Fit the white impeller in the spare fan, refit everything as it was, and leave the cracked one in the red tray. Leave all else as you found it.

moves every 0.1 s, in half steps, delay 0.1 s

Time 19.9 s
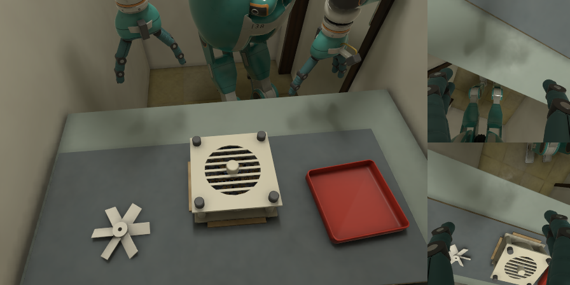C556 R460610373500600500589500546126t500425646i512574647m488574647e413574425 L564631382500600499411500454126t500575645i512426647m488426647e612593436

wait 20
R500502500501498498500
R502502501501494496500
R504504499502490494500
R507506498501486490500
R509508499502482488500e496512501
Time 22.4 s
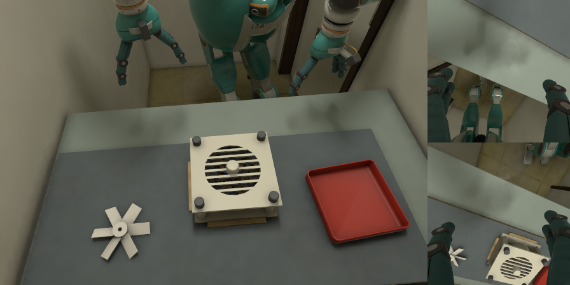C556 R462611373505600501585495552126t500425646i512574647m488574647e412575426 L564631382500600499411500454126t500575645i512426647m488426647e612593436

R511508499503480486500e496514499
R513508498501476484500e496514499
R516510497501472479500e493518502
R518510496500470477500e493520502
R522510497496468473500e494522500
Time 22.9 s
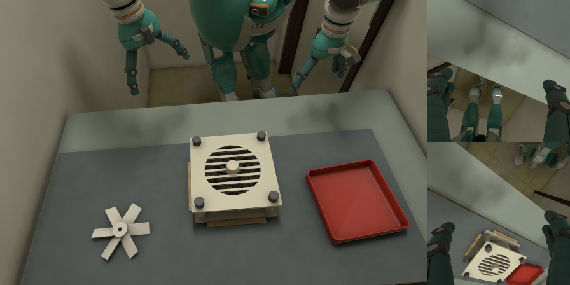C556 R466613372521598506568481571126t500425646i512574647m488574647e411579425 L564631382500600499411500454126t500575645i512426647m488426647e612593436

R525512496495464471500e494524500
R528510493494462468500e494528498
R533510490493462466500e498526493
R536506489489462464500e499530491
R538506488485462463500e499534489
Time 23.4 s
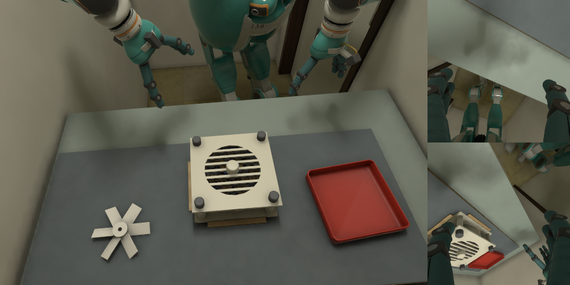C556 R475616370547588512532471590126t500425646i512574647m488574647e410586424 L564631382500600499411500454126t500575645i512426647m488426647e612593436

R541504486482462460500e503532486
R546502484480462459500e503534486
R546500482478466461500e507534481
R551494480474466459500e509530480
R551498480474468459500e512534477
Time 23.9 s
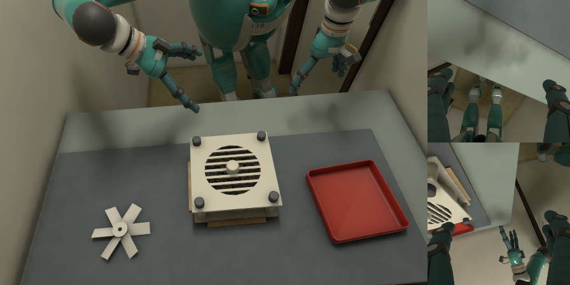C556 R488616366571568517490486598126t500425646i512574647m488574647e412595419 L564632382500600499411500454126t500575645i512426647m488426647e612593436

R551492480472472459500e515532475 Le501504498
R551490480471474461500
R553486480470476464500
R551490480471480467500e519524475
R551486480471484467500e522518472
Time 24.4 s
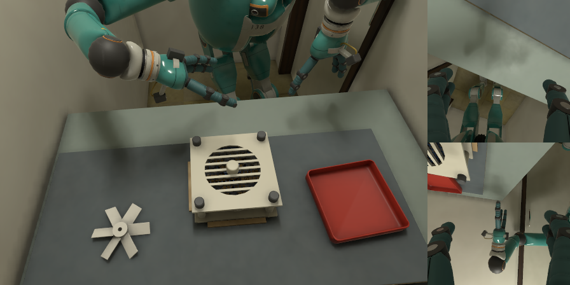C556 R503612361587545522467520592126t500425646i512574647m488574647e417602412 L564631382500600499411500454126t500575645i512426647m488426647e612593436

R550486479472486469500e522512474
R547488480474488472500e522510474
R544488483475490474500e521508476
R541486485476492477500e520504477
R539488486479494480500e520502479
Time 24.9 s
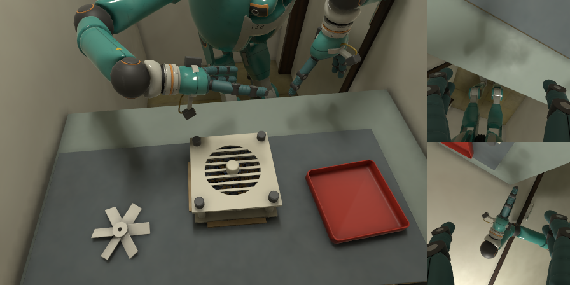C556 R517608356593526524466550580126t500425646i512574647m488574647e423604405 L564631382500600499411500454126t500575645i512426647m488426647e612593436

R534490488482494485500e516500484
R529488491483496488500e516500484
R524492491487498489500e513502487
R517492493491498490500e510500491
R512496496494498494500e506500494
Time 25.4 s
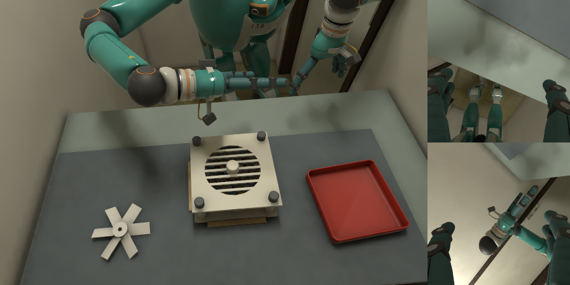C556 R524606354595519525469564570126t500425646i512574647m488574647e427605401 L564632382500600499411500454126t500575645i512426647m488426647e612593436

R507496498e503498497
R503500499498500499500
hold
hold
R503502503501504509500t500502500i500498500m500498500 L503498499500492500500t500497500i500503500m500503500e502486501
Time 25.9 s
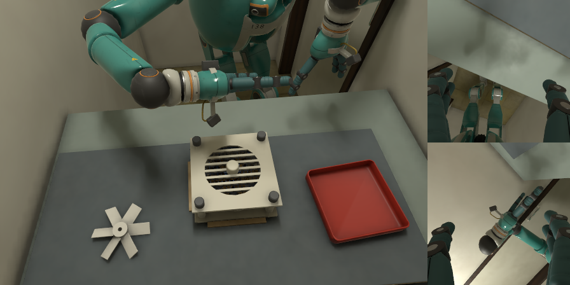C556 R525605353595518525470566569126t500425646i512574647m488574647e428605400 L564631382500600499411500454126t500575645i512426647m488426647e612593436

R509504505502506520500t500511500i500489500m500489500 L506496496500482500500t500489500i500511500m500511500e502474501
R514506507501508528500t500512500i500488500m500488500 L506492494500474500500t500488500i500512500m500512500e503470503
R516510508502512532500t500511499i500489499m500489499 L509490492500468500500t500489500i500511500m500511500e503472503
R516510508500514536500t500508499i500490499m500490499 L509488492500464500500t500492500i500511500m500511500e501478503
R518510508502512537500t500506500i500489500m500489500 L509488492500464500500t500494500i500511500m500511500
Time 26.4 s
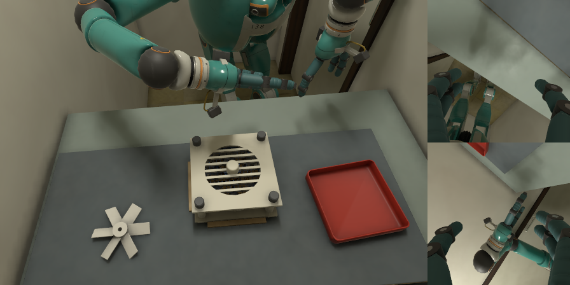C556 R529608355589542516460556573102t500439645i512559647m488559647e427594401 L566629380500600499425500433103t500561646i512441647m488441647e612586437

R518510508502512537500t500506500i500488500m500488500 L510490491500464500500t500495500i500511500m500511500
R518512508502512537500t500506500i500487499m500487499 L510492491500464500500t500494500i500511500m500511500
R519510507502514537500t500507500i500488495m500488495 L509490492500464500500t500493500i500511496m500511496
R518510508502514537500t500508500i500488489m500488489 L509490492500464500500t500492499i500511491m500511491
R518510508502512537500t500508500i500487485m500487485 L510490491500464500500t500492499i500513485m500513485
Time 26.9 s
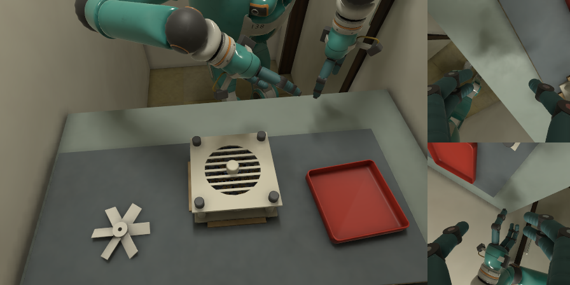C556 R533611357572569508453540579074t500449646i512539642m488539642e433589396 L568627378500600500452500412075t500551646i512459643m488459643e612584437

R521512507502512539500t500509496i500493491m500493491 L510490491500464500500t500491496i500510487m500510487
R521510505500514536500t500509493i500496494m500496494 L509490492500466500500t500491493i500504493m500504493
R521510507500514536500t500510489i500498498m500498498 L509490492500464500500t500491490i500502497m500502497
R520512509502512537500t500511488i500501500m500501500 L509490492500464500500t500489487i500501499m500501499
R521512507502512537500t500513495i500496498m500496498 L510490491500464500500t500487495i500505498m500505498
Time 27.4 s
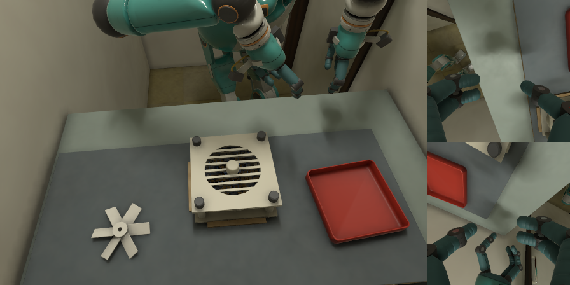C556 R538615359544590502451522584049t500464635i512531631m488531631e448587387 L571624376500600500485500401051t500536635i512469631m488469631e611583437

R521512507502512537500t500498501i500500499m500500499 L510490491500464500500t500501501i500501500m500501500
R521512507502512537500t500499498 L509490492500464500500t500501499
R521514507502512537500t500500497i500499500m500499500 L509490492501464498500t500501496
R521514507502512537500t500509496i500493498m500493498 L509488492501464498500t500493497i500505498m500505498
R519510507500510530500t500499499i500500501m500500501 L509490492500466500500t500500499i500499500m500499500
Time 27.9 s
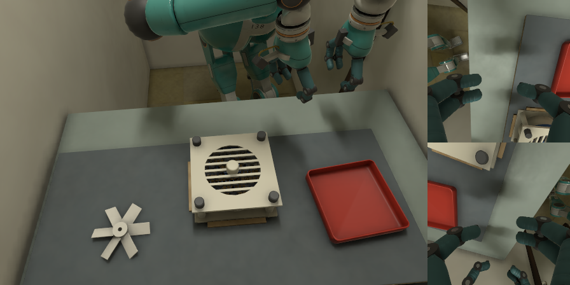C556 R543619361510599500457504590042t500469631i512529630m488529630e468584381 L573621373500600500519500402044t500532631i512471631m488471631e609580437

R513508505501508522500t500499499i500502501m500502501e544482496 L510490491500466500500t500500499i500499500m500499500
R505504504500504513500t500497499i500504501m500504501e523482500 L510490491500464500500
R501500503 L507490492500466500500
R500502500500500500500 L506492494500472500500
L506492496498480499500
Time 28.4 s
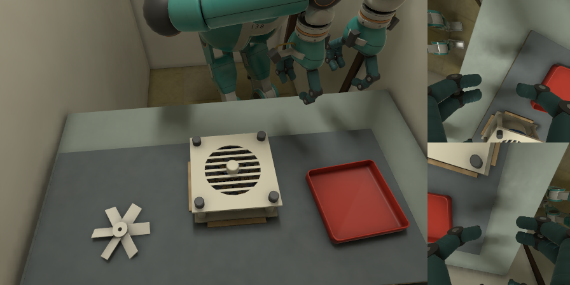C556 R544620361500600500460500592044t500469630i512530631m488530631e475581380 L575618371500600500548500412044t500531630i512470630m488470630e607579436

L503498497500488500500
hold
L500500500
hold
hold
B503497495
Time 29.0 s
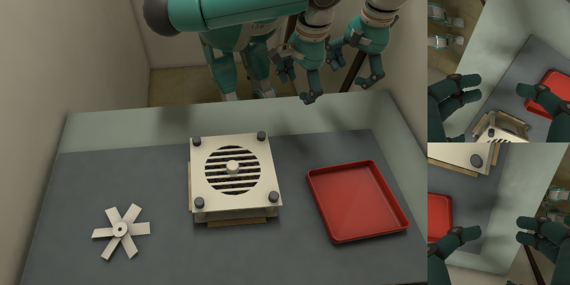C556 R544620361500600500460500592045t500469630i512530631m488530631e474581380 L576618371500600500553500415044t500531630i512470630m488470630e607578436

B507491487
B513484477
B518478468
B521473461
B524469455
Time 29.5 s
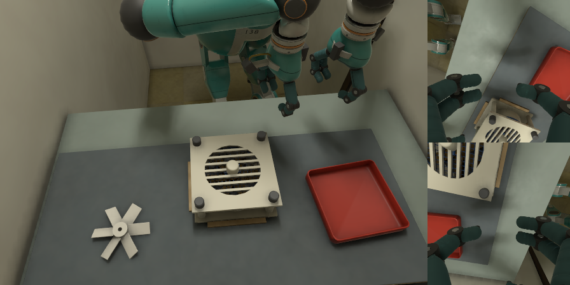C556 R526620350500600500469500595045t500469630i512530631m488530631e458581375 L558618356500600500545500410044t500531630i512470630m488470630e595579418

B526466451
B527464448
B527464448
B527465450
B525468453
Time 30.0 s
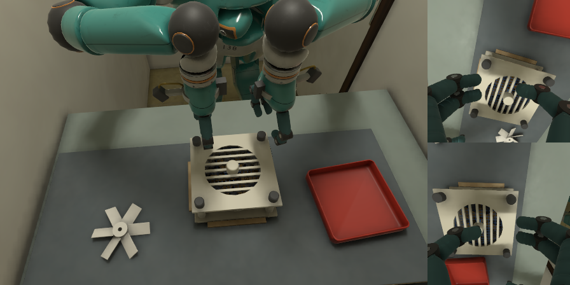C556 R485620331500600500487500599045t500469630i512530631m488530631e423581369 L518618331500600500527500404044t500531630i512470630m488470630e566578386

B522471458
B518476465
B514482473
B510488481
B505494491
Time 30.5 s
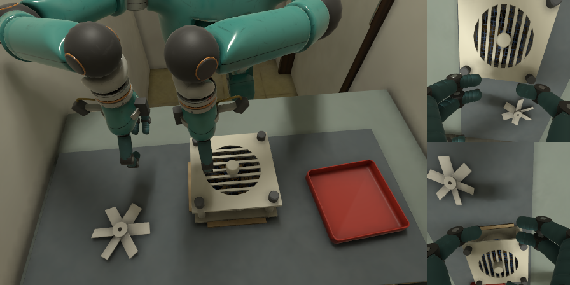C556 R457620324500600500500500600045t500469630i512530631m488530631e401581370 L490618320500600500515500401044t500531630i512470630m488470630e545578368

hold
hold
hold
hold
hold
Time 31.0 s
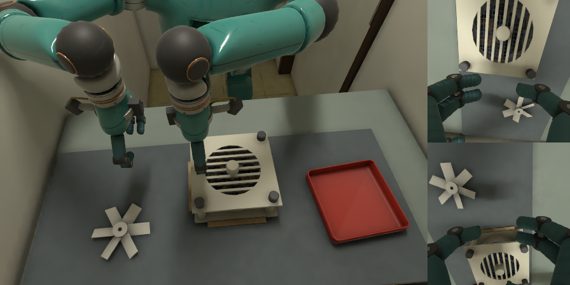C556 R457620324500600500500500600045t500469630i512530631m488530631e401581370 L490618320500600500514500401044t500531630i512470630m488470630e544578368

hold
hold
R522500493e518492491 L524500510
R544500481e540482482 L548502521e575498492
R567500470e562484473 L574504530e601494495
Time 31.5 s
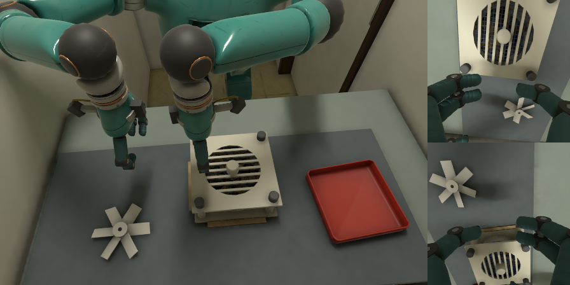C556 R461620322500600500500500600045t500469630i512530631m488530631e405579368 L494618322500600500514500401044t500531630i512470630m488470630e552579367

R578500465 L590504539e617494504
R570500469 L597504544e620492514
R553500476 L595504543e612486524
R528500486 L595504543
R508500496 L591502542
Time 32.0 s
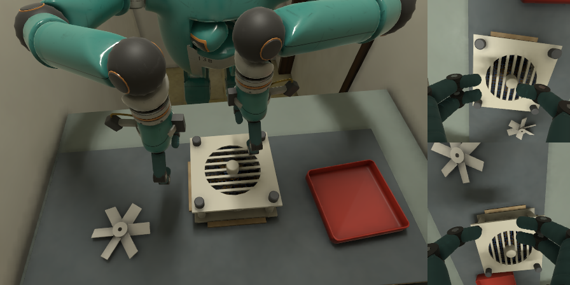C556 R477620315500600500500500600045t500469630i512530631m488530631e421578362 L520619334500600500514500401044t500531630i512470630m488470630e583576371

L577502535
L557502526
L531502515
hold
hold
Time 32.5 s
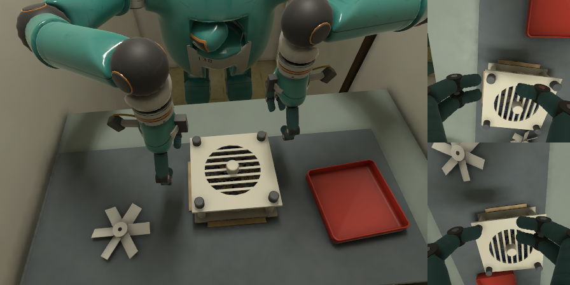C556 R477620315500600500500500600045t500469630i512530631m488530631e420578362 L533620340500600500514500401044t500531630i512470630m488470630e596577377

R500500500
R501502503t500503500i500497500m500497500 L497500497
R507508517503500499500t500506499i500498499m500498499 L483504488
R514514532504498499500t500503500i500497500m500497500 L464512475
R520522551506498500500t500504499i500498499m500498499 L443520461
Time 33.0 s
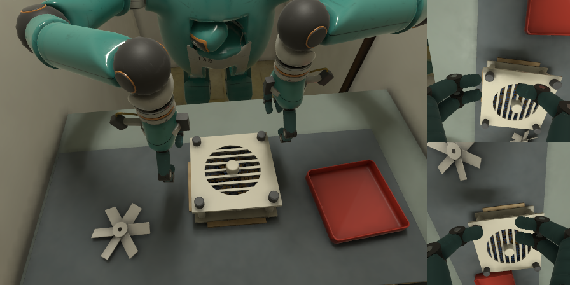C556 R479621319500600501499499600039t500473629i512528630m488528630e419579362 L529621337500600500514500401044t500531630i512470630m488470630e592577375

R527530564506500500500t500506498i500495499m500495499 L430524453
R529532569506500500500t500500499i500499500m500499500 L425526449
R529530569509498499500t500497501 L428524450
R525526557509498499500 L440520458
R517520544 L455514470
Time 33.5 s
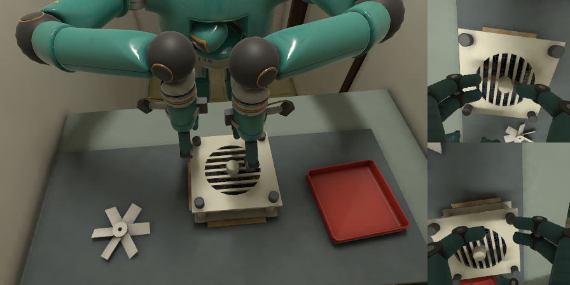C556 R486629337500600508498492600036t500473629i512526630m488526630e418583362 L511627324500600501514501401044t500531630i512470630m488470630e570581367

R509510524 L476508483
hold
hold
L500502500
R500504500t500505500i500496501m500496501 L500504500t500494500i500504500m500504500
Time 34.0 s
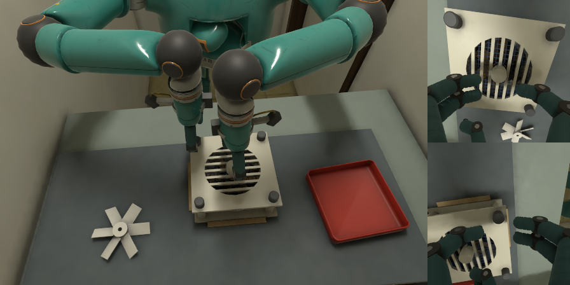C556 R487630340500600508498492600037t500472630i512526630m488526630e417584362 L508628322500600500514500401044t500531630i512470630m488470630e566581367

R500518500502500501500t500506500 L501518498i500505500m500505500
R503532499i500495500m500495500 L501534498t500494500
R503542499t500503500i500495500m500495500 L499544497i500505500m500505500
R500542500t500502500i500495500m500495500 L499542497t500498500i500505500m500505500
R500532500t500502500i500495500m500495500 L500534500i500505500m500505500
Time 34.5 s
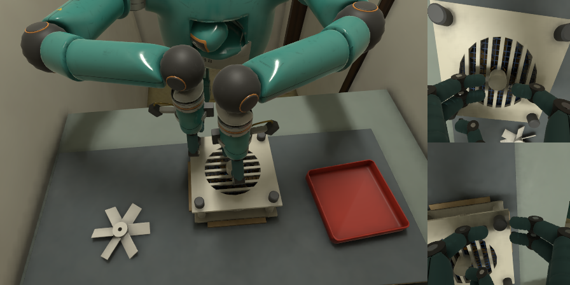C556 R487639340500600509498491600025t500478630i512520631m488520631e417588361 L508637321500600500514500401031t500525630i512476630m488476630e567586366

R500520500t500503500i500495500m500495500 L499520502t500498499i500505500m500505500
R501508503t500503500i500495500m500495500 L501510504t500497499i500505500m500505500
R501502504t500504500i500495500m500495500 L501506504t500496500i500505500m500505500
R499502504t500504500i500501500m500501500 L501510503498500499500i500505500m500505500
Rt500504500i500502500m500502500 L499518502t500501500i500505500m500505500
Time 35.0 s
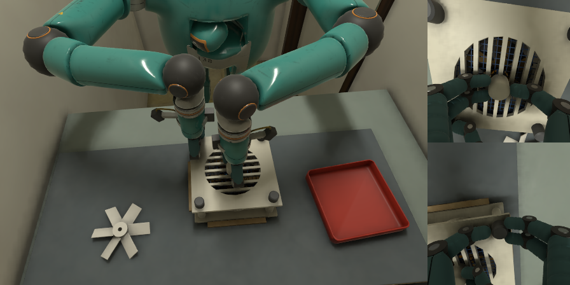C556 R487641340500600509498491600015t500482630i512514631m488514631e417589361 L507640322500600500514500401021t500522630i512483630m488483630e568588366

R500500500t500502498i500497498m500497498 L500524500i500502500m500499500
Rt500510493i500489495m500489495 L500532500t500493497i500505498m500506498
Rt500517488i500483491m500483491 L501534498t500484493i500510495m500511495
Rt500519486i500484491m500484491 Lt500479489i500515492m500516492
Rt500520486m500483491 Li500515493m500516493
hold
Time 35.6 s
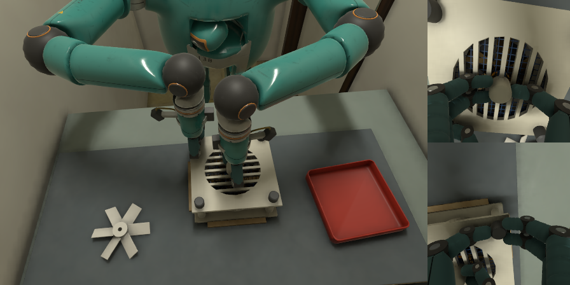C556 R487641341500600509498491600012t500483630i512512630m488513630e417589361 L507641322499600499514499401020t500522627i512485628m488484628e568588366

R501500498i500484491
R501488498
R501474498
R501462498
R499462497
R496468494
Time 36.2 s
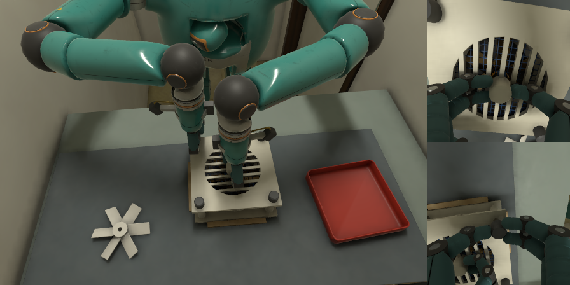C556 R487635341500600509498491600012t500483630i512512631m488512631e417586361 L507641322499600499514499401020t500521627i512485628m488484628e568588366

R490472492
R474498489
R457526483
R439550475
R431562472
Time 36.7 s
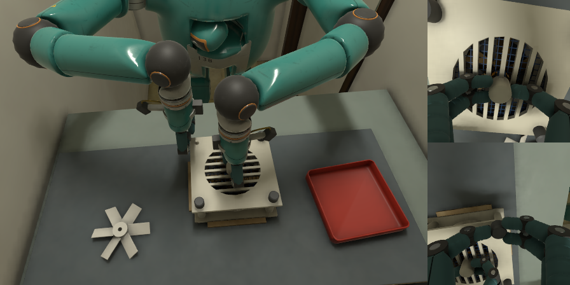C556 R478637338500600509498491600012t500483630i512512631m488512631e410588363 L507641322499600499514499401020t500521627i512485628m488484628e568588366

R443572476
R463576483
R482574490
R495566496
R501546498
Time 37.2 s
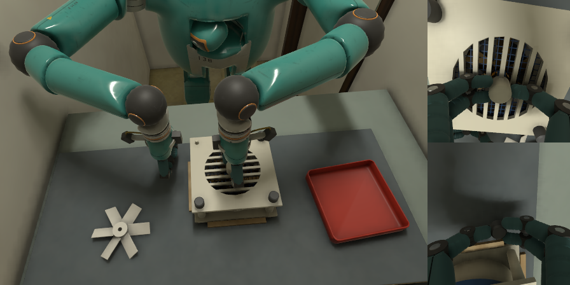C556 R469656335500600509498491600012t500483630i512512631m488512631e404597366 L507641322499600499514499401020t500521627i512485628m488484628e568588366

R501524496
R499510496
hold
hold
R501502498t500511493i500491495m500491495
R501500498t500501500i500499500m500499500
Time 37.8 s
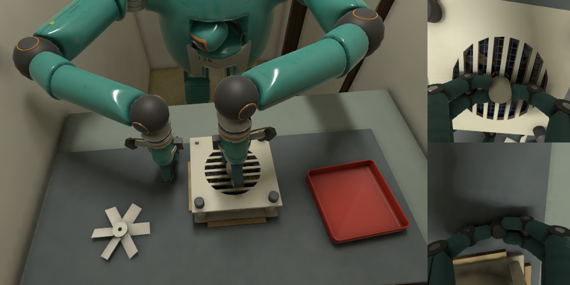C556 R469659335500600509498491600012t500483630i512512631m488512631e404598366 L507641322499600499514499401020t500521627i512485628m488484628e568588366

R501500498t500498500i500501500m500501500
Rt500497500i500503500m500503500
Rt500496500i500504500m500504500
R501498496t500493500i500509500m500509500
R501484496t500490500i500513500m500513500
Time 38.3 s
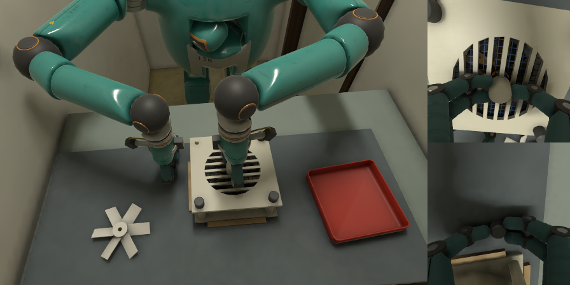C556 R469659335500600509498491600021t500478630i512516631m488517631e404598366 L507641322499600499514499401020t500521627i512485628m488484628e568588366

R499468496t500493499e500476500
R499450496t500496500
R502440494t500499499m500502499
R507446481
R514456467
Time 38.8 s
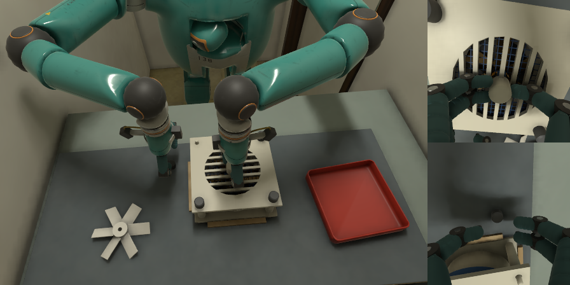C556 R470645333500600509498491600038t500471629i512527631m488527631e405591365 L507641322499600499514499401020t500521627i512485628m488484628e568588366

R525466447
R534472431
R542472421
R548470417
R549472420
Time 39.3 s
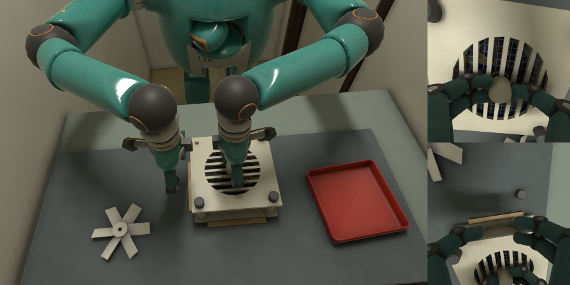C556 R480636316500600510498490599038t500471629i512527631m488527630e424587359 L507641322499600499514499401020t500521627i512485628m488484628e568588366

R547474425
R541478436
R535482447
R522490465
hold
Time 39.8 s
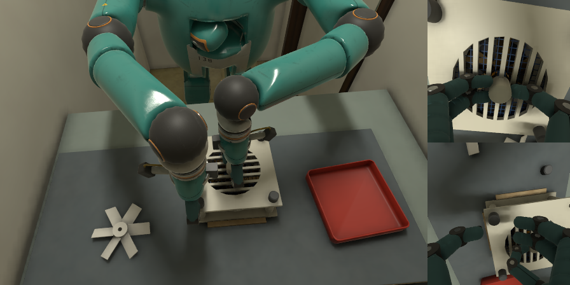C556 R490630302500600510498490600038t500471629i512527631m488527630e452583359 L507641322499600499514499401020t500521627i512485628m488484628e568588366

R498502493
hold
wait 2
R499504496
R500506494
hold
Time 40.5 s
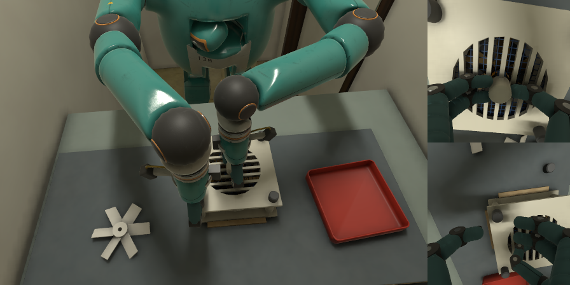C556 R490630301500600509498491600038t500471629i512527631m488527630e453583359 L507641322499600499514499401020t500521627i512485628m488484628e568588366

hold
R499502496
hold
R499506496t500506500i500495499m500496500
R498520495t500507500m500495500
R497536497i500495500
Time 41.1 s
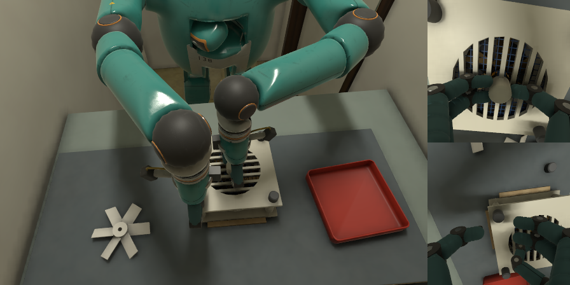C556 R490632301500600509498491600032t500475629i512524630m488524630e453584359 L507641322499600499514499401020t500521627i512485628m488484628e568588366

R497544497i500495500m500495500
R497544497i500495500m500495500
R499534496t500501500i500495500
R499522496t500502500i500495500m500495500
R500512500t500503500i500495500m500495500
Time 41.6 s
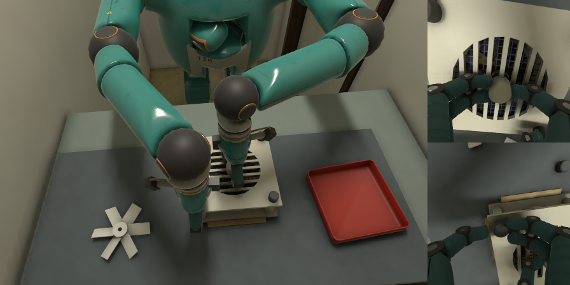C556 R490641301500600509498491600022t500479629i512518630m488518630e450589358 L507641322499600499514499401020t500521627i512485628m488484628e568588366

R499506502t500504500i500495500
Rt500504500i500495500m500501500
Rt500504500i500495500
Rt500499500i500499500m500500501
Rt500505497i500495497m500494498
Rt500512492i500490493m500488494
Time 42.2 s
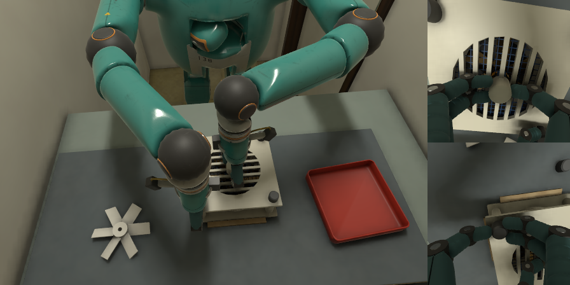C556 R490641301500600509498491600015t500482630i512513631m488516631e448589358 L507641322499600499514499401020t500521627i512485628m488484628e568588366

Rt500517488i500486491m500484491
R499500497t500513492i500488493m500489494
R499488496t500514492i500487493m500488494
R499474496t500515491m500487493
R499462496t500517489i500485491m500485492
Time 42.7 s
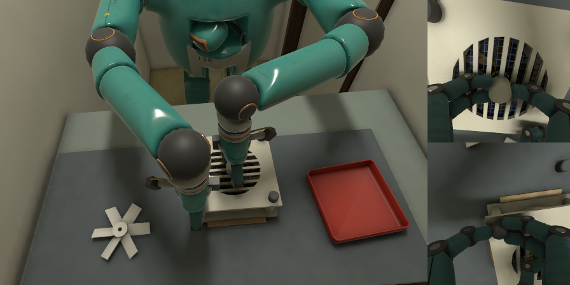C556 R490640301500600509498491600012t500484629i512512631m488514631e449588358 L507641322499600499514499401020t500521627i512485628m488484629e568588366

R499468497m500486492
R497468497t500514491i500487492m500488493
R494468494
R478492490
R460526486
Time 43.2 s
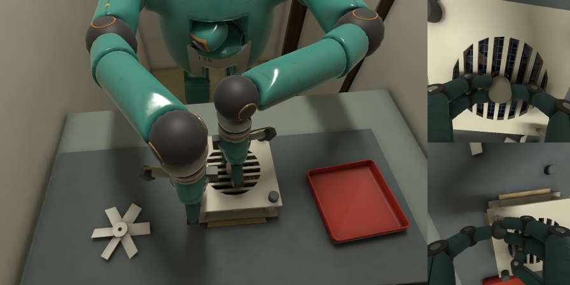C556 R489630301500600509498491600012t500484629i512512631m488514631e450584359 L507641322499600499514499401020t500521627i512485628m488484629e568588366

R441554482
R431568480
R443580482
R460584486
R482580492
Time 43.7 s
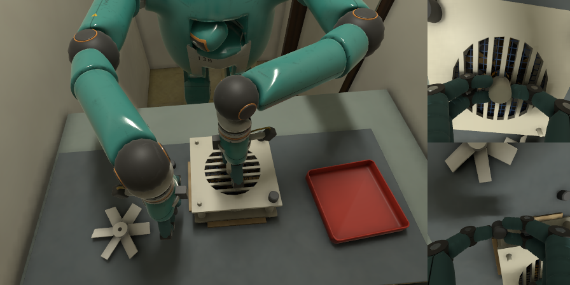C556 R474646297500600509498491600012t500484629i512512631m488514631e438593357 L507641322499600499514499401020t500521627i512485628m488484628e568588366

R493568496
R501548498
R501528496
hold
hold
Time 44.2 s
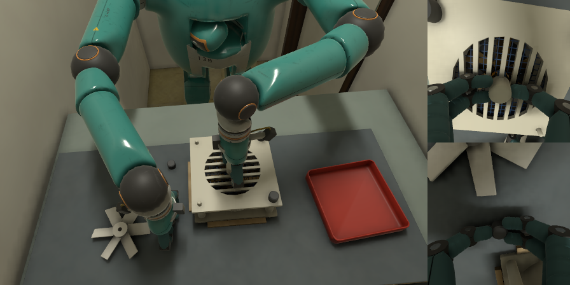C556 R472659297500600509498491600012t500484629i512512631m488514631e437599357 L507641322499600499514499401020t500521627i512485628m488484629e568588366

hold
Rt500507496i500493496m500494497 L501516498t500489496i500508497m500508497
R499500496t500501500i500499500m500499500 L500502500t500500501i500501500m500501500
Rt500498500i500501500m500501500 L500500500t500502500i500499500m500499500
Rt500497500i500503500m500503500 L500496500t500503500i500497500m500497500
Rt500496500i500505500m500504500 L500478500t500504500i500496500m500496500
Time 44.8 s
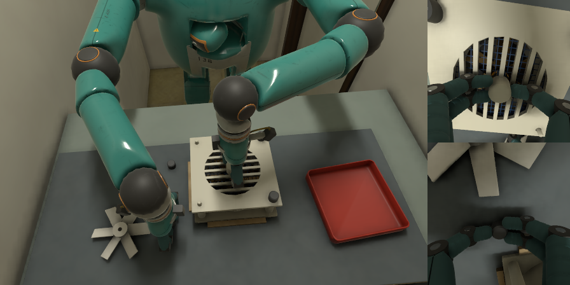C556 R472659296500600509498491600014t500483630i512513631m488515631e437598357 L507641322500600500514500401022t500523628i512484629m488483629e568588366

R499498502t500492501i500510500m500509500 L500454500t500507500i500491500m500492500
R499486502t500486500i500516500m500515500 L500448500t500504501i500492501m500492501
R500468500t500489500 L501452503i500493501
R502444501m500508500 L511466512502500501500t500500501
R504430501 L522480522504500501500i500498501m500498501
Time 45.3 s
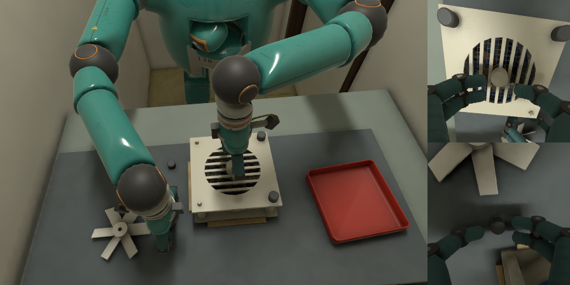C556 R472653296500600509498491600042t500469630i512528631m488529631e437594357 L508629323500600499514499401037t500528629i512475630m488475630e569582367

R514430509 L534494535506500500500
R527440520500500500500 L545502547508500501500
R546458533498500499500 L554504559508500501500
R565472546496500501500 L557504562508500501500
R578480556494500500500 L549504553508500501500
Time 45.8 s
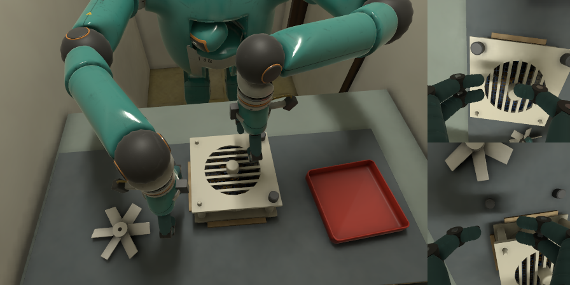C556 R480637302500600508498492600045t500468630i512531631m488530631e436587358 L519628335499600505514505401038t500528629i512473631m488473631e585582371

R583478560494500500500 L536504538508500501500
R587478562494500500500 L518504521
R585478559496500499500 L506502506502500501500
R572482550496500499500
R553488537
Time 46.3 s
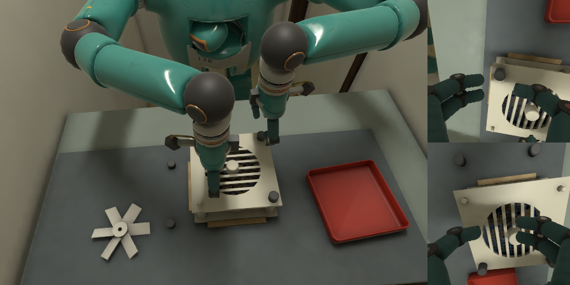C556 R502631318500600501498499600045t500468630i512531631m488530631e441583358 L526628342498600508514509401038t500528629i512473631m488473631e591582373

R527494520
R509498505
hold
R498502499500500500500
hold
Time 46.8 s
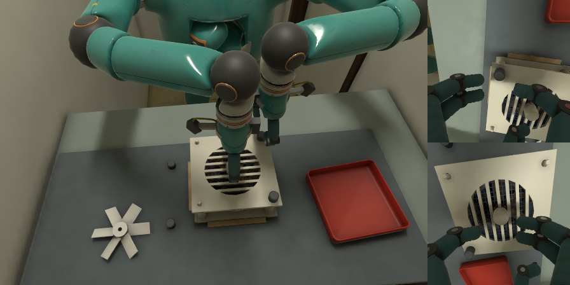C556 R508630322500600500498500600045t500468630i512531631m488530631e443583358 L526629342498600509514509401038t500528629i512473631m488473631e591582373

hold
hold
hold
R499500502
R501498503
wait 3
R499518502t500503500i500495500m500495500 L499518502t500494500i500505500m500505500
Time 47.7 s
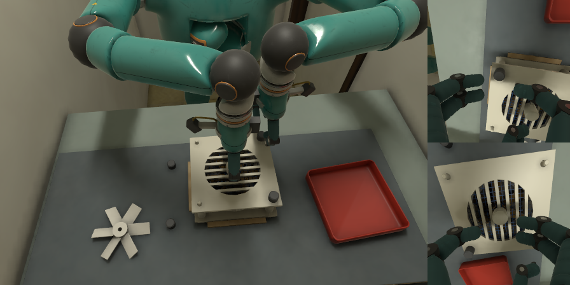C556 R508630322500600500498500600045t500468630i512531631m488530631e443583358 L526629342498600509514509401038t500528629i512473631m488473631e591582373

R499536502 L499536502
R500548500t500506500i500494500m500495500 L499544502i500505500m500505500
R500546500t500505500i500494500m500495500 L498542499t500497500i500505500m500505500
R500534500t500504500i500495500m500495500 L500534500i500505500m500505500
R500520500t500503500i500495500m500495500 L499520502t500498500i500505500m500505500
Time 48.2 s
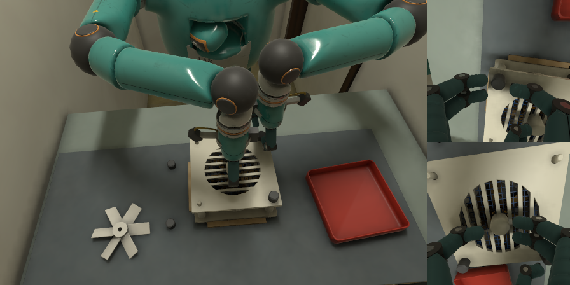C556 R508639322500600501498499600033t500474630i512524631m488524631e442588357 L525638342499600509514509401025t500522629i512480631m488479631e592588373

R499510502i500494500m500495500 L499510504t500497500i500505500m500505500e500498500
R501506504t500503500i500495500m500495500 L501504504t500497500i500505500m500505500
R499510504t500503500i500494500m500495500 Lt500496500i500505500m500505500
R499518502t500504500i500494500m500495500 Lt500496500i500505500m500505500
R500524500t500504500i500494500m500498500 Lt500501500i500505500m500505500
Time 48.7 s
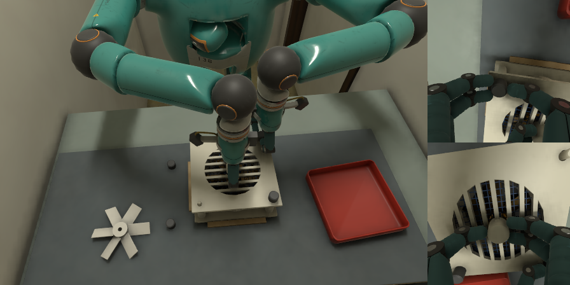C556 R508642323500600500498500600022t500478630i512516631m488517631e441589357 L525640343499600509514509401015t500519630i512487631m488486631e592587373

R500532500500500500500t500499500i500499500m500499500 Li500505500m500500499
R500534500t500507496i500494497m500494497 Lt500495497i500502498m500503498
Rt500515492i500488494m500488494 Lt500486493i500507495m500508495
R499532497t500521489i500484492m500484492 Lt500482490i500509493m500512493
Ri500484493 Lt500482490i500512493m500513493
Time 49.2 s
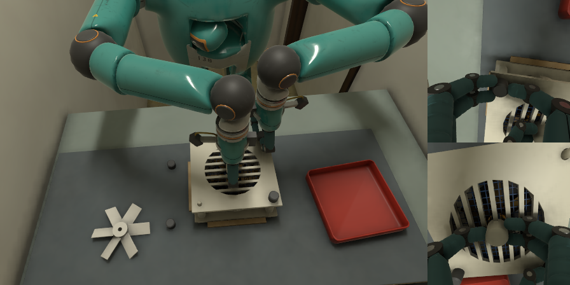C556 R508643323501600500498500600020t500478627i512515628m488516628e441590357 L525640343498600509514509401012t500518629i512490630m488489630e592587373

L498498499t500480487i500514491m500515491
L500486500t500479486i500515490m500516490
L500474500
L498462499
L501466498
L505468498
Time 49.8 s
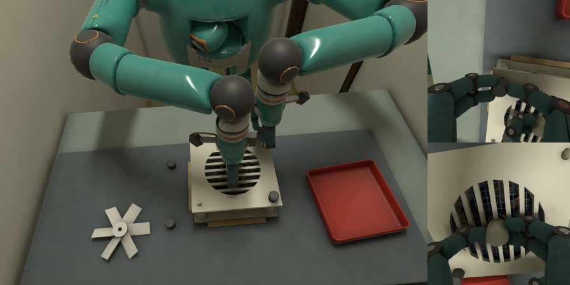C556 R508643323501600500498500600020t500478627i512515628m488516629e441590357 L525634344498600509514509401012t500518630i512489631m488488631e592584373

L511474499
L523498506
L538528513
L554552521
L563564526
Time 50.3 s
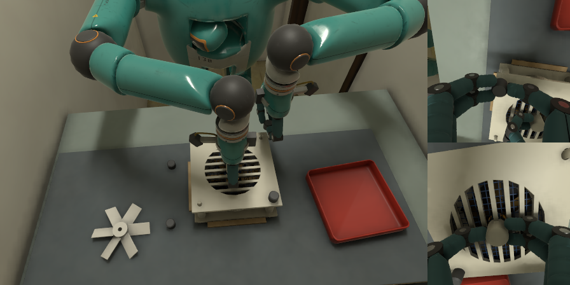C556 R508643323501600500498500600020t500479627i512515628m488516629e441590357 L531634347499600508514508401012t500518630i512489631m488488631e600586377

L554572521
L537574515
L519570507
L507562498
L501546496
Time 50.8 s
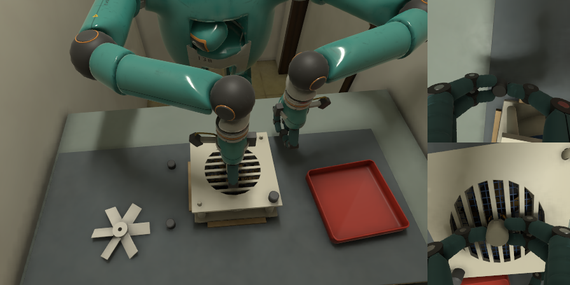C556 R508643323501600500498500600020t500479627i512515628m488516629e441590357 L542653352499600509514509401012t500518630i512489631m488488631e608594382

L499526497
L501510498
hold
L501502496
hold
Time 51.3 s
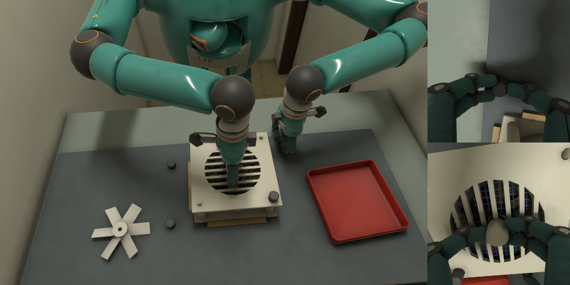C556 R508643323501600500498500600020t500479627i512515628m488516629e441590357 L542658352499600508514509401012t500518630i512489631m488488631e608596382

Lm500517488
hold
L500502494
hold
hold
L501504496
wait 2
L501502496t500489494i500508496m500509495
Lt500500499i500501500m500501500
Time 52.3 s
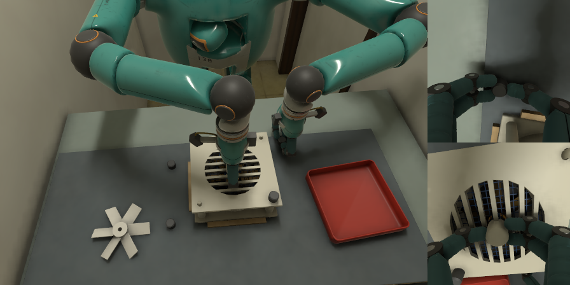C556 R508643323501600500498500600020t500478627i512515628m488516629e441590357 L542658351499600508514509401012t500518630i512489631m488488631e608596382

Lt500502500i500499500m500499500
Lt500503500i500497500m500497500
Lt500504500i500496500m500496500
L501498498t500507500i500489500m500490500
L501482498t500510500i500485500m500486500e498484499
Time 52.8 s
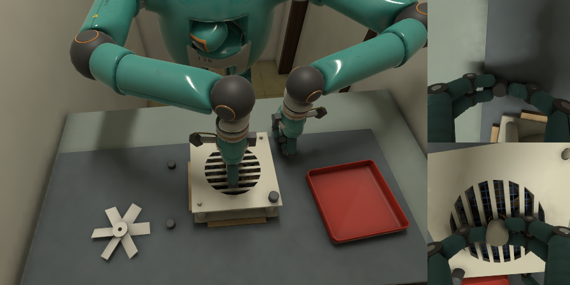C556 R508643323501600500498500600020t500479627i512515628m488516629e441590357 L542658351499600509514509401021t500523630i512485631m488484631e608596382

L499466496t500506500i500488500m500489500e496474499
L500450494
L501442492
L498448480
L495458465
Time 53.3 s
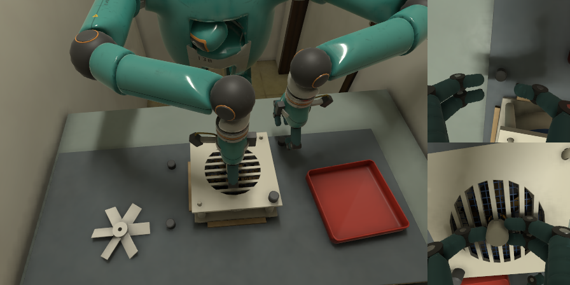C556 R508643323501600500498500600020t500478627i512515628m488516629e441590357 L542645350498600508514508401039t500529630i512473631m488473631e607589382

L492468444
L490476425
L486480413
L480478404
L474476404
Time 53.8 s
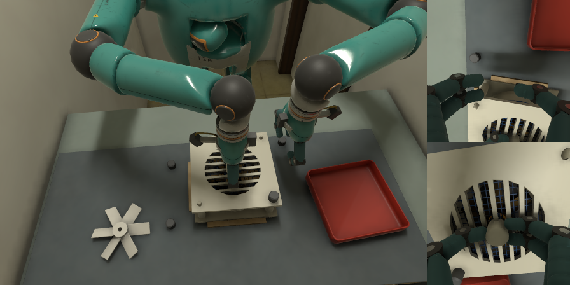C556 R508643323501600500498500600020t500479627i512515628m488516629e441590357 L538636330498600509514509401039t500529630i512473631m488473631e594587374

L471476405
L469478411
L469480417
L472482427
L475486438
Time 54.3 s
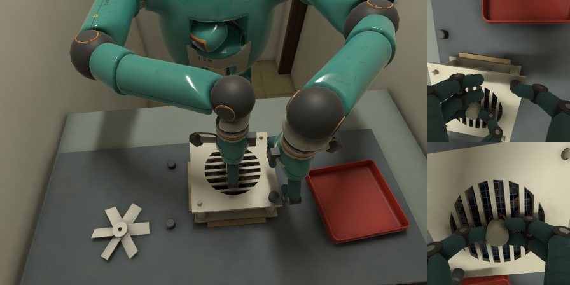C556 R508643323501600500498500600020t500479627i512515628m488516629e441590357 L530630308498600509514510401039t500529630i512473631m488473631e568584366

L483494463
L495500484
L503502492
hold
Lt500497500i500502500m500502500
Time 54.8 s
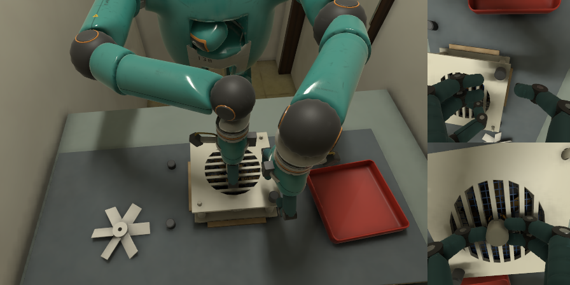C556 R508643323501600500498500600020t500479627i512515628m488516629e441590357 L528628304498600509514509401039t500529630i512473631m488473631e558583366

L501516496t500493500i500505500m500505500
L501534496t500494500i500505500m500505500
L503546497i500505500m500505500
L502548494t500498500i500505500m500505500
L501540496i500505500m500505500
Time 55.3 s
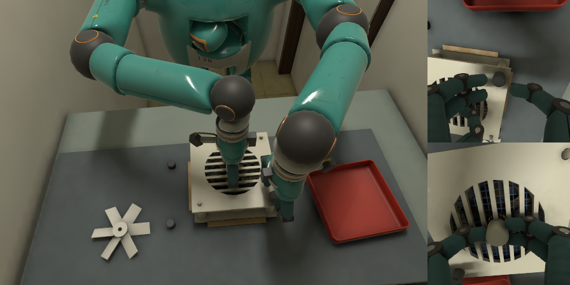C556 R508643323501600500498500600020t500479627i512515628m488516629e441590357 L528636303499600509514509401026t500522630i512479631m488479631e561587365

L499528497t500498500i500505500m500505500
L501514498t500497500i500505500m500505500
L500508500t500496500i500505500m500505500
L502504501t500496500i500505500m500505500
Lt500496500i500506500m500505500
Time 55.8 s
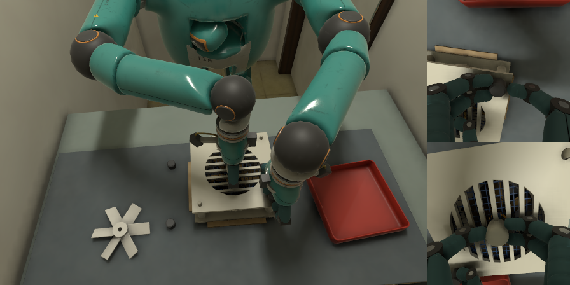C556 R508643323501600500498500600020t500478627i512515628m488516629e441590357 L528640304499600508514509401015t500518630i512486631m488486631e562589365

Lt500501500i500506500m500503500
Lt500495496i500504497m500504497
Lt500487491i500509493m500510493
Lt500481487i500514490m500515490
Lt500483489i500513491m500514491
L499492496t500482489i500515491m500516491
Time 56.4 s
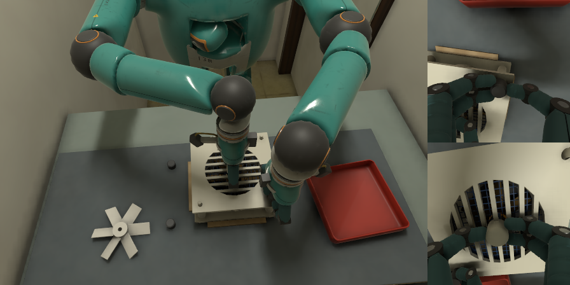C556 R508643323501600500498501600020t500478627i512515628m488516629e441590357 L528640304498600509514509401012t500517629i512488631m488488630e563589365

L501478496
L501466496t500481487i500517489m500517489
L501468498t500480487m500518489
L501472496
L506472496t500480486
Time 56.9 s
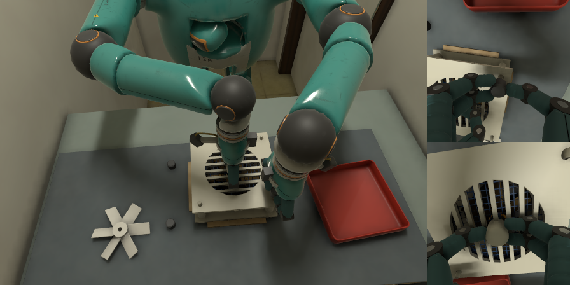C556 R508643323501600499498501600020t500478627i512515628m488516629e441590357 L529632304498600508514508401012t500517629i512488631m488487631e561585366

L521492495m500519488
L539520490
L557546488
L568560485
L564570486
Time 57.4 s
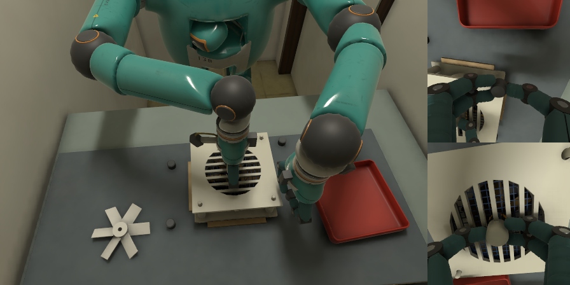C556 R508643323501600499498501600020t500478627i512515628m488516629e441590357 L540638302498600509514509401012t500517629i512488631m488487631e569588366

L544578490
L523576495
L510570497
L501552496
L499534497
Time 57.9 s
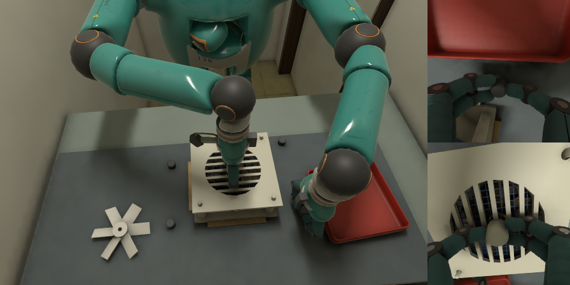C556 R508643323501600499498501600020t500478627i512515628m488516629e441590357 L547656301498600509514509401012t500517629i512488631m488487631e572598366

L501516498
hold
hold
R498496499 L501502496t500486492i500512493m500513493
R500464500 L501500496t500497499i500503499m500503499
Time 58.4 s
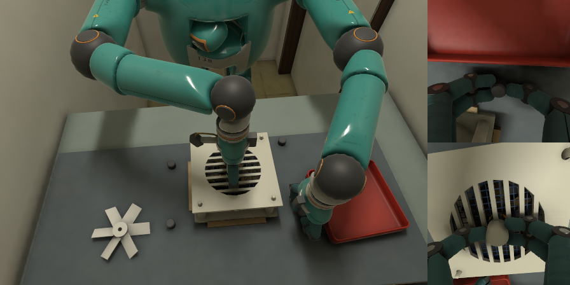C556 R508642323500600500498500600019t500479628i512515629m488516630e441590357 L547658301498600509514509401012t500517629i512488631m488487631e573598366

R502440501 L501500496t500501500i500499500m500499500
R498440506i500483490m500482490 Lt500503500i500497500m500497500
R491462520 Lt500504500i500496500m500496500
R486482535 L500498500t500505500i500493500m500494500
R477496555i500487492m500480488 L500484500t500506500i500492500m500492500
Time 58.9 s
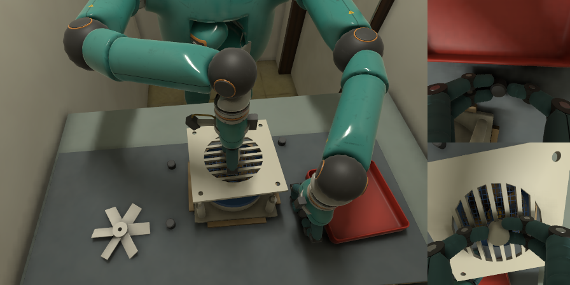C556 R506631327500600500498500600015t500481629i512507626m488518632e438583358 L547657300499600509514509401020t500521630i512484631m488484631e573598366

R470504576t500521487i500492497m500475485 L500466500t500503499m500494499
R465508589i500499504m500473484 L497446501t500501500
R461510594t500521487i500502506m500471482 L497432501i500499499
R460510598 L492430504
R460510598t500521485i500500504m500469480 L485438507501502498500
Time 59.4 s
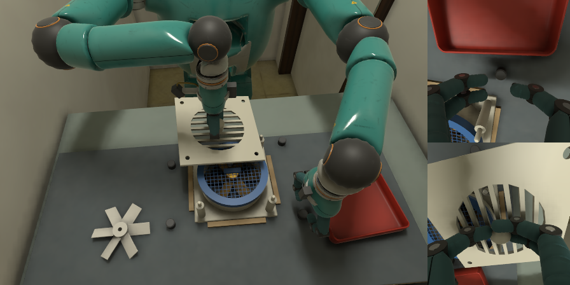C556 R496632351500600499498501600009t500484630i512500626m488521633e422584360 L546642301498600508514508401028t500524630i512478631m488478631e572590366

R460510596 L469454517498502499500
R461512594i500499501m500468478e463492515 L453470526498504499500
R466516586 L439484536496504499500
R470524574 L427492540496504501500
R479546556t500521484i500501501m500468477 L419498544496504501500
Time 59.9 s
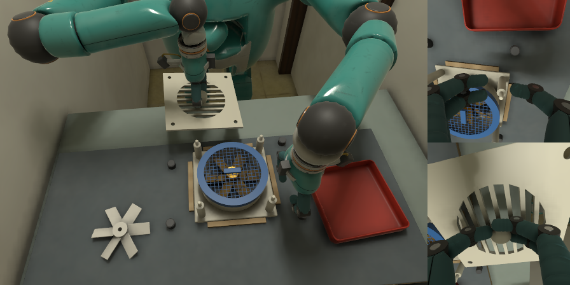C556 R486636375500600499498501600009t500484630i512500627m488521634e412583364 L532634308500600505511505401028t500523630i512478630m488478631e574586367

R485564537 L417496545496504501500
R492578518i500502502 L415496545496504501500
R498586506 L419496544496504501500
R500576500 L434496537496504499500
R500560500i500502503m500467476 L453496526
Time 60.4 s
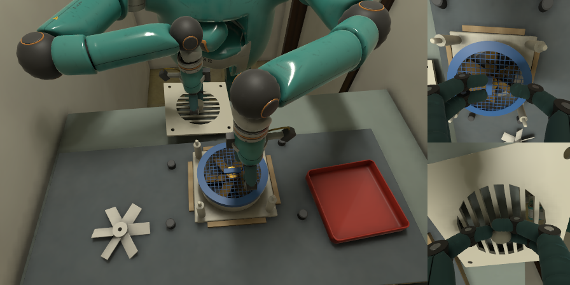C556 R484657380500600500498500600009t500484630i512500627m488521634e410596363 L511633320501600500507500400028t500523630i512478630m488478631e568584366

R500538500 L476500513
R500522500 L492502504499500502500
R500514500m500470479 L500502500
hold
Rt500520486i500492492m500472486
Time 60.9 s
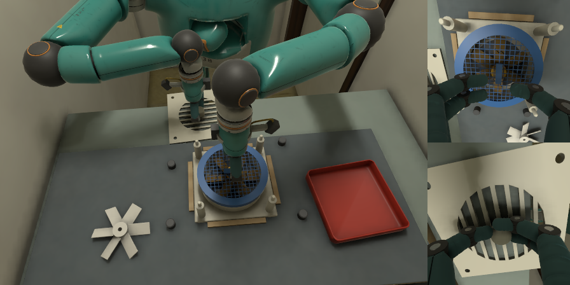C556 R484661380501600500498500600009t500484629i512501628m488521632e410599363 L507633322500600500507500400028t500523630i512478630m488478631e567584366

hold
hold
Ri500496497m500471486
Ri500499501
L500498500
hold
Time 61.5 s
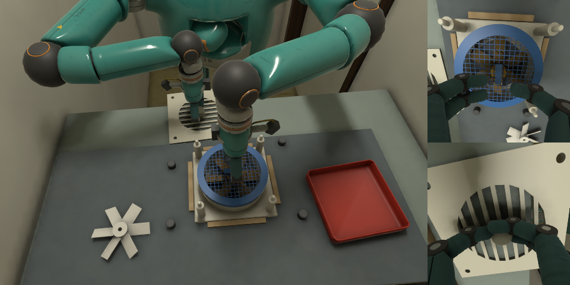C556 R484661380501600500498500600007t500485629i512495623m488522633e410599363 L507633322500600500507500400028t500523630i512478630m488478631e567584366

hold
hold
R500506500t500511494i500499500m500484495 L501518498t500494500i500505500m500505500
R500500500t500499500i500499500m500499500 L501534498500502500500
Rt500498500i500502500m500501500e505490498 L500544500m500505500
R500500500499500502500t500497500i500503500m500503500 L499540502t500497500i500505500m500505500
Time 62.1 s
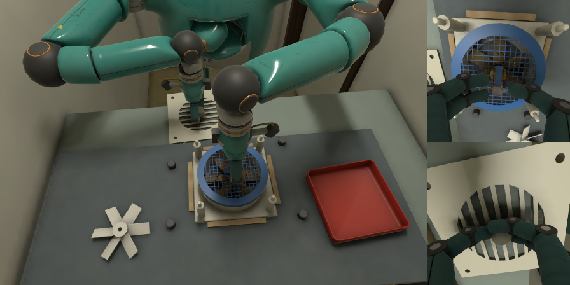C556 R484661380501600500498500600008t500484629i512495623m488522633e410598363 L508637321500600500506500400020t500519630i512482630m488481631e568587366

Rt500496499i500505500m500504499 L499532502t500498500i500505500m500505500
Rt500493500i500515504m500507499 L500520500t500498500i500505500m500505500
Rt500487501i500528506m500513503 Lt500497500i500505500m500505500
Rt500487500i500527506m500512504 L499504502t500496500i500505500m500505500
Rt500491500i500526504m500506501 Lt500496500i500505500m500505500
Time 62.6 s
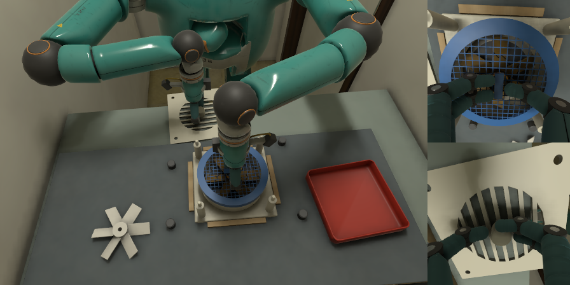C556 R484661380500600500498500600032t500473630i512514627m488532634e411598363 L507643322500600500506500400010t500515630i512488630m488488631e568590366

Ri500514502m500499496 Lt500501499i500500501m500505500
Ri500507501m500496494 Lt500499498i500501499m500501499
Rm500497496 Lt500497497i500502498m500502498
Lm500501498
Lt500496499i500503499m500502499
hold
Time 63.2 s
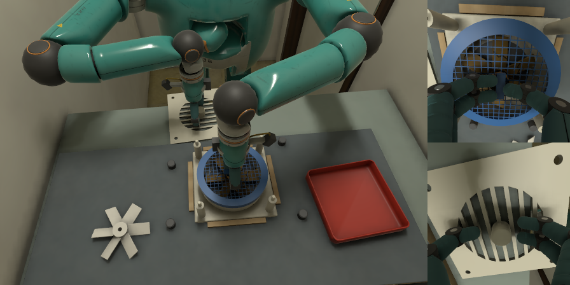C556 R484661380500600500498500600048t500467629i512532630m488532630e411598363 L507643322500600500506500400007t500514629i512490630m488491630e568590366

hold
L500488500
L501472498
L501452498
R500498500 L502442501t500495498i500504498m500504498
R500486500 L506444513
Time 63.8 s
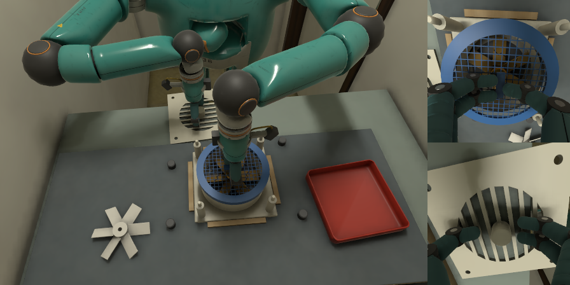C556 R484661380500600500498500600048t500467629i512532630m488532630e411598363 L508634322500600500506500400006t500514630i512491631m488491630e568585366

R500468500 L514456526
R500448500 L525476545t500494497i500505498m500505498
R501436498 L532490560
R505440491500504500500 L540498575
R508454482500510500500 L545502585e573494523
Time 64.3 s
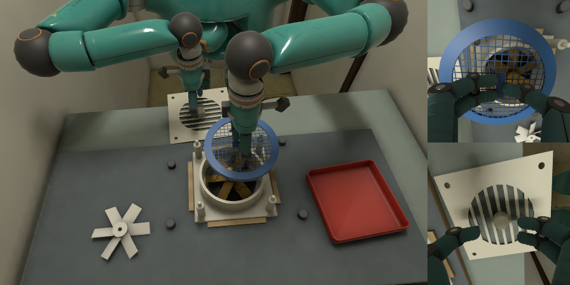C556 R484647379500600500499500600048t500467629i512532630m488532630e410590363 L515628335500600499506499400006t500514630i512491631m488491631e581582369

R513470469500518500500 L549502591e574488530
R516478459500524500500 L549500591
R520482448500530500500 L549502591
R525480439500534500500 L549504591
R527478435500536500500 L546500588
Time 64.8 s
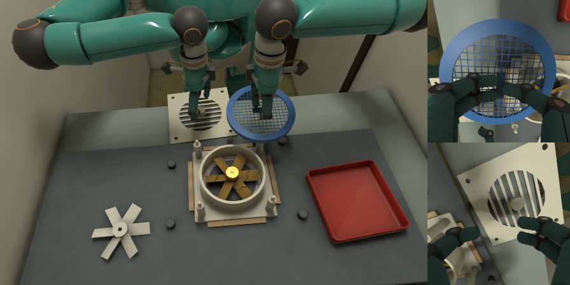C556 R489640366500600500523500597048t500467629i512532630m488532630e414586362 L528629360500600499506499400006t500514631i512491631m488491631e600579379

R527478435500536500500 L543504585
R525478434500536500500 L538516574
R525478434500536500500 L532532560
R526480437498536499500 L522552539
R527480435498536499500 L511570523
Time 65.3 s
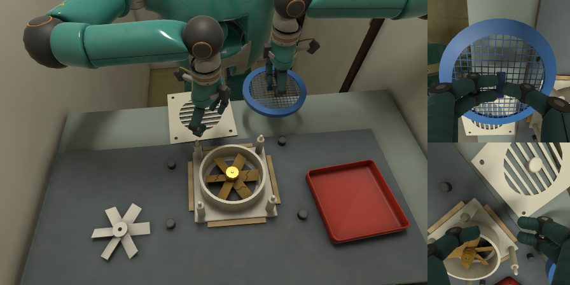C556 R497634349500600501555499584048t500467629i512532630m488532630e422583360 L537636378500600499506499400006t500514631i512491631m488491631e611581387

R525478434500536500500 L505584510
R525478434500536500500 L501588503e498544493
R526478437498536499500 L500574500
R525478439497534501500 L500556500
R521484452499532502500 L500538500
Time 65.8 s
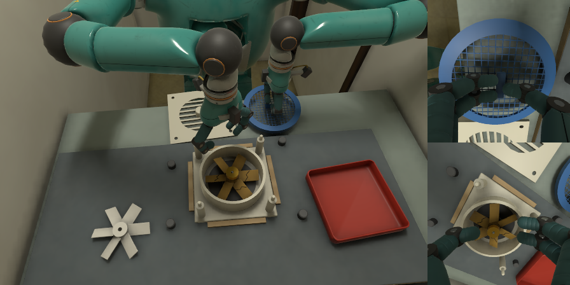C556 R504628331500600500580500560048t500467629i512532630m488532630e435580359 L538656379500600500506500400006t500514631i512491631m488491631e612592386

R515494463500528500500 L500524500
R512512466498522499500 L498508499500500500500
R511530468498514499500
R510546478
R506550489500504500500
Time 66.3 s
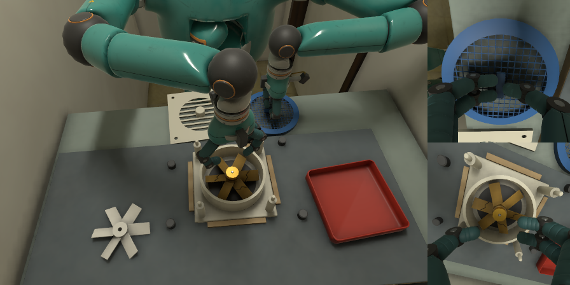C556 R507633323500600500589500546048t500467629i512532630m488532630e442583358 L538659379500600500506500400006t500514630i512491631m488491631e612594385

R503532497498512499500
R500510500498520499500
R498500499500526500500
R500500500500528500500
R500500500500526500500
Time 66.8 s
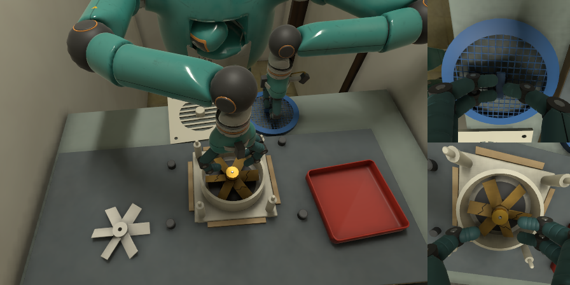C556 R507637322500600500596500528048t500467629i512532630m488532630e442585358 L538659379500600500506500400006t500514630i512491631m488491631e612594385

R500500500500526500500
R500500500500526500500
R500500500500524500500
R500500500500516500500
hold
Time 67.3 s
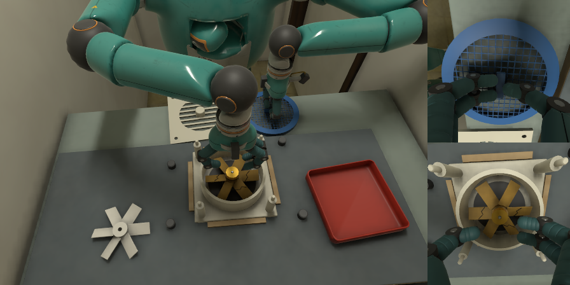C556 R507637322500600500600500507048t500467629i512532630m488532630e441584358 L538659379500600500506500400006t500514630i512491631m488491631e612594385

hold
R500516500t500503500i500496500m500496500 L503500499t500495497i500503498m500504498
R500534500t500504500i500495500m500495500 Lt500498499i500501499m500501499
R500544500 L501498498t500501500i500499500m500499500
R501542498t500506500i500496500m500495500 Lt500503500i500498500m500498500
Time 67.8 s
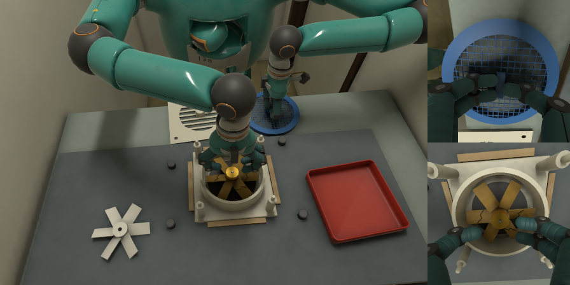C556 R507643322500600500600500507040t500470629i512528630m488528630e441588358 L538659379500600500506500400006t500514630i512490631m488490631e612594386

R500532500i500496500m500495500 Lt500504500i500496500m500496500
R500520500i500496500m500495500 Lt500509500i500490500m500490500
R503510499t500503500i500496500m500495500 Lt500514500i500483500m500483500
R504504499i500496500m500495500 Lt500511500
Rt500503500i500496500m500495500
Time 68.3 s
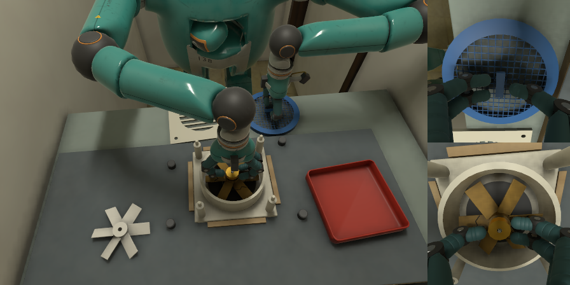C556 R508648322500600500600500507029t500476629i512522630m488521630e442590357 L538659379500600500506500400033t500527630i512476631m488476631e612594386

Rt500503500i500496500m500495500 Lt500502499
Rt500498500i500496501m500495500 Lt500501500
Ri500496501m500495500
Ri500496500m500501500
Ri500495500m500501500
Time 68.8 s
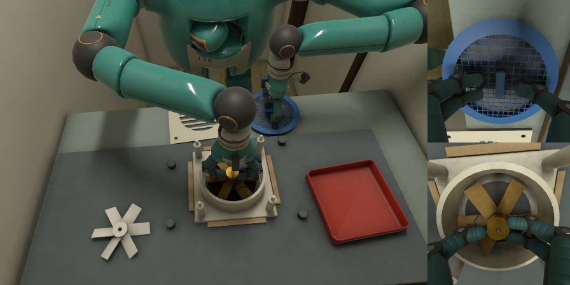C556 R508648322500600500600500507025t500474629i512517631m488517631e442590357 L538659379500600500506500400040t500529630i512472631m488472631e612594386

Rt500503500i500499500m500499500
Rt500509497i500495497m500494497
Rt500515494i500491495m500489495
Ri500490495 L499500502
Rm500489496
Ri500489495m500489495
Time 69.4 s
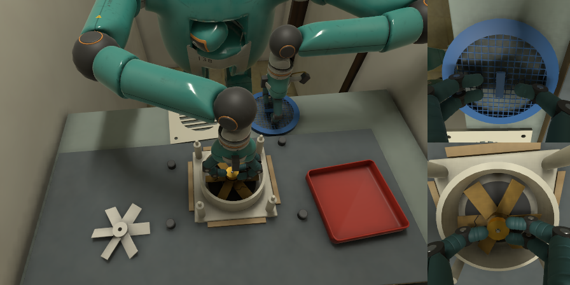C556 R508648322500600500600500507021t500478629i512517631m488516630e442590357 L538659379500600500506500400040t500529630i512472631m488472631e612594386

Rt500511495
hold
R500500500500498500500
R500500500500492500500t500512494i500489494
R500500500500480500500
R500500500500466500500
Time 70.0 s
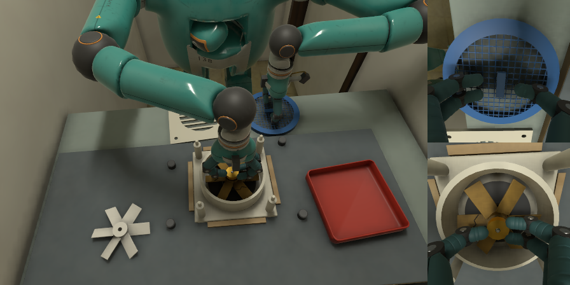C556 R508648322500600500599500514021t500478629i512517631m488515631e441590357 L538659379500600500506500400040t500529630i512472631m488472631e612594386

R500500500500446500500
R499500502500422500500
R497500501499418502500
R498500499499432502500t500513494i500488494m500489494
R498500499500456500500t500514493i500487493m500487494
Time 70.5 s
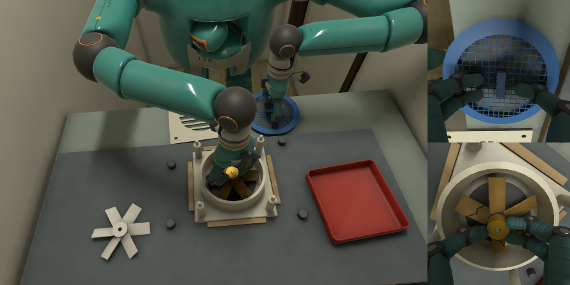C556 R508648322500600500572500569021t500478629i512517631m488515631e442591357 L538659379500600500506500400040t500529630i512472631m488472631e612594386

R498500499500480500500t500516492i500485492m500486493
Rt500516491m500485492
hold
hold
R498500499500478500500
R498500499500452500500t500515492i500486492m500486493
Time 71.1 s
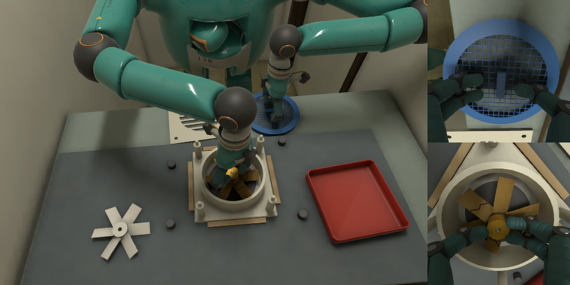C556 R508648322500600500564500577021t500478629i512517631m488515631e442591357 L538659379500600500506500400040t500529630i512472631m488472631e612594386

R496500499498426499500
R496500499498408499500
R496500499498400499500
R496500499499396502500
R495500496497396501500
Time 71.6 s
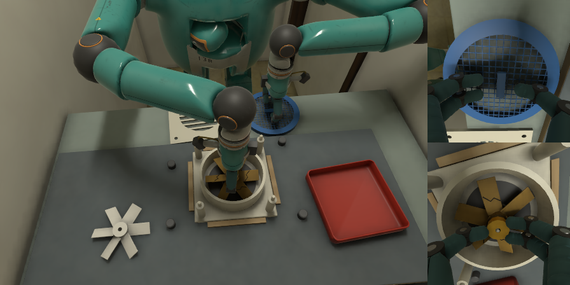C556 R508648323501600501491500600021t500478629i512517631m488515631e442592357 L538659380500600500506500400040t500529630i512472631m488472631e612594386

R495500496498396499500
R495500496498396499500
R496500494498398499500
R496500494498398499500
R496500492498398499500
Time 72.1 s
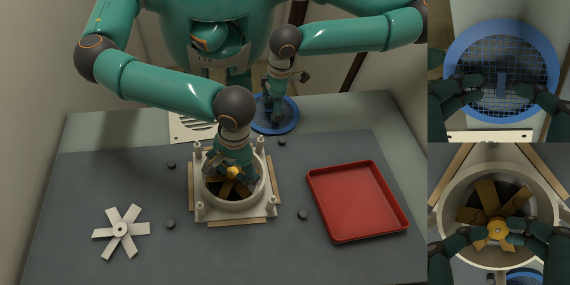C556 R508648323500600501413500549021t500478630i512517631m488515631e441592357 L538658380500600500506500400040t500529630i512472631m488472631e612594386

R498500493498396499500
R498500493498398499500
R499500491498396499500
R501500492500396500500
R501500492501398498500
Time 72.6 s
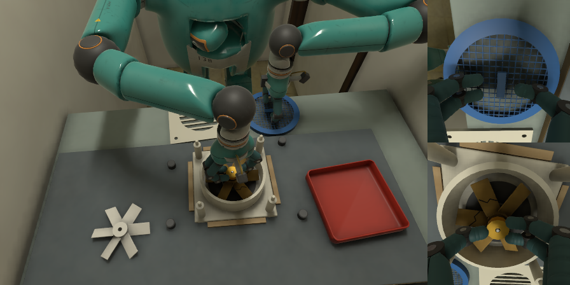C556 R507648323499600500411500455020t500478630i512517631m488515631e441593357 L538658380500600500506500400040t500529630i512472631m488472631e612594386

R501500492499398497500t500514492i500487493m500487493
R502502494499396497500
R504502495500396500500m500488493
R504500495500398500500
R503500497501396498500
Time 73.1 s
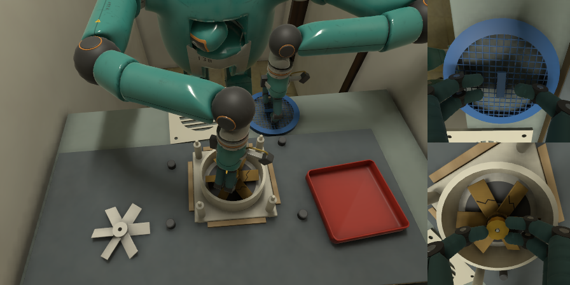C556 R507648322499600500486500401021t500478630i512516631m488515631e442593357 L538658380500600500506500400040t500529630i512472631m488472631e612594385

R503500497501396498500
R503500497500402500500
R503500499500418500500
R503500499500440500500
R503500499500468500500t500513493i500489494m500489494
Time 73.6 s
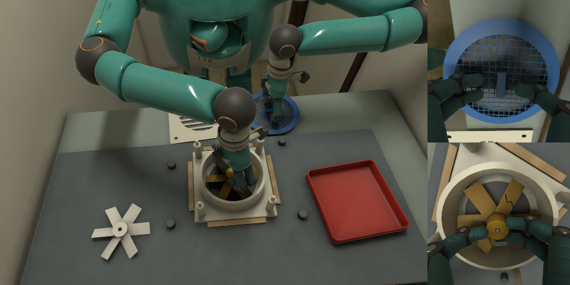C556 R508648322500600500566500425020t500478630i512516631m488515631e442593357 L538659379500600500506500400040t500529630i512472631m488472631e612594386

Rt500511495i500490495m500491495
Rt500513493i500489494m500489494
Rt500514493i500488494m500488494
Rt500511494i500490495m500491495
R502500501500502500500t500504498i500497498m500497498
R502500501500506500500t500499500i500501500m500501500
R501500498501516498500t500498500i500502500m500502500
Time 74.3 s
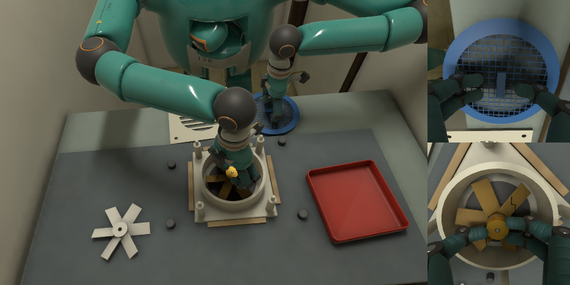C556 R508648322500600500572500431021t500477630i512516631m488515631e442593357 L538659379500600500506500400040t500529630i512472631m488472631e612594386

R501500498500526500500t500497500i500504500m500504500
R500502500500542500500t500496500i500505500m500505500
R502502501500560500500t500493501i500508500m500510500
R498500499500580500500t500495500m500508500
R498500499502594501500t500500499
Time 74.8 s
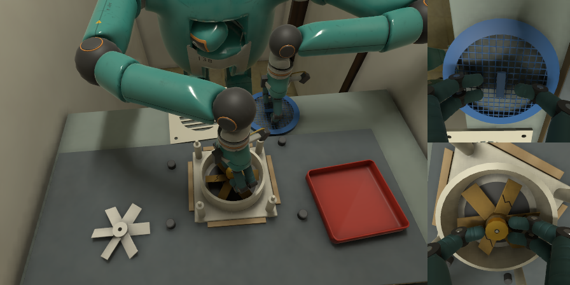C556 R508648322500600500540500408035t500471630i512523631m488522631e442593357 L538659379500600500506500400040t500529630i512472631m488472631e612594386

R498500499502600501500t500503499
R500500500500602500500
R500500500500602500500
R499500502500602500500i500500499
R499500502500602500500
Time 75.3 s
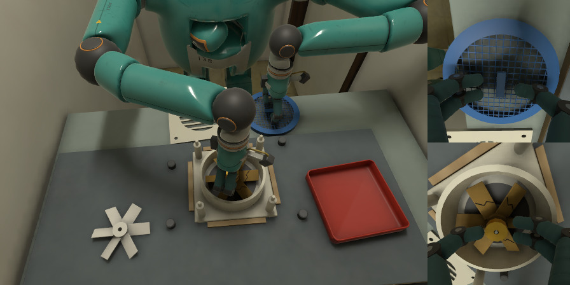C556 R508648322500600500449500414036t500473629i512526631m488526631e441593357 L538659379500600500506500400040t500529630i512472631m488472631e612594386

R498500499500602500500e498490499
R500500500500604500500
R499500502502602501500
R499498502502602501500
R499500502500602500500
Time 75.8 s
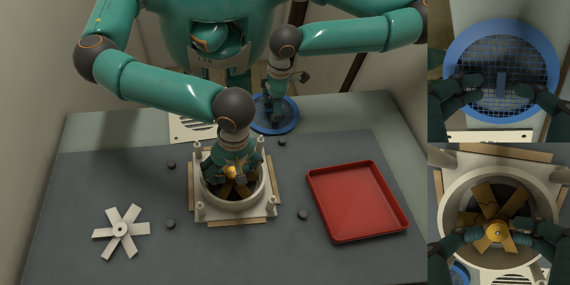C556 R508648322500600500400500493036t500473629i512526630m488526631e441592357 L538658379500600500506500400040t500529630i512472631m488472631e612594385

R499500502500602500500
R500500500500602500500
R502500501500602500500
R502500501500602500500
R500500500502602501500
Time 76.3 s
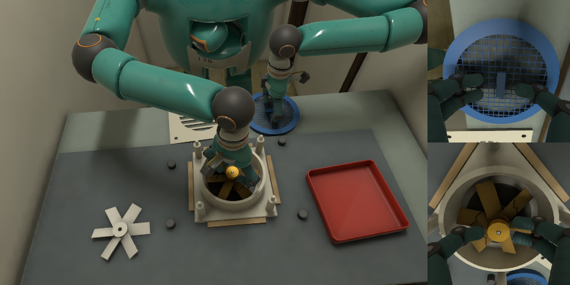C556 R508648322500600500437500578036t500473629i512526630m488526631e441591357 L538659379500600500506500400040t500529630i512472631m488472631e612594385

R500500500502602501500
R502500501500602500500
R502500501500602500500
R500500500500602500500
R500500500500604500500
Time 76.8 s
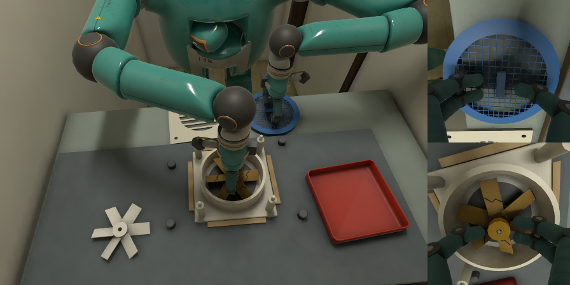C556 R508648322500600500528500596036t500473629i512526630m488526631e441591357 L538659379500600500506500400040t500529630i512472631m488472631e612594385

R503500499500602500500
R501500498500602500500
R500500500502602501500
R500500500502598501500
R501500498500580500500
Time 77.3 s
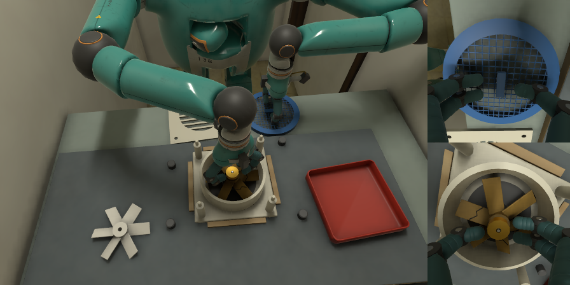C556 R508648322500600500595500533036t500473629i512526630m488526631e442590357 L538659379500600500506500400040t500529630i512472631m488472631e612594385

R501500498500558500500
R500500500500532500500
hold
hold
Rt500504500i500496500m500495499
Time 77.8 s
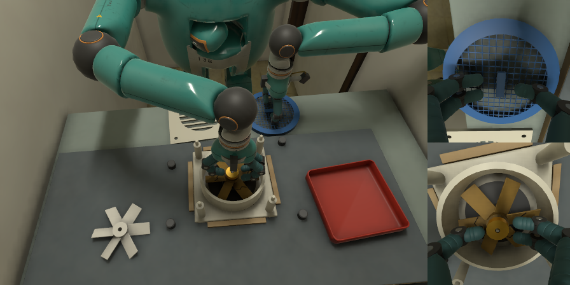C556 R508648322500600500600500496036t500473629i512526630m488526631e442590357 L538659379500600500506500400040t500529630i512472631m488472631e612594385

R500500500500498500500t500512500i500489500m500488499
R497500501500494500500t500504499i500497499m500497499
R499500502500492500500t500507496i500495497m500495497
R502500501501486498500t500510493i500493495m500493495
R502500501500478500500t500512493i500491495m500491495
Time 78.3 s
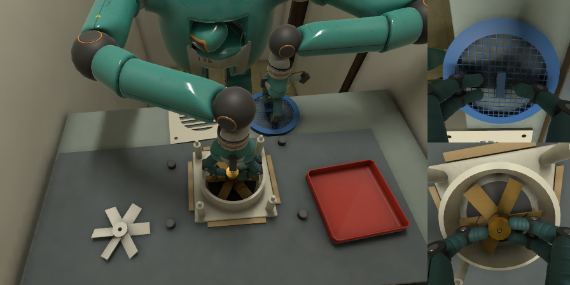C556 R508648322500600500600500501023t500479628i512519629m488519629e441590357 L538659379500600500506500400040t500529630i512472631m488472631e612594385

R502498501500462500500t500514494i500489497m500490497
R504498501500444500500i500489496
R502500501500422500500t500514493i500488496m500489496
R501502503498404499500t500515492i500487495m500489495
R501502503498398499500
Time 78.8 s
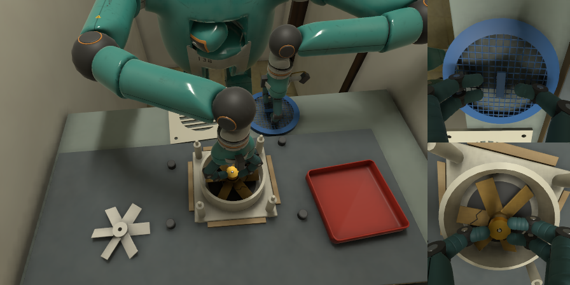C556 R508648322500600500586500550021t500480629i512519630m488518629e441590357 L538658379500600500506500400040t500529630i512472631m488472631e612594385

R499502502500396500500
R499502504500396500500
R499502504500396500500
R497502503499396502500
R495502502499398502500
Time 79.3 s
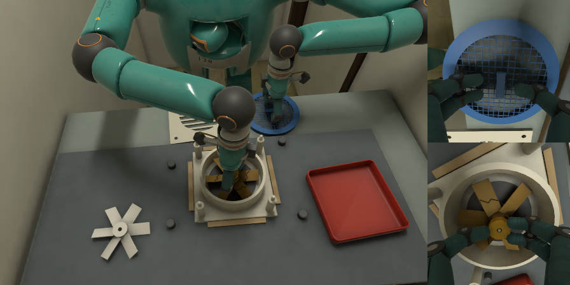C556 R508648322501600500507500600021t500480629i512519630m488518630e441591357 L538659379500600500506500400040t500529630i512472631m488472631e612594385

R495502502500396500500
R494502500500396500500
R494502500498396499500
R494502500498398499500
R494502498500398500500
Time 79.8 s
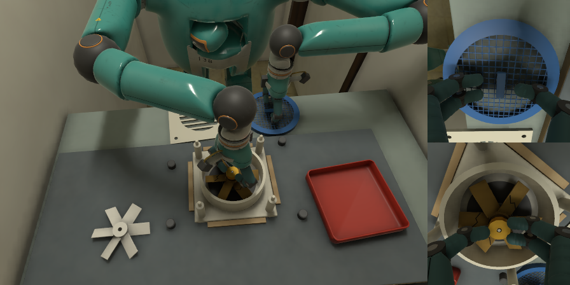C556 R508648323501600500422500563021t500480629i512518630m488517630e441592357 L538659380500600500506500400040t500529630i512472631m488472631e612594385

R492502497499398502500
R493502496498396499500
R493502496500398500500
R496502494500398500500
R496502494498398499500
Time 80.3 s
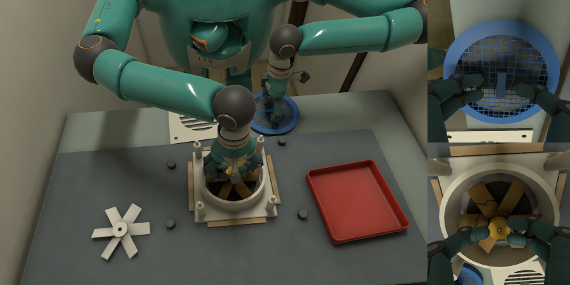C556 R508648323500600501404500472021t500480629i512518630m488517630e441592357 L538658380500600500506500400040t500529630i512472631m488472631e612594385

R496502494498396499500
R496502492500396500500
R498502493500398500500
R498502493498398499500
R500502494500396500500
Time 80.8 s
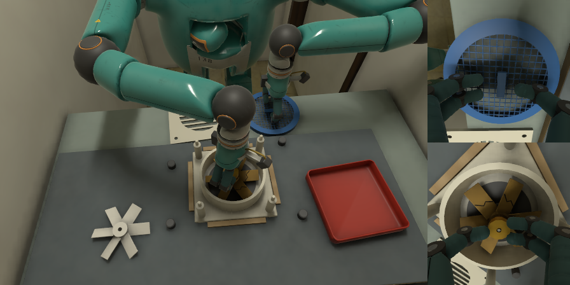C556 R508648323500600500469500405021t500480629i512518630m488517630e441593357 L538658380500600500506500400040t500529630i512472631m488472631e612594385

R500502494500398500500
R502502494500398500500 L501502498
R502502494498400499500
R501502496498418499500
R501502496500442500500
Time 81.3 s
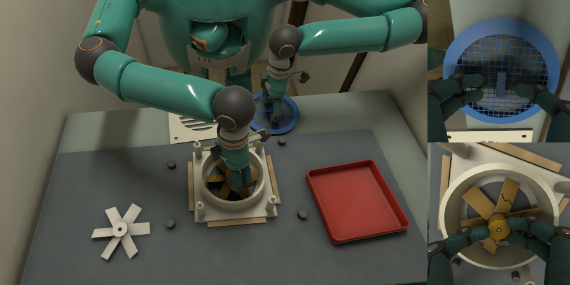C556 R508648322500600500558500418021t500480629i512518630m488517630e441593357 L538659379500600500506500400040t500529630i512472631m488472631e612594385

R503502497500468500500
hold
R503504497500498500500
hold
hold
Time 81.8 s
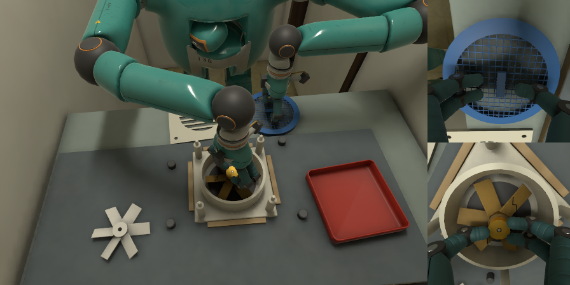C556 R508648322500600500573500432021t500480629i512518630m488517630e441593357 L538659380500600500506500400040t500529630i512472631m488472631e612594385

R503502497500502500500t500512494i500491495m500492496
R503502497500506500500t500504498i500497499m500497499
R503502497500516500500t500499500i500501500m500501500
R501502496500528500500t500498500i500502500m500502500
R501502498500544500500t500497500i500504500m500504500
R501502498500562500500t500496500i500505500m500505500
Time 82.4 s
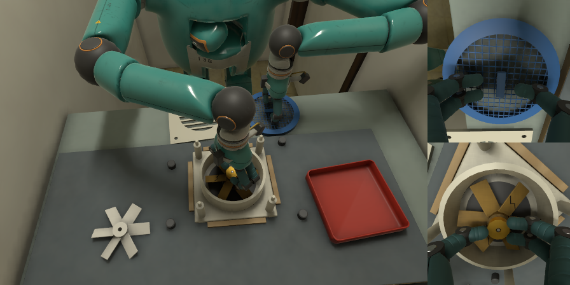C556 R508648322500600501562500422024t500477630i512519630m488518630e441593357 L538659379500600500506500400040t500529630i512472631m488472631e612594385

R501502498500582500500t500495500i500506500m500507500
R500502500499598502500t500495500
R500500500500606500500t500498500m500504501
R500500500500608500500
R497500501502608501500t500501500
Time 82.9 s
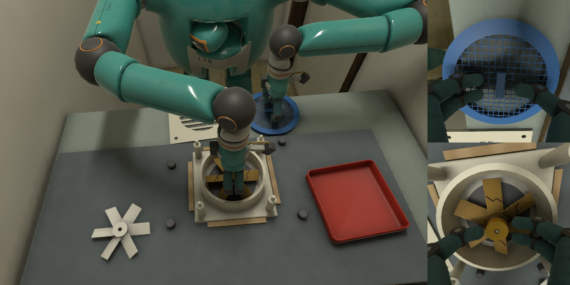C556 R508648322500600500482500402036t500472629i512525630m488525630e441593357 L538659379500600500506500400040t500529630i512472631m488472631e612594385

R497500501502606501500e497492501
R500500500500606500500
R500500500500608500500
R499500502500608500500
R499500502500608500500
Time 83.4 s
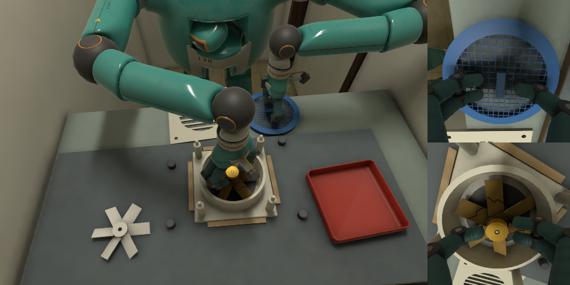C556 R507648322500600500407500462036t500472629i512526630m488526631e441592357 L538659379500600500506500400040t500529630i512472631m488472631e612594385

R500500500500606500500
R500500500502608501500
R500500500502608501500
R499500502500608500500
R501500503500608500500
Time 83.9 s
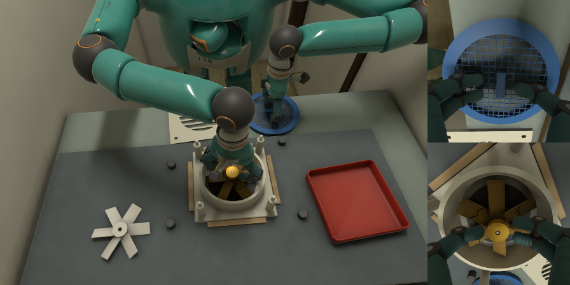C556 R507648322500600500419500558036t500472629i512526630m488526631e441592357 L538659379500600500506500400040t500529630i512472631m488472631e612594385

R502500501500608500500
R502500501500606500500
R500500500502606501500
R500500500502608501500
R501500498500608500500
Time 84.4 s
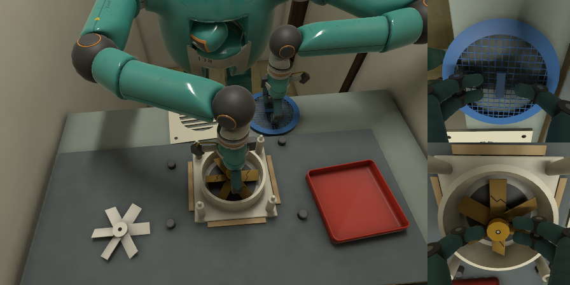C556 R508648323500600500506500600036t500472629i512526630m488526631e441591357 L538659379500600500506500400040t500529630i512472631m488472631e612594385

R503500499500606500500
R502500501500608500500
R502500501500608500500
R501500498500604500500
R501500498502584501500
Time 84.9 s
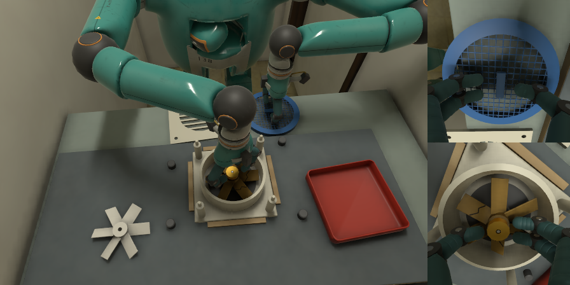C556 R508648322500600500587500549036t500472629i512526630m488526631e441590357 L538659379500600500506500400040t500529630i512472631m488472631e612594385

R500500500503560499500
R500500500500532500500
hold
hold
hold
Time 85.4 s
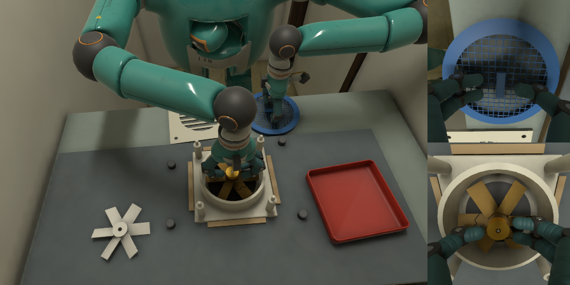C556 R508648322500600500599500513036t500472629i512526630m488526631e442590357 L538659379500600500506500400040t500529630i512472631m488472631e612594385

Rt500509500i500492500m500491500
R500500500500498500500t500502500i500499500m500498500
R500500500500494500500t500507498i500495499m500495498
R500500500500492500500t500497500i500495500m500495500
R499500502500486500500i500495500m500495500
R499500502500478500500i500496501m500496501
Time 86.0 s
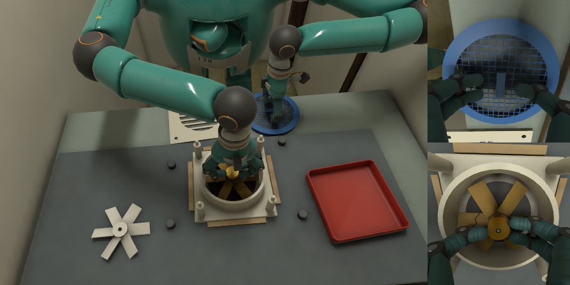C556 R508648322500600500598500518025t500477629i512520630m488519630e442590357 L538659379500600500506500400040t500529630i512472631m488472631e612594385

R498500499500462500500t500502500i500499500m500499500
R498500499500444500500t500509496i500495497m500495497
R500500500500422500500t500515493i500490495m500491495
R499500502500404500500t500515492i500488493m500489493
R497500501500394500500t500513494i500488494m500489494
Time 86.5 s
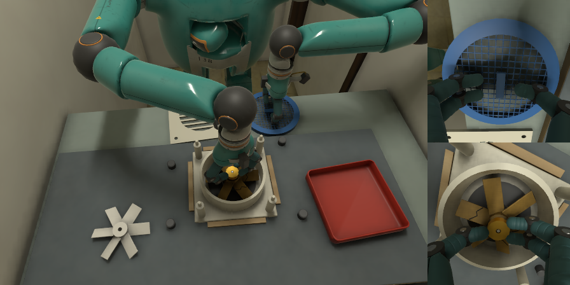C556 R508648322500600500576500565021t500479628i512518630m488517630e442591357 L538659379500600500506500400040t500529630i512472631m488472631e612594385

R497500501500392500500m500488494
R496500501500392500500t500514493i500486493m500487493
R496500501500392500500
R496500501498392499500
R496500501498392499500
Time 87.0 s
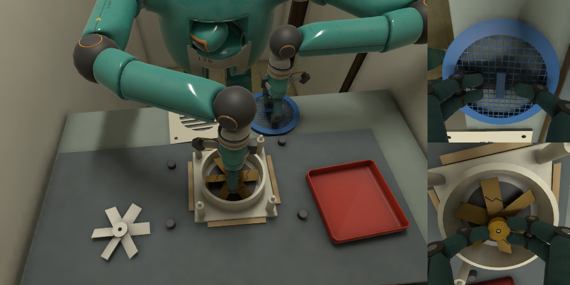C556 R508648323500600500485500599021t500479628i512518630m488517630e441592357 L538659379500600500506500400040t500529630i512472631m488472631e612594385

R494500498500392500500
R494500498499392502500
R494500498500392500500
R495500496500392500500
R495500496498392499500
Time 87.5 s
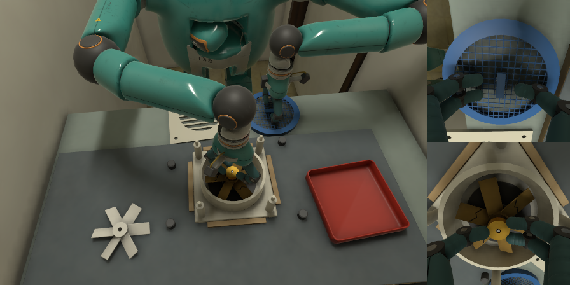C556 R508648323500600501408500540021t500479629i512518630m488517630e441592357 L538659379500600500506500400040t500529630i512472631m488472631e612594385

R495500496498392499500
R496500494500394500500
R498500495500392500500
R498500495498392499500
R498500495498394499500
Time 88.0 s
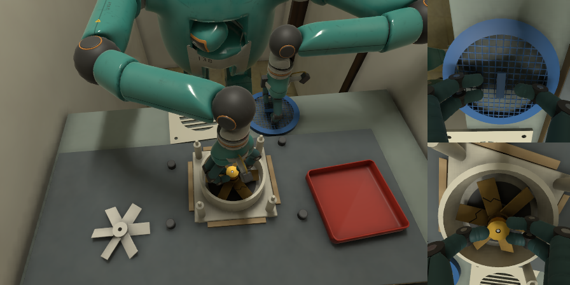C556 R508648323500600501418500443021t500479629i512518630m488517630e441593357 L538659379500600500506500400040t500529630i512472631m488472631e612594385

R499500496500394500500
R499500496500392500500
R499500496498392499500
R499500496498392499500
R501500496500392500500
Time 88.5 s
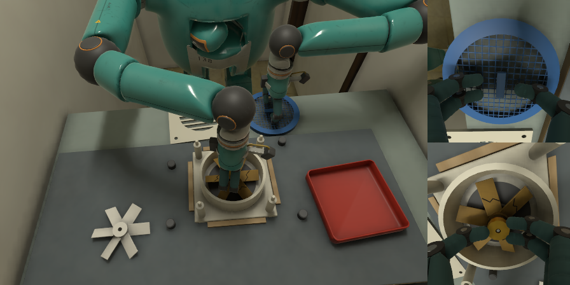C556 R508648322500600500504500400020t500479629i512518631m488517630e441593357 L538659379500600500506500400040t500529630i512472631m488472631e612594385

R501500498500396500500
R501500498500416500500
R501500498500440500500
R501500498500468500500
hold
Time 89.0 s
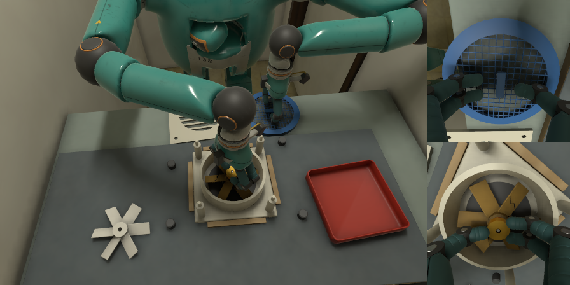C556 R508648322500600501572500430021t500479629i512518631m488517630e442593357 L538659379500600500506500400040t500529630i512472631m488472631e612594385

hold
R501500498500502500500t500511495i500489495m500490495
R501500498500506500500t500504498i500496498m500496498
R501500498500516500500t500499500i500501500m500501500
R501500498500528500500t500498500i500502500m500502500
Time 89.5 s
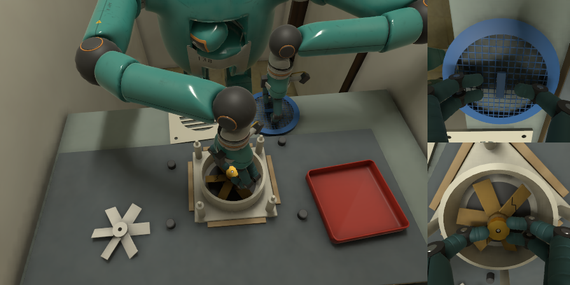C556 R508648322500600501571500430021t500479629i512518631m488517631e442593357 L538659379500600500506500400040t500529630i512472631m488472631e612594385

R499500497500544500500t500497500i500504500m500504500
R498500499500562500500t500496500i500505500m500505500
R500502500500582500500t500494500i500507500m500508500
R500502500500600500500
R500500500500608500500t500498501
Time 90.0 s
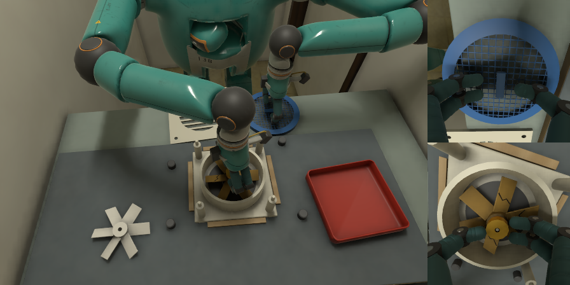C556 R508648322500600500522500403033t500473629i512524631m488523631e441593357 L538659379500600500506500400040t500529630i512472631m488472631e612594385

R499500502500610500500
R499500502500610500500t500501501e500490500
R498500499500608500500t500501500
R500498500500610500500
R499502502502610501500
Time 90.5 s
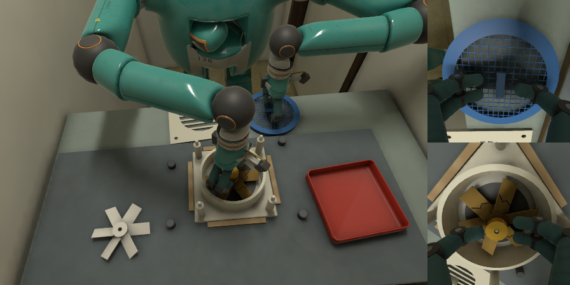C556 R507648322500600500428500431037t500472630i512526631m488526631e441592357 L538659379500600500506500400040t500529630i512472631m488472631e612594386

R499500502502610501500
R499500502500610500500
R500498500500610500500
R500500500500608500500
R499500502500608500500
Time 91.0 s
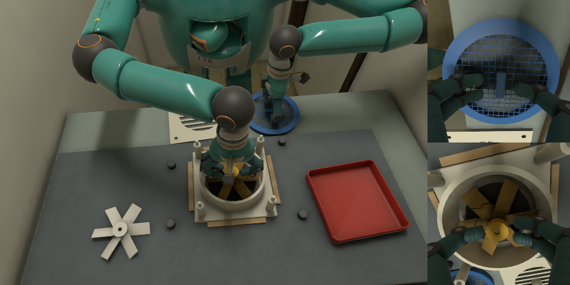C556 R507648322500600500403500526036t500473629i512526631m488526631e441592357 L538659379500600500506500400040t500529630i512472631m488472631e612594386

R499500502500610500500
R500500500500610500500
R502500501502610501500
R502500501502610501500
R502500501500610500500
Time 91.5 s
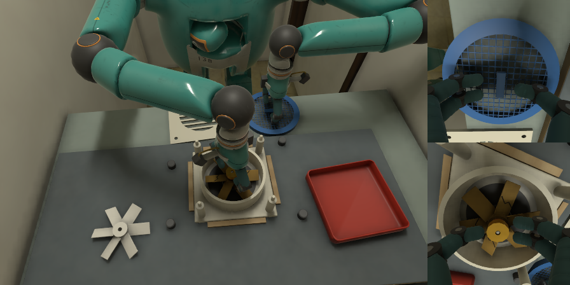C556 R508648323500600500472500596036t500473629i512526631m488526631e441591357 L538659379500600500506500400040t500529630i512472631m488472631e612594386

R502500501500610500500
R501500498500610500500
R501500498500610500500
R502500501500608500500
R502500501500610500500
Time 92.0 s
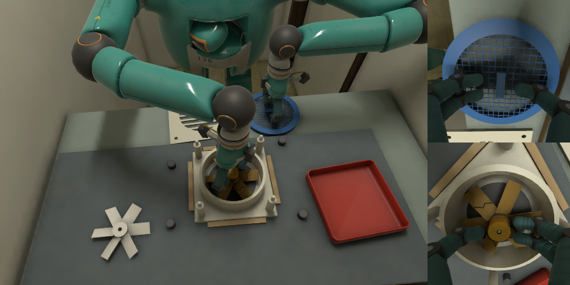C556 R508648322500600500568500573036t500473629i512526631m488526631e441590357 L538659379500600500506500400040t500529630i512472631m488472631e612594386

R501500498502606501500
R501500498503584499500
R500500500500560500500
R500500500500532500500
R500500500500510500500
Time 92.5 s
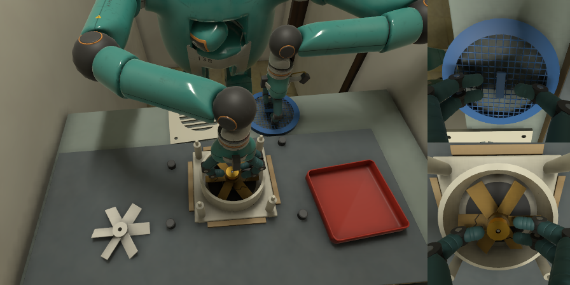C556 R508648322500600500600500505036t500473629i512526631m488526631e442590357 L538659379500600500506500400040t500529630i512472631m488472631e612594386

hold
hold
Rt500504500i500495500m500496500
R498500499500498500500t500512500i500488500m500488500
R499500497500496500500t500504499i500497499m500497499
R501500498500492500500t500501500i500498500m500498500
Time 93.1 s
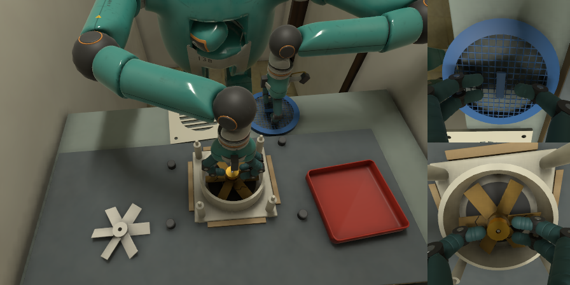C556 R508648322500600500600500504024t500479630i512520631m488520631e442590357 L538659379500600500506500400040t500529630i512472631m488472631e612594386

R502500501500486500500t500496500i500499500m500498500
R502500501500478500500t500504498i500493498m500493498
R500500500500462500500t500510494i500488495m500489495
R500500500500444500500t500513493i500488494m500488495
R498498499498420499500t500509495i500491496m500492496
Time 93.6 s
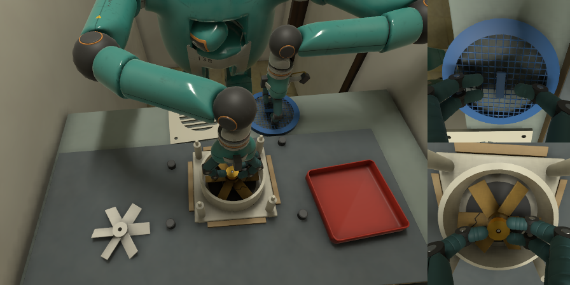C556 R508648322500600501596500528021t500478629i512517630m488517630e442591357 L538659379500600500506500400040t500529630i512472631m488472631e612594386

R497498501498402499500t500510495i500490496m500490496
R497498501500394500500
R497498501500392500500t500512494i500489495m500489495
R496500499500392500500t500513493i500487494m500487494
R496500499497392501500t500514492i500487493m500487493
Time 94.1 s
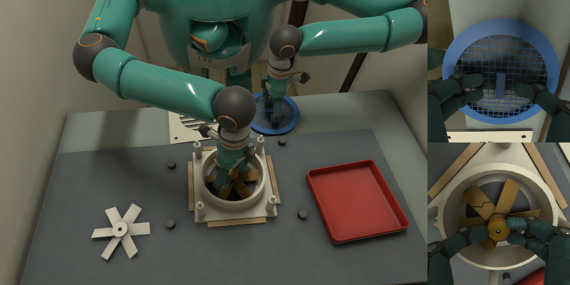C556 R508648323501600501535499594021t500479629i512517631m488517630e441591357 L538659379500600500506500400040t500529630i512472631m488472631e612594386

R496500499497390501500
R496500499500390500500
R494500498500392500500
R494500498498392499500
R495500496498392499500
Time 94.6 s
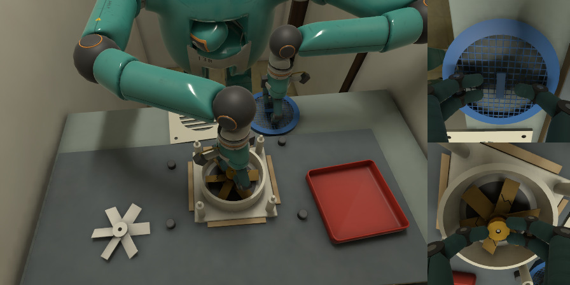C556 R508648323500600501438499578021t500479629i512517630m488517630e441592357 L538659379500600500506500400040t500529630i512472631m488472631e612594386

R495500496498392499500
R495500496498392499500
R496500494498392499500
R498500495498390499500
R498500495500392500500
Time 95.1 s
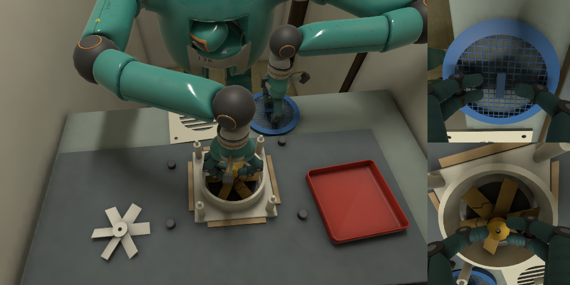C556 R508648323500600500401500488021t500479629i512517630m488517630e441592357 L538659379500600500506500400040t500529630i512472631m488472631e612594386

R498500495500392500500
R498500495500392500500
R499500496500392500500
R499500496498392499500
R499500497498392499500
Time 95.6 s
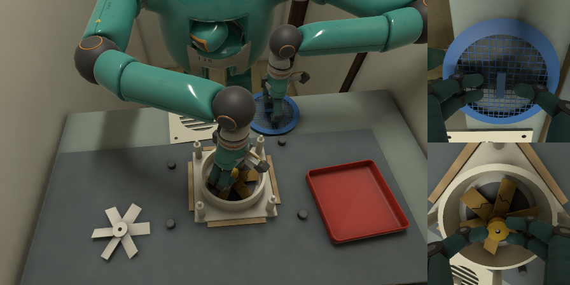C556 R508648322500600500458500409021t500478629i512516630m488516630e441593357 L538659379500600500506500400040t500529630i512472631m488472631e612594386

R499500497500392500500
R501500498500392500500
R501500498500396500500
R501500498500414500500
R501498498500440500500
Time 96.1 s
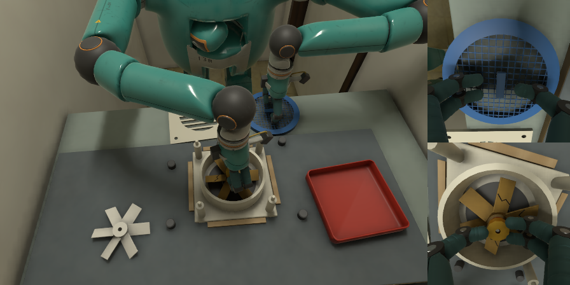C556 R508648322500600500552500415021t500478629i512516630m488517630e442593357 L538659379500600500506500400040t500529630i512472631m488472631e612594386

R499494497500468500500
R499488497
hold
hold
hold
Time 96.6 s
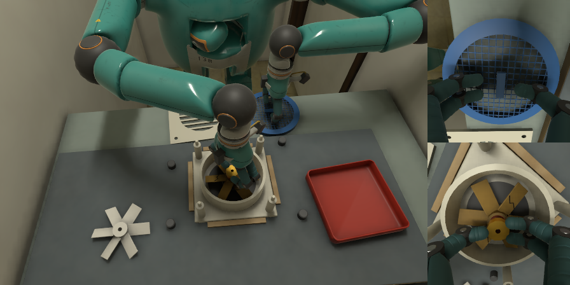C556 R508646322500600500569500428021t500478629i512516631m488517630e442592357 L538659379500600500506500400040t500529630i512472631m488472631e612594386

R498490499500500500500 L500492500
R498480499 L500480500
R498466499 L500454500
R497460501 L499432497
R485466499500502500500 L494428487
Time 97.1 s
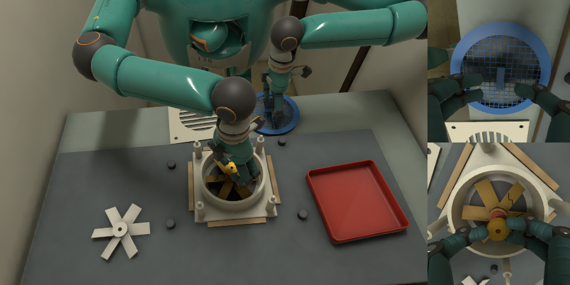C556 R507640322500600500569500428021t500478629i512516631m488517630e442589357 L538649379500600500506500400040t500529630i512472631m488472631e612589386

R469484498500506500500 L487436476
R449500495500512500500 L476452458e472474482
R432514494500516500500 L466470440e461484472
R418520493500518500500 L458480424
R408522492502518501500 L454482412
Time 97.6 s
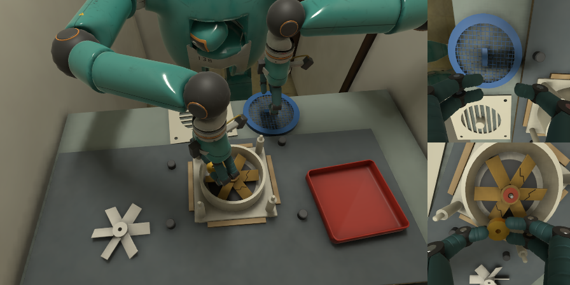C556 R492640321500600500560500420021t500478629i512516631m488517630e428589358 L531637366500600500506500400040t500529630i512472631m488472631e604583380

R403522492502520501500 L452480407
R407524493500520500500 L450482407
R422522494500518500500 L449482408
R441524494500514500500 L451482409
R459536496500508500500 L453482410
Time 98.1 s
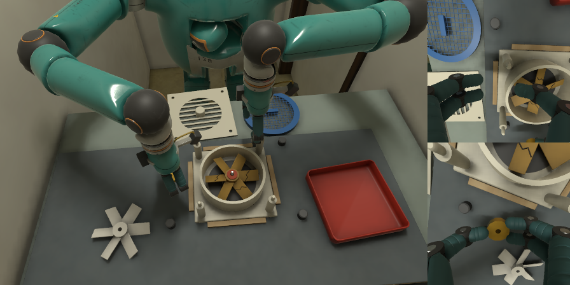C556 R470647318500600500546500411021t500478629i512516631m488517630e410593363 L517632341500600501506501400040t500529630i512472631m488472631e585583371

R475548498e480514508 L455486415
R490552499 L460498425
R498548499 L468512440
R502536501 L480530459
R502520501 L490542480
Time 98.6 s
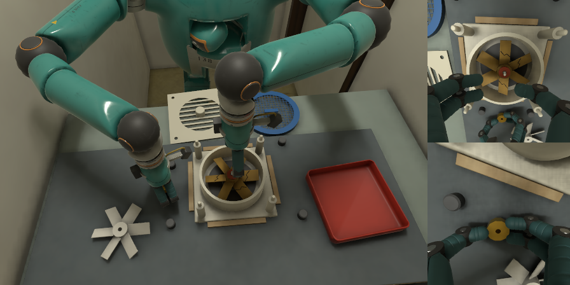C556 R467659318500600500545500411021t500478629i512516631m488517630e407597364 L508633323500600501506501400040t500529630i512472631m488472631e568584366

R500510500 L498530493
L501510498
L500502500
hold
Rt500511495i500490495m500490495 L500502500t500494499i500505499m500505499
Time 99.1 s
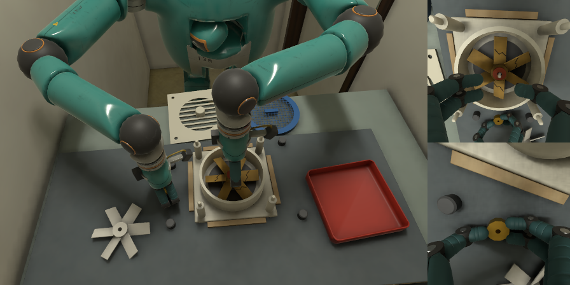C556 R467660318500600500545500411021t500478629i512516630m488517630e407598364 L507637322500600500506500400040t500529630i512472631m488472631e567587366

R500500500t500504499i500496499m500496499 L500516500i500506499
Rt500499500i500501500m500501500 L501534498m500505500
R499500497t500498500i500502500m500502500 L499544497i500505500m500505500
Rt500497500i500504500m500504500 L499542497t500499500i500505500m500505500
Rt500496500i500505500m500505500 L500532500t500498500i500505500m500505500
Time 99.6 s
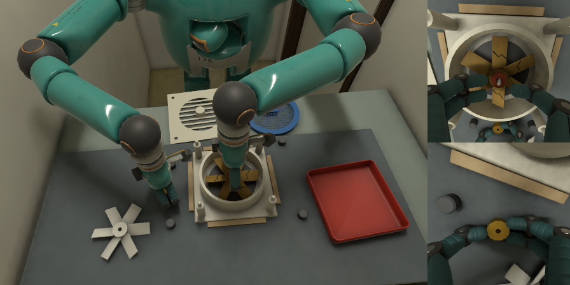C556 R467660318500600500545500411025t500476629i512518631m488518631e407598364 L507646322500600500506500400027t500523629i512479630m488479631e568591366

Rt500489501i500514500m500513500 L499520502t500497500i500505500m500505500
Rt500491500m500512500 L499510502t500497500i500505500m500505500
Rt500494500 L499504502t500496500i500505500m500505500
Lt500496500i500505500m500505500
Lt500499500i500505500m500505500
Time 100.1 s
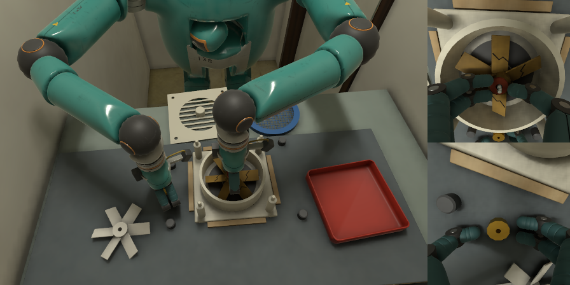C556 R467660318500600500545500411048t500467629i512532631m488532631e407598364 L507648322500600500506500400017t500519630i512485631m488486631e568592365

Li500501500m500501500
Lt500498499i500502499m500501499
Lt500496498i500502498m500501498
hold
L500498500t500496499i500504499m500503499
L500496500t500496499
L500492500
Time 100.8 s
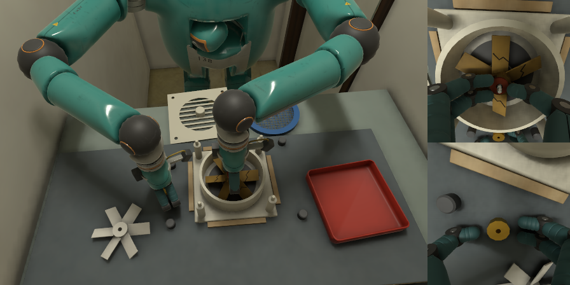C556 R467660318500600500545500411048t500467629i512532631m488532631e407598364 L507648322500600500506500400016t500519629i512486631m488487630e568592365

L500490500
L500492500
hold
hold
hold
R500488500 L500490500t500494497i500506496m500504498
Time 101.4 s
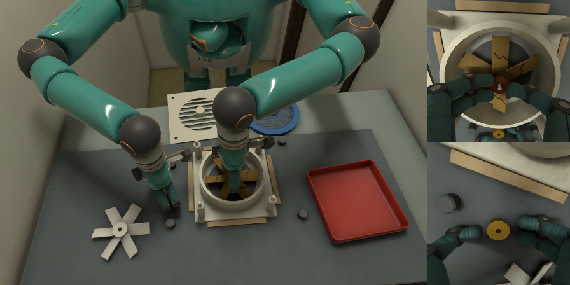C556 R467660318500600500545500411048t500467629i512532631m488532631e407598364 L507646322500600500506500400016t500519630i512486632m488487631e568591366

R500474500 L500476500m500505498
R500456500 L500460500t500493497i500507496
R498448499 L502450501
R496460494500506500500 L514454503
R491482489500516500500 L528468503500498500500
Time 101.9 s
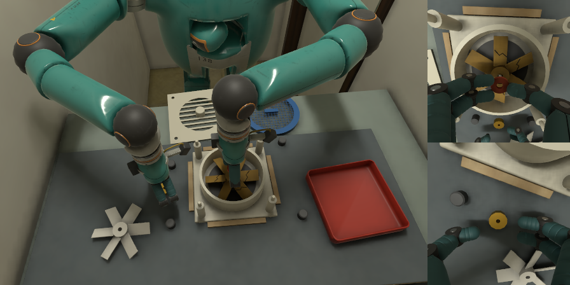C556 R466650317500600500545500411048t500467629i512532631m488532631e407593364 L508637322500600500506500400016t500519630i512486631m488487631e569586366

R486494480500526500500 L545492509
R479496474500532500500 L559508512500496500500
R476496471500534500500 L577518516500494500500
R476496471500536500500 L589520518502494501500
R476496471500538500500 L591522519502496501500
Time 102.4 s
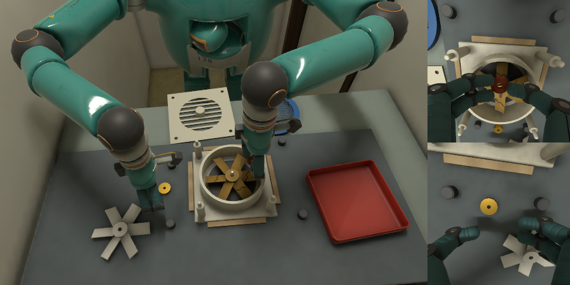C556 R461648311501600500519500402048t500467629i512532631m488532631e408593364 L524637325500600500510499400016t500519630i512486631m488487631e586587370

R477496469499538502500 L586522519500496500500
R475496468499536502500 L573526517500496500500e562504530
R474496470500536500500 L555534513501496498500
R474496470500538500500 L535550508
R476496471500536500500 L518560504
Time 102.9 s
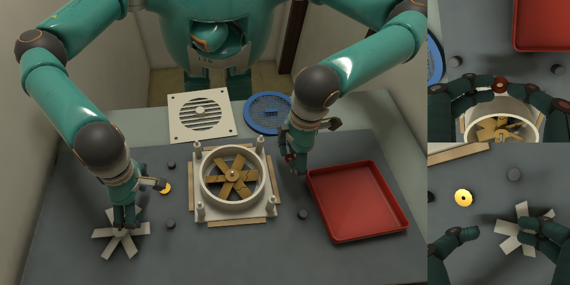C556 R455647303500600500484500401048t500467629i512532631m488532631e410592363 L543645330500600500513500401016t500519630i512486631m488487631e601590378

R476498471500536500500 L506560500
R476496471500536500500 L500550500
R474496470500536500500 L500536500
R476496471500536500500 L500522500
R481498476499530502500 L500510500
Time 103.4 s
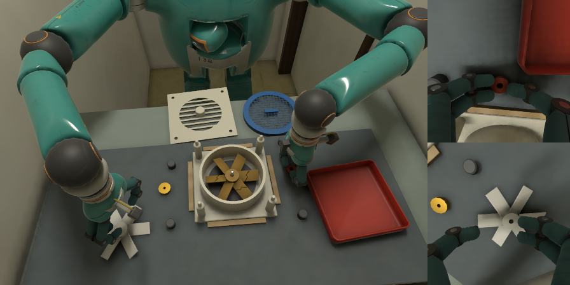C556 R448646295501600500451501413048t500467629i512532631m488532631e415592361 L544658330501600500513500401016t500519630i512486631m488487631e602596378

R485498482499522502500
R493500489
R498498495498504499500
hold
R500500500500500500500
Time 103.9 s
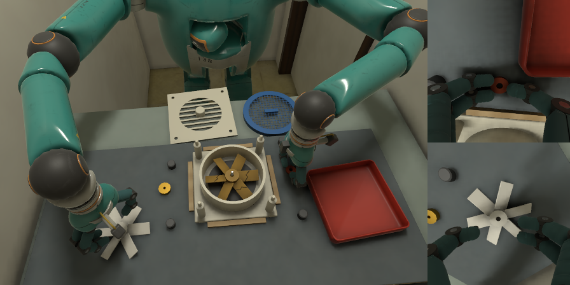C556 R446645291500600500439500421048t500467629i512532631m488532631e417592361 L544658330500600499513499401016t500519630i512486631m488487631e602596378

hold
Lt500494497i500505497m500504498
L500502500t500498499i500502499m500501499
L500500500t500501500i500499500m500499500
Lt500503500i500498500m500498500
L500494500t500504500i500496500m500496500
L501474498t500505500i500494500m500494500
L499450497t500511501i500486500m500486500
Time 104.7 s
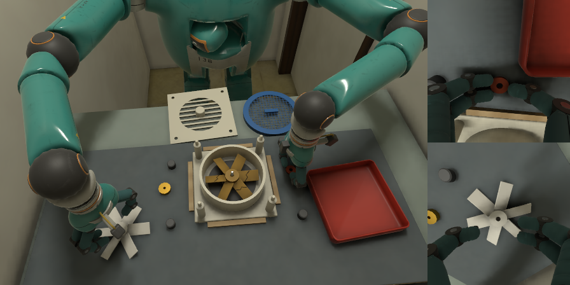C556 R446646291500600500439500420048t500467629i512532631m488532631e417592361 L544658330501600500513500401021t500522630i512483631m488485631e602595378

L494430498t500511501i500485500m500484500
L484420497500498500500t500508500
L465426492500494500500i500494499
L443442487502488501500t500501499
L424458482502486501500
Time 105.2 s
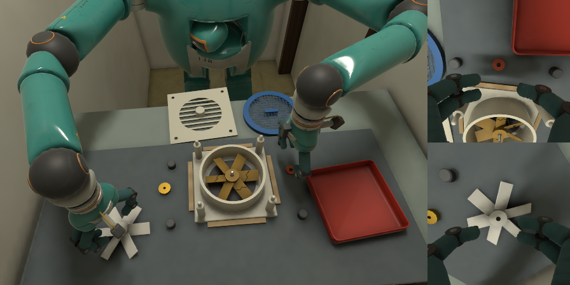C556 R446645291500600500439500420048t500467629i512532631m488532631e417592361 L539639329500600500517500401048t500533630i512468631m488468631e595587374

L410470480500484500500
L405476480498482499500
L410480480498484499500
L421492483500486500500
L437508487500488500500
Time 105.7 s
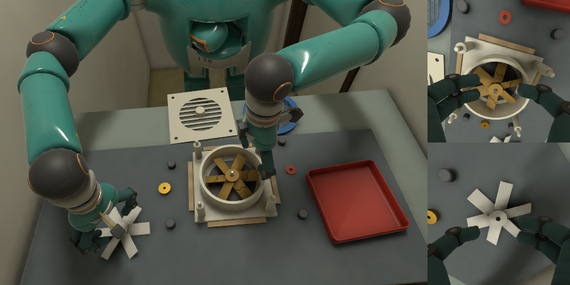C556 R446646291500600500439500420048t500467629i512532631m488532631e417592361 L515631323500600500531500405048t500533629i512468631m488468631e573584367

L459528490500492500500
L480542495
L494532498
L498510499
hold
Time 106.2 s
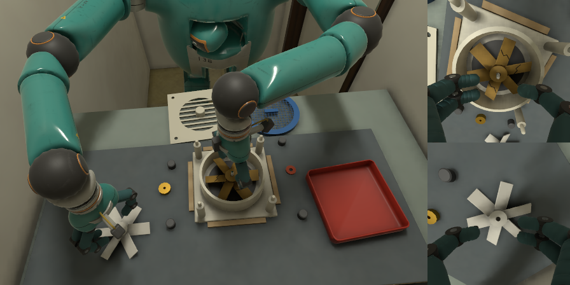C556 R446646291500600500439500420048t500467629i512532631m488532631e417592361 L508638321500600500536500407048t500533629i512468631m488468631e567587366

hold
R497518503t500504500i500496500m500496500 L500518500t500496500i500504500m500504500
R496536507t500505500i500495500m500495500 L502534501i500505500m500505500
R496544507t500504500m500495500 L499544502t500496500i500505500
R499542504t500506500i500495500m500495500 L499540502497500501500t500494500i500505500m500505500
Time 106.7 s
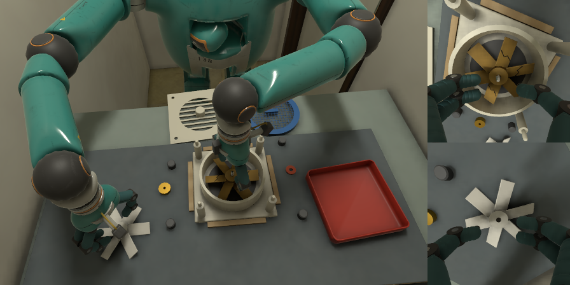C556 R445651292500600500439500420041t500470630i512529631m488529631e415595361 L507643321500600500536500407042t500530629i512471631m488471631e567590365

R499534502t500505500i500495500m500495500 L499534502i500505500m500505500
R500522500i500495500m500495500 L502520501500500500500t500496500i500505500m500505500
R499510497t500503500i500495500m500495500 L499510502t500498500i500505500m500505500
R497504497i500495500m500495500 L499504504t500498500i500505500m500505500e500494500
Rt500497500i500495500m500495500 Lt500498500i500505500m500505500
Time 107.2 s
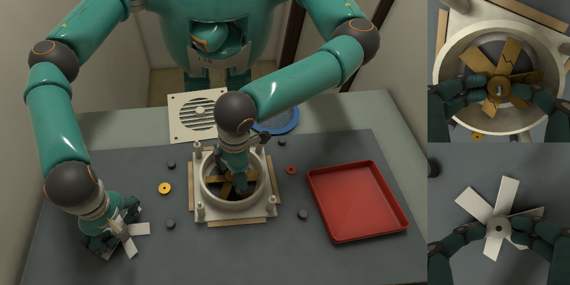C556 R445656292500600500439500420029t500476630i512522631m488522630e415597361 L507649322500600500536500407030t500525630i512478630m488478631e568592365

Ri500495500m500495500 Lt500502500i500505500m500505500
Ri500495500m500495500 L500500500i500505500m500505500
Ri500495501m500496501 Li500505500m500505500
Ri500495501m500495501 Li500505500m500505500
Ri500501500m500495500 Li500505500m500500499
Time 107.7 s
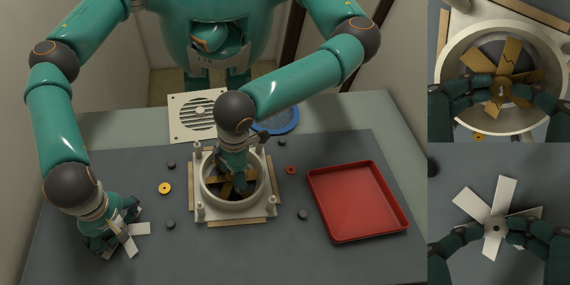C556 R444657292500600500439500420026t500472630i512517630m488515631e415597361 L507649322500600500536500407025t500526630i512485631m488484631e568592366

R502498501t500506499i500499499m500499499 L501496498t500494499i500502499m500502499
R500478500t500511497i500495498m500496497 L501482498t500489496i500505497m500506497
R499450497t500515494i500491496m500493495 L500466500t500485494i500509494m500510495
R502426501i500490495 L500454500t500485493i500511493m500511494
R509418505t500511495i500488495m500493497 L500452500t500484492i500512493m500513493
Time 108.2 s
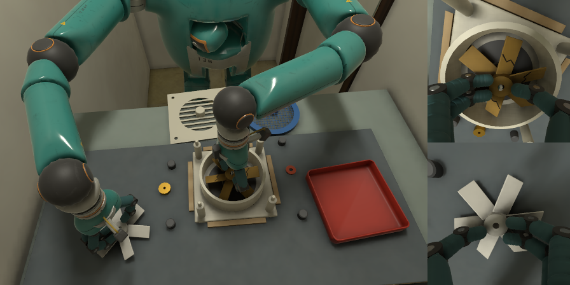C556 R444649292500600500439500420020t500477630i512517631m488511629e415593361 L507644322500600500536500407023t500524630i512485631m488484631e568589366

R525424513 L500446500m500513494
R545440522m500495498 L503442499t500485492
R565462531t500509496i500489495 L518450496i500511494m500512495
R581478536t500508496i500491496m500497499 L536466493t500486493
R590486539i500492496m500498499 L559484489m500511495
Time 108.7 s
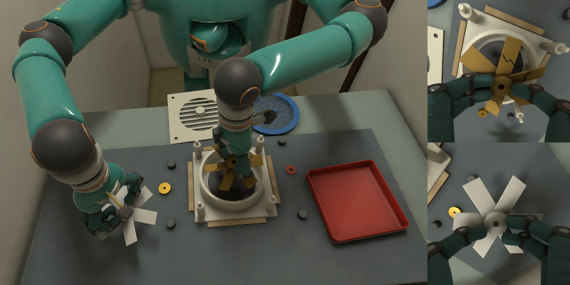C556 R456634298500600500439500420020t500476630i512517632m488510629e418586361 L510630322500600500536500407023t500524631i512485631m488484631e570582367

R595488543t500507497i500493496 L580496483i500510495
R596490546t500506497m500499499 L598504481t500487494m500510495
R597488544e541486493 L604504481
R597488544m500499500 L606504480i500509495
R595488543t500505498i500492496 L607504478t500488494
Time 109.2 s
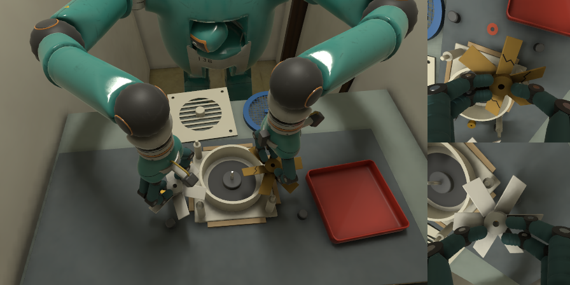C556 R482630310500600499439499420020t500476630i512517632m488511629e428583359 L534630317500600500536500407023t500524631i512485632m488484631e587583371

R591492544 L607504478m500509496
R584496539 L607504478
R571514533 L604504481
R557532526i500493496m500501500 L598506481
R535548516 L582518482
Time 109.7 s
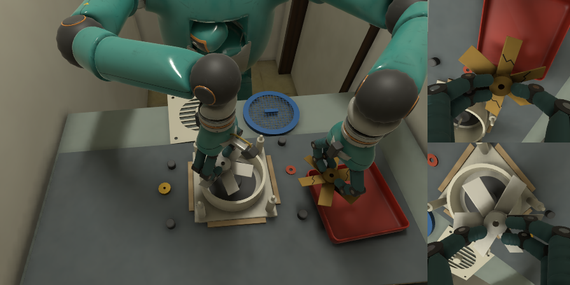C556 R504631320500600500439500420020t500476631i512517632m488510630e440584358 L563631312500600500536500407023t500524631i512485631m488484631e599584377

R516552508 L568534485
R504534501t500504498i500495497 L541548491
L520550496
Ri500494497m500499500 L506532500
L502510501
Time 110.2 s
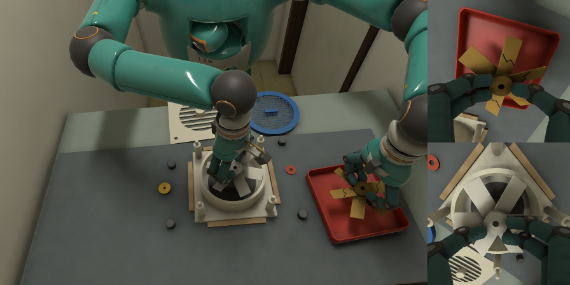C556 R507639322500600500439500420021t500476631i512517631m488511630e441588357 L576641309500600500536500407023t500524631i512485631m488484631e603589379

hold
R500500500
R500500500501500498500 L500504500
R495500502499500489500 L503520499
R490500505498500480500 L507538498
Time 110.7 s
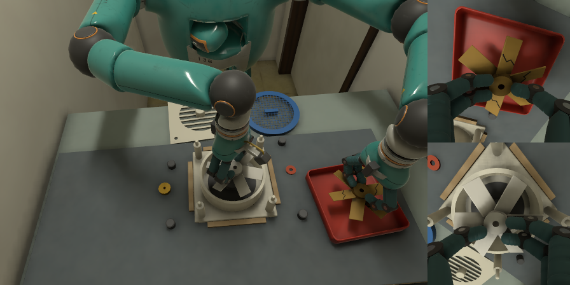C556 R507639322503600500439502420020t500476631i512517631m488510630e439588357 L576643309500600500536500407023t500524631i512485631m488484631e603590379

R490502505499500485500 L505548498
L501548498
R502502501 L500536500
R503506499 L502522501
R500512500 L500510500
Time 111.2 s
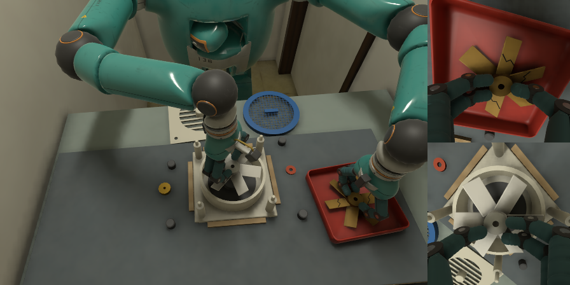C556 R506640323510599499440505420020t500476631i512517631m488510630e434590358 L577653309500600500536500407023t500524630i512485632m488484631e603595379

R498518499
R501518498 Lt500487493i500511494m500511495
R501514498 Lt500486493m500512495
Lm500512494
hold
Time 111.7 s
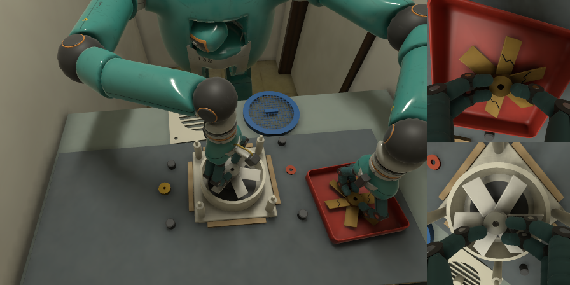C556 R506644323510600499440505420020t500476631i512517631m488510630e434592357 L577653309500600499536499407023t500524630i512485632m488484631e604595379

hold
hold
hold
R501498498
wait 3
R500512500 L500504500t500493497i500506497m500506497
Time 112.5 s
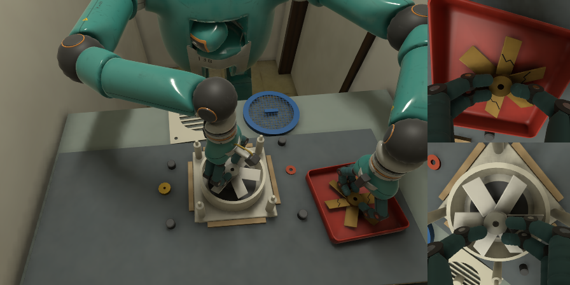C556 R506643323510599499440505420020t500476631i512517631m488510630e434592357 L577653309500600499536499407023t500524630i512485632m488484631e604595379

R500524500 L500500500t500500499i500501500m500501500
R500528500 Lt500502500i500498500m500499500
R501524498 L500498500t500503500i500497500m500497500
R500520500 L500492500t500504500i500495500m500495500
R500512500 L500482500t500507500i500489500m500490500
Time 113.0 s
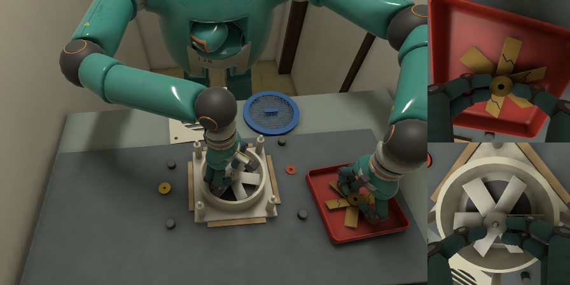C556 R506650323510600499440506420020t500476631i512517631m488510630e433595357 L577653309500600500536500407028t500527630i512482632m488481631e603594379

R500506500 L498470499t500504499i500490499m500491499
L495462502t500501500
L486470510500502500500t500498500
L473486518500506500500
L456500529502510501500
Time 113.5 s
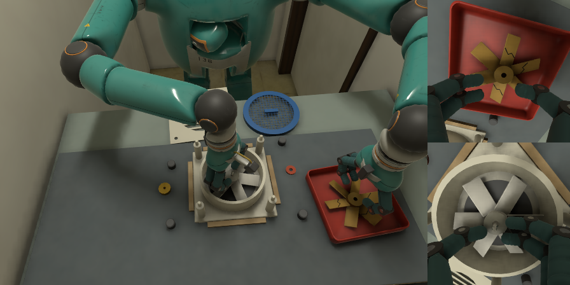C556 R506650323510599499440505420020t500476631i512517631m488510630e433595357 L574645311500600499534499406039t500529630i512473631m488473630e604591379

L440504539502512501500
L429506545500514500500e503496503
L424506550500516500500e498494499
L423508552500516500500e493496496
L426508549502514501500
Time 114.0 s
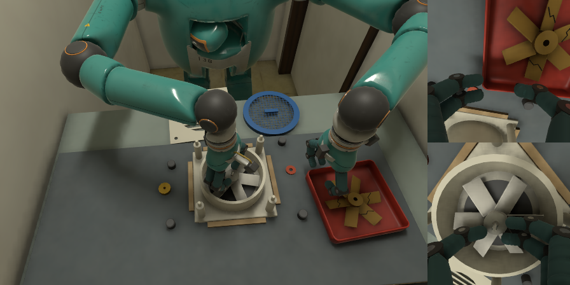C556 R506650323510599499440506420020t500476631i512517631m488510630e433595357 L555647323501600500521499402039t500529630i512472631m488473630e604590379

L438504538501512503500
L454504529499510502500
L477502517
hold
L500500500502500501500
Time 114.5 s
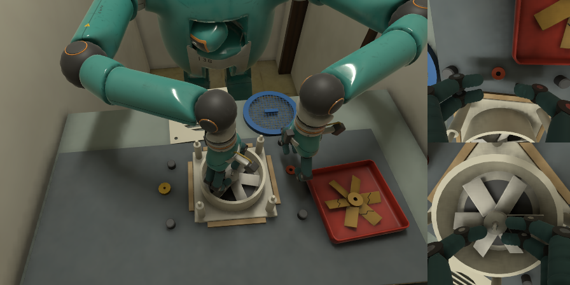C556 R506650323510599499440505420020t500476631i512517631m488510630e433595357 L544648330500600499514499401039t500529630i512472631m488473630e602590378

hold
hold
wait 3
R499502502
hold
hold
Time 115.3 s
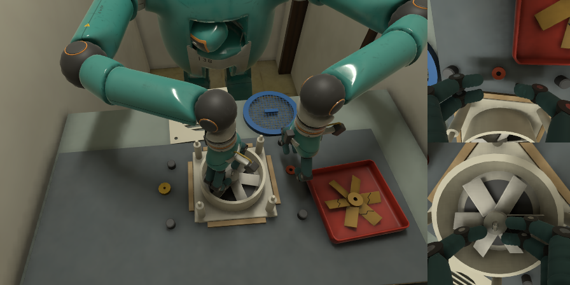C556 R506650323510599499440505420020t500476631i512517631m488510630e433595357 L544648330500600500514500401039t500529630i512472631m488473630e602591378

hold
R500500500t500502499i500497499 L500518500t500494500i500505500m500505500
R500498500t500500501i500499500 L500534500
R502498501t500498500i500502500m500502500 L500544500i500505500m500505500
Rt500497500i500503500m500503500 L499542502t500497500i500505500m500505500
Rt500495499i500505500m500505500 L499532502i500505500m500505500
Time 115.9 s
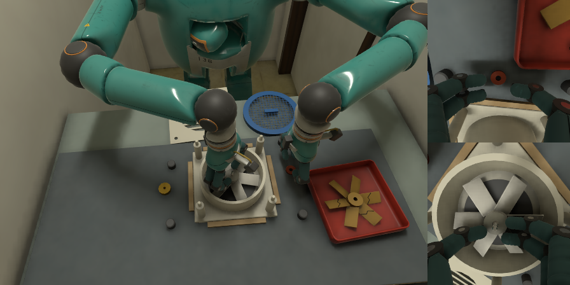C556 R506650323510600499440506420022t500475631i512517631m488511630e433595357 L544655330500600500514500401029t500523630i512477631m488477630e602595378

Rt500492499i500509500m500515500 L500522500t500498500i500505500m500505500
Rt500490501i500513499m500519500 L500510500t500497500i500505500m500505500
Rt500495500 L499502502t500497500i500505500m500505500
Rm500509500 Lt500496500i500505500m500505500
Ri500503500 Lt500496500i500505500m500505500
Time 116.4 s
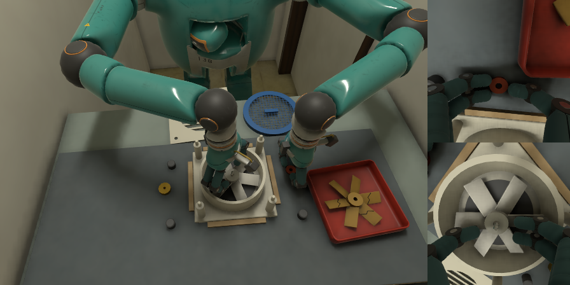C556 R506650323510599499440506420047t500466631i512530630m488529630e433595357 L544659330500600500514500401019t500520630i512484631m488484630e602596378

Rt500501499 Lt500496500i500505500m500505500
Lt500501499i500500499m500505500
Lt500498498i500502498m500501499
Lt500496498i500503498m500502498
Rm500501501 L500500500m500501498
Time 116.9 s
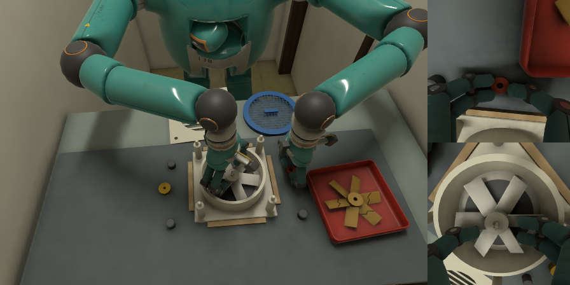C556 R506650323510599499440506420048t500466630i512532631m488531630e433595357 L544659330500600500514500401016t500520629i512486631m488488631e602596378

L500496500i500504499m500502499
L500492500
L500488500
hold
hold
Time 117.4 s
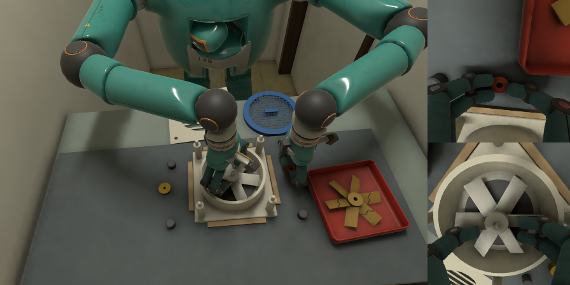C556 R506650323510599499440506420048t500466629i512532631m488532631e433595357 L544657330500600500514500401016t500519630i512485631m488488631e602595378

hold
R498476499 Lt500494497i500505497m500504498
R496450501 Lt500493497i500506497
R487440500498494499500 Li500507497m500505498
R479448499499488502500
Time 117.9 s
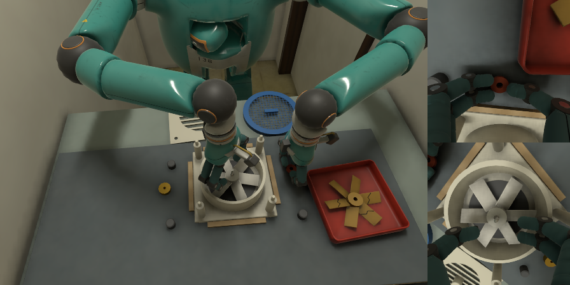C556 R505642323510599499441505419048t500466629i512532631m488532631e432591358 L544657330500600500514500401015t500519630i512485631m488488631e602595378

R472466497499480502500
R470486496499472502500 L500496500
R463498496499466504500 L498472499
R457502496499464504500 L492446497
R453502496499464504500 L475432493
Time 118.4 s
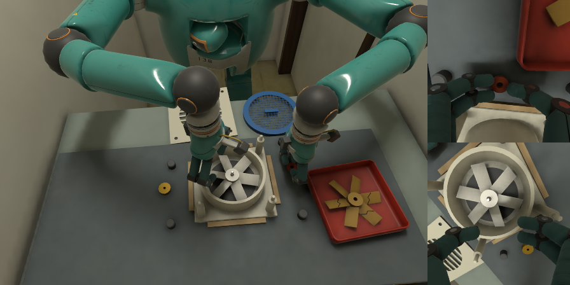C556 R496637322508600500464503407048t500466629i512532631m488532631e426589359 L544651330500600500514500401015t500519630i512486631m488488631e601592378

R453502496499464504500 L453428490
R453502494499464504500 L431440485
R453504494499464504500 L413458483
R453504494499462504500 L403466479
R451502494499462504500 L402470479
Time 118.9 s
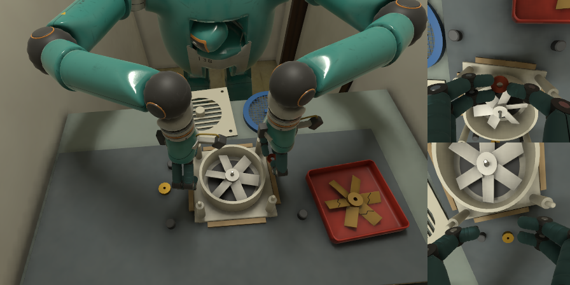C556 R483638321504600501498501400048t500466629i512532631m488532631e418589361 L524636326500600500514500401015t500519630i512486631m488488631e584586370

R453500496499464504500 L411486482
R454502497499464504500 L427506485
R460504495499464504500 L451530489498500499500
R463506496499468504500 L474546495
R470516496499474502500 L492534499
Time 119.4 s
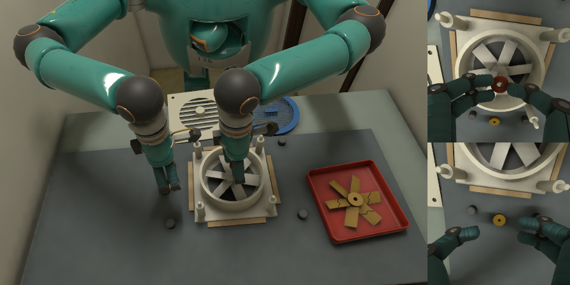C556 R471639319501600501531500405048t500466629i512532631m488532631e410589363 L507640322501600500514500401015t500519630i512486631m488488631e568588366

R475530498499480502500 L498512499
R484546499499490502500
R492550499
R496534499
hold
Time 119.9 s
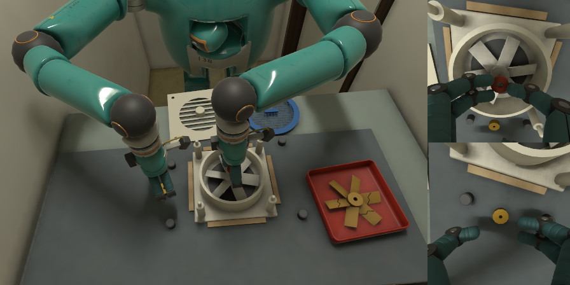C556 R467649319500600500540500408048t500466629i512532631m488532631e407594364 L507642322500600500514500401015t500519630i512486631m488488631e568589366

L502500501
R499500502
hold
R500504500t500504500i500496500m500496500
R499518497t500505500i500495500m500495500 L499506497
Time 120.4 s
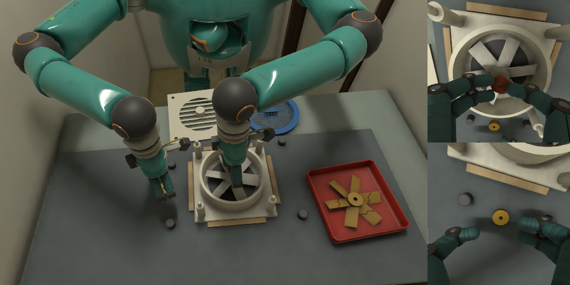C556 R467649319500600500540500408047t500467629i512531631m488532631e407594364 L507642322500600500514500401015t500519630i512486631m488488631e568589366

R497534497i500495500 L497512497
R499542497t500506500i500495500m500495500 L496516499
R501542498t500505500i500495500m500495500 L498518499
R500534500i500495500m500495500 L500524500
R501520498t500502500i500495500m500495500e499502502 L500526500
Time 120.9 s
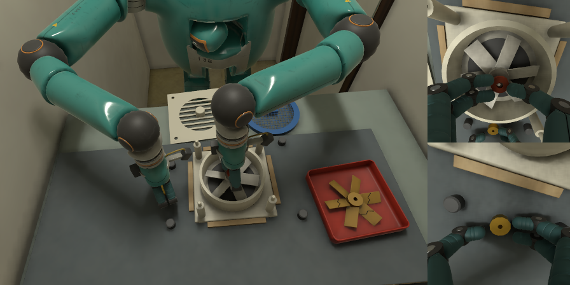C556 R466659318500600500540500408032t500475630i512524630m488524631e407599364 L507646322500600500514500401013t500518630i512486631m488489630e567591365

R501510498t500502500i500495500m500495500 L499516502
R501502496t500502500i500495500m500495500 L500506500t500496499i500503499m500503499
Rt500503500i500495500m500495500 Li500502500
Rt500504500i500495500m500495500 Li500502500m500502500
R501500498t500504500i500499500m500495500 Lt500498500i500502500m500502500
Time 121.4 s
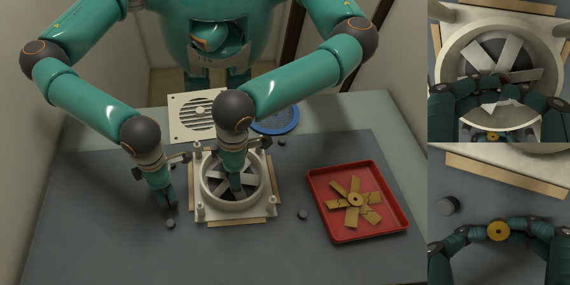C556 R467660318500600500540500408023t500477630i512517631m488518631e408599364 L507648322500600500514500401000t500510626i512494628m488494628e567592365

Rt500500499m500499499 Lt500498500m500502500
Rt500502498i500498499m500498499 Lt500498500i500502500m500502500
Rt500504497i500496498m500497498 Lt500498500i500502501
Rt500505498i500495498m500496498 Lm500501501
Rt500508496i500493496m500493496 L500500500t500502501i500496502m500496502
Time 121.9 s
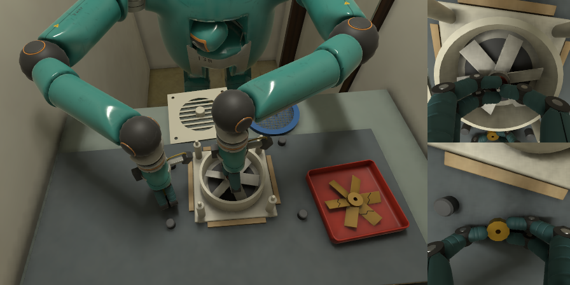C556 R467660318500600500540500408021t500478629i512517631m488517631e408599364 L507648321500600500514500401000t500509627i512496628m488497628e567592365

Rt500510495i500491495m500491495 Lt500509503i500487503m500487503
L500500500t500514502i500482502m500482502
Rt500511495i500489495m500490495 L500496500t500515503i500482502m500481502
L500478500t500513502i500485501m500484501
R500494500 L503456503t500506501m500493500
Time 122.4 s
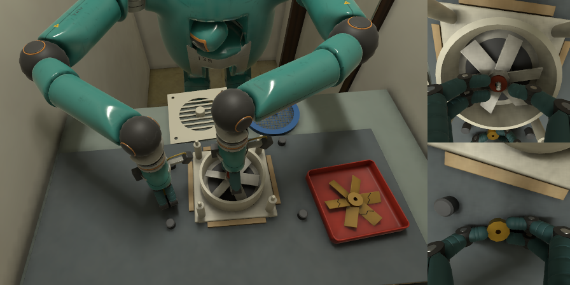C556 R467660318500600500540500408021t500479629i512517631m488516631e408599364 L507646321500600500514500401030t500525630i512477630m488477631e567591365

R502474501 L511442518t500501500i500498500m500499500
R508452503 L519444536t500498500i500502500
R524438504498496499500 L530462553500502500500m500502500
R541434504500492500500 L538482568502504501500
R561444506500484500500 L544496581502504501500
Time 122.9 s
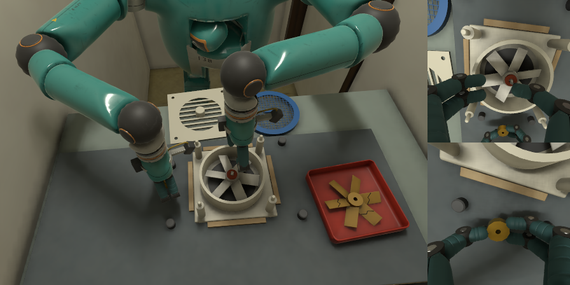C556 R471648318500600500542500409021t500479629i512517631m488516631e411593363 L513635333500600499513499401032t500525630i512476631m488476630e578585368

R578458508500476500500t500512495 L548500586500504500500e576490526
R590464510500474500500t500513494i500487493m500488494 L551504592503504499500
R594464509500474500500t500515493i500486493m500487493 L551502592503504499500
R592468508500474500500t500511495i500489494m500489495 L549502591502504501500
R584476508500476500500m500490495 L548502588502504501500
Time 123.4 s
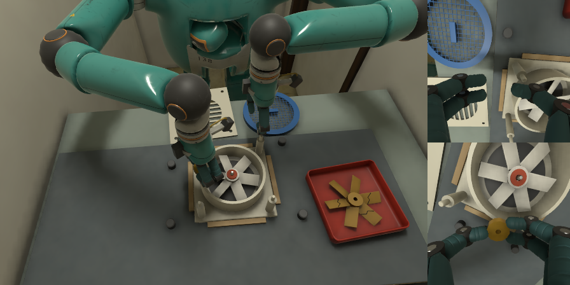C556 R495637321500600500562500422021t500479629i512517631m488516631e430589358 L526635357500600499509499400031t500525630i512476631m488476630e598583377

R570492507500480500500 L547506586502504501500
R553510506500486500500 L542510580502504501500
R535532504500492500500 L534526567
R518544502 L527542551503502499500
R506532500 L517552531
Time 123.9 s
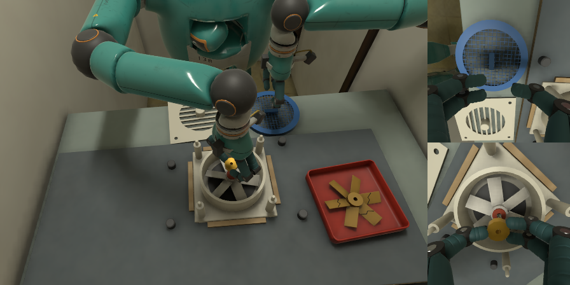C556 R508642322499600500571501430021t500479629i512517631m488516631e442591357 L537641377500600500506500400031t500525630i512476631m488476630e611585386

R502510501 L508550513e509522503
R500500500 L502532505e502510501
hold
hold
hold
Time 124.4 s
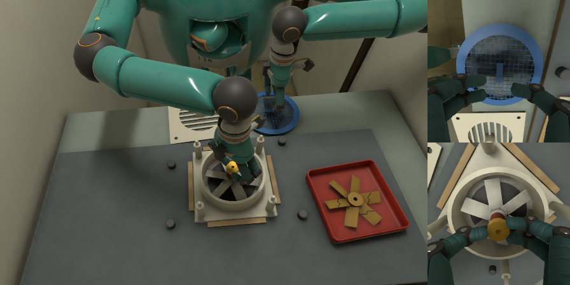C556 R508643322500600500571500430021t500479629i512517631m488516631e442591357 L538648379500600500506500400031t500525630i512476631m488476630e612588386

R498508499
R498516499
R498520499
R500520500
R500518500
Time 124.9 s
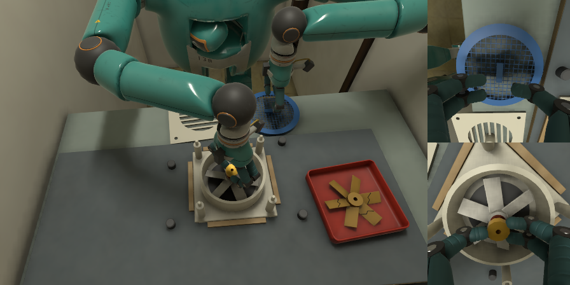C556 R508647322500600500571500430021t500479629i512517631m488516631e442593357 L538648379500600500506500400031t500525630i512476631m488476630e612588386

R500514500t500510496
R499506502
Rt500512494i500488493m500489494
Rt500514494i500486493m500488494
Rt500515493i500485492m500486493
R497506501500504500500
R497506501502524501500
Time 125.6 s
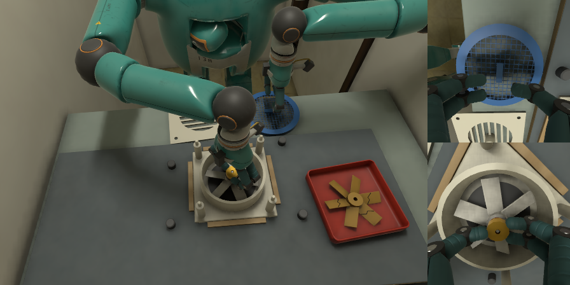C556 R508648322500600499571499429021t500479629i512517630m488516631e441594357 L538648379500600500506500400031t500525630i512476631m488476630e612588386

R498506499502548501500
R498506499502574501500
R498506499502594501500
R498506499502604501500
R498506499502606501500
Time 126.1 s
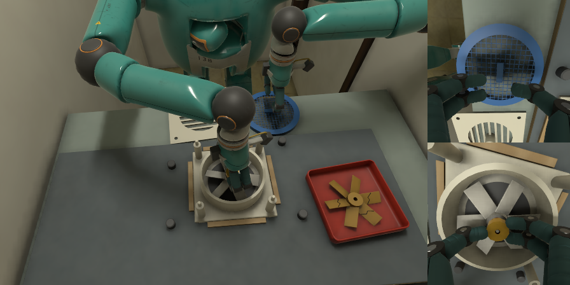C556 R508648322500600500517500401021t500478629i512517630m488516631e441594357 L538648379500600500506500400031t500525630i512476631m488476630e612588386

R498506499500606500500
R498506499500606500500
R498506499502606501500
R500506500503608499500
R500506500501608498500
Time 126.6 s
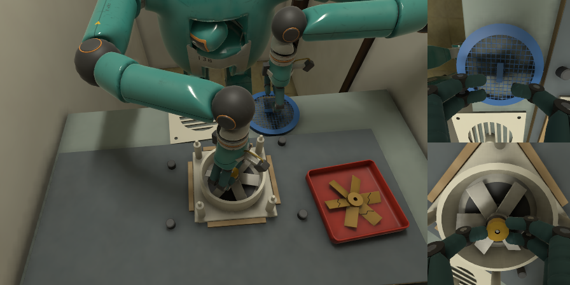C556 R507648322500600500427500431021t500478630i512516630m488516631e441594357 L538648379500600500506500400031t500525630i512476631m488476630e612588386

R501506498500606500500
R501506498502606501500
R501506498503606499500
R499506497501606498500
R499506497500606500500
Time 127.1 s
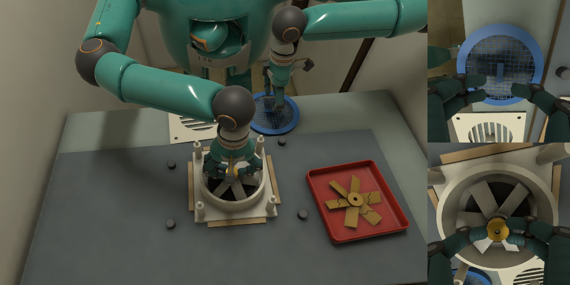C556 R508648323500600500403500522021t500478630i512516630m488516631e441594357 L538648379500600500506500400031t500525630i512476631m488476630e612588386

R501506498500608500500
R499506497500606500500
R499506497501606498500
R499506497501608498500e498496499
R499506497500608500500
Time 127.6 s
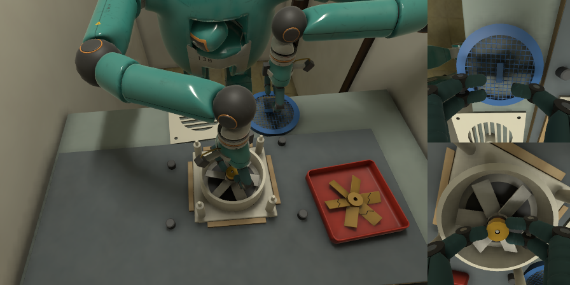C556 R508648323500600500465500594021t500478630i512516630m488516631e441594357 L538648379500600500506500400031t500525630i512476631m488476630e612588386

R499506497500606500500
R499506497500606500500
R499506497500606500500
R499506497500606500500
R499506497500606500500
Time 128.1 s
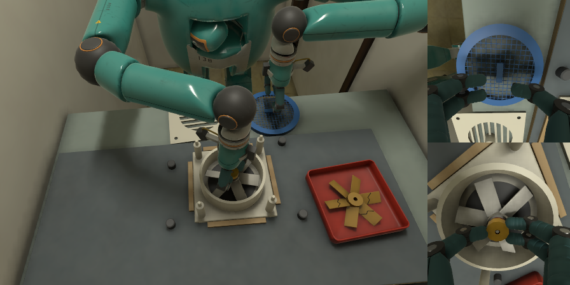C556 R508648323500600500558500581020t500478630i512516630m488516631e441593357 L538648379500600500506500400031t500525630i512476631m488476630e612588386

R499506497502608501500
R499506497502604501500
R498506499500584500500
R498506499500560500500
R498506499499532502500
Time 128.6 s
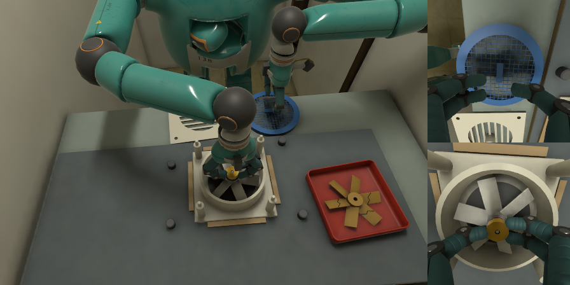C556 R508648322501600500600499508020t500479630i512516630m488516631e441594357 L538648379500600500506500400031t500525630i512476631m488476630e612588386

R498506499499512502500
hold
hold
R498506499501498503500t500512494i500489494m500490495
R498506499501494503500t500504498i500496498m500496498
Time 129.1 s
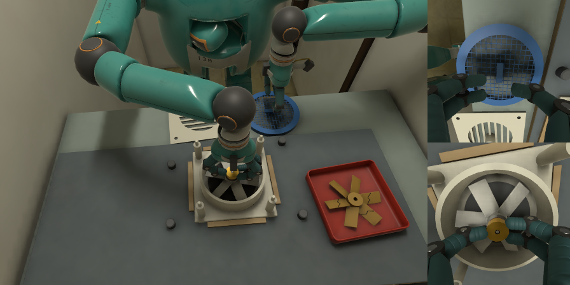C556 R508648322501600500600499498020t500479630i512516630m488516630e441593357 L538648379500600500506500400031t500525630i512476631m488476630e612588386

R497506501499486502500t500499500i500501500m500501500
R497506501500474500500t500498500i500502500m500502500
R497506501502456501500t500497500i500503500m500504500
R500502500500440500500t500495500i500504500m500504500
R500500500499422502500t500494500i500509500m500509500
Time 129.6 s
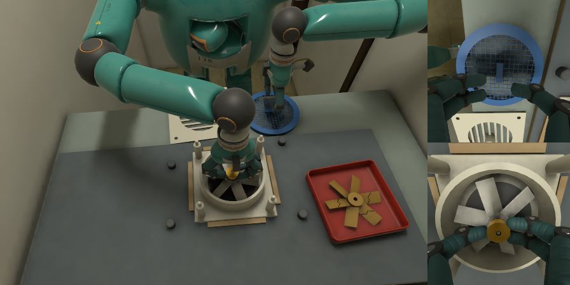C556 R508649322500600500597500524026t500476630i512519630m488519631e441594357 L538648379500600500506500400031t500525630i512476631m488476630e612588386

R499500502500406500500t500497500i500507500
R499500502500398500500m500505500
R500500500498398499500t500501500
R500500500498398499500
R500500500500398500500
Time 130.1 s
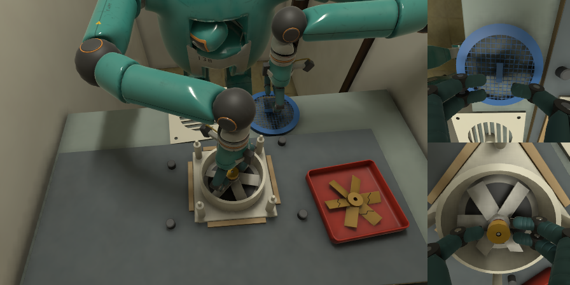C556 R508649323500600500542500591037t500472629i512526630m488526631e441594357 L538648379500600500506500400031t500525630i512476631m488476630e612588386

R498500499500398500500
R498500499500396500500
R498500499500398500500
R500500500500398500500
R500500500498398499500
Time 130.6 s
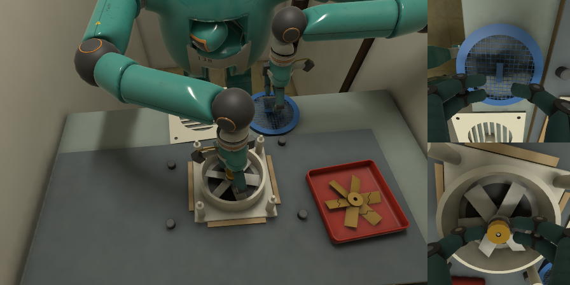C556 R507649322500600500450500586036t500473629i512526630m488526631e441594357 L538648379500600500506500400031t500525630i512476631m488476630e612588386

R500500500498398499500
R498502499500398500500
R498502499500398500500
R500500500500398500500
R501500498498398499500
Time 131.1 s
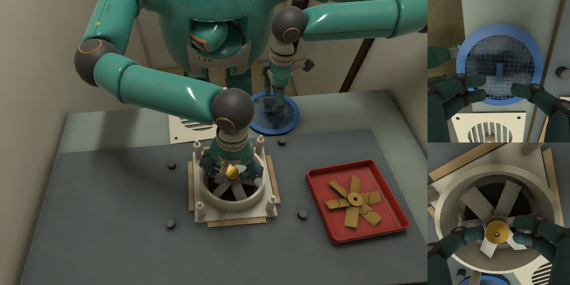C556 R507649322500600500400500509036t500473629i512526630m488526631e441594357 L538648379500600500506500400031t500525630i512476631m488476630e612588386

R501500498498396499500
R500500500500398500500
R500500500500398500500
R503500499500398500500
R501500498498398499500
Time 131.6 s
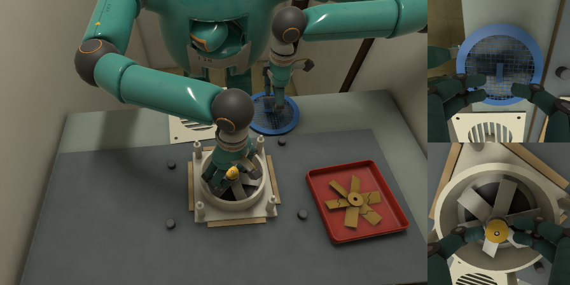C556 R507649322500600500436500423036t500473629i512526630m488526631e441594357 L538648379500600500506500400031t500525630i512476631m488476630e612588386

R500500500498398499500
R500500500499398502500
R502500501499396502500
R502500501500398500500
R500500500500402500500
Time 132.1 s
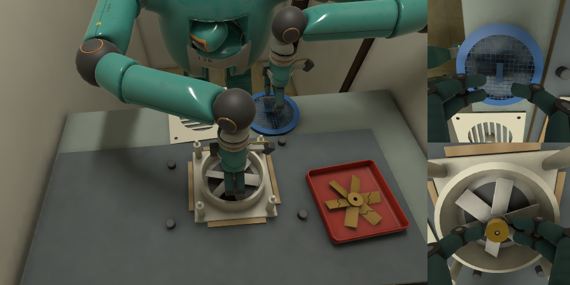C556 R508649322500600500527500404036t500473629i512526630m488526631e442594357 L538648379500600500506500400031t500525630i512476631m488476630e612588386

R500500500500418500500
R500500500500440500500
R502500501500468500500
hold
hold
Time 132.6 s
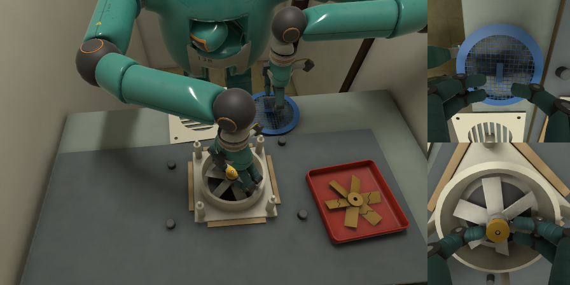C556 R508649322500600500574500432036t500473629i512526630m488526631e442594357 L538648379500600500506500400031t500525630i512476631m488476630e612588386

hold
Rt500509500i500492500m500492500
R498500499500502500500t500512500i500488500m500488500
R498500499500506500500t500503500i500498500m500498500
R500500500500508500500t500501498i500500499m500500499
R501502498500514500500t500506495i500498497m500498497
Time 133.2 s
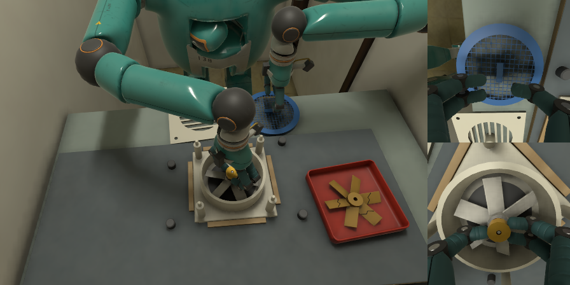C556 R508649322500600500571500430025t500478630i512521630m488520631e441594357 L537648379500600500506500400031t500525630i512476631m488476630e612588386

R501502498500522500500t500512492i500492495m500492495
R501500498500538500500t500513493i500491496m500491496
R501498498500556500500t500515493i500489496m500490496
R501498498500578500500m500492498
R501498496500594500500i500489496
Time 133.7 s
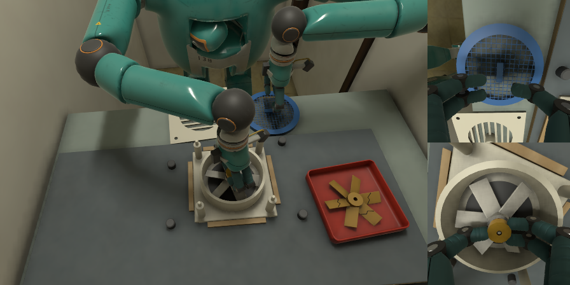C556 R507649323500600500534500406018t500481628i512518629m488515628e441594357 L538648379500600500506500400031t500525630i512476631m488476630e612588386

R501498496500602500500
R499500496500604500500
R499500496500604500500
R499500496500604500500
R498500495500606500500
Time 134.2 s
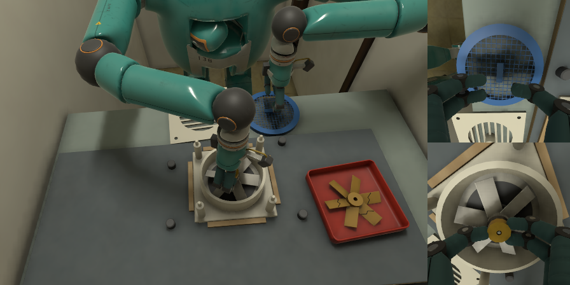C556 R508649323500600500444500417018t500481629i512518629m488515628e441594357 L538648379500600500506500400031t500525630i512476631m488476630e612588386

R498500495500606500500
R498500495500604500500
R496500494500604500500
R495500496500604500500
R495500496500606500500
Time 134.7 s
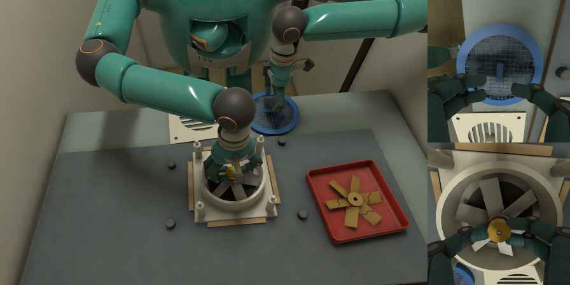C556 R508649323500600500400500499018t500481629i512518629m488515629e441594357 L538648379500600500506500400031t500525630i512476631m488476630e612588386

R495500496500606500500
R494500498500604500500
R494500498500604500500
R494500498502604501500
R494500500502606501500
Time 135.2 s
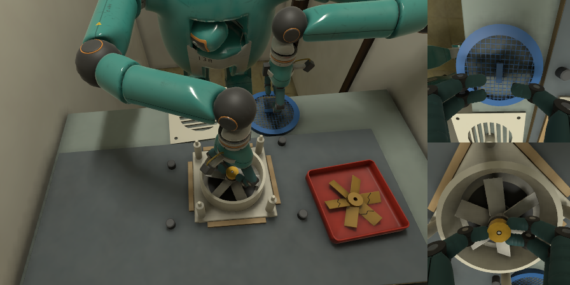C556 R508649323500600500442500582018t500481629i512518629m488515629e441594357 L538648379500600500506500400031t500525630i512476631m488476630e612588386

R494500500500606500500
R496500501500604500500
R495500502500604500500
R495500502500604500500
R497500503503604499500
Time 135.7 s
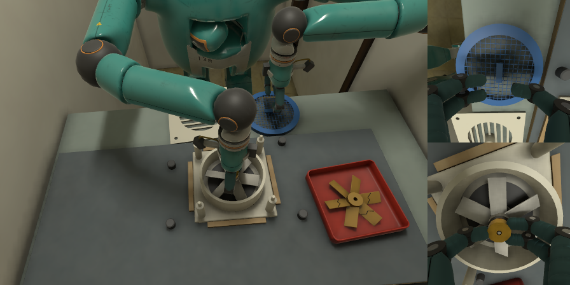C556 R508649322500600499535501594018t500481629i512518629m488515629e441594357 L538648379500600500506500400031t500525630i512476631m488476630e612588386

R497500503503606499500
R497500503500606500500m500492496
R499500502500604500500
R499500502502600501500
R499500502502582501500
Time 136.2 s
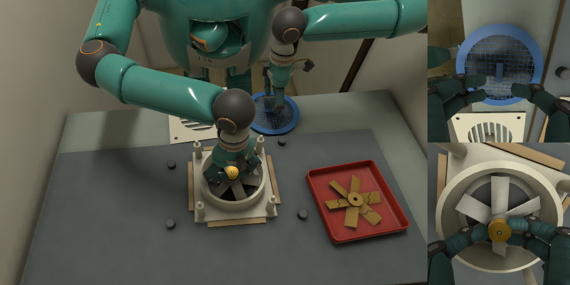C556 R508649322500600500597500525018t500481629i512518629m488515629e441595357 L537648379500600500506500400031t500525630i512476631m488476630e612588386

R501500503500558500500e498492499
R501500503500532500500
hold
hold
hold
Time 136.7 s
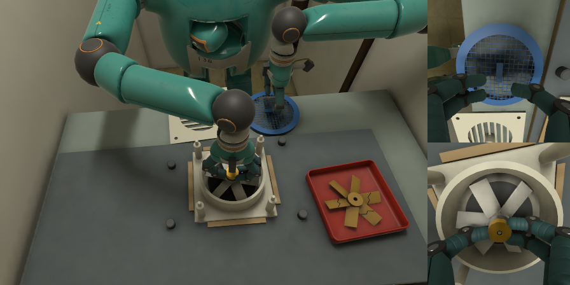C556 R508649322500600500600500497018t500481629i512518629m488515629e441594357 L538648379500600500506500400031t500525630i512476631m488476630e612588386

R502500501498496499500t500507497i500494498m500496498
R502500501498494499500t500499500i500499500m500499500
R501500503500484500500t500498500i500501500m500501500
R501500503500472500500t500498500i500502500m500503500
R501500503500456500500t500497500i500504500m500504500
R499500502500440500500t500494501i500507500m500508500
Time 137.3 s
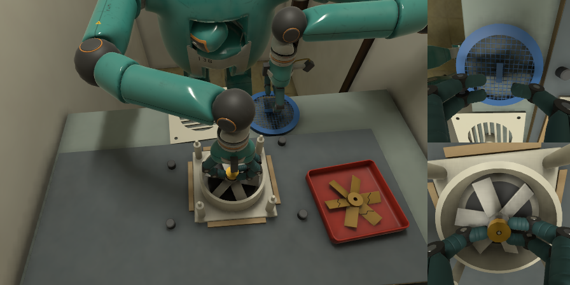C556 R508649322500600500599500512023t500478629i512520630m488517629e441594357 L538648379500600500506500400031t500525630i512476631m488476630e612588386

R500500500500418500500t500493501i500505500m500509501
R500500500500402500500t500496500m500508501
R500500500498396499500m500504501
R500500500498394499500i500501501m500501501
R498500499497392501500
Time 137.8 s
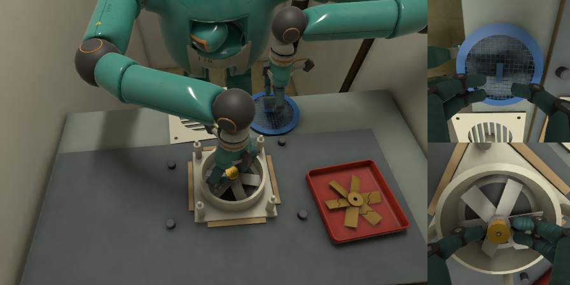C556 R508649323501600500557500582037t500472629i512525630m488527630e441594357 L538648379500600500506500400031t500525630i512476631m488476630e612588386

R498500499499392502500
R498500499500394500500
R500500500500394500500
R497500501500392500500
R498500499500392500500
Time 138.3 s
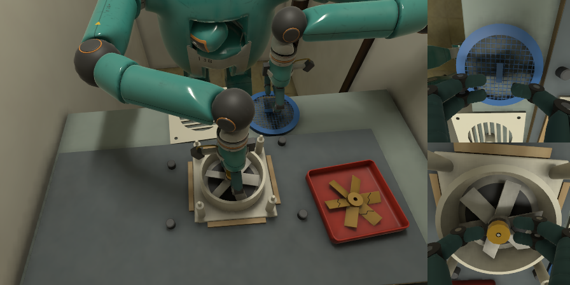C556 R507649323500600500461500592037t500472629i512526631m488526631e441594357 L538648379500600500506500400031t500525630i512476631m488476630e612588386

R498500499500394500500
R500500500498394499500
R500500500498392499500
R499500497500392500500
R501500498500392500500
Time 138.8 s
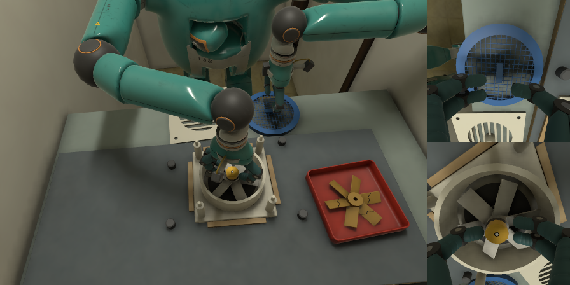C556 R507649322500600500401500516037t500472629i512526631m488526631e441594357 L538648379500600500506500400031t500525630i512476631m488476630e612588386

R501500498500392500500
R500500500500392500500
R500500500500394500500
R502500501498394499500
R503500499498394499500
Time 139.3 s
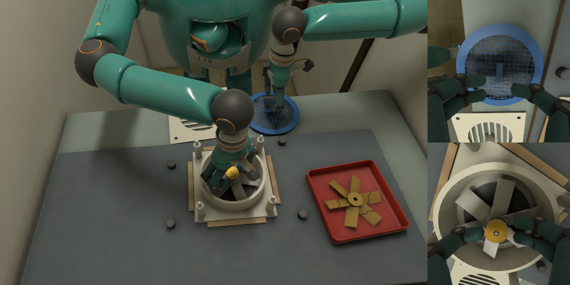C556 R507649322500600500433500425037t500472629i512526631m488526631e441594357 L538648379500600500506500400031t500525630i512476631m488476630e612588386

R501500498500392500500
R500500500500396500500
R502500501500416500500
R500500500500440500500
R500500500500468500500
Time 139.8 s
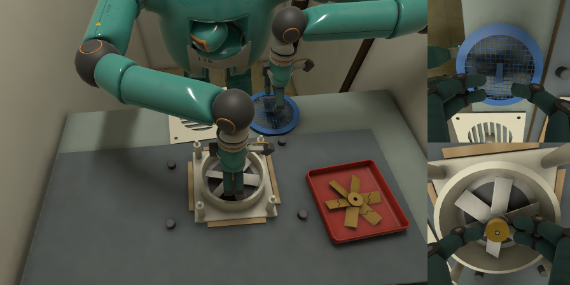C556 R508649322500600500516500401037t500472629i512526631m488526631e441594357 L538648379500600500506500400031t500525630i512476631m488476630e612588386

hold
hold
Rt500505500i500495500m500496500
R502500501500502500500t500512500i500488500m500488500
R502500501500504500500t500504499i500497499m500497499
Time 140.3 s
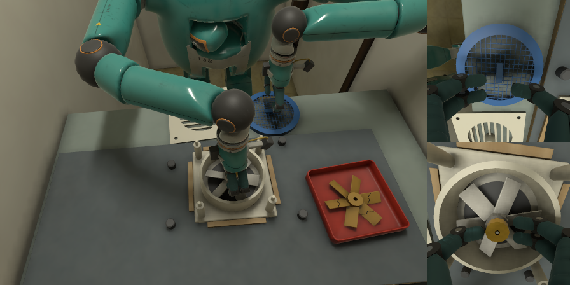C556 R508649322500600500524500403033t500474629i512524631m488525631e441595357 L538648379500600500506500400031t500525630i512476631m488476630e612588386

R500500500500508500500t500507497i500495497m500494497
R499500497500514500500t500511493i500493495m500493495
R501500498500522500500t500513493i500491495m500491495
R501498496500540500500t500514493i500490496m500491497
R499498496500558500500t500514493i500490496
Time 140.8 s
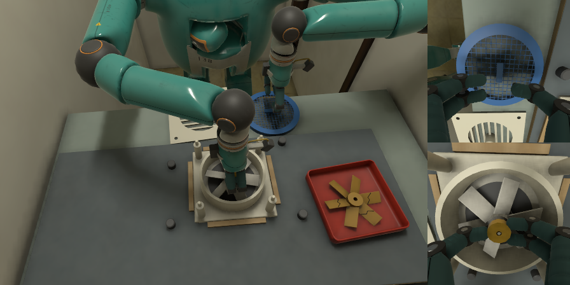C556 R508649323500600500510500401019t500480628i512517628m488516628e441595357 L538648379500600500506500400031t500525630i512476631m488476630e612588386

R499498496500580500500t500515493m500492498
R499498496500598500500i500490496m500492497
R499498496500608500500t500515492
R498500495500610500500
R498500495500608500500
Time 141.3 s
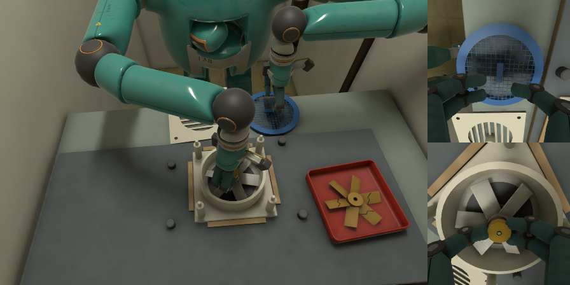C556 R508649323500600500434500425018t500481629i512517629m488516629e441595357 L538648379500600500506500400031t500525630i512476631m488476630e612588386

R497500497500610500500
R497500497500610500500
R495500496502610501500
R494500498502610501500
R494500498500610500500
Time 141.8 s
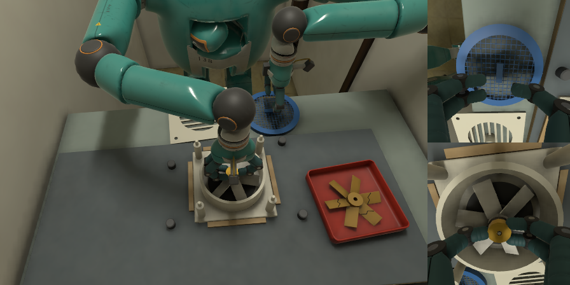C556 R508649323500600500401500516018t500481629i512517629m488516629e441595357 L538648379500600500506500400031t500525630i512476631m488476630e612588386

R496500499500610500500
R496500501502610501500
R496500501502610501500
R496500501500610500500
R497500501500610500500
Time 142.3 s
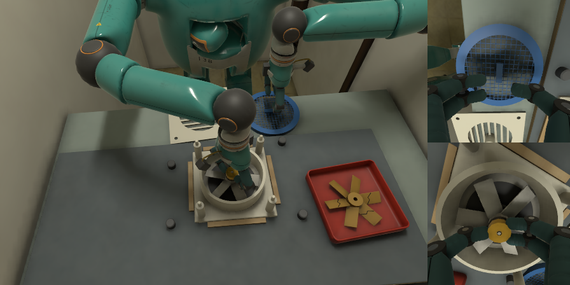C556 R508649322500600500461500592018t500481629i512517629m488516629e441595357 L538648379500600500506500400031t500525630i512476631m488476630e612588386

R497500503502608501500
R497500503502610501500
R499500502500610500500
R499500502500608500500
R499500502500608500500
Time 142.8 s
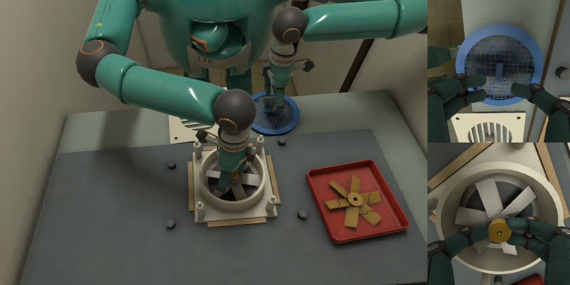C556 R508649322500600500558500581018t500481629i512517629m488516629e441595357 L538648379500600500506500400031t500525630i512476631m488476630e612588386

R501500503500608500500
R501500503500606500500
R502500501501584498500
R502500501501560498500
R502500501500532500500
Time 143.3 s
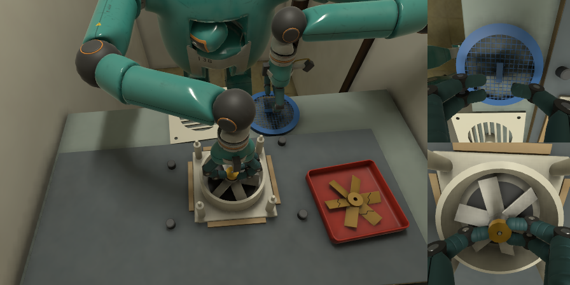C556 R508649322500600500600500506018t500481629i512517629m488516629e441595357 L537648379500600500506500400031t500525630i512476631m488476630e612588386

hold
hold
R504500501500498500500t500511494i500492496m500493497
R504500501500494500500t500504498i500497499m500498499
R504500501500484500500t500499500i500501500m500501500
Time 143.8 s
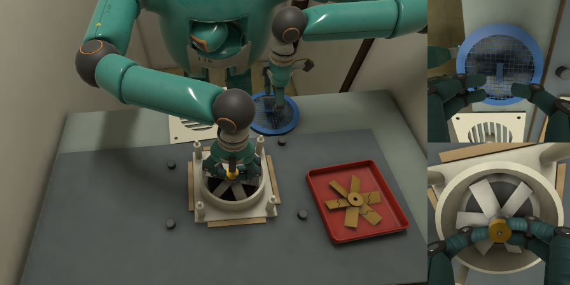C556 R508649322500600500600500498018t500481629i512517629m488516629e441595357 L537648379500600500506500400031t500525630i512476631m488476630e612588386

R502500501500472500500t500498500i500502500m500502500
R502500501500456500500t500497500i500503500m500503500
R502500501500440500500t500496500i500504500m500504500
R501500503500420500500t500494500i500507501m500508501
R499500502500404500500t500494500
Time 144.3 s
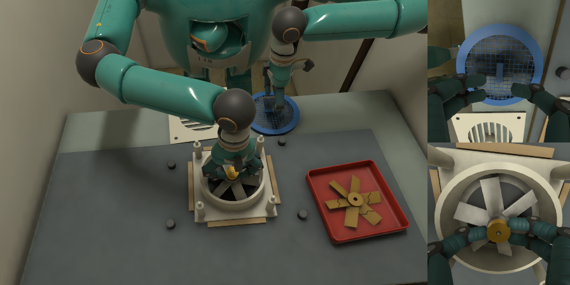C556 R508649322500600500593500536027t500476629i512521629m488520629e441595357 L538648379500600500506500400031t500525630i512476631m488476630e612588386

R498500499500398500500t500497500i500504501m500505501
R498500499500398500500m500502501
R500500500500398500500t500501500
R499500502500398500500
R497500501498398499500
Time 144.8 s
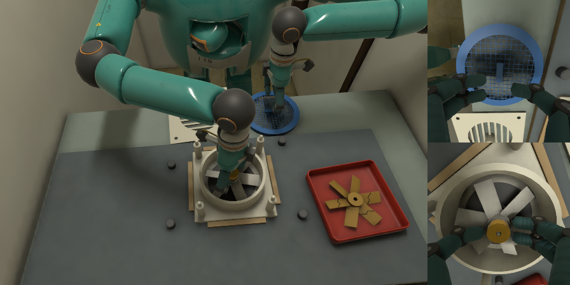C556 R508649323500600500524500597036t500472629i512526630m488526630e441595357 L538648379500600500506500400031t500525630i512476631m488476630e612588386

R498500499498398499500
R499500497500398500500
R500500500500398500500
R500500500498398499500
R498500499498398499500
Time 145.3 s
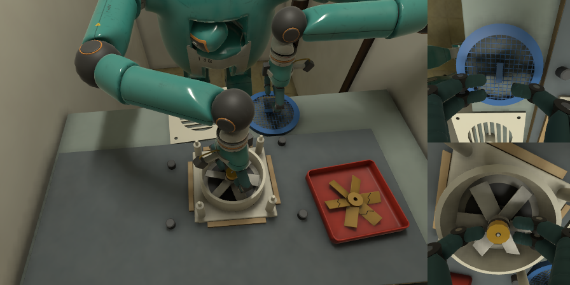C556 R508649323500600500435500576036t500473629i512526630m488526631e441595357 L538648379500600500506500400031t500525630i512476631m488476630e612588386

R498500499499396502500
R501500498499398502500
R501500498500398500500
R500500500500398500500
R500500500500396500500
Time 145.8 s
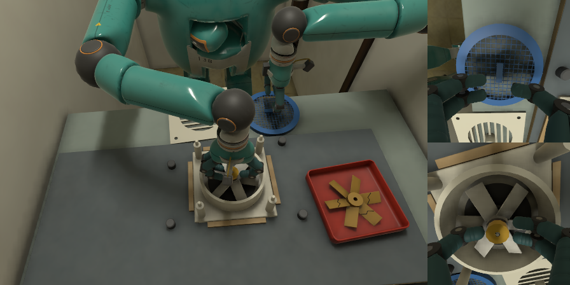C556 R507649322500600500401500490036t500473629i512526630m488526631e441595357 L538648379500600500506500400031t500525630i512476631m488476630e612588386

R501500498500398500500
R501500498500398500500
R500500500498396499500
R500500500498398499500
R500500500500398500500
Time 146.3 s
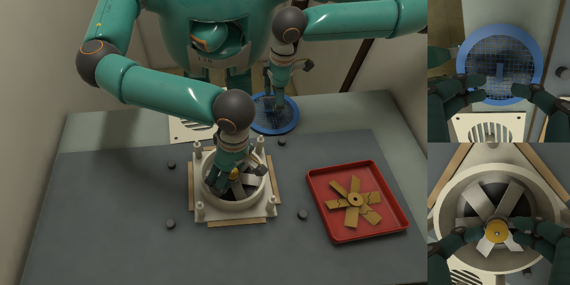C556 R508649322500600500444500417036t500473629i512526630m488526631e441595357 L538648379500600500506500400031t500525630i512476631m488476630e612588386

R503500499500398500500
R503500499500398500500
R502500501500396500500
R501500503500400500500
R500500500500418500500
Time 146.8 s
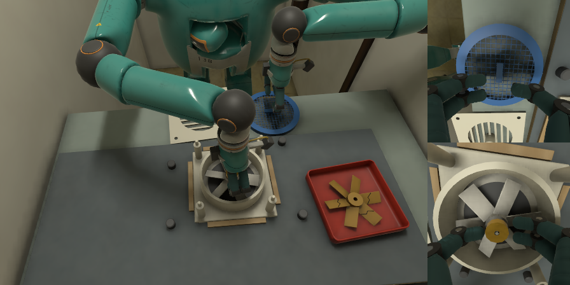C556 R508649322500600500544500410036t500473629i512526630m488526631e441595357 L538648379500600500506500400031t500525630i512476631m488476630e612588386

R500500500500442500500
R500500500500470500500
R500500500500490500500
hold
hold
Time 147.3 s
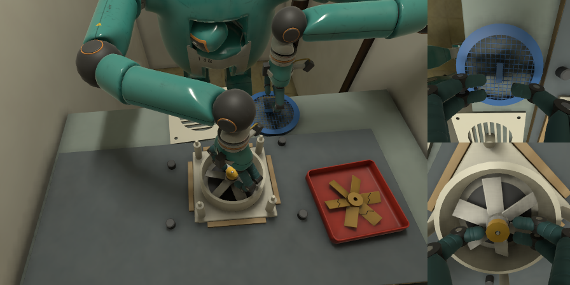C556 R508649322500600500573500432036t500473629i512526630m488526631e441595357 L538648379500600500506500400031t500525630i512476631m488476630e612588386

R500500500500502500500t500504500i500496500m500496500
Rt500512500i500489500m500488500
R500500500500504500500t500504499i500497499m500497499
R500500500500508500500t500498500i500498500m500498500
R501500498500514500500t500497500i500499500m500498500
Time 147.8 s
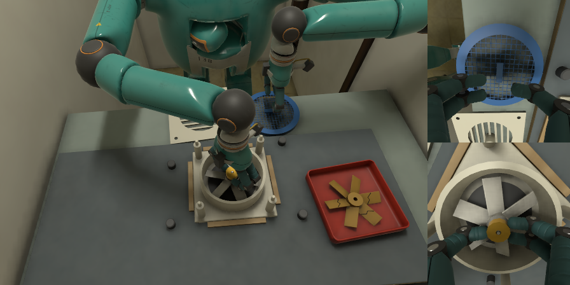C556 R508649322500600500571500430026t500477629i512520630m488520630e441595357 L537648379500600500506500400031t500525630i512476631m488476630e612588386

R501500498500522500500t500504498i500494498m500494498
R500500500500538500500t500511495i500489496m500489496
R500500500500556500500t500516492i500487494m500487494
R500500500500580500500t500514493
R500500500500598500500i500488495m500492497
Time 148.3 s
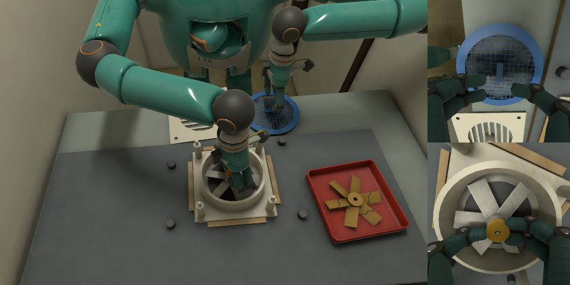C556 R508649322500600500533500406019t500479628i512517629m488513628e441595357 L537648379500600500506500400031t500525630i512476631m488476630e612588386

R500500500500606500500t500514493i500487495m500492497
R500500500500608500500m500491496
R501500498500610500500i500487494
R501500498502610501500
R499500497502610501500
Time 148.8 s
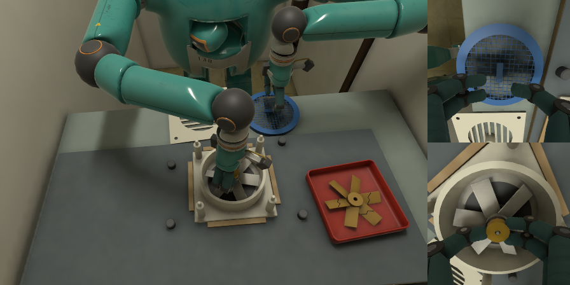C556 R507649322500600500438500422018t500479629i512516630m488513629e441595357 L538648379500600500506500400031t500525630i512476631m488476630e612588386

R499500497500610500500
R499500497500608500500
R499500497500610500500
R499500497500610500500
R499500497500610500500
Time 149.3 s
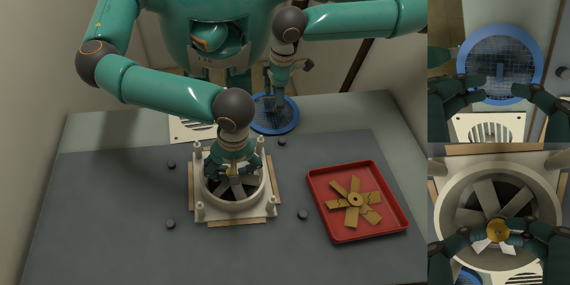C556 R508649323500600500401500512018t500479629i512516630m488513629e441595357 L538648379500600500506500400031t500525630i512476631m488476630e612588386

R499500497500610500500
R499500497500608500500
R497500497502610501500
R497500497503610499500
R497500497500610500500
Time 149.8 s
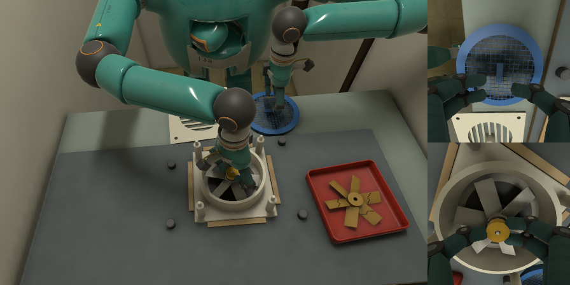C556 R508649323500600500458500591018t500479629i512516630m488513629e441595357 L538648379500600500506500400031t500525630i512476631m488476630e612588386

R496500499500610500500
R496500499500610500500e498492499
R496500499502608501500
R496500499502610501500
R496500499500610500500
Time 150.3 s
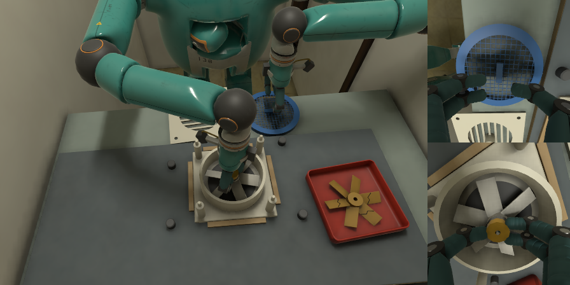C556 R508649322500600500555500584019t500479629i512516630m488514629e442594357 L538648379500600500506500400031t500525630i512476631m488476630e612588386

R497500501500610500500
R497500501500606500500
R497500501500586500500
R497500501500562500500
R499500504500534500500
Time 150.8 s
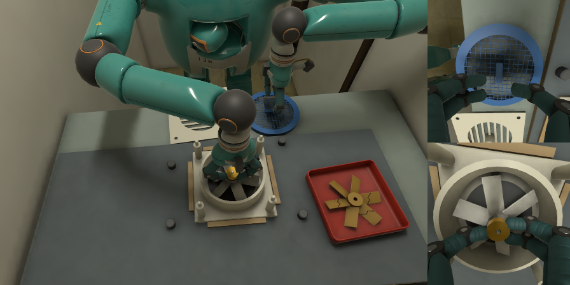C556 R508649322500600500599500516018t500479629i512516630m488513629e441594357 L538648379500600500506500400031t500525630i512476631m488476630e612588386

R498500506500514500500
hold
hold
R501500504500498500500t500510495i500491496m500493497
R501500504500494500500t500504498i500497499m500497499
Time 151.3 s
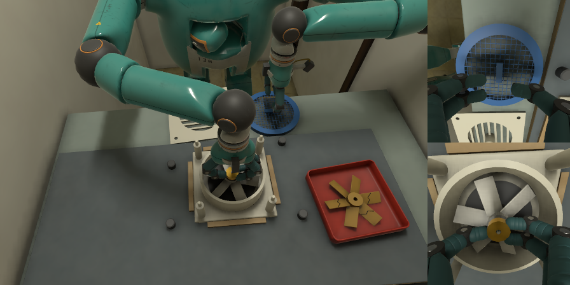C556 R508649322500600500599500510019t500479629i512516630m488514629e441594357 L538648379500600500506500400031t500525630i512476631m488476630e612588386

R501500504500484500500t500499500i500501500m500501500
R501500504500474500500t500498500i500502500m500502500
R499502504500456500500t500497500i500503500m500503500
R499502504500438500500t500496500i500504500m500504500
R499500502499418502500t500493501i500507500m500510500
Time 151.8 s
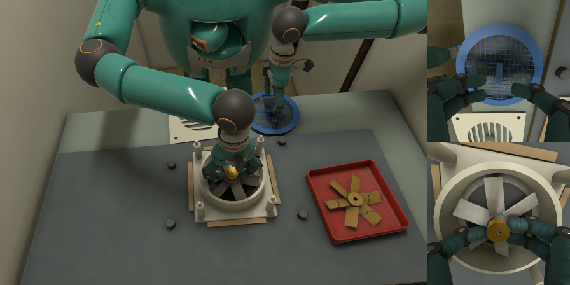C556 R508650323501600500591499541026t500475629i512520630m488518630e441594357 L538648379500600500506500400031t500525630i512476631m488476630e612588386

R500500500499400502500t500496500m500511500
R500500500500392500500t500499500m500507501
R497500501500392500500i500502500
R497500501498392499500
R500500500498392499500m500499500
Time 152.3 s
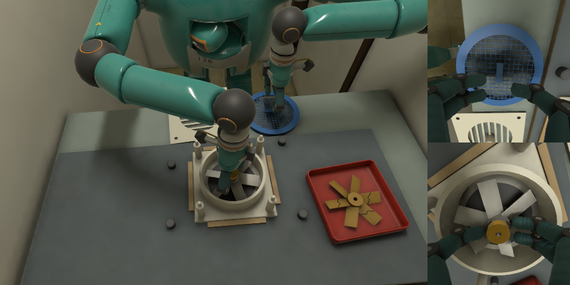C556 R508650323500600500516500599037t500472629i512525631m488527631e441594357 L538648379500600500506500400031t500525630i512476631m488476630e612588386

R500500500500392500500
R500500500500396500500
R498500499500416500500
R498500499500440500500
R500500500500468500500
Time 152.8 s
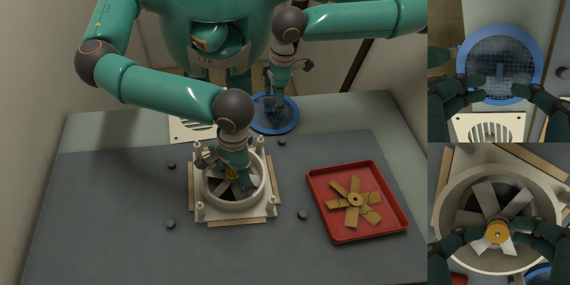C556 R507650323500600500438500578036t500472629i512526631m488526631e441594357 L538648379500600500506500400031t500525630i512476631m488476630e612588386

hold
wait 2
Rt500509500i500492500m500492500
R501500498500502500500t500503500i500499500m500499500
R501500498500504500500t500506498i500495498m500495498
R500500500500508500500t500497500i500495500m500495500
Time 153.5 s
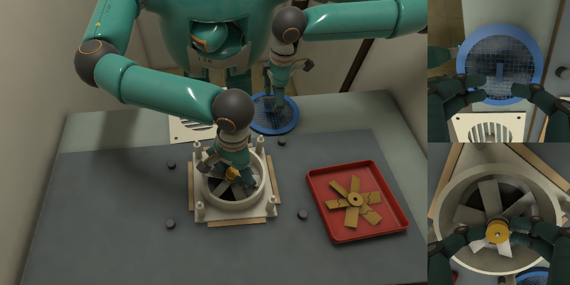C556 R508650322500600500435500576028t500477629i512522631m488523631e441594357 L538648379500600500506500400031t500525630i512476631m488476630e612588386

R500500500500514500500i500495500m500495500
R500498500500522500500i500496501m500496501
R500500500500538500500i500496500m500495500
R502500501500554500500t500507497i500497498m500496498
R502500501500570500500t500513495i500493496m500492496
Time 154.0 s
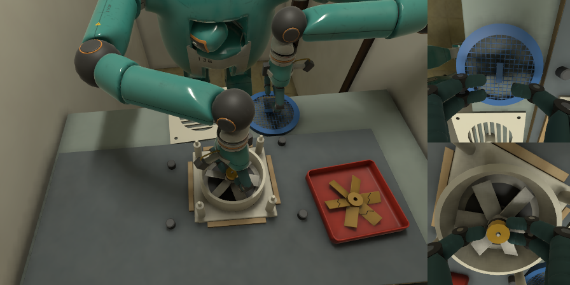C556 R507650323500600500456500590025t500474630i512517631m488517631e441594357 L538648379500600500506500400031t500525630i512476631m488476630e612588386

R503500499500582500500t500517492i500489494m500489494
R503500499500586500500m500489494
R504498501500586500500t500514493i500489495m500485493
R504498499500574500500i500491496
R506498500501556498500
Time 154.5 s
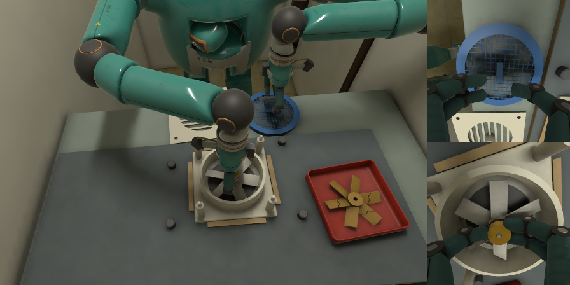C556 R507650323500600500529500596018t500480628i512512628m488518630e441594357 L537648379500600500506500400031t500525630i512476631m488476630e612588386

R506498500501532498500m500484492
R507498498500512500500t500515493i500494498m500482492
hold
Rt500513494i500496499
Rt500509496i500497499m500487495 L503504499t500497500i500504500m500504500
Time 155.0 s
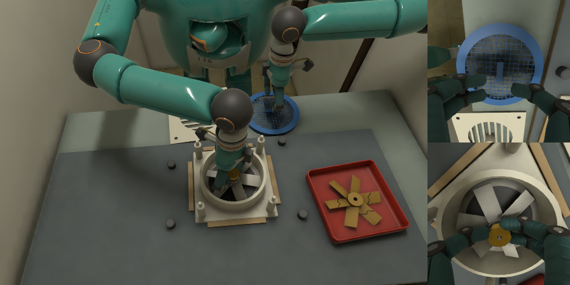C556 R507650323500600500547500588015t500481628i512509629m488518631e440595357 L537648379500600500506500400031t500525630i512476631m488476630e612588386

R505498498t500503498i500499499m500495498 L503518499t500496500i500505500m500505500
R501500498t500499500i500501500m500500499 L503534497500498500500i500505500m500505500
R501500498t500498499i500502499m500501499 L503544497t500497499i500505500m500505500
R501500498t500497499i500503499m500502499 L503544499t500497499i500505500m500505500
Rt500496500i500505500m500503500 L500534500t500497500i500505500m500505500
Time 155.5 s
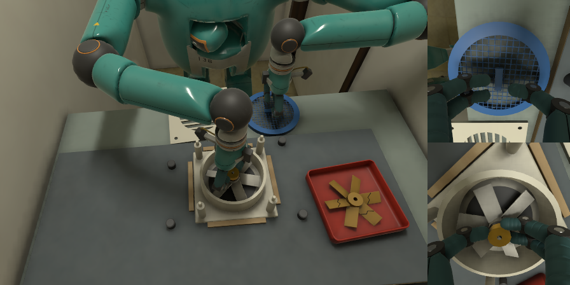C556 R507650323500600500547500588020t500479628i512511629m488521631e440594357 L538656379500600500507500400020t500520629i512483631m488483630e612593386

Rt500488501i500520501m500512500 L500520500t500497500i500505500m500505500
Rt500490502i500523501m500514500 L499510502t500496500i500505500m500505500
Ri500522501m500508500 Lt500496500i500505500m500505500
Rt500498501i500507501m500501500 Lt500496500i500505500m500505500
Ri500499500 Lt500496500i500505500m500505500
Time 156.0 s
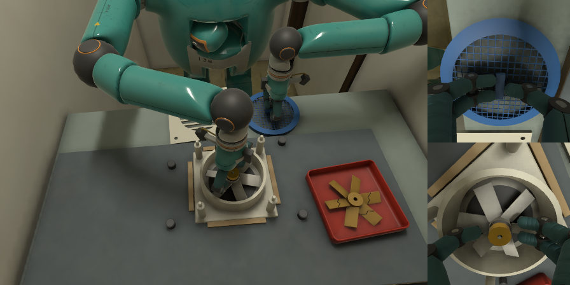C556 R507650323500600500547500588048t500468630i512535630m488532631e440594357 L538659379500600500507500400008t500515630i512490631m488490631e612595385

Rt500500499 Lt500501500i500502500m500500499
Ri500497500 Lt500499498i500501499m500501499
Lt500497497i500502498m500502498
hold
Lt500496499i500502499m500503499
hold
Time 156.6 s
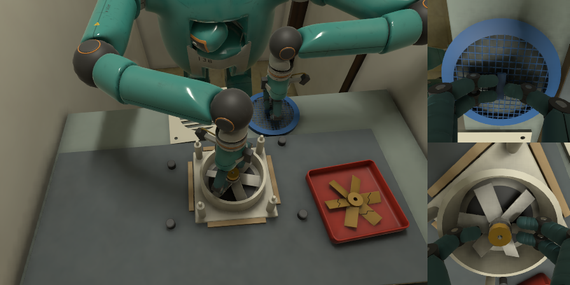C556 R507650323500600500547500588045t500468629i512530630m488531631e440594357 L538659379500600500507500400007t500515629i512491630m488491630e612595385

R500498500
R500486500
R500472500
R500454500
R499444504
R494452517
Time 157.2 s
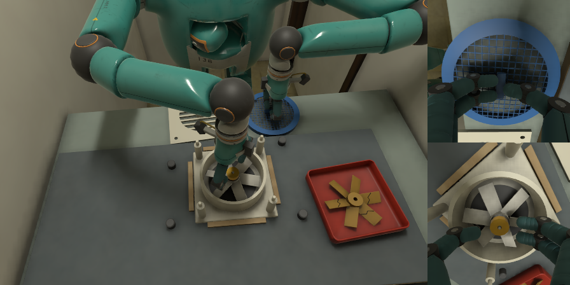C556 R507641323500600500547500588045t500468629i512530630m488531631e440590357 L538659379500600500507500400006t500514629i512491631m488491630e612595385

R489466532 L502498501
R481484549 L500476500
R475496566 L501450498
R470502581500498500500 L501426498t500496498i500504498m500505498e502450507
R467504590 L499412497e497440508
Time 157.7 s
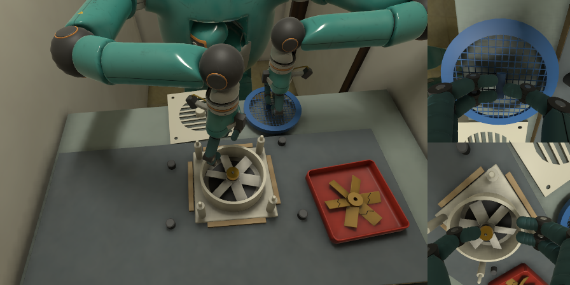C556 R501636338500600499546501589045t500468629i512530630m488531631e429588358 L538649379500600500507500400006t500514630i512491631m488491631e613589386

R466504594502498501500 L496412492t500495497i500505498
R467506595 L491422482
R467506595502498501500 L480440461
R466506592 L469460443
R468508586502498501500 L460478427
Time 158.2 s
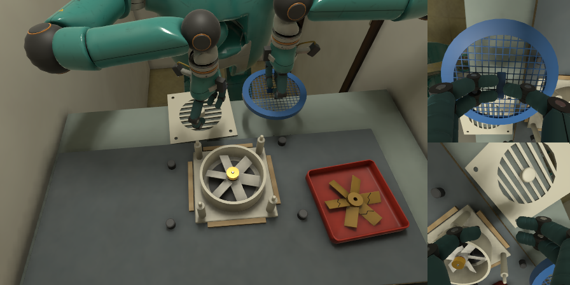C556 R492637363500600499545501589045t500468629i512530630m488531631e417587361 L534631371500600500507500400006t500514630i512491631m488491631e607579384

R471512579502498501500 L453490414
R477528566502498501500 L451496409
R482544551 L450498407
R490552530 L450498407
R495550513 L450498407
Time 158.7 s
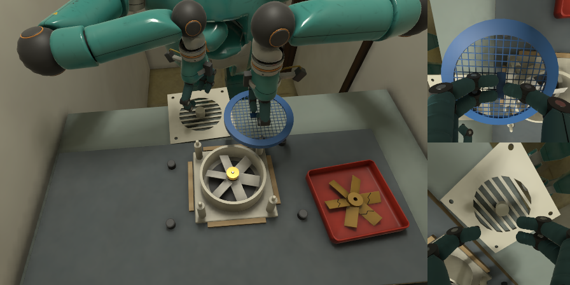C556 R486646379500600500544500590045t500468629i512530630m488531631e413592362 L521629347500600501507501400006t500514630i512491631m488491631e590581373

R499530504 L449498408
R499510502 L450498411497502501500
R500500500 L458504424t500494497m500505497
L468514440
L480532459
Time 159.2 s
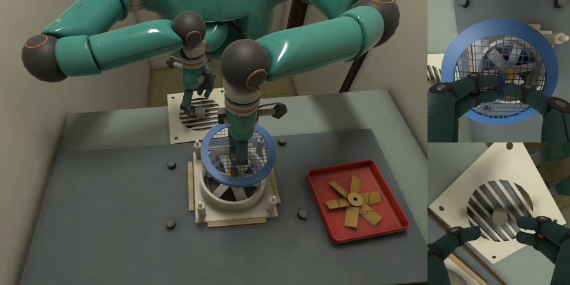C556 R485650380500600500544500590045t500468629i512530630m488531631e413594362 L509629325500600501506501400006t500514630i512492631m488492631e570583367

L489542477
L496530492
hold
hold
L500500500
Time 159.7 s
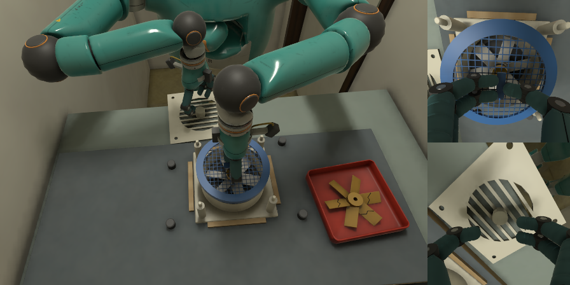C556 R486650380500600500544500590045t500468629i512530630m488531631e413594362 L508635322500600500506500400006t500514630i512492631m488492631e568586366

R500504500t500506500i500496500m500495499e500494500 L501502498498500499500
R500518500t500507500i500495500 L500506500492500497500
R501534498i500495500m500495499 L501512503488500498500
R500544500i500495500m500495500 L501516503
R500542500t500502500i500495500m500495500 L502518501
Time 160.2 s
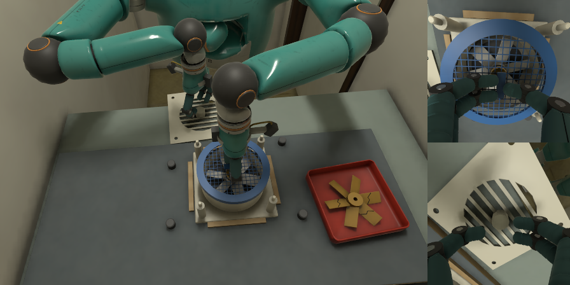C556 R486656380500600500544500590033t500475629i512525630m488525630e413598362 L508637322501600494506494400006t500514630i512492631m488492631e570586366

R500532500i500495500 L500520500
R500520500t500497500i500495500m500495500 L500520500
R501510503i500495500m500496500 L500518500
R503504503i500495500m500496500 L500516500
R501500503i500495500m500496500
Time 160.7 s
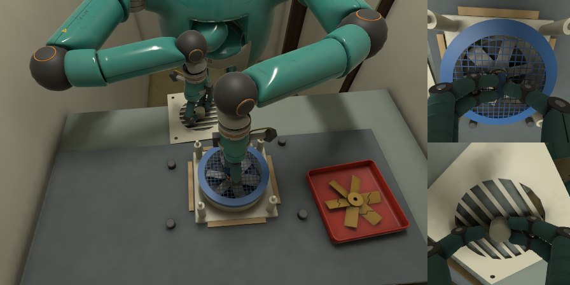C556 R486662380500600500544500590029t500472629i512518630m488519630e413601362 L508642322501600494506494400006t500514630i512492631m488492631e570589366

Ri500495500m500496500 L500504500
R500500500i500501500m500496500
Rm500496500
Rm500496500
Rm500495500
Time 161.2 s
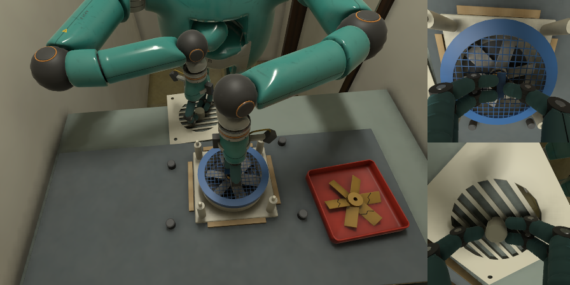C556 R486662380500600500544500590026t500472629i512517630m488514630e413601362 L508643322501600494506494400006t500514630i512492631m488492631e570589366

Rm500495500
Rt500503500i500506500m500512500
Rt500496501i500513500m500521500
Rt500495501m500522499
R500498500t500495501m500512500
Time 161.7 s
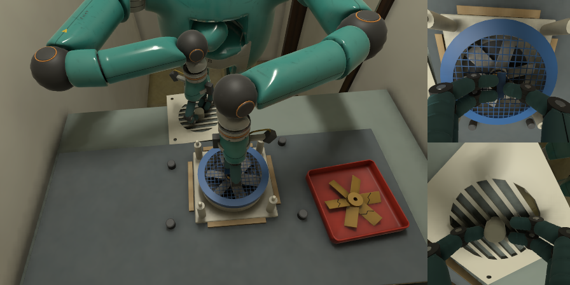C556 R486662380500600500544500590040t500470630i512527631m488527631e413601362 L508643322501600494506494400006t500514630i512492631m488492631e570589366

Rt500498500m500503500
hold
R500498500
R500486500
R500472500
R500464500
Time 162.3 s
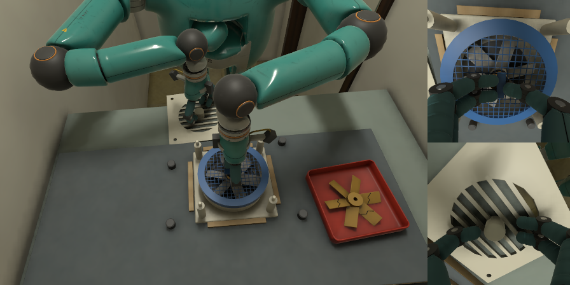C556 R486659380500600500544500590046t500468630i512531631m488531630e413599362 L508643322501600494506494400006t500514630i512492631m488492631e570589366

R500462500
R500464500
R500470500
R500484500 Li500503498m500506496
hold
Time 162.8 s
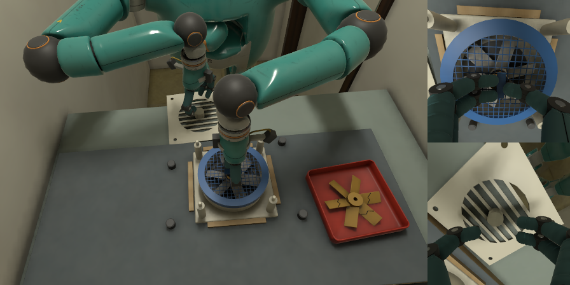C556 R486650381500600500544500590046t500468630i512531631m488530630e413594362 L508643322501600494506494400006t500514630i512492631m488492631e570589366

hold
R499504497t500499500i500499500m500499500
R496518492t500503500i500495500m500495500
R495534490
R497544490i500495500m500495500
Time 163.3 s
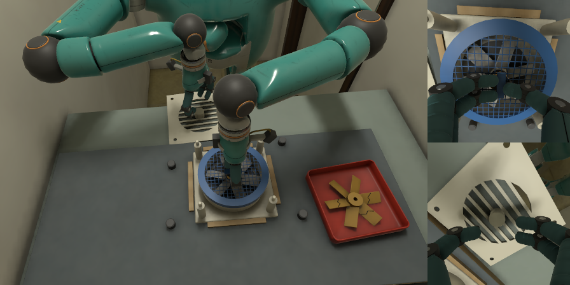C556 R485654379500600500544500590041t500469630i512527631m488527630e412597362 L508643322501600494506494400006t500514630i512491631m488491631e570589366

R498544495t500506500i500495500m500495500
R499534497i500495500m500495500
R500522500i500495500m500495500e500506500
R501510503t500503499i500495500m500495500
R501502504t500503499i500495500m500495500
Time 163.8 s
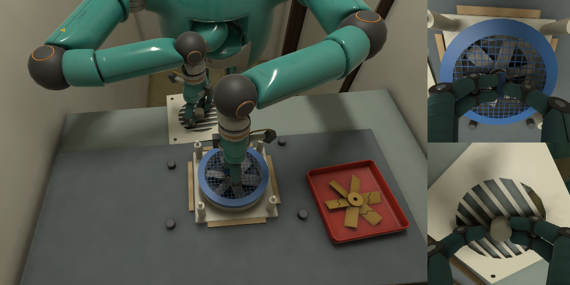C556 R485662379500600500544500590028t500475630i512521630m488520630e412601362 L508643322501600494506494400006t500514630i512491631m488491631e570589366

Rt500503500i500495500m500495500
Rt500504500i500495500m500495500
Rt500504500i500495500m500495500
Rt500500499i500499500m500499500
Rt500507496i500494497m500494497
Rt500515491i500488493m500488493
R500496500t500520487i500484490m500484490 Lt500495497i500502499m500505497
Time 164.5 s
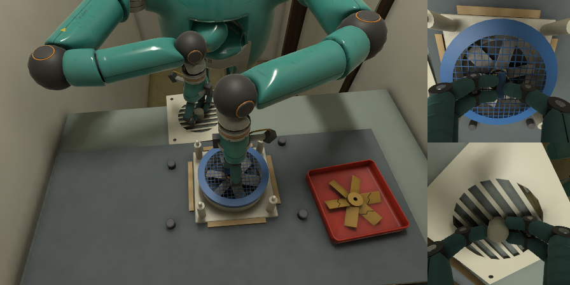C556 R485661379500600500544500590020t500479629i512515631m488516631e412601362 L508643322501600494506494400006t500514630i512491631m488491631e570589366

R500476500t500518489i500485491m500485491 L500500500t500498499i500501500m500502499
R500454500t500518490i500484491m500484491 L501498498t500501500i500499500m500499500
R501430498t500517491i500485492 Lt500502500i500498500m500498500
R501416498t500516492m500485492 L500496500t500504500i500496500m500496500
R503416491t500515492i500486492 L501478498t500507500i500491500m500491500
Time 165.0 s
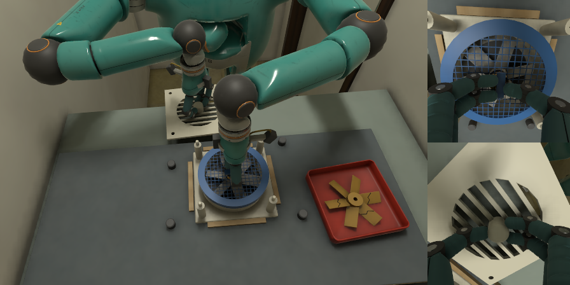C556 R485650379500600500544500590019t500480629i512516631m488516631e412592362 L508643322501600495506494400008t500516630i512490631m488490631e570589366

R508424477t500514493m500486492 L506460496t500513500i500484500m500484500
R517442457t500513494i500487493m500487493 L522460486502498501500i500485500m500485500
R525458441500502500500i500488493 L540468476504496499500t500507500
R530474424500504500500t500512494 L560486468506496500500
R536482413500504500500m500488493 L571498461508496501500
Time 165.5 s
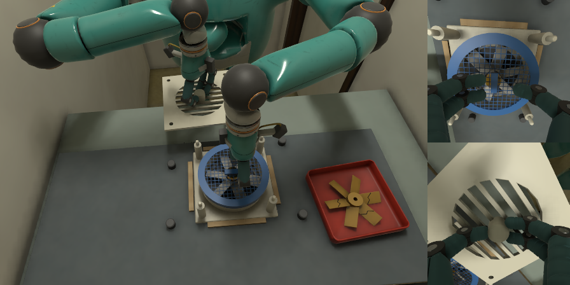C556 R490633368500600500545500589019t500480629i512516631m488516631e416585362 L514634318501600497508497400037t500528630i512474631m488474631e572585367

R536486407t500512495i500488494 L581506454508496501500
R536484407498504499500 L587506450508496501500
R536484407 L585506451510494501500t500499499
R538484407498502499500 L576508456508494501500
R535486411500504500500 L566524463506496500500
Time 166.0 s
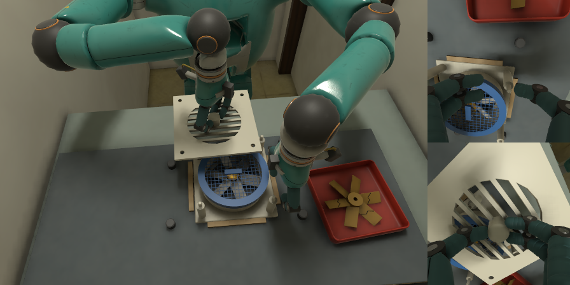C556 R500629343500600500548500588019t500480629i512516631m488516631e429584359 L536635306499600506512506401038t500528630i512473631m488473631e574587367

R532490418 L553538470504498499500
R529502428498502499500 L534548480503498499500
R525516441496502499500 L516548491
R515532463 L505530498
R507540481t500511495i500489493
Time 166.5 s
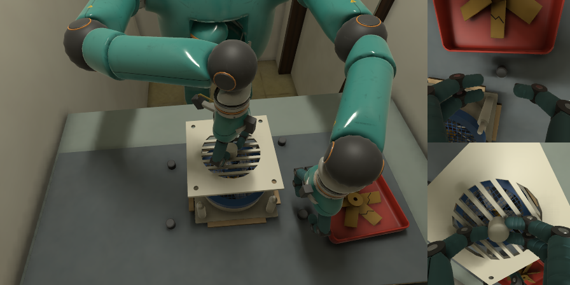C556 R508630324500600500550500587019t500480629i512516631m488516631e443585358 L547646300499600509514509401038t500528629i512473631m488473631e571592366

R501528492
R500510500500500500500
hold
hold
R500502500503500499500
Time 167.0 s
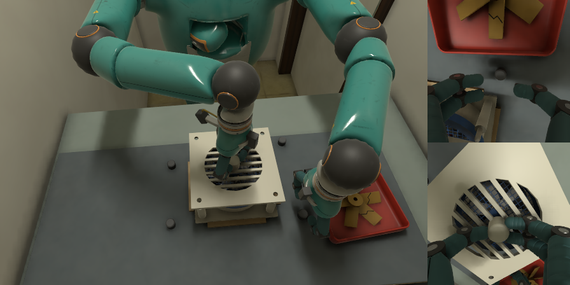C556 R508635322500600500550500587019t500480629i512516631m488516631e443587358 L547646300499600509514509401038t500528629i512473631m488473631e571592366

R499506502503500497500
R499512502503500497500
R500516500
R500514500
R500510500
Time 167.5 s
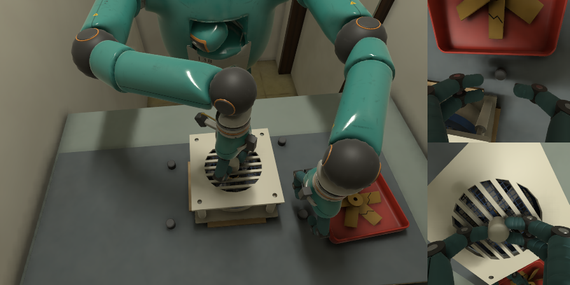C556 R508638323502600502550497587019t500480629i512516631m488516631e442589357 L547646300499600509514509401038t500528629i512473631m488473631e571592366

R500506500
hold
hold
hold
R500506500 L501518498t500495500i500505500m500505500
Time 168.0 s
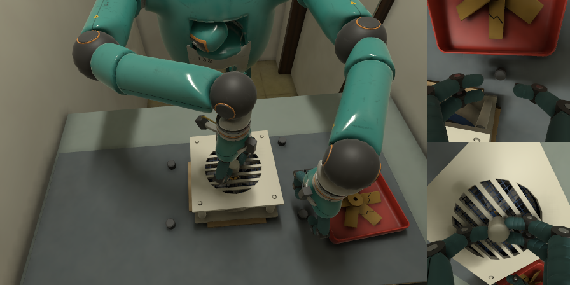C556 R508639323502600502550497587019t500480629i512516631m488516631e442590357 L547646300499600509514509401038t500528629i512473631m488473631e571592366

R500510500 L501536498
R500512500 L501546498501500503500i500505500m500505500
R501506498 L498544499i500505500m500505500
L498534499500500500500t500498500i500505500m500505500
R500502500 L500520500i500505500m500505500
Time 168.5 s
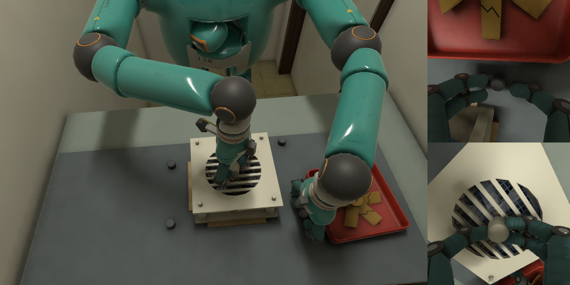C556 R508641322502600502550497587019t500480629i512516631m488516631e442591357 L547656300498600509514509401026t500523629i512480631m488480631e571598366

L501510503t500497500i500505500m500505500
L501504504t500497500i500505500m500505500
Rt500511496i500488493 L499500504t500496500i500505500m500505500
Lt500496500i500505500m500505500
Lt500496500i500505500m500505500
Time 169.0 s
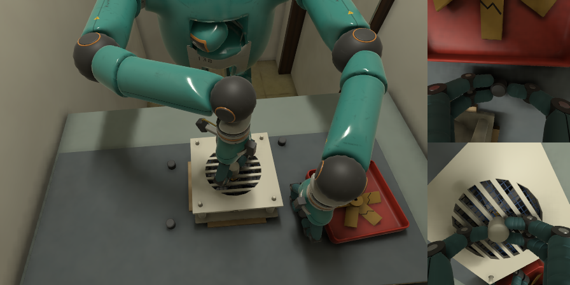C556 R508641322502600502550497587019t500480629i512516631m488516631e442591357 L547658301499600509514509401015t500519630i512486631m488487631e572598366

Lt500501500i500501500m500502500
Lt500496498i500503498m500503498
Lt500491494i500507495m500507495
Rt500509497i500491495m500490495 L500494500t500487492i500510494m500509494
R500500500t500503499i500497498m500497498 L500470500
R500498500t500499500i500501500m500501500 L498442499t500487493i500511495m500510495
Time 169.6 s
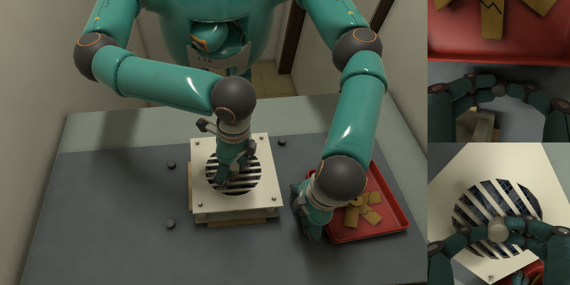C556 R508641322502600502550497587019t500479630i512516631m488516631e442591357 L547657301499600509514509401012t500517629i512488630m488488630e572597366

Rt500498500i500502500m500502500 L489422501t500491496i500508497m500508497
R502496501t500496500i500504500m500504500 L478416503m500507497
R502480501t500495500i500505500m500504500 L453426507i500508496
R500464500t500492500i500510500m500510500 L432442513m500507496
R497456497t500495500 L428458513
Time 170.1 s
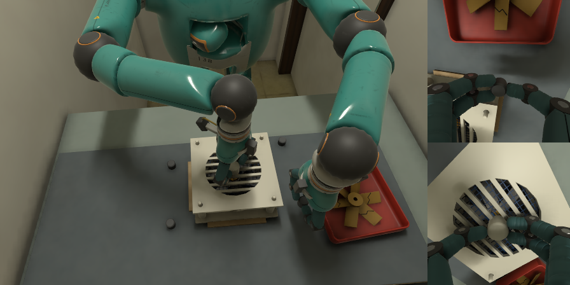C556 R509638322502600502550497587028t500475630i512520631m488520631e442589357 L539637302499600509514509401012t500517629i512488631m488489631e566587366

R495458496t500498500i500506499m500506499 L439472513
R490470492500496500500m500502499 L464486507
R481488487502490501500 L487496502
R465502473503484499500
R446508460503478499500
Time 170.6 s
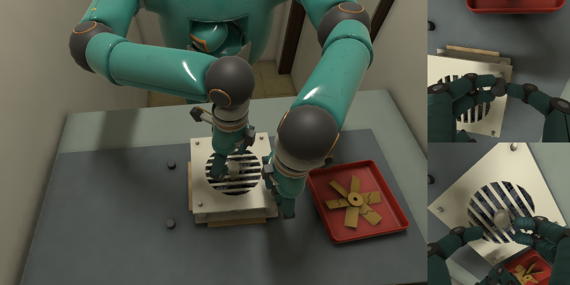C556 R505631320502600503545496589038t500471630i512527630m488527631e441586358 L528631304499600509514509401012t500517629i512488631m488489631e560585366

R430512451503472499500
R421516445504466499500
R420516443504464501500
R422514444502466501500
R436514453503468499500
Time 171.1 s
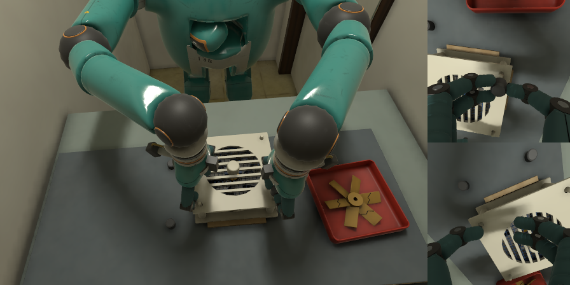C556 R486634306501600507518493598038t500472630i512527630m488527631e436587358 L528631304499600509514509401012t500517629i512488631m488489631e560585366

R451518464503472499500
R461528472500480500500
R466540476499486502500
R477548481
R489548490500498500500
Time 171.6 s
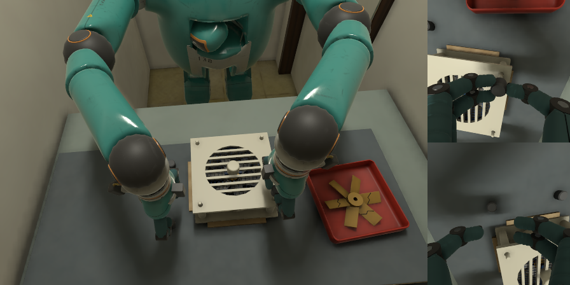C556 R473642297500600509498491600038t500472630i512527630m488527631e438591357 L528631304499600509514509401012t500517629i512488631m488489631e560585366

R495530496
R498510499
hold
hold
R501518498t500505500i500496500m500496500 L503508499
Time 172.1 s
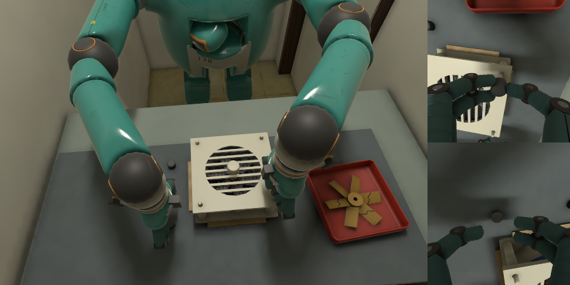C556 R472647296500600509498491600038t500472630i512527630m488527631e438593357 L528631304499600509514509401012t500517629i512488631m488489631e560585366

R501536498t500506500i500495500m500495500 L503516499
R501546498m500495500 L501522498
R501542498t500503500i500495500m500495500 L500522500
R500532500t500502500i500495500m500495500 L499522502
R500520500i500495500m500495500 L502520501
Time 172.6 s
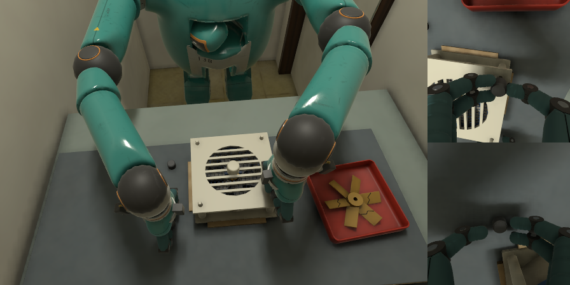C556 R473658296500600509498491600026t500478630i512521630m488520631e439599357 L529637304499600509514509401012t500517629i512488631m488489631e562587365

R499510502t500503500i500495500m500495500 L500518500
R501504504t500503500i500495500m500495500 L500516500
Rt500504500i500495500m500495500 L500510500
Rt500504500i500495500m500495500 Li500509495
Rt500504500i500495500m500495500 Lt500490495m500508496
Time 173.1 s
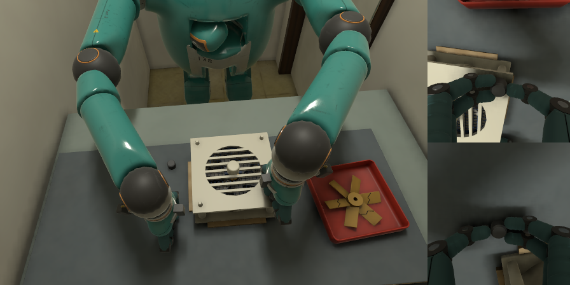C556 R473659296500600509498491600015t500482630i512514630m488514631e438599357 L528639304499600509514509401012t500517629i512488631m488489630e562589365

R500500500t500499499i500495500m500499500 Lt500489494i500511494m500509495
Rt500504497i500497498m500497498 Lt500488493i500512493m500510495
Rt500509494i500494496m500493496
Lt500485492i500513492m500512494
Ri500495497 L500512500t500481488i500517489m500516491
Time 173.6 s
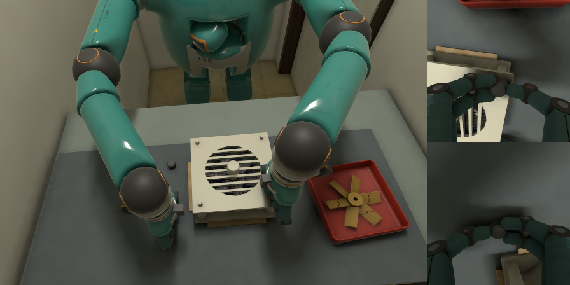C556 R473659296500600509498491600012t500482629i512512630m488512630e437599357 L528639304499600509514509401011t500517629i512488631m488489630e562589365

Rt500510496i500494497m500492496 L500518500t500480487i500518488m500516490
Ri500493497 L502526501
Rt500510495m500491496 L502530501i500519488m500515491
Ri500492496 L502530501i500519489m500516491
Rm500490495 L502526501
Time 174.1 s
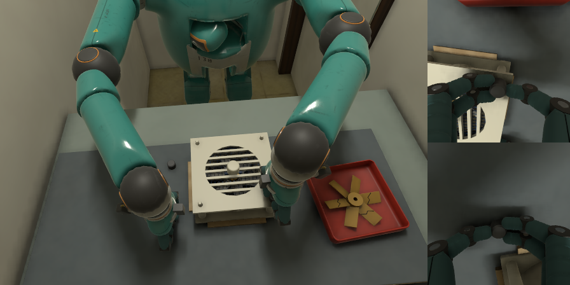C556 R472659297500600509498491600012t500483630i512512631m488513631e438599357 L528641304498600508514508401011t500516628i512487631m488489630e563590365

Rt500510494 L502516501
Rt500511494 L502506501
Ri500491495m500489494 L502496501
Rt500513493 L502490501
Ri500490494m500488493 L502490501
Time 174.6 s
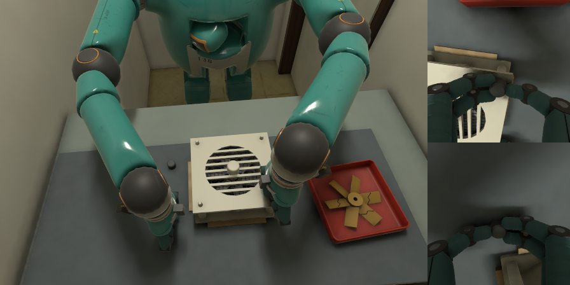C556 R472659296500600509498491600012t500483630i512512631m488513631e437599357 L528640304499600509514509401010t500516629i512487632m488490631e562589365

hold
hold
Lt500481486i500519486m500516488
R501496503 Lt500485490i500515490m500513491
R502472501 L502496501t500495497i500506497m500505497
R502444501 L500498500t500501500i500499500m500499500
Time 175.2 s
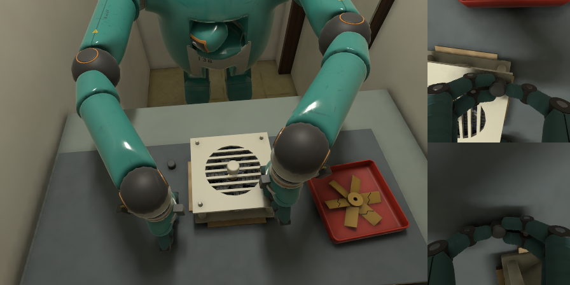C556 R473656296500600509498491600012t500483630i512512631m488513631e437598357 L528640304499600509514509401010t500516629i512487633m488490631e562589365

R511424504 Lt500502500i500498500m500498500
R527420507 L500500500t500504500i500496500m500497500
R550428513 Lt500504500i500496500m500496500
R569444520 L500498500t500511500i500487498m500486499
R569458520 L500486500t500510501m500483498
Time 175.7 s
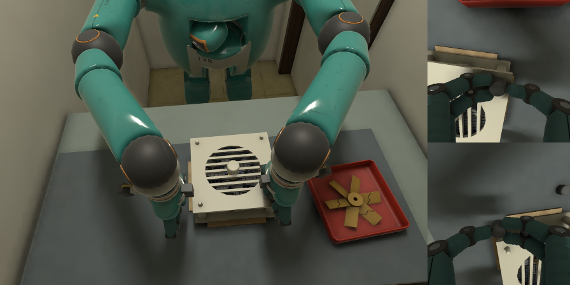C556 R483637299500600509498491600012t500483630i512512631m488513631e445588358 L528640304499600509514509401022t500521629i512481633m488484631e562589365

R558470516 L500470500t500507501i500491498m500488499
R533484509 L501458503i500497499m500495500
L501456509
R500500500 L507472523m500501500
L513492543
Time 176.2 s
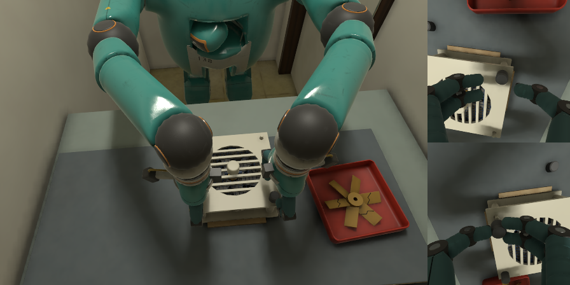C556 R490633301500600509498491600012t500483630i512512631m488513631e451585358 L529630306499600509514509401039t500529630i512473631m488472631e565584366

L520506564
L526510579
L528510590
L529510601e595498537
L529512601
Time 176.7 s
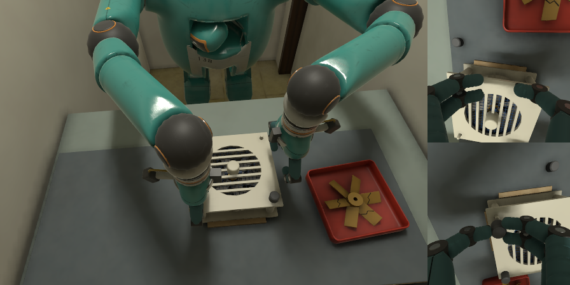C556 R491633301500600509498491600012t500483630i512512631m488513631e451585358 L535633328499600508514508401039t500528630i512473631m488473630e591585373

L527514598
L525524587
L521536573
L513548549
L506554525
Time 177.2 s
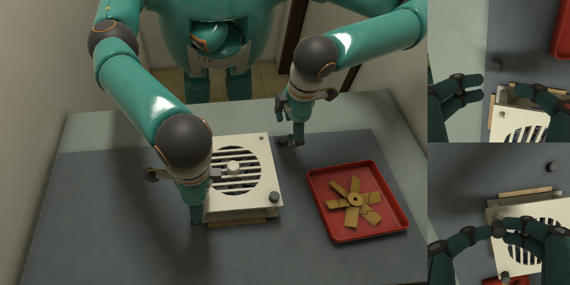C556 R491633301500600509498491600012t500483630i512512631m488513631e451585358 L541641349499600508514508401039t500528630i512473631m488473630e607588382

L503540510
L501516503
L500502500
hold
Lt500498499i500502499m500502500
R500506500 L500514500t500495499i500505499m500505500
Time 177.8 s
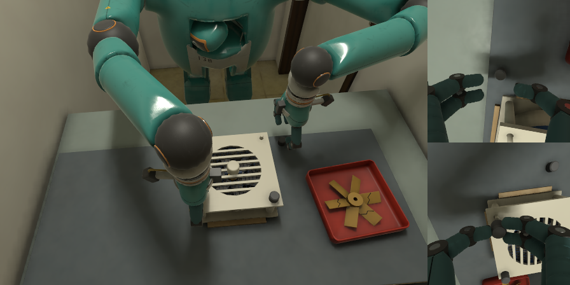C556 R491633301500600509498491600012t500483630i512512631m488513631e451585358 L542646350499600509514509401039t500528630i512473631m488473630e608590382

R497512501 L500530500i500505500
R497516501 L500540500t500496500i500505500m500505500
R498518499 L500544500i500505500m500505500
R498520499 L501536498t500498500i500505500m500505500
R500520500 L500524500t500498500i500505500m500505500
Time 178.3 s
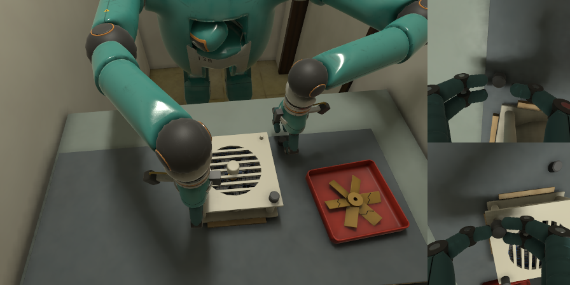C556 R490637301500600509498491600012t500483630i512512631m488513631e449588358 L542655350499600509514509401027t500523629i512479630m488480630e608595382

R500518500 L499512502t500497500i500505500m500505500
R500518500 L500506506t500496500i500505500m500505500
R500512500 Lt500496500i500505500m500505500
Lt500496500i500505500m500505500
Lt500496500i500505500m500505500
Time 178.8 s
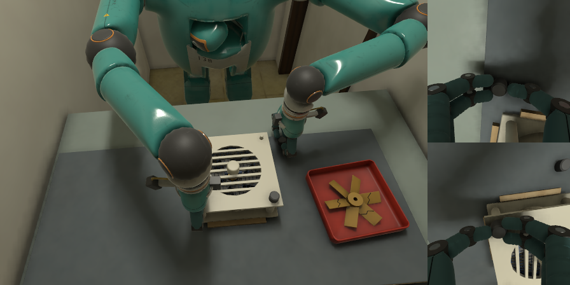C556 R490640302500600509498491600012t500483630i512512630m488513631e448589358 L542657351499600509514509401015t500519630i512486630m488486631e608596382

Lt500501500i500505500m500499500
Rt500512494 Lt500497498i500502499m500503499
Lt500492495i500505496m500506496
Ri500489493m500487492 Lt500489493i500506495m500509495
R500508500t500519488i500484490m500482488 Lt500491495i500506496m500507496
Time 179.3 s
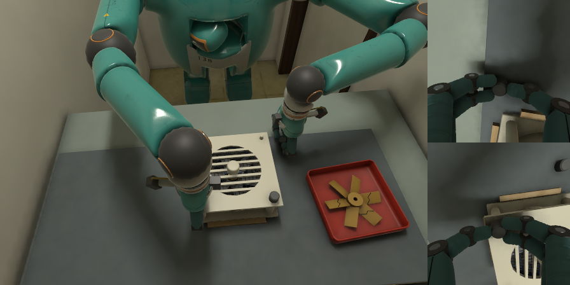C556 R490640302500600509498491600012t500483630i512512630m488512631e448589358 L542657351499600509514509401012t500518629i512489630m488488631e608596382

R500516500t500520487i500484489 Lt500490495i500507496m500508496
R500524500t500521487i500483489m500481487 Lm500509496
R500532500 Li500508496
R498532499t500521485i500483490m500481489
Rt500521486m500481490 Lt500489495
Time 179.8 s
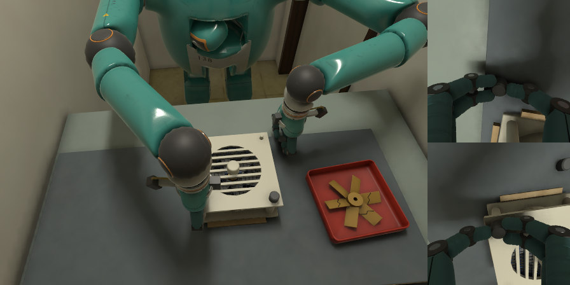C556 R490641302500600508498492600012t500483629i512512630m488513630e448590358 L542657351499600509514509401012t500517629i512489630m488488631e608596382

R500524500 Lm500510495
R500512500 Lt500489494
R500502500 Li500509495
R500496500 Lt500487493i500510494m500512494
R500494500
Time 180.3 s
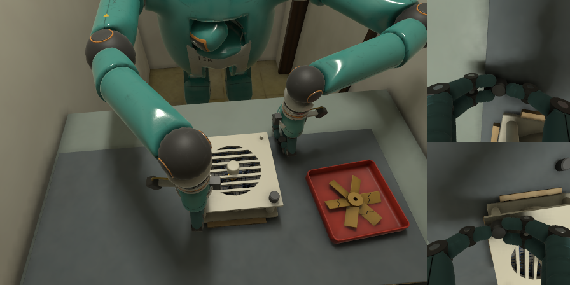C556 R490641302500600509498491600012t500483630i512512630m488513631e448590358 L542657351499600509514509401012t500517630i512489631m488488631e608596382

R500494500
Lm500512493
hold
Rt500519487i500484490m500483490
R500496500t500509495i500492496m500492496 L500480500
R500498500t500499500i500501500m500501500 L500454500
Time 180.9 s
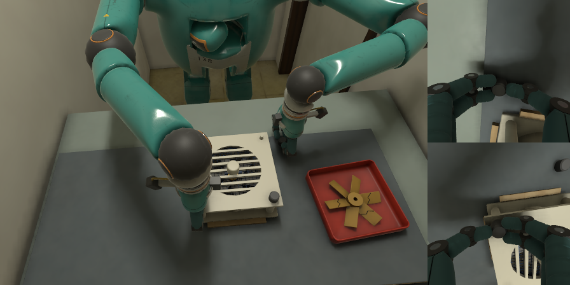C556 R490640302500600509498491600011t500483630i512512631m488512632e448589358 L542657351499600509514509401012t500517630i512489631m488488631e608595382

Rt500498500i500502500m500502500 L493432496e494458498
Rt500497500i500503500m500503500 L482420492e482456490
Rt500496499i500504499m500504499 L462424481
Rt500491500i500510499m500510499 L442438472
R500492500t500490500i500513499m500512499 L436454470
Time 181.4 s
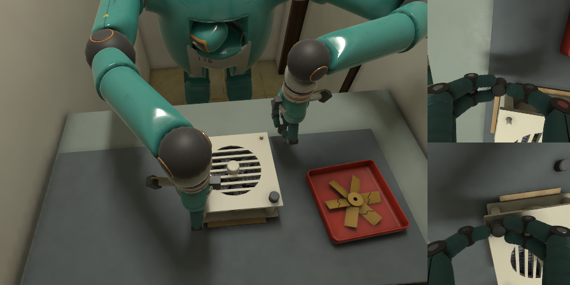C556 R490640302500600509498491600019t500479630i512515631m488516631e448589358 L536638348499600509514509401012t500517630i512489631m488488631e600586378

R500478500t500493501 L441468473
R499464504t500497500i500506500 L462480483
R497456508t500500499 L486492493
R488468517
R478490535
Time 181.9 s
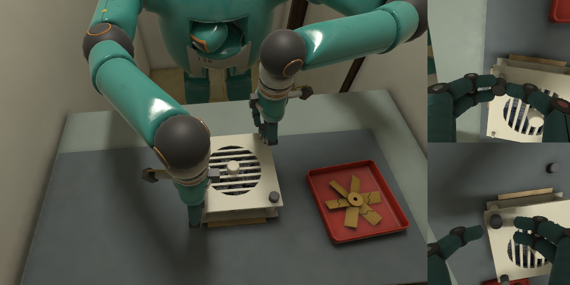C556 R490632303500600509498491600038t500471630i512527631m488527631e446585358 L526632343499600509514509401012t500517630i512489631m488488631e592584373

R465506553
R456512567
R450516578
R447518585
R449526582
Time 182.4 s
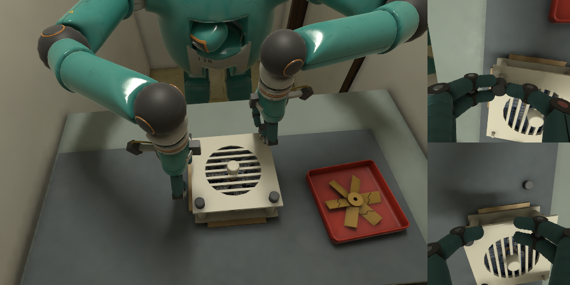C556 R479634319500600508498492600038t500472629i512527631m488527631e417588361 L526632343499600509514509401012t500517630i512489631m488488631e592584373

R455538569
R467550552
R481556530
R492548512
R499526504
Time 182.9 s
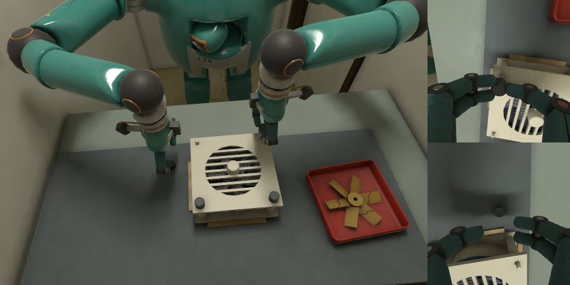C556 R469646334500600509498491600038t500472629i512527631m488527631e404594366 L526632343499600509514509401012t500517630i512489631m488488631e592584373

hold
hold
R500516500t500504500i500497500m500497500 L498506499
R500534500t500506500i500495500m500495500 L499512497
R500544500m500495500 L499516497
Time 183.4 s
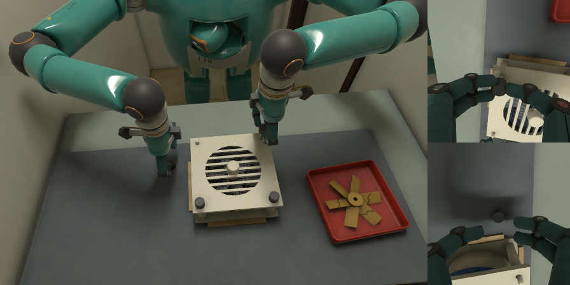C556 R469650334500600509498491600035t500473629i512526631m488526631e404597366 L526633343499600509514509401012t500517630i512489631m488488631e592584373

R500542500i500495500m500495500 L500516500
R500532500t500502500i500495500m500495500 L502518501
R499520502i500495500m500495500 L500520500
R501510504t500502500i500495500m500495500 L500518500
R501504504t500503500i500495500m500495500 L500516500
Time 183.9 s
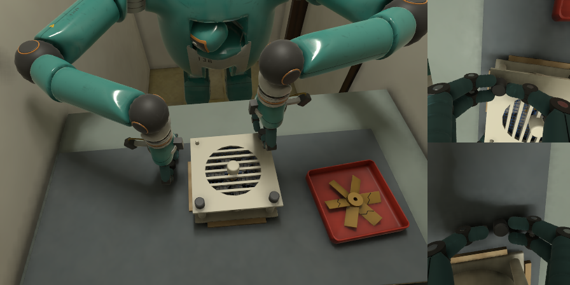C556 R469659334500600509498491600023t500478629i512518631m488518631e404600366 L526637343499600509514509401012t500517630i512489631m488488631e592587373

Rt500504500i500495500m500495500 L500510500
Rt500504500i500495500m500495500
Rt500504500i500495500m500495500
Rt500499500i500498500m500495500
Rt500504497i500497498m500497498
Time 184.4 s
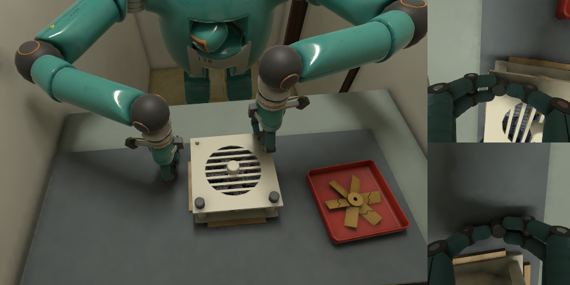C556 R469659335500600509498491600013t500482630i512513631m488513631e404600366 L526639343499600509514509401012t500517630i512489631m488487631e592587373

Rt500508495i500494496m500494496
Rt500513492i500491494m500491494 L500502500t500485492i500513493m500514491
L500508500t500481488i500516490m500518488
Rt500513493i500490495m500490494 L500518500t500480487i500517489m500519487
Ri500489495 L500526500t500479487i500518489
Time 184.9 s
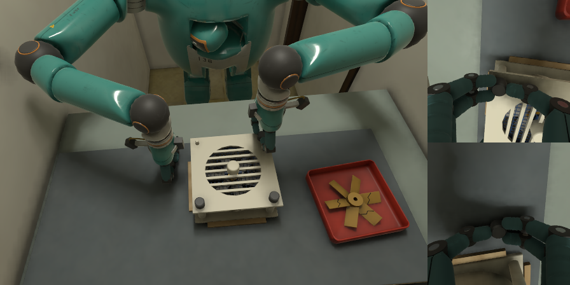C556 R469659335500600509498491600012t500483629i512512630m488512630e404600366 L526639343498600509514509401012t500517630i512489630m488487631e592588373

L500532500m500520488
L498532499t500479486m500519490
L500530500
L500520500
L498508499
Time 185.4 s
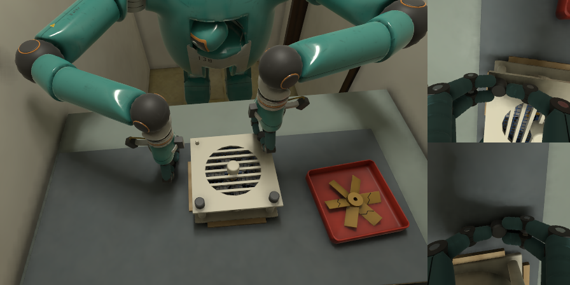C556 R469659335500600509498491600011t500483629i512512631m488512630e404600366 L526640343498600508514508401012t500517629i512488630m488487630e592588373

L498500499
L498494499
L498494499
L500494500
Lt500479485m500519488
hold
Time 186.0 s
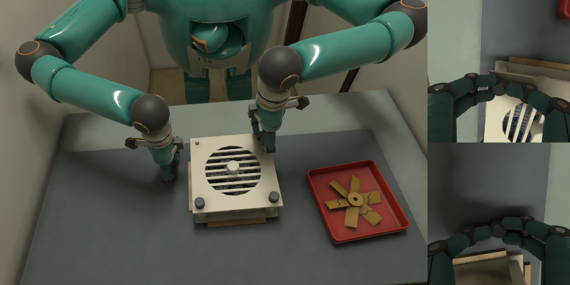C556 R469659334500600509498491600011t500483629i512512631m488512630e404600366 L526639343499600509514509401011t500517630i512489632m488488632e592588373

R499496502 Lt500483489i500514491m500515491
R500472500 L500496500t500494496i500505497m500505497
R502444501 L500498500t500501500i500499500m500499500
R511426504e510458497 Lt500502500i500498500m500498500
R525420508 Lt500504500i500496500m500496500
R548426514 L500502500t500504500i500495500m500496500
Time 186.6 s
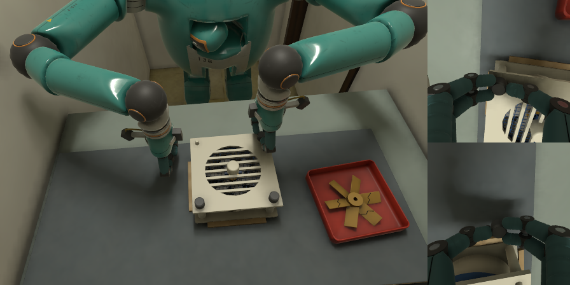C556 R471646335500600509498491600011t500483629i512512631m488512630e406592365 L526638343498600509514509401015t500519631i512487632m488486632e592587373

R567444521 L500502500t500511500i500487499m500488499
R569456522 L500486500t500515501i500481500m500482500
R557468518 L500470500t500516507i500479507m500480507
R532484511 L502450501t500510506
Rt500512494i500488493m500490495 L503438503m500492505
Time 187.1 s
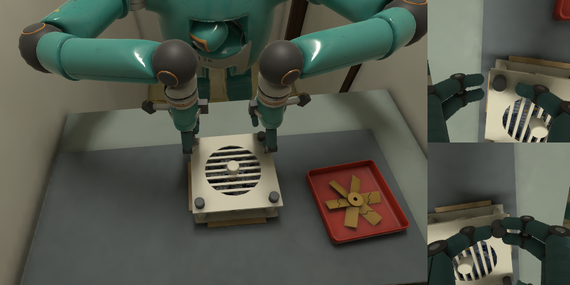C556 R487633340500600509498491600011t500483629i512512631m488512630e418587361 L526634343499600509514509401052t500535634i512467635m488467636e592584373

R500500500 L516440510498500499500
L531450519494500498500
L553456531492500499500
L565460539490500499500
L562468536492500499500t500501500
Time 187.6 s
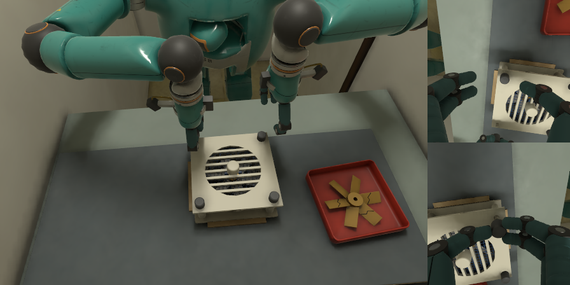C556 R487633340500600509498491600011t500483629i512512631m488511631e418587361 L534620348499600504514504401059t500538637i512462639m488462639e602577380

L549474530494500498500
L526486515
L507496504
hold
hold
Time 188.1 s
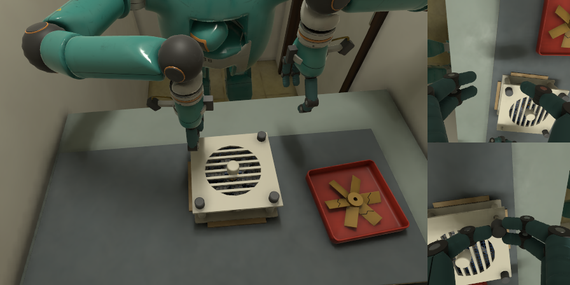C556 R487633340500600509498491600011t500483629i512512631m488511631e418587361 L543615353500600500514500401060t500539637i512462639m488462639e608575386

R502508501
R502514501
R502520501
R500520500
R500522500
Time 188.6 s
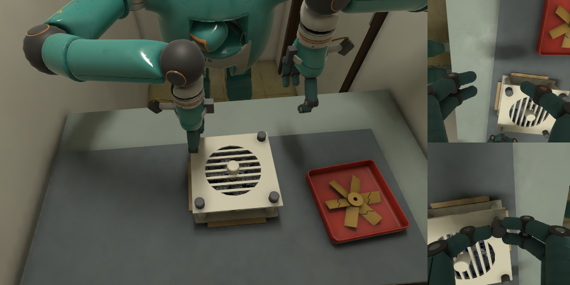C556 R487636340500600509498491600011t500483629i512512631m488511631e418589361 L543615353500600500514500401060t500539637i512462639m488462639e608575385

R500522500
R500520500
R500516500
hold
hold
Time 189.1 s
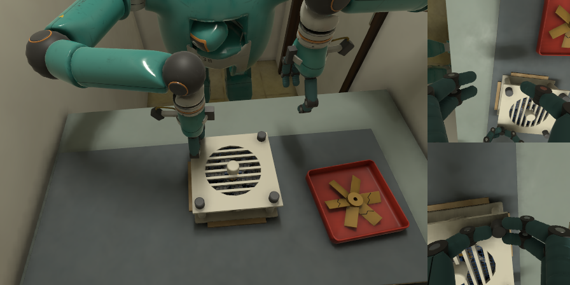C556 R487640340500600509498491600011t500483629i512512631m488511630e417591361 L543615353500600500514500401060t500539637i512462639m488462639e608575385

hold
R500510500t500517489i500484489m500486491
R500518500t500519488i500482488m500484491
R500526500t500520487i500481487m500483490
R500532500i500481488
R500532500t500521487i500482490
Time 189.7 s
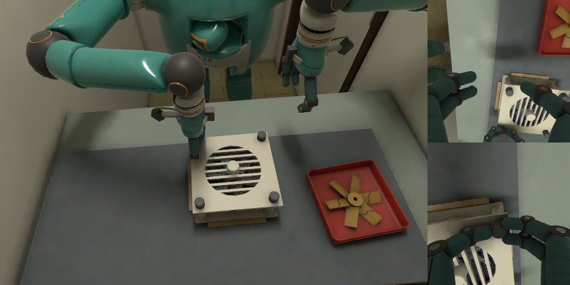C556 R487641340500600508498492600012t500483628i512513630m488512630e417592361 L543615354500600500514500401060t500539637i512462639m488462639e608575385

R501500498500500500500
hold
R501502498
hold
hold
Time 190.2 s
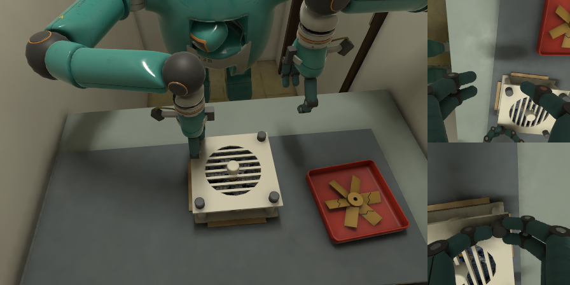C556 R487641340501600508498492600011t500484629i512513631m488512631e417592361 L543615353500600500514500401060t500539637i512462639m488462639e608575385

R501502498
R501500498
R501498498t500520486i500481489m500482489
R501496498
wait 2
R501500498500500500500t500511494i500489495m500490495
R501502498t500500499i500499500m500499500
Rt500498500i500501500m500501500
Rt500497500i500503500m500503500
Rt500496500i500504500m500504500
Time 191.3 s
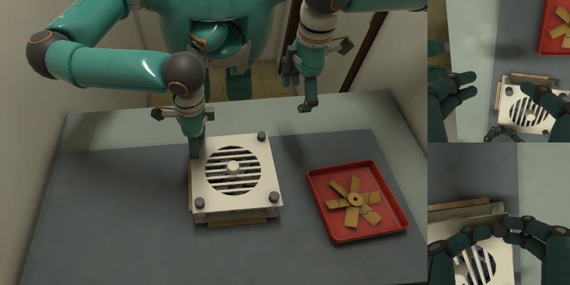C556 R487641340500600508498492600014t500482630i512514632m488514631e417592361 L543615353500600500514500401060t500539637i512462639m488462639e608575385

R500500500t500493500i500508500m500509500
R500486500t500486500i500517499m500519499
R500470500t500484505i500523507m500523507
R497448501t500485508i500517507m500517507
R494432506i500509506
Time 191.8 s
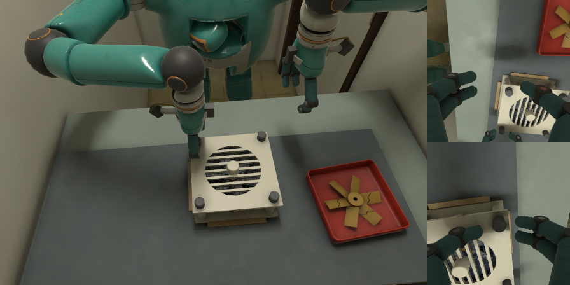C556 R487634340500600508498492600053t500465634i512536637m488536637e417588361 L543615353500600500514500401060t500539637i512462639m488462639e608575385

R481430519496500501500e480444514
R467440533491500501500t500499501e460442524
R462446538489500501500e455454527
R465456534491500501500
R478476520
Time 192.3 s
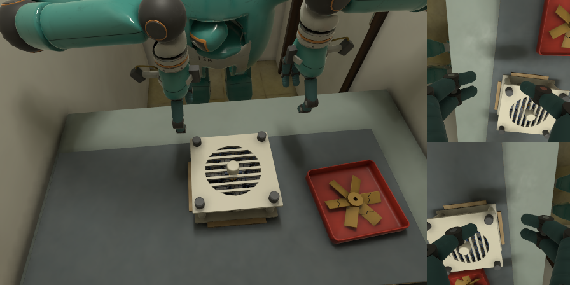C556 R479619347500600501498499600060t500461638i512538639m488538638e409576366 L543615353500600500514500401060t500539637i512462639m488462639e608575385

R494492506
hold
R500502500500500500500
R500500500
hold
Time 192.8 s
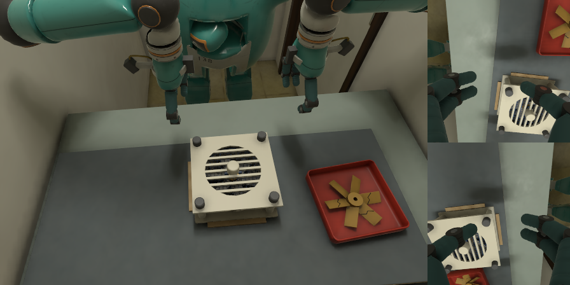C556 R478617348500600500498500600060t500461637i512538639m488538638e408576367 L543615353500600500514500401060t500539637i512462639m488462639e608575385

hold
hold
hold
hold
hold
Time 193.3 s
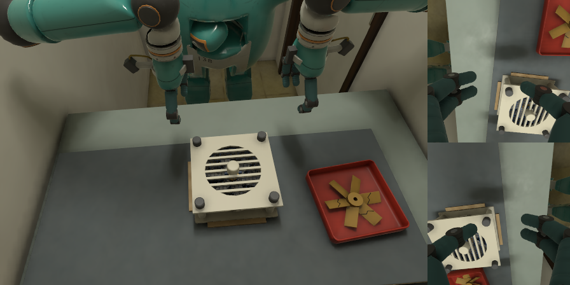C556 R478617348500600500498500600060t500461637i512538639m488538638e408576367 L543615353500600500514500401060t500539637i512462639m488462639e608575385

hold
hold
hold
hold
hold
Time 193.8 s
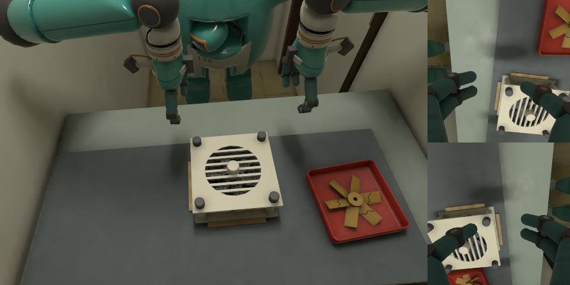C556 R478617348500600500498500600060t500461637i512538639m488538638e408576367 L543615353500600500514500401060t500539637i512462639m488462639e608575385

done
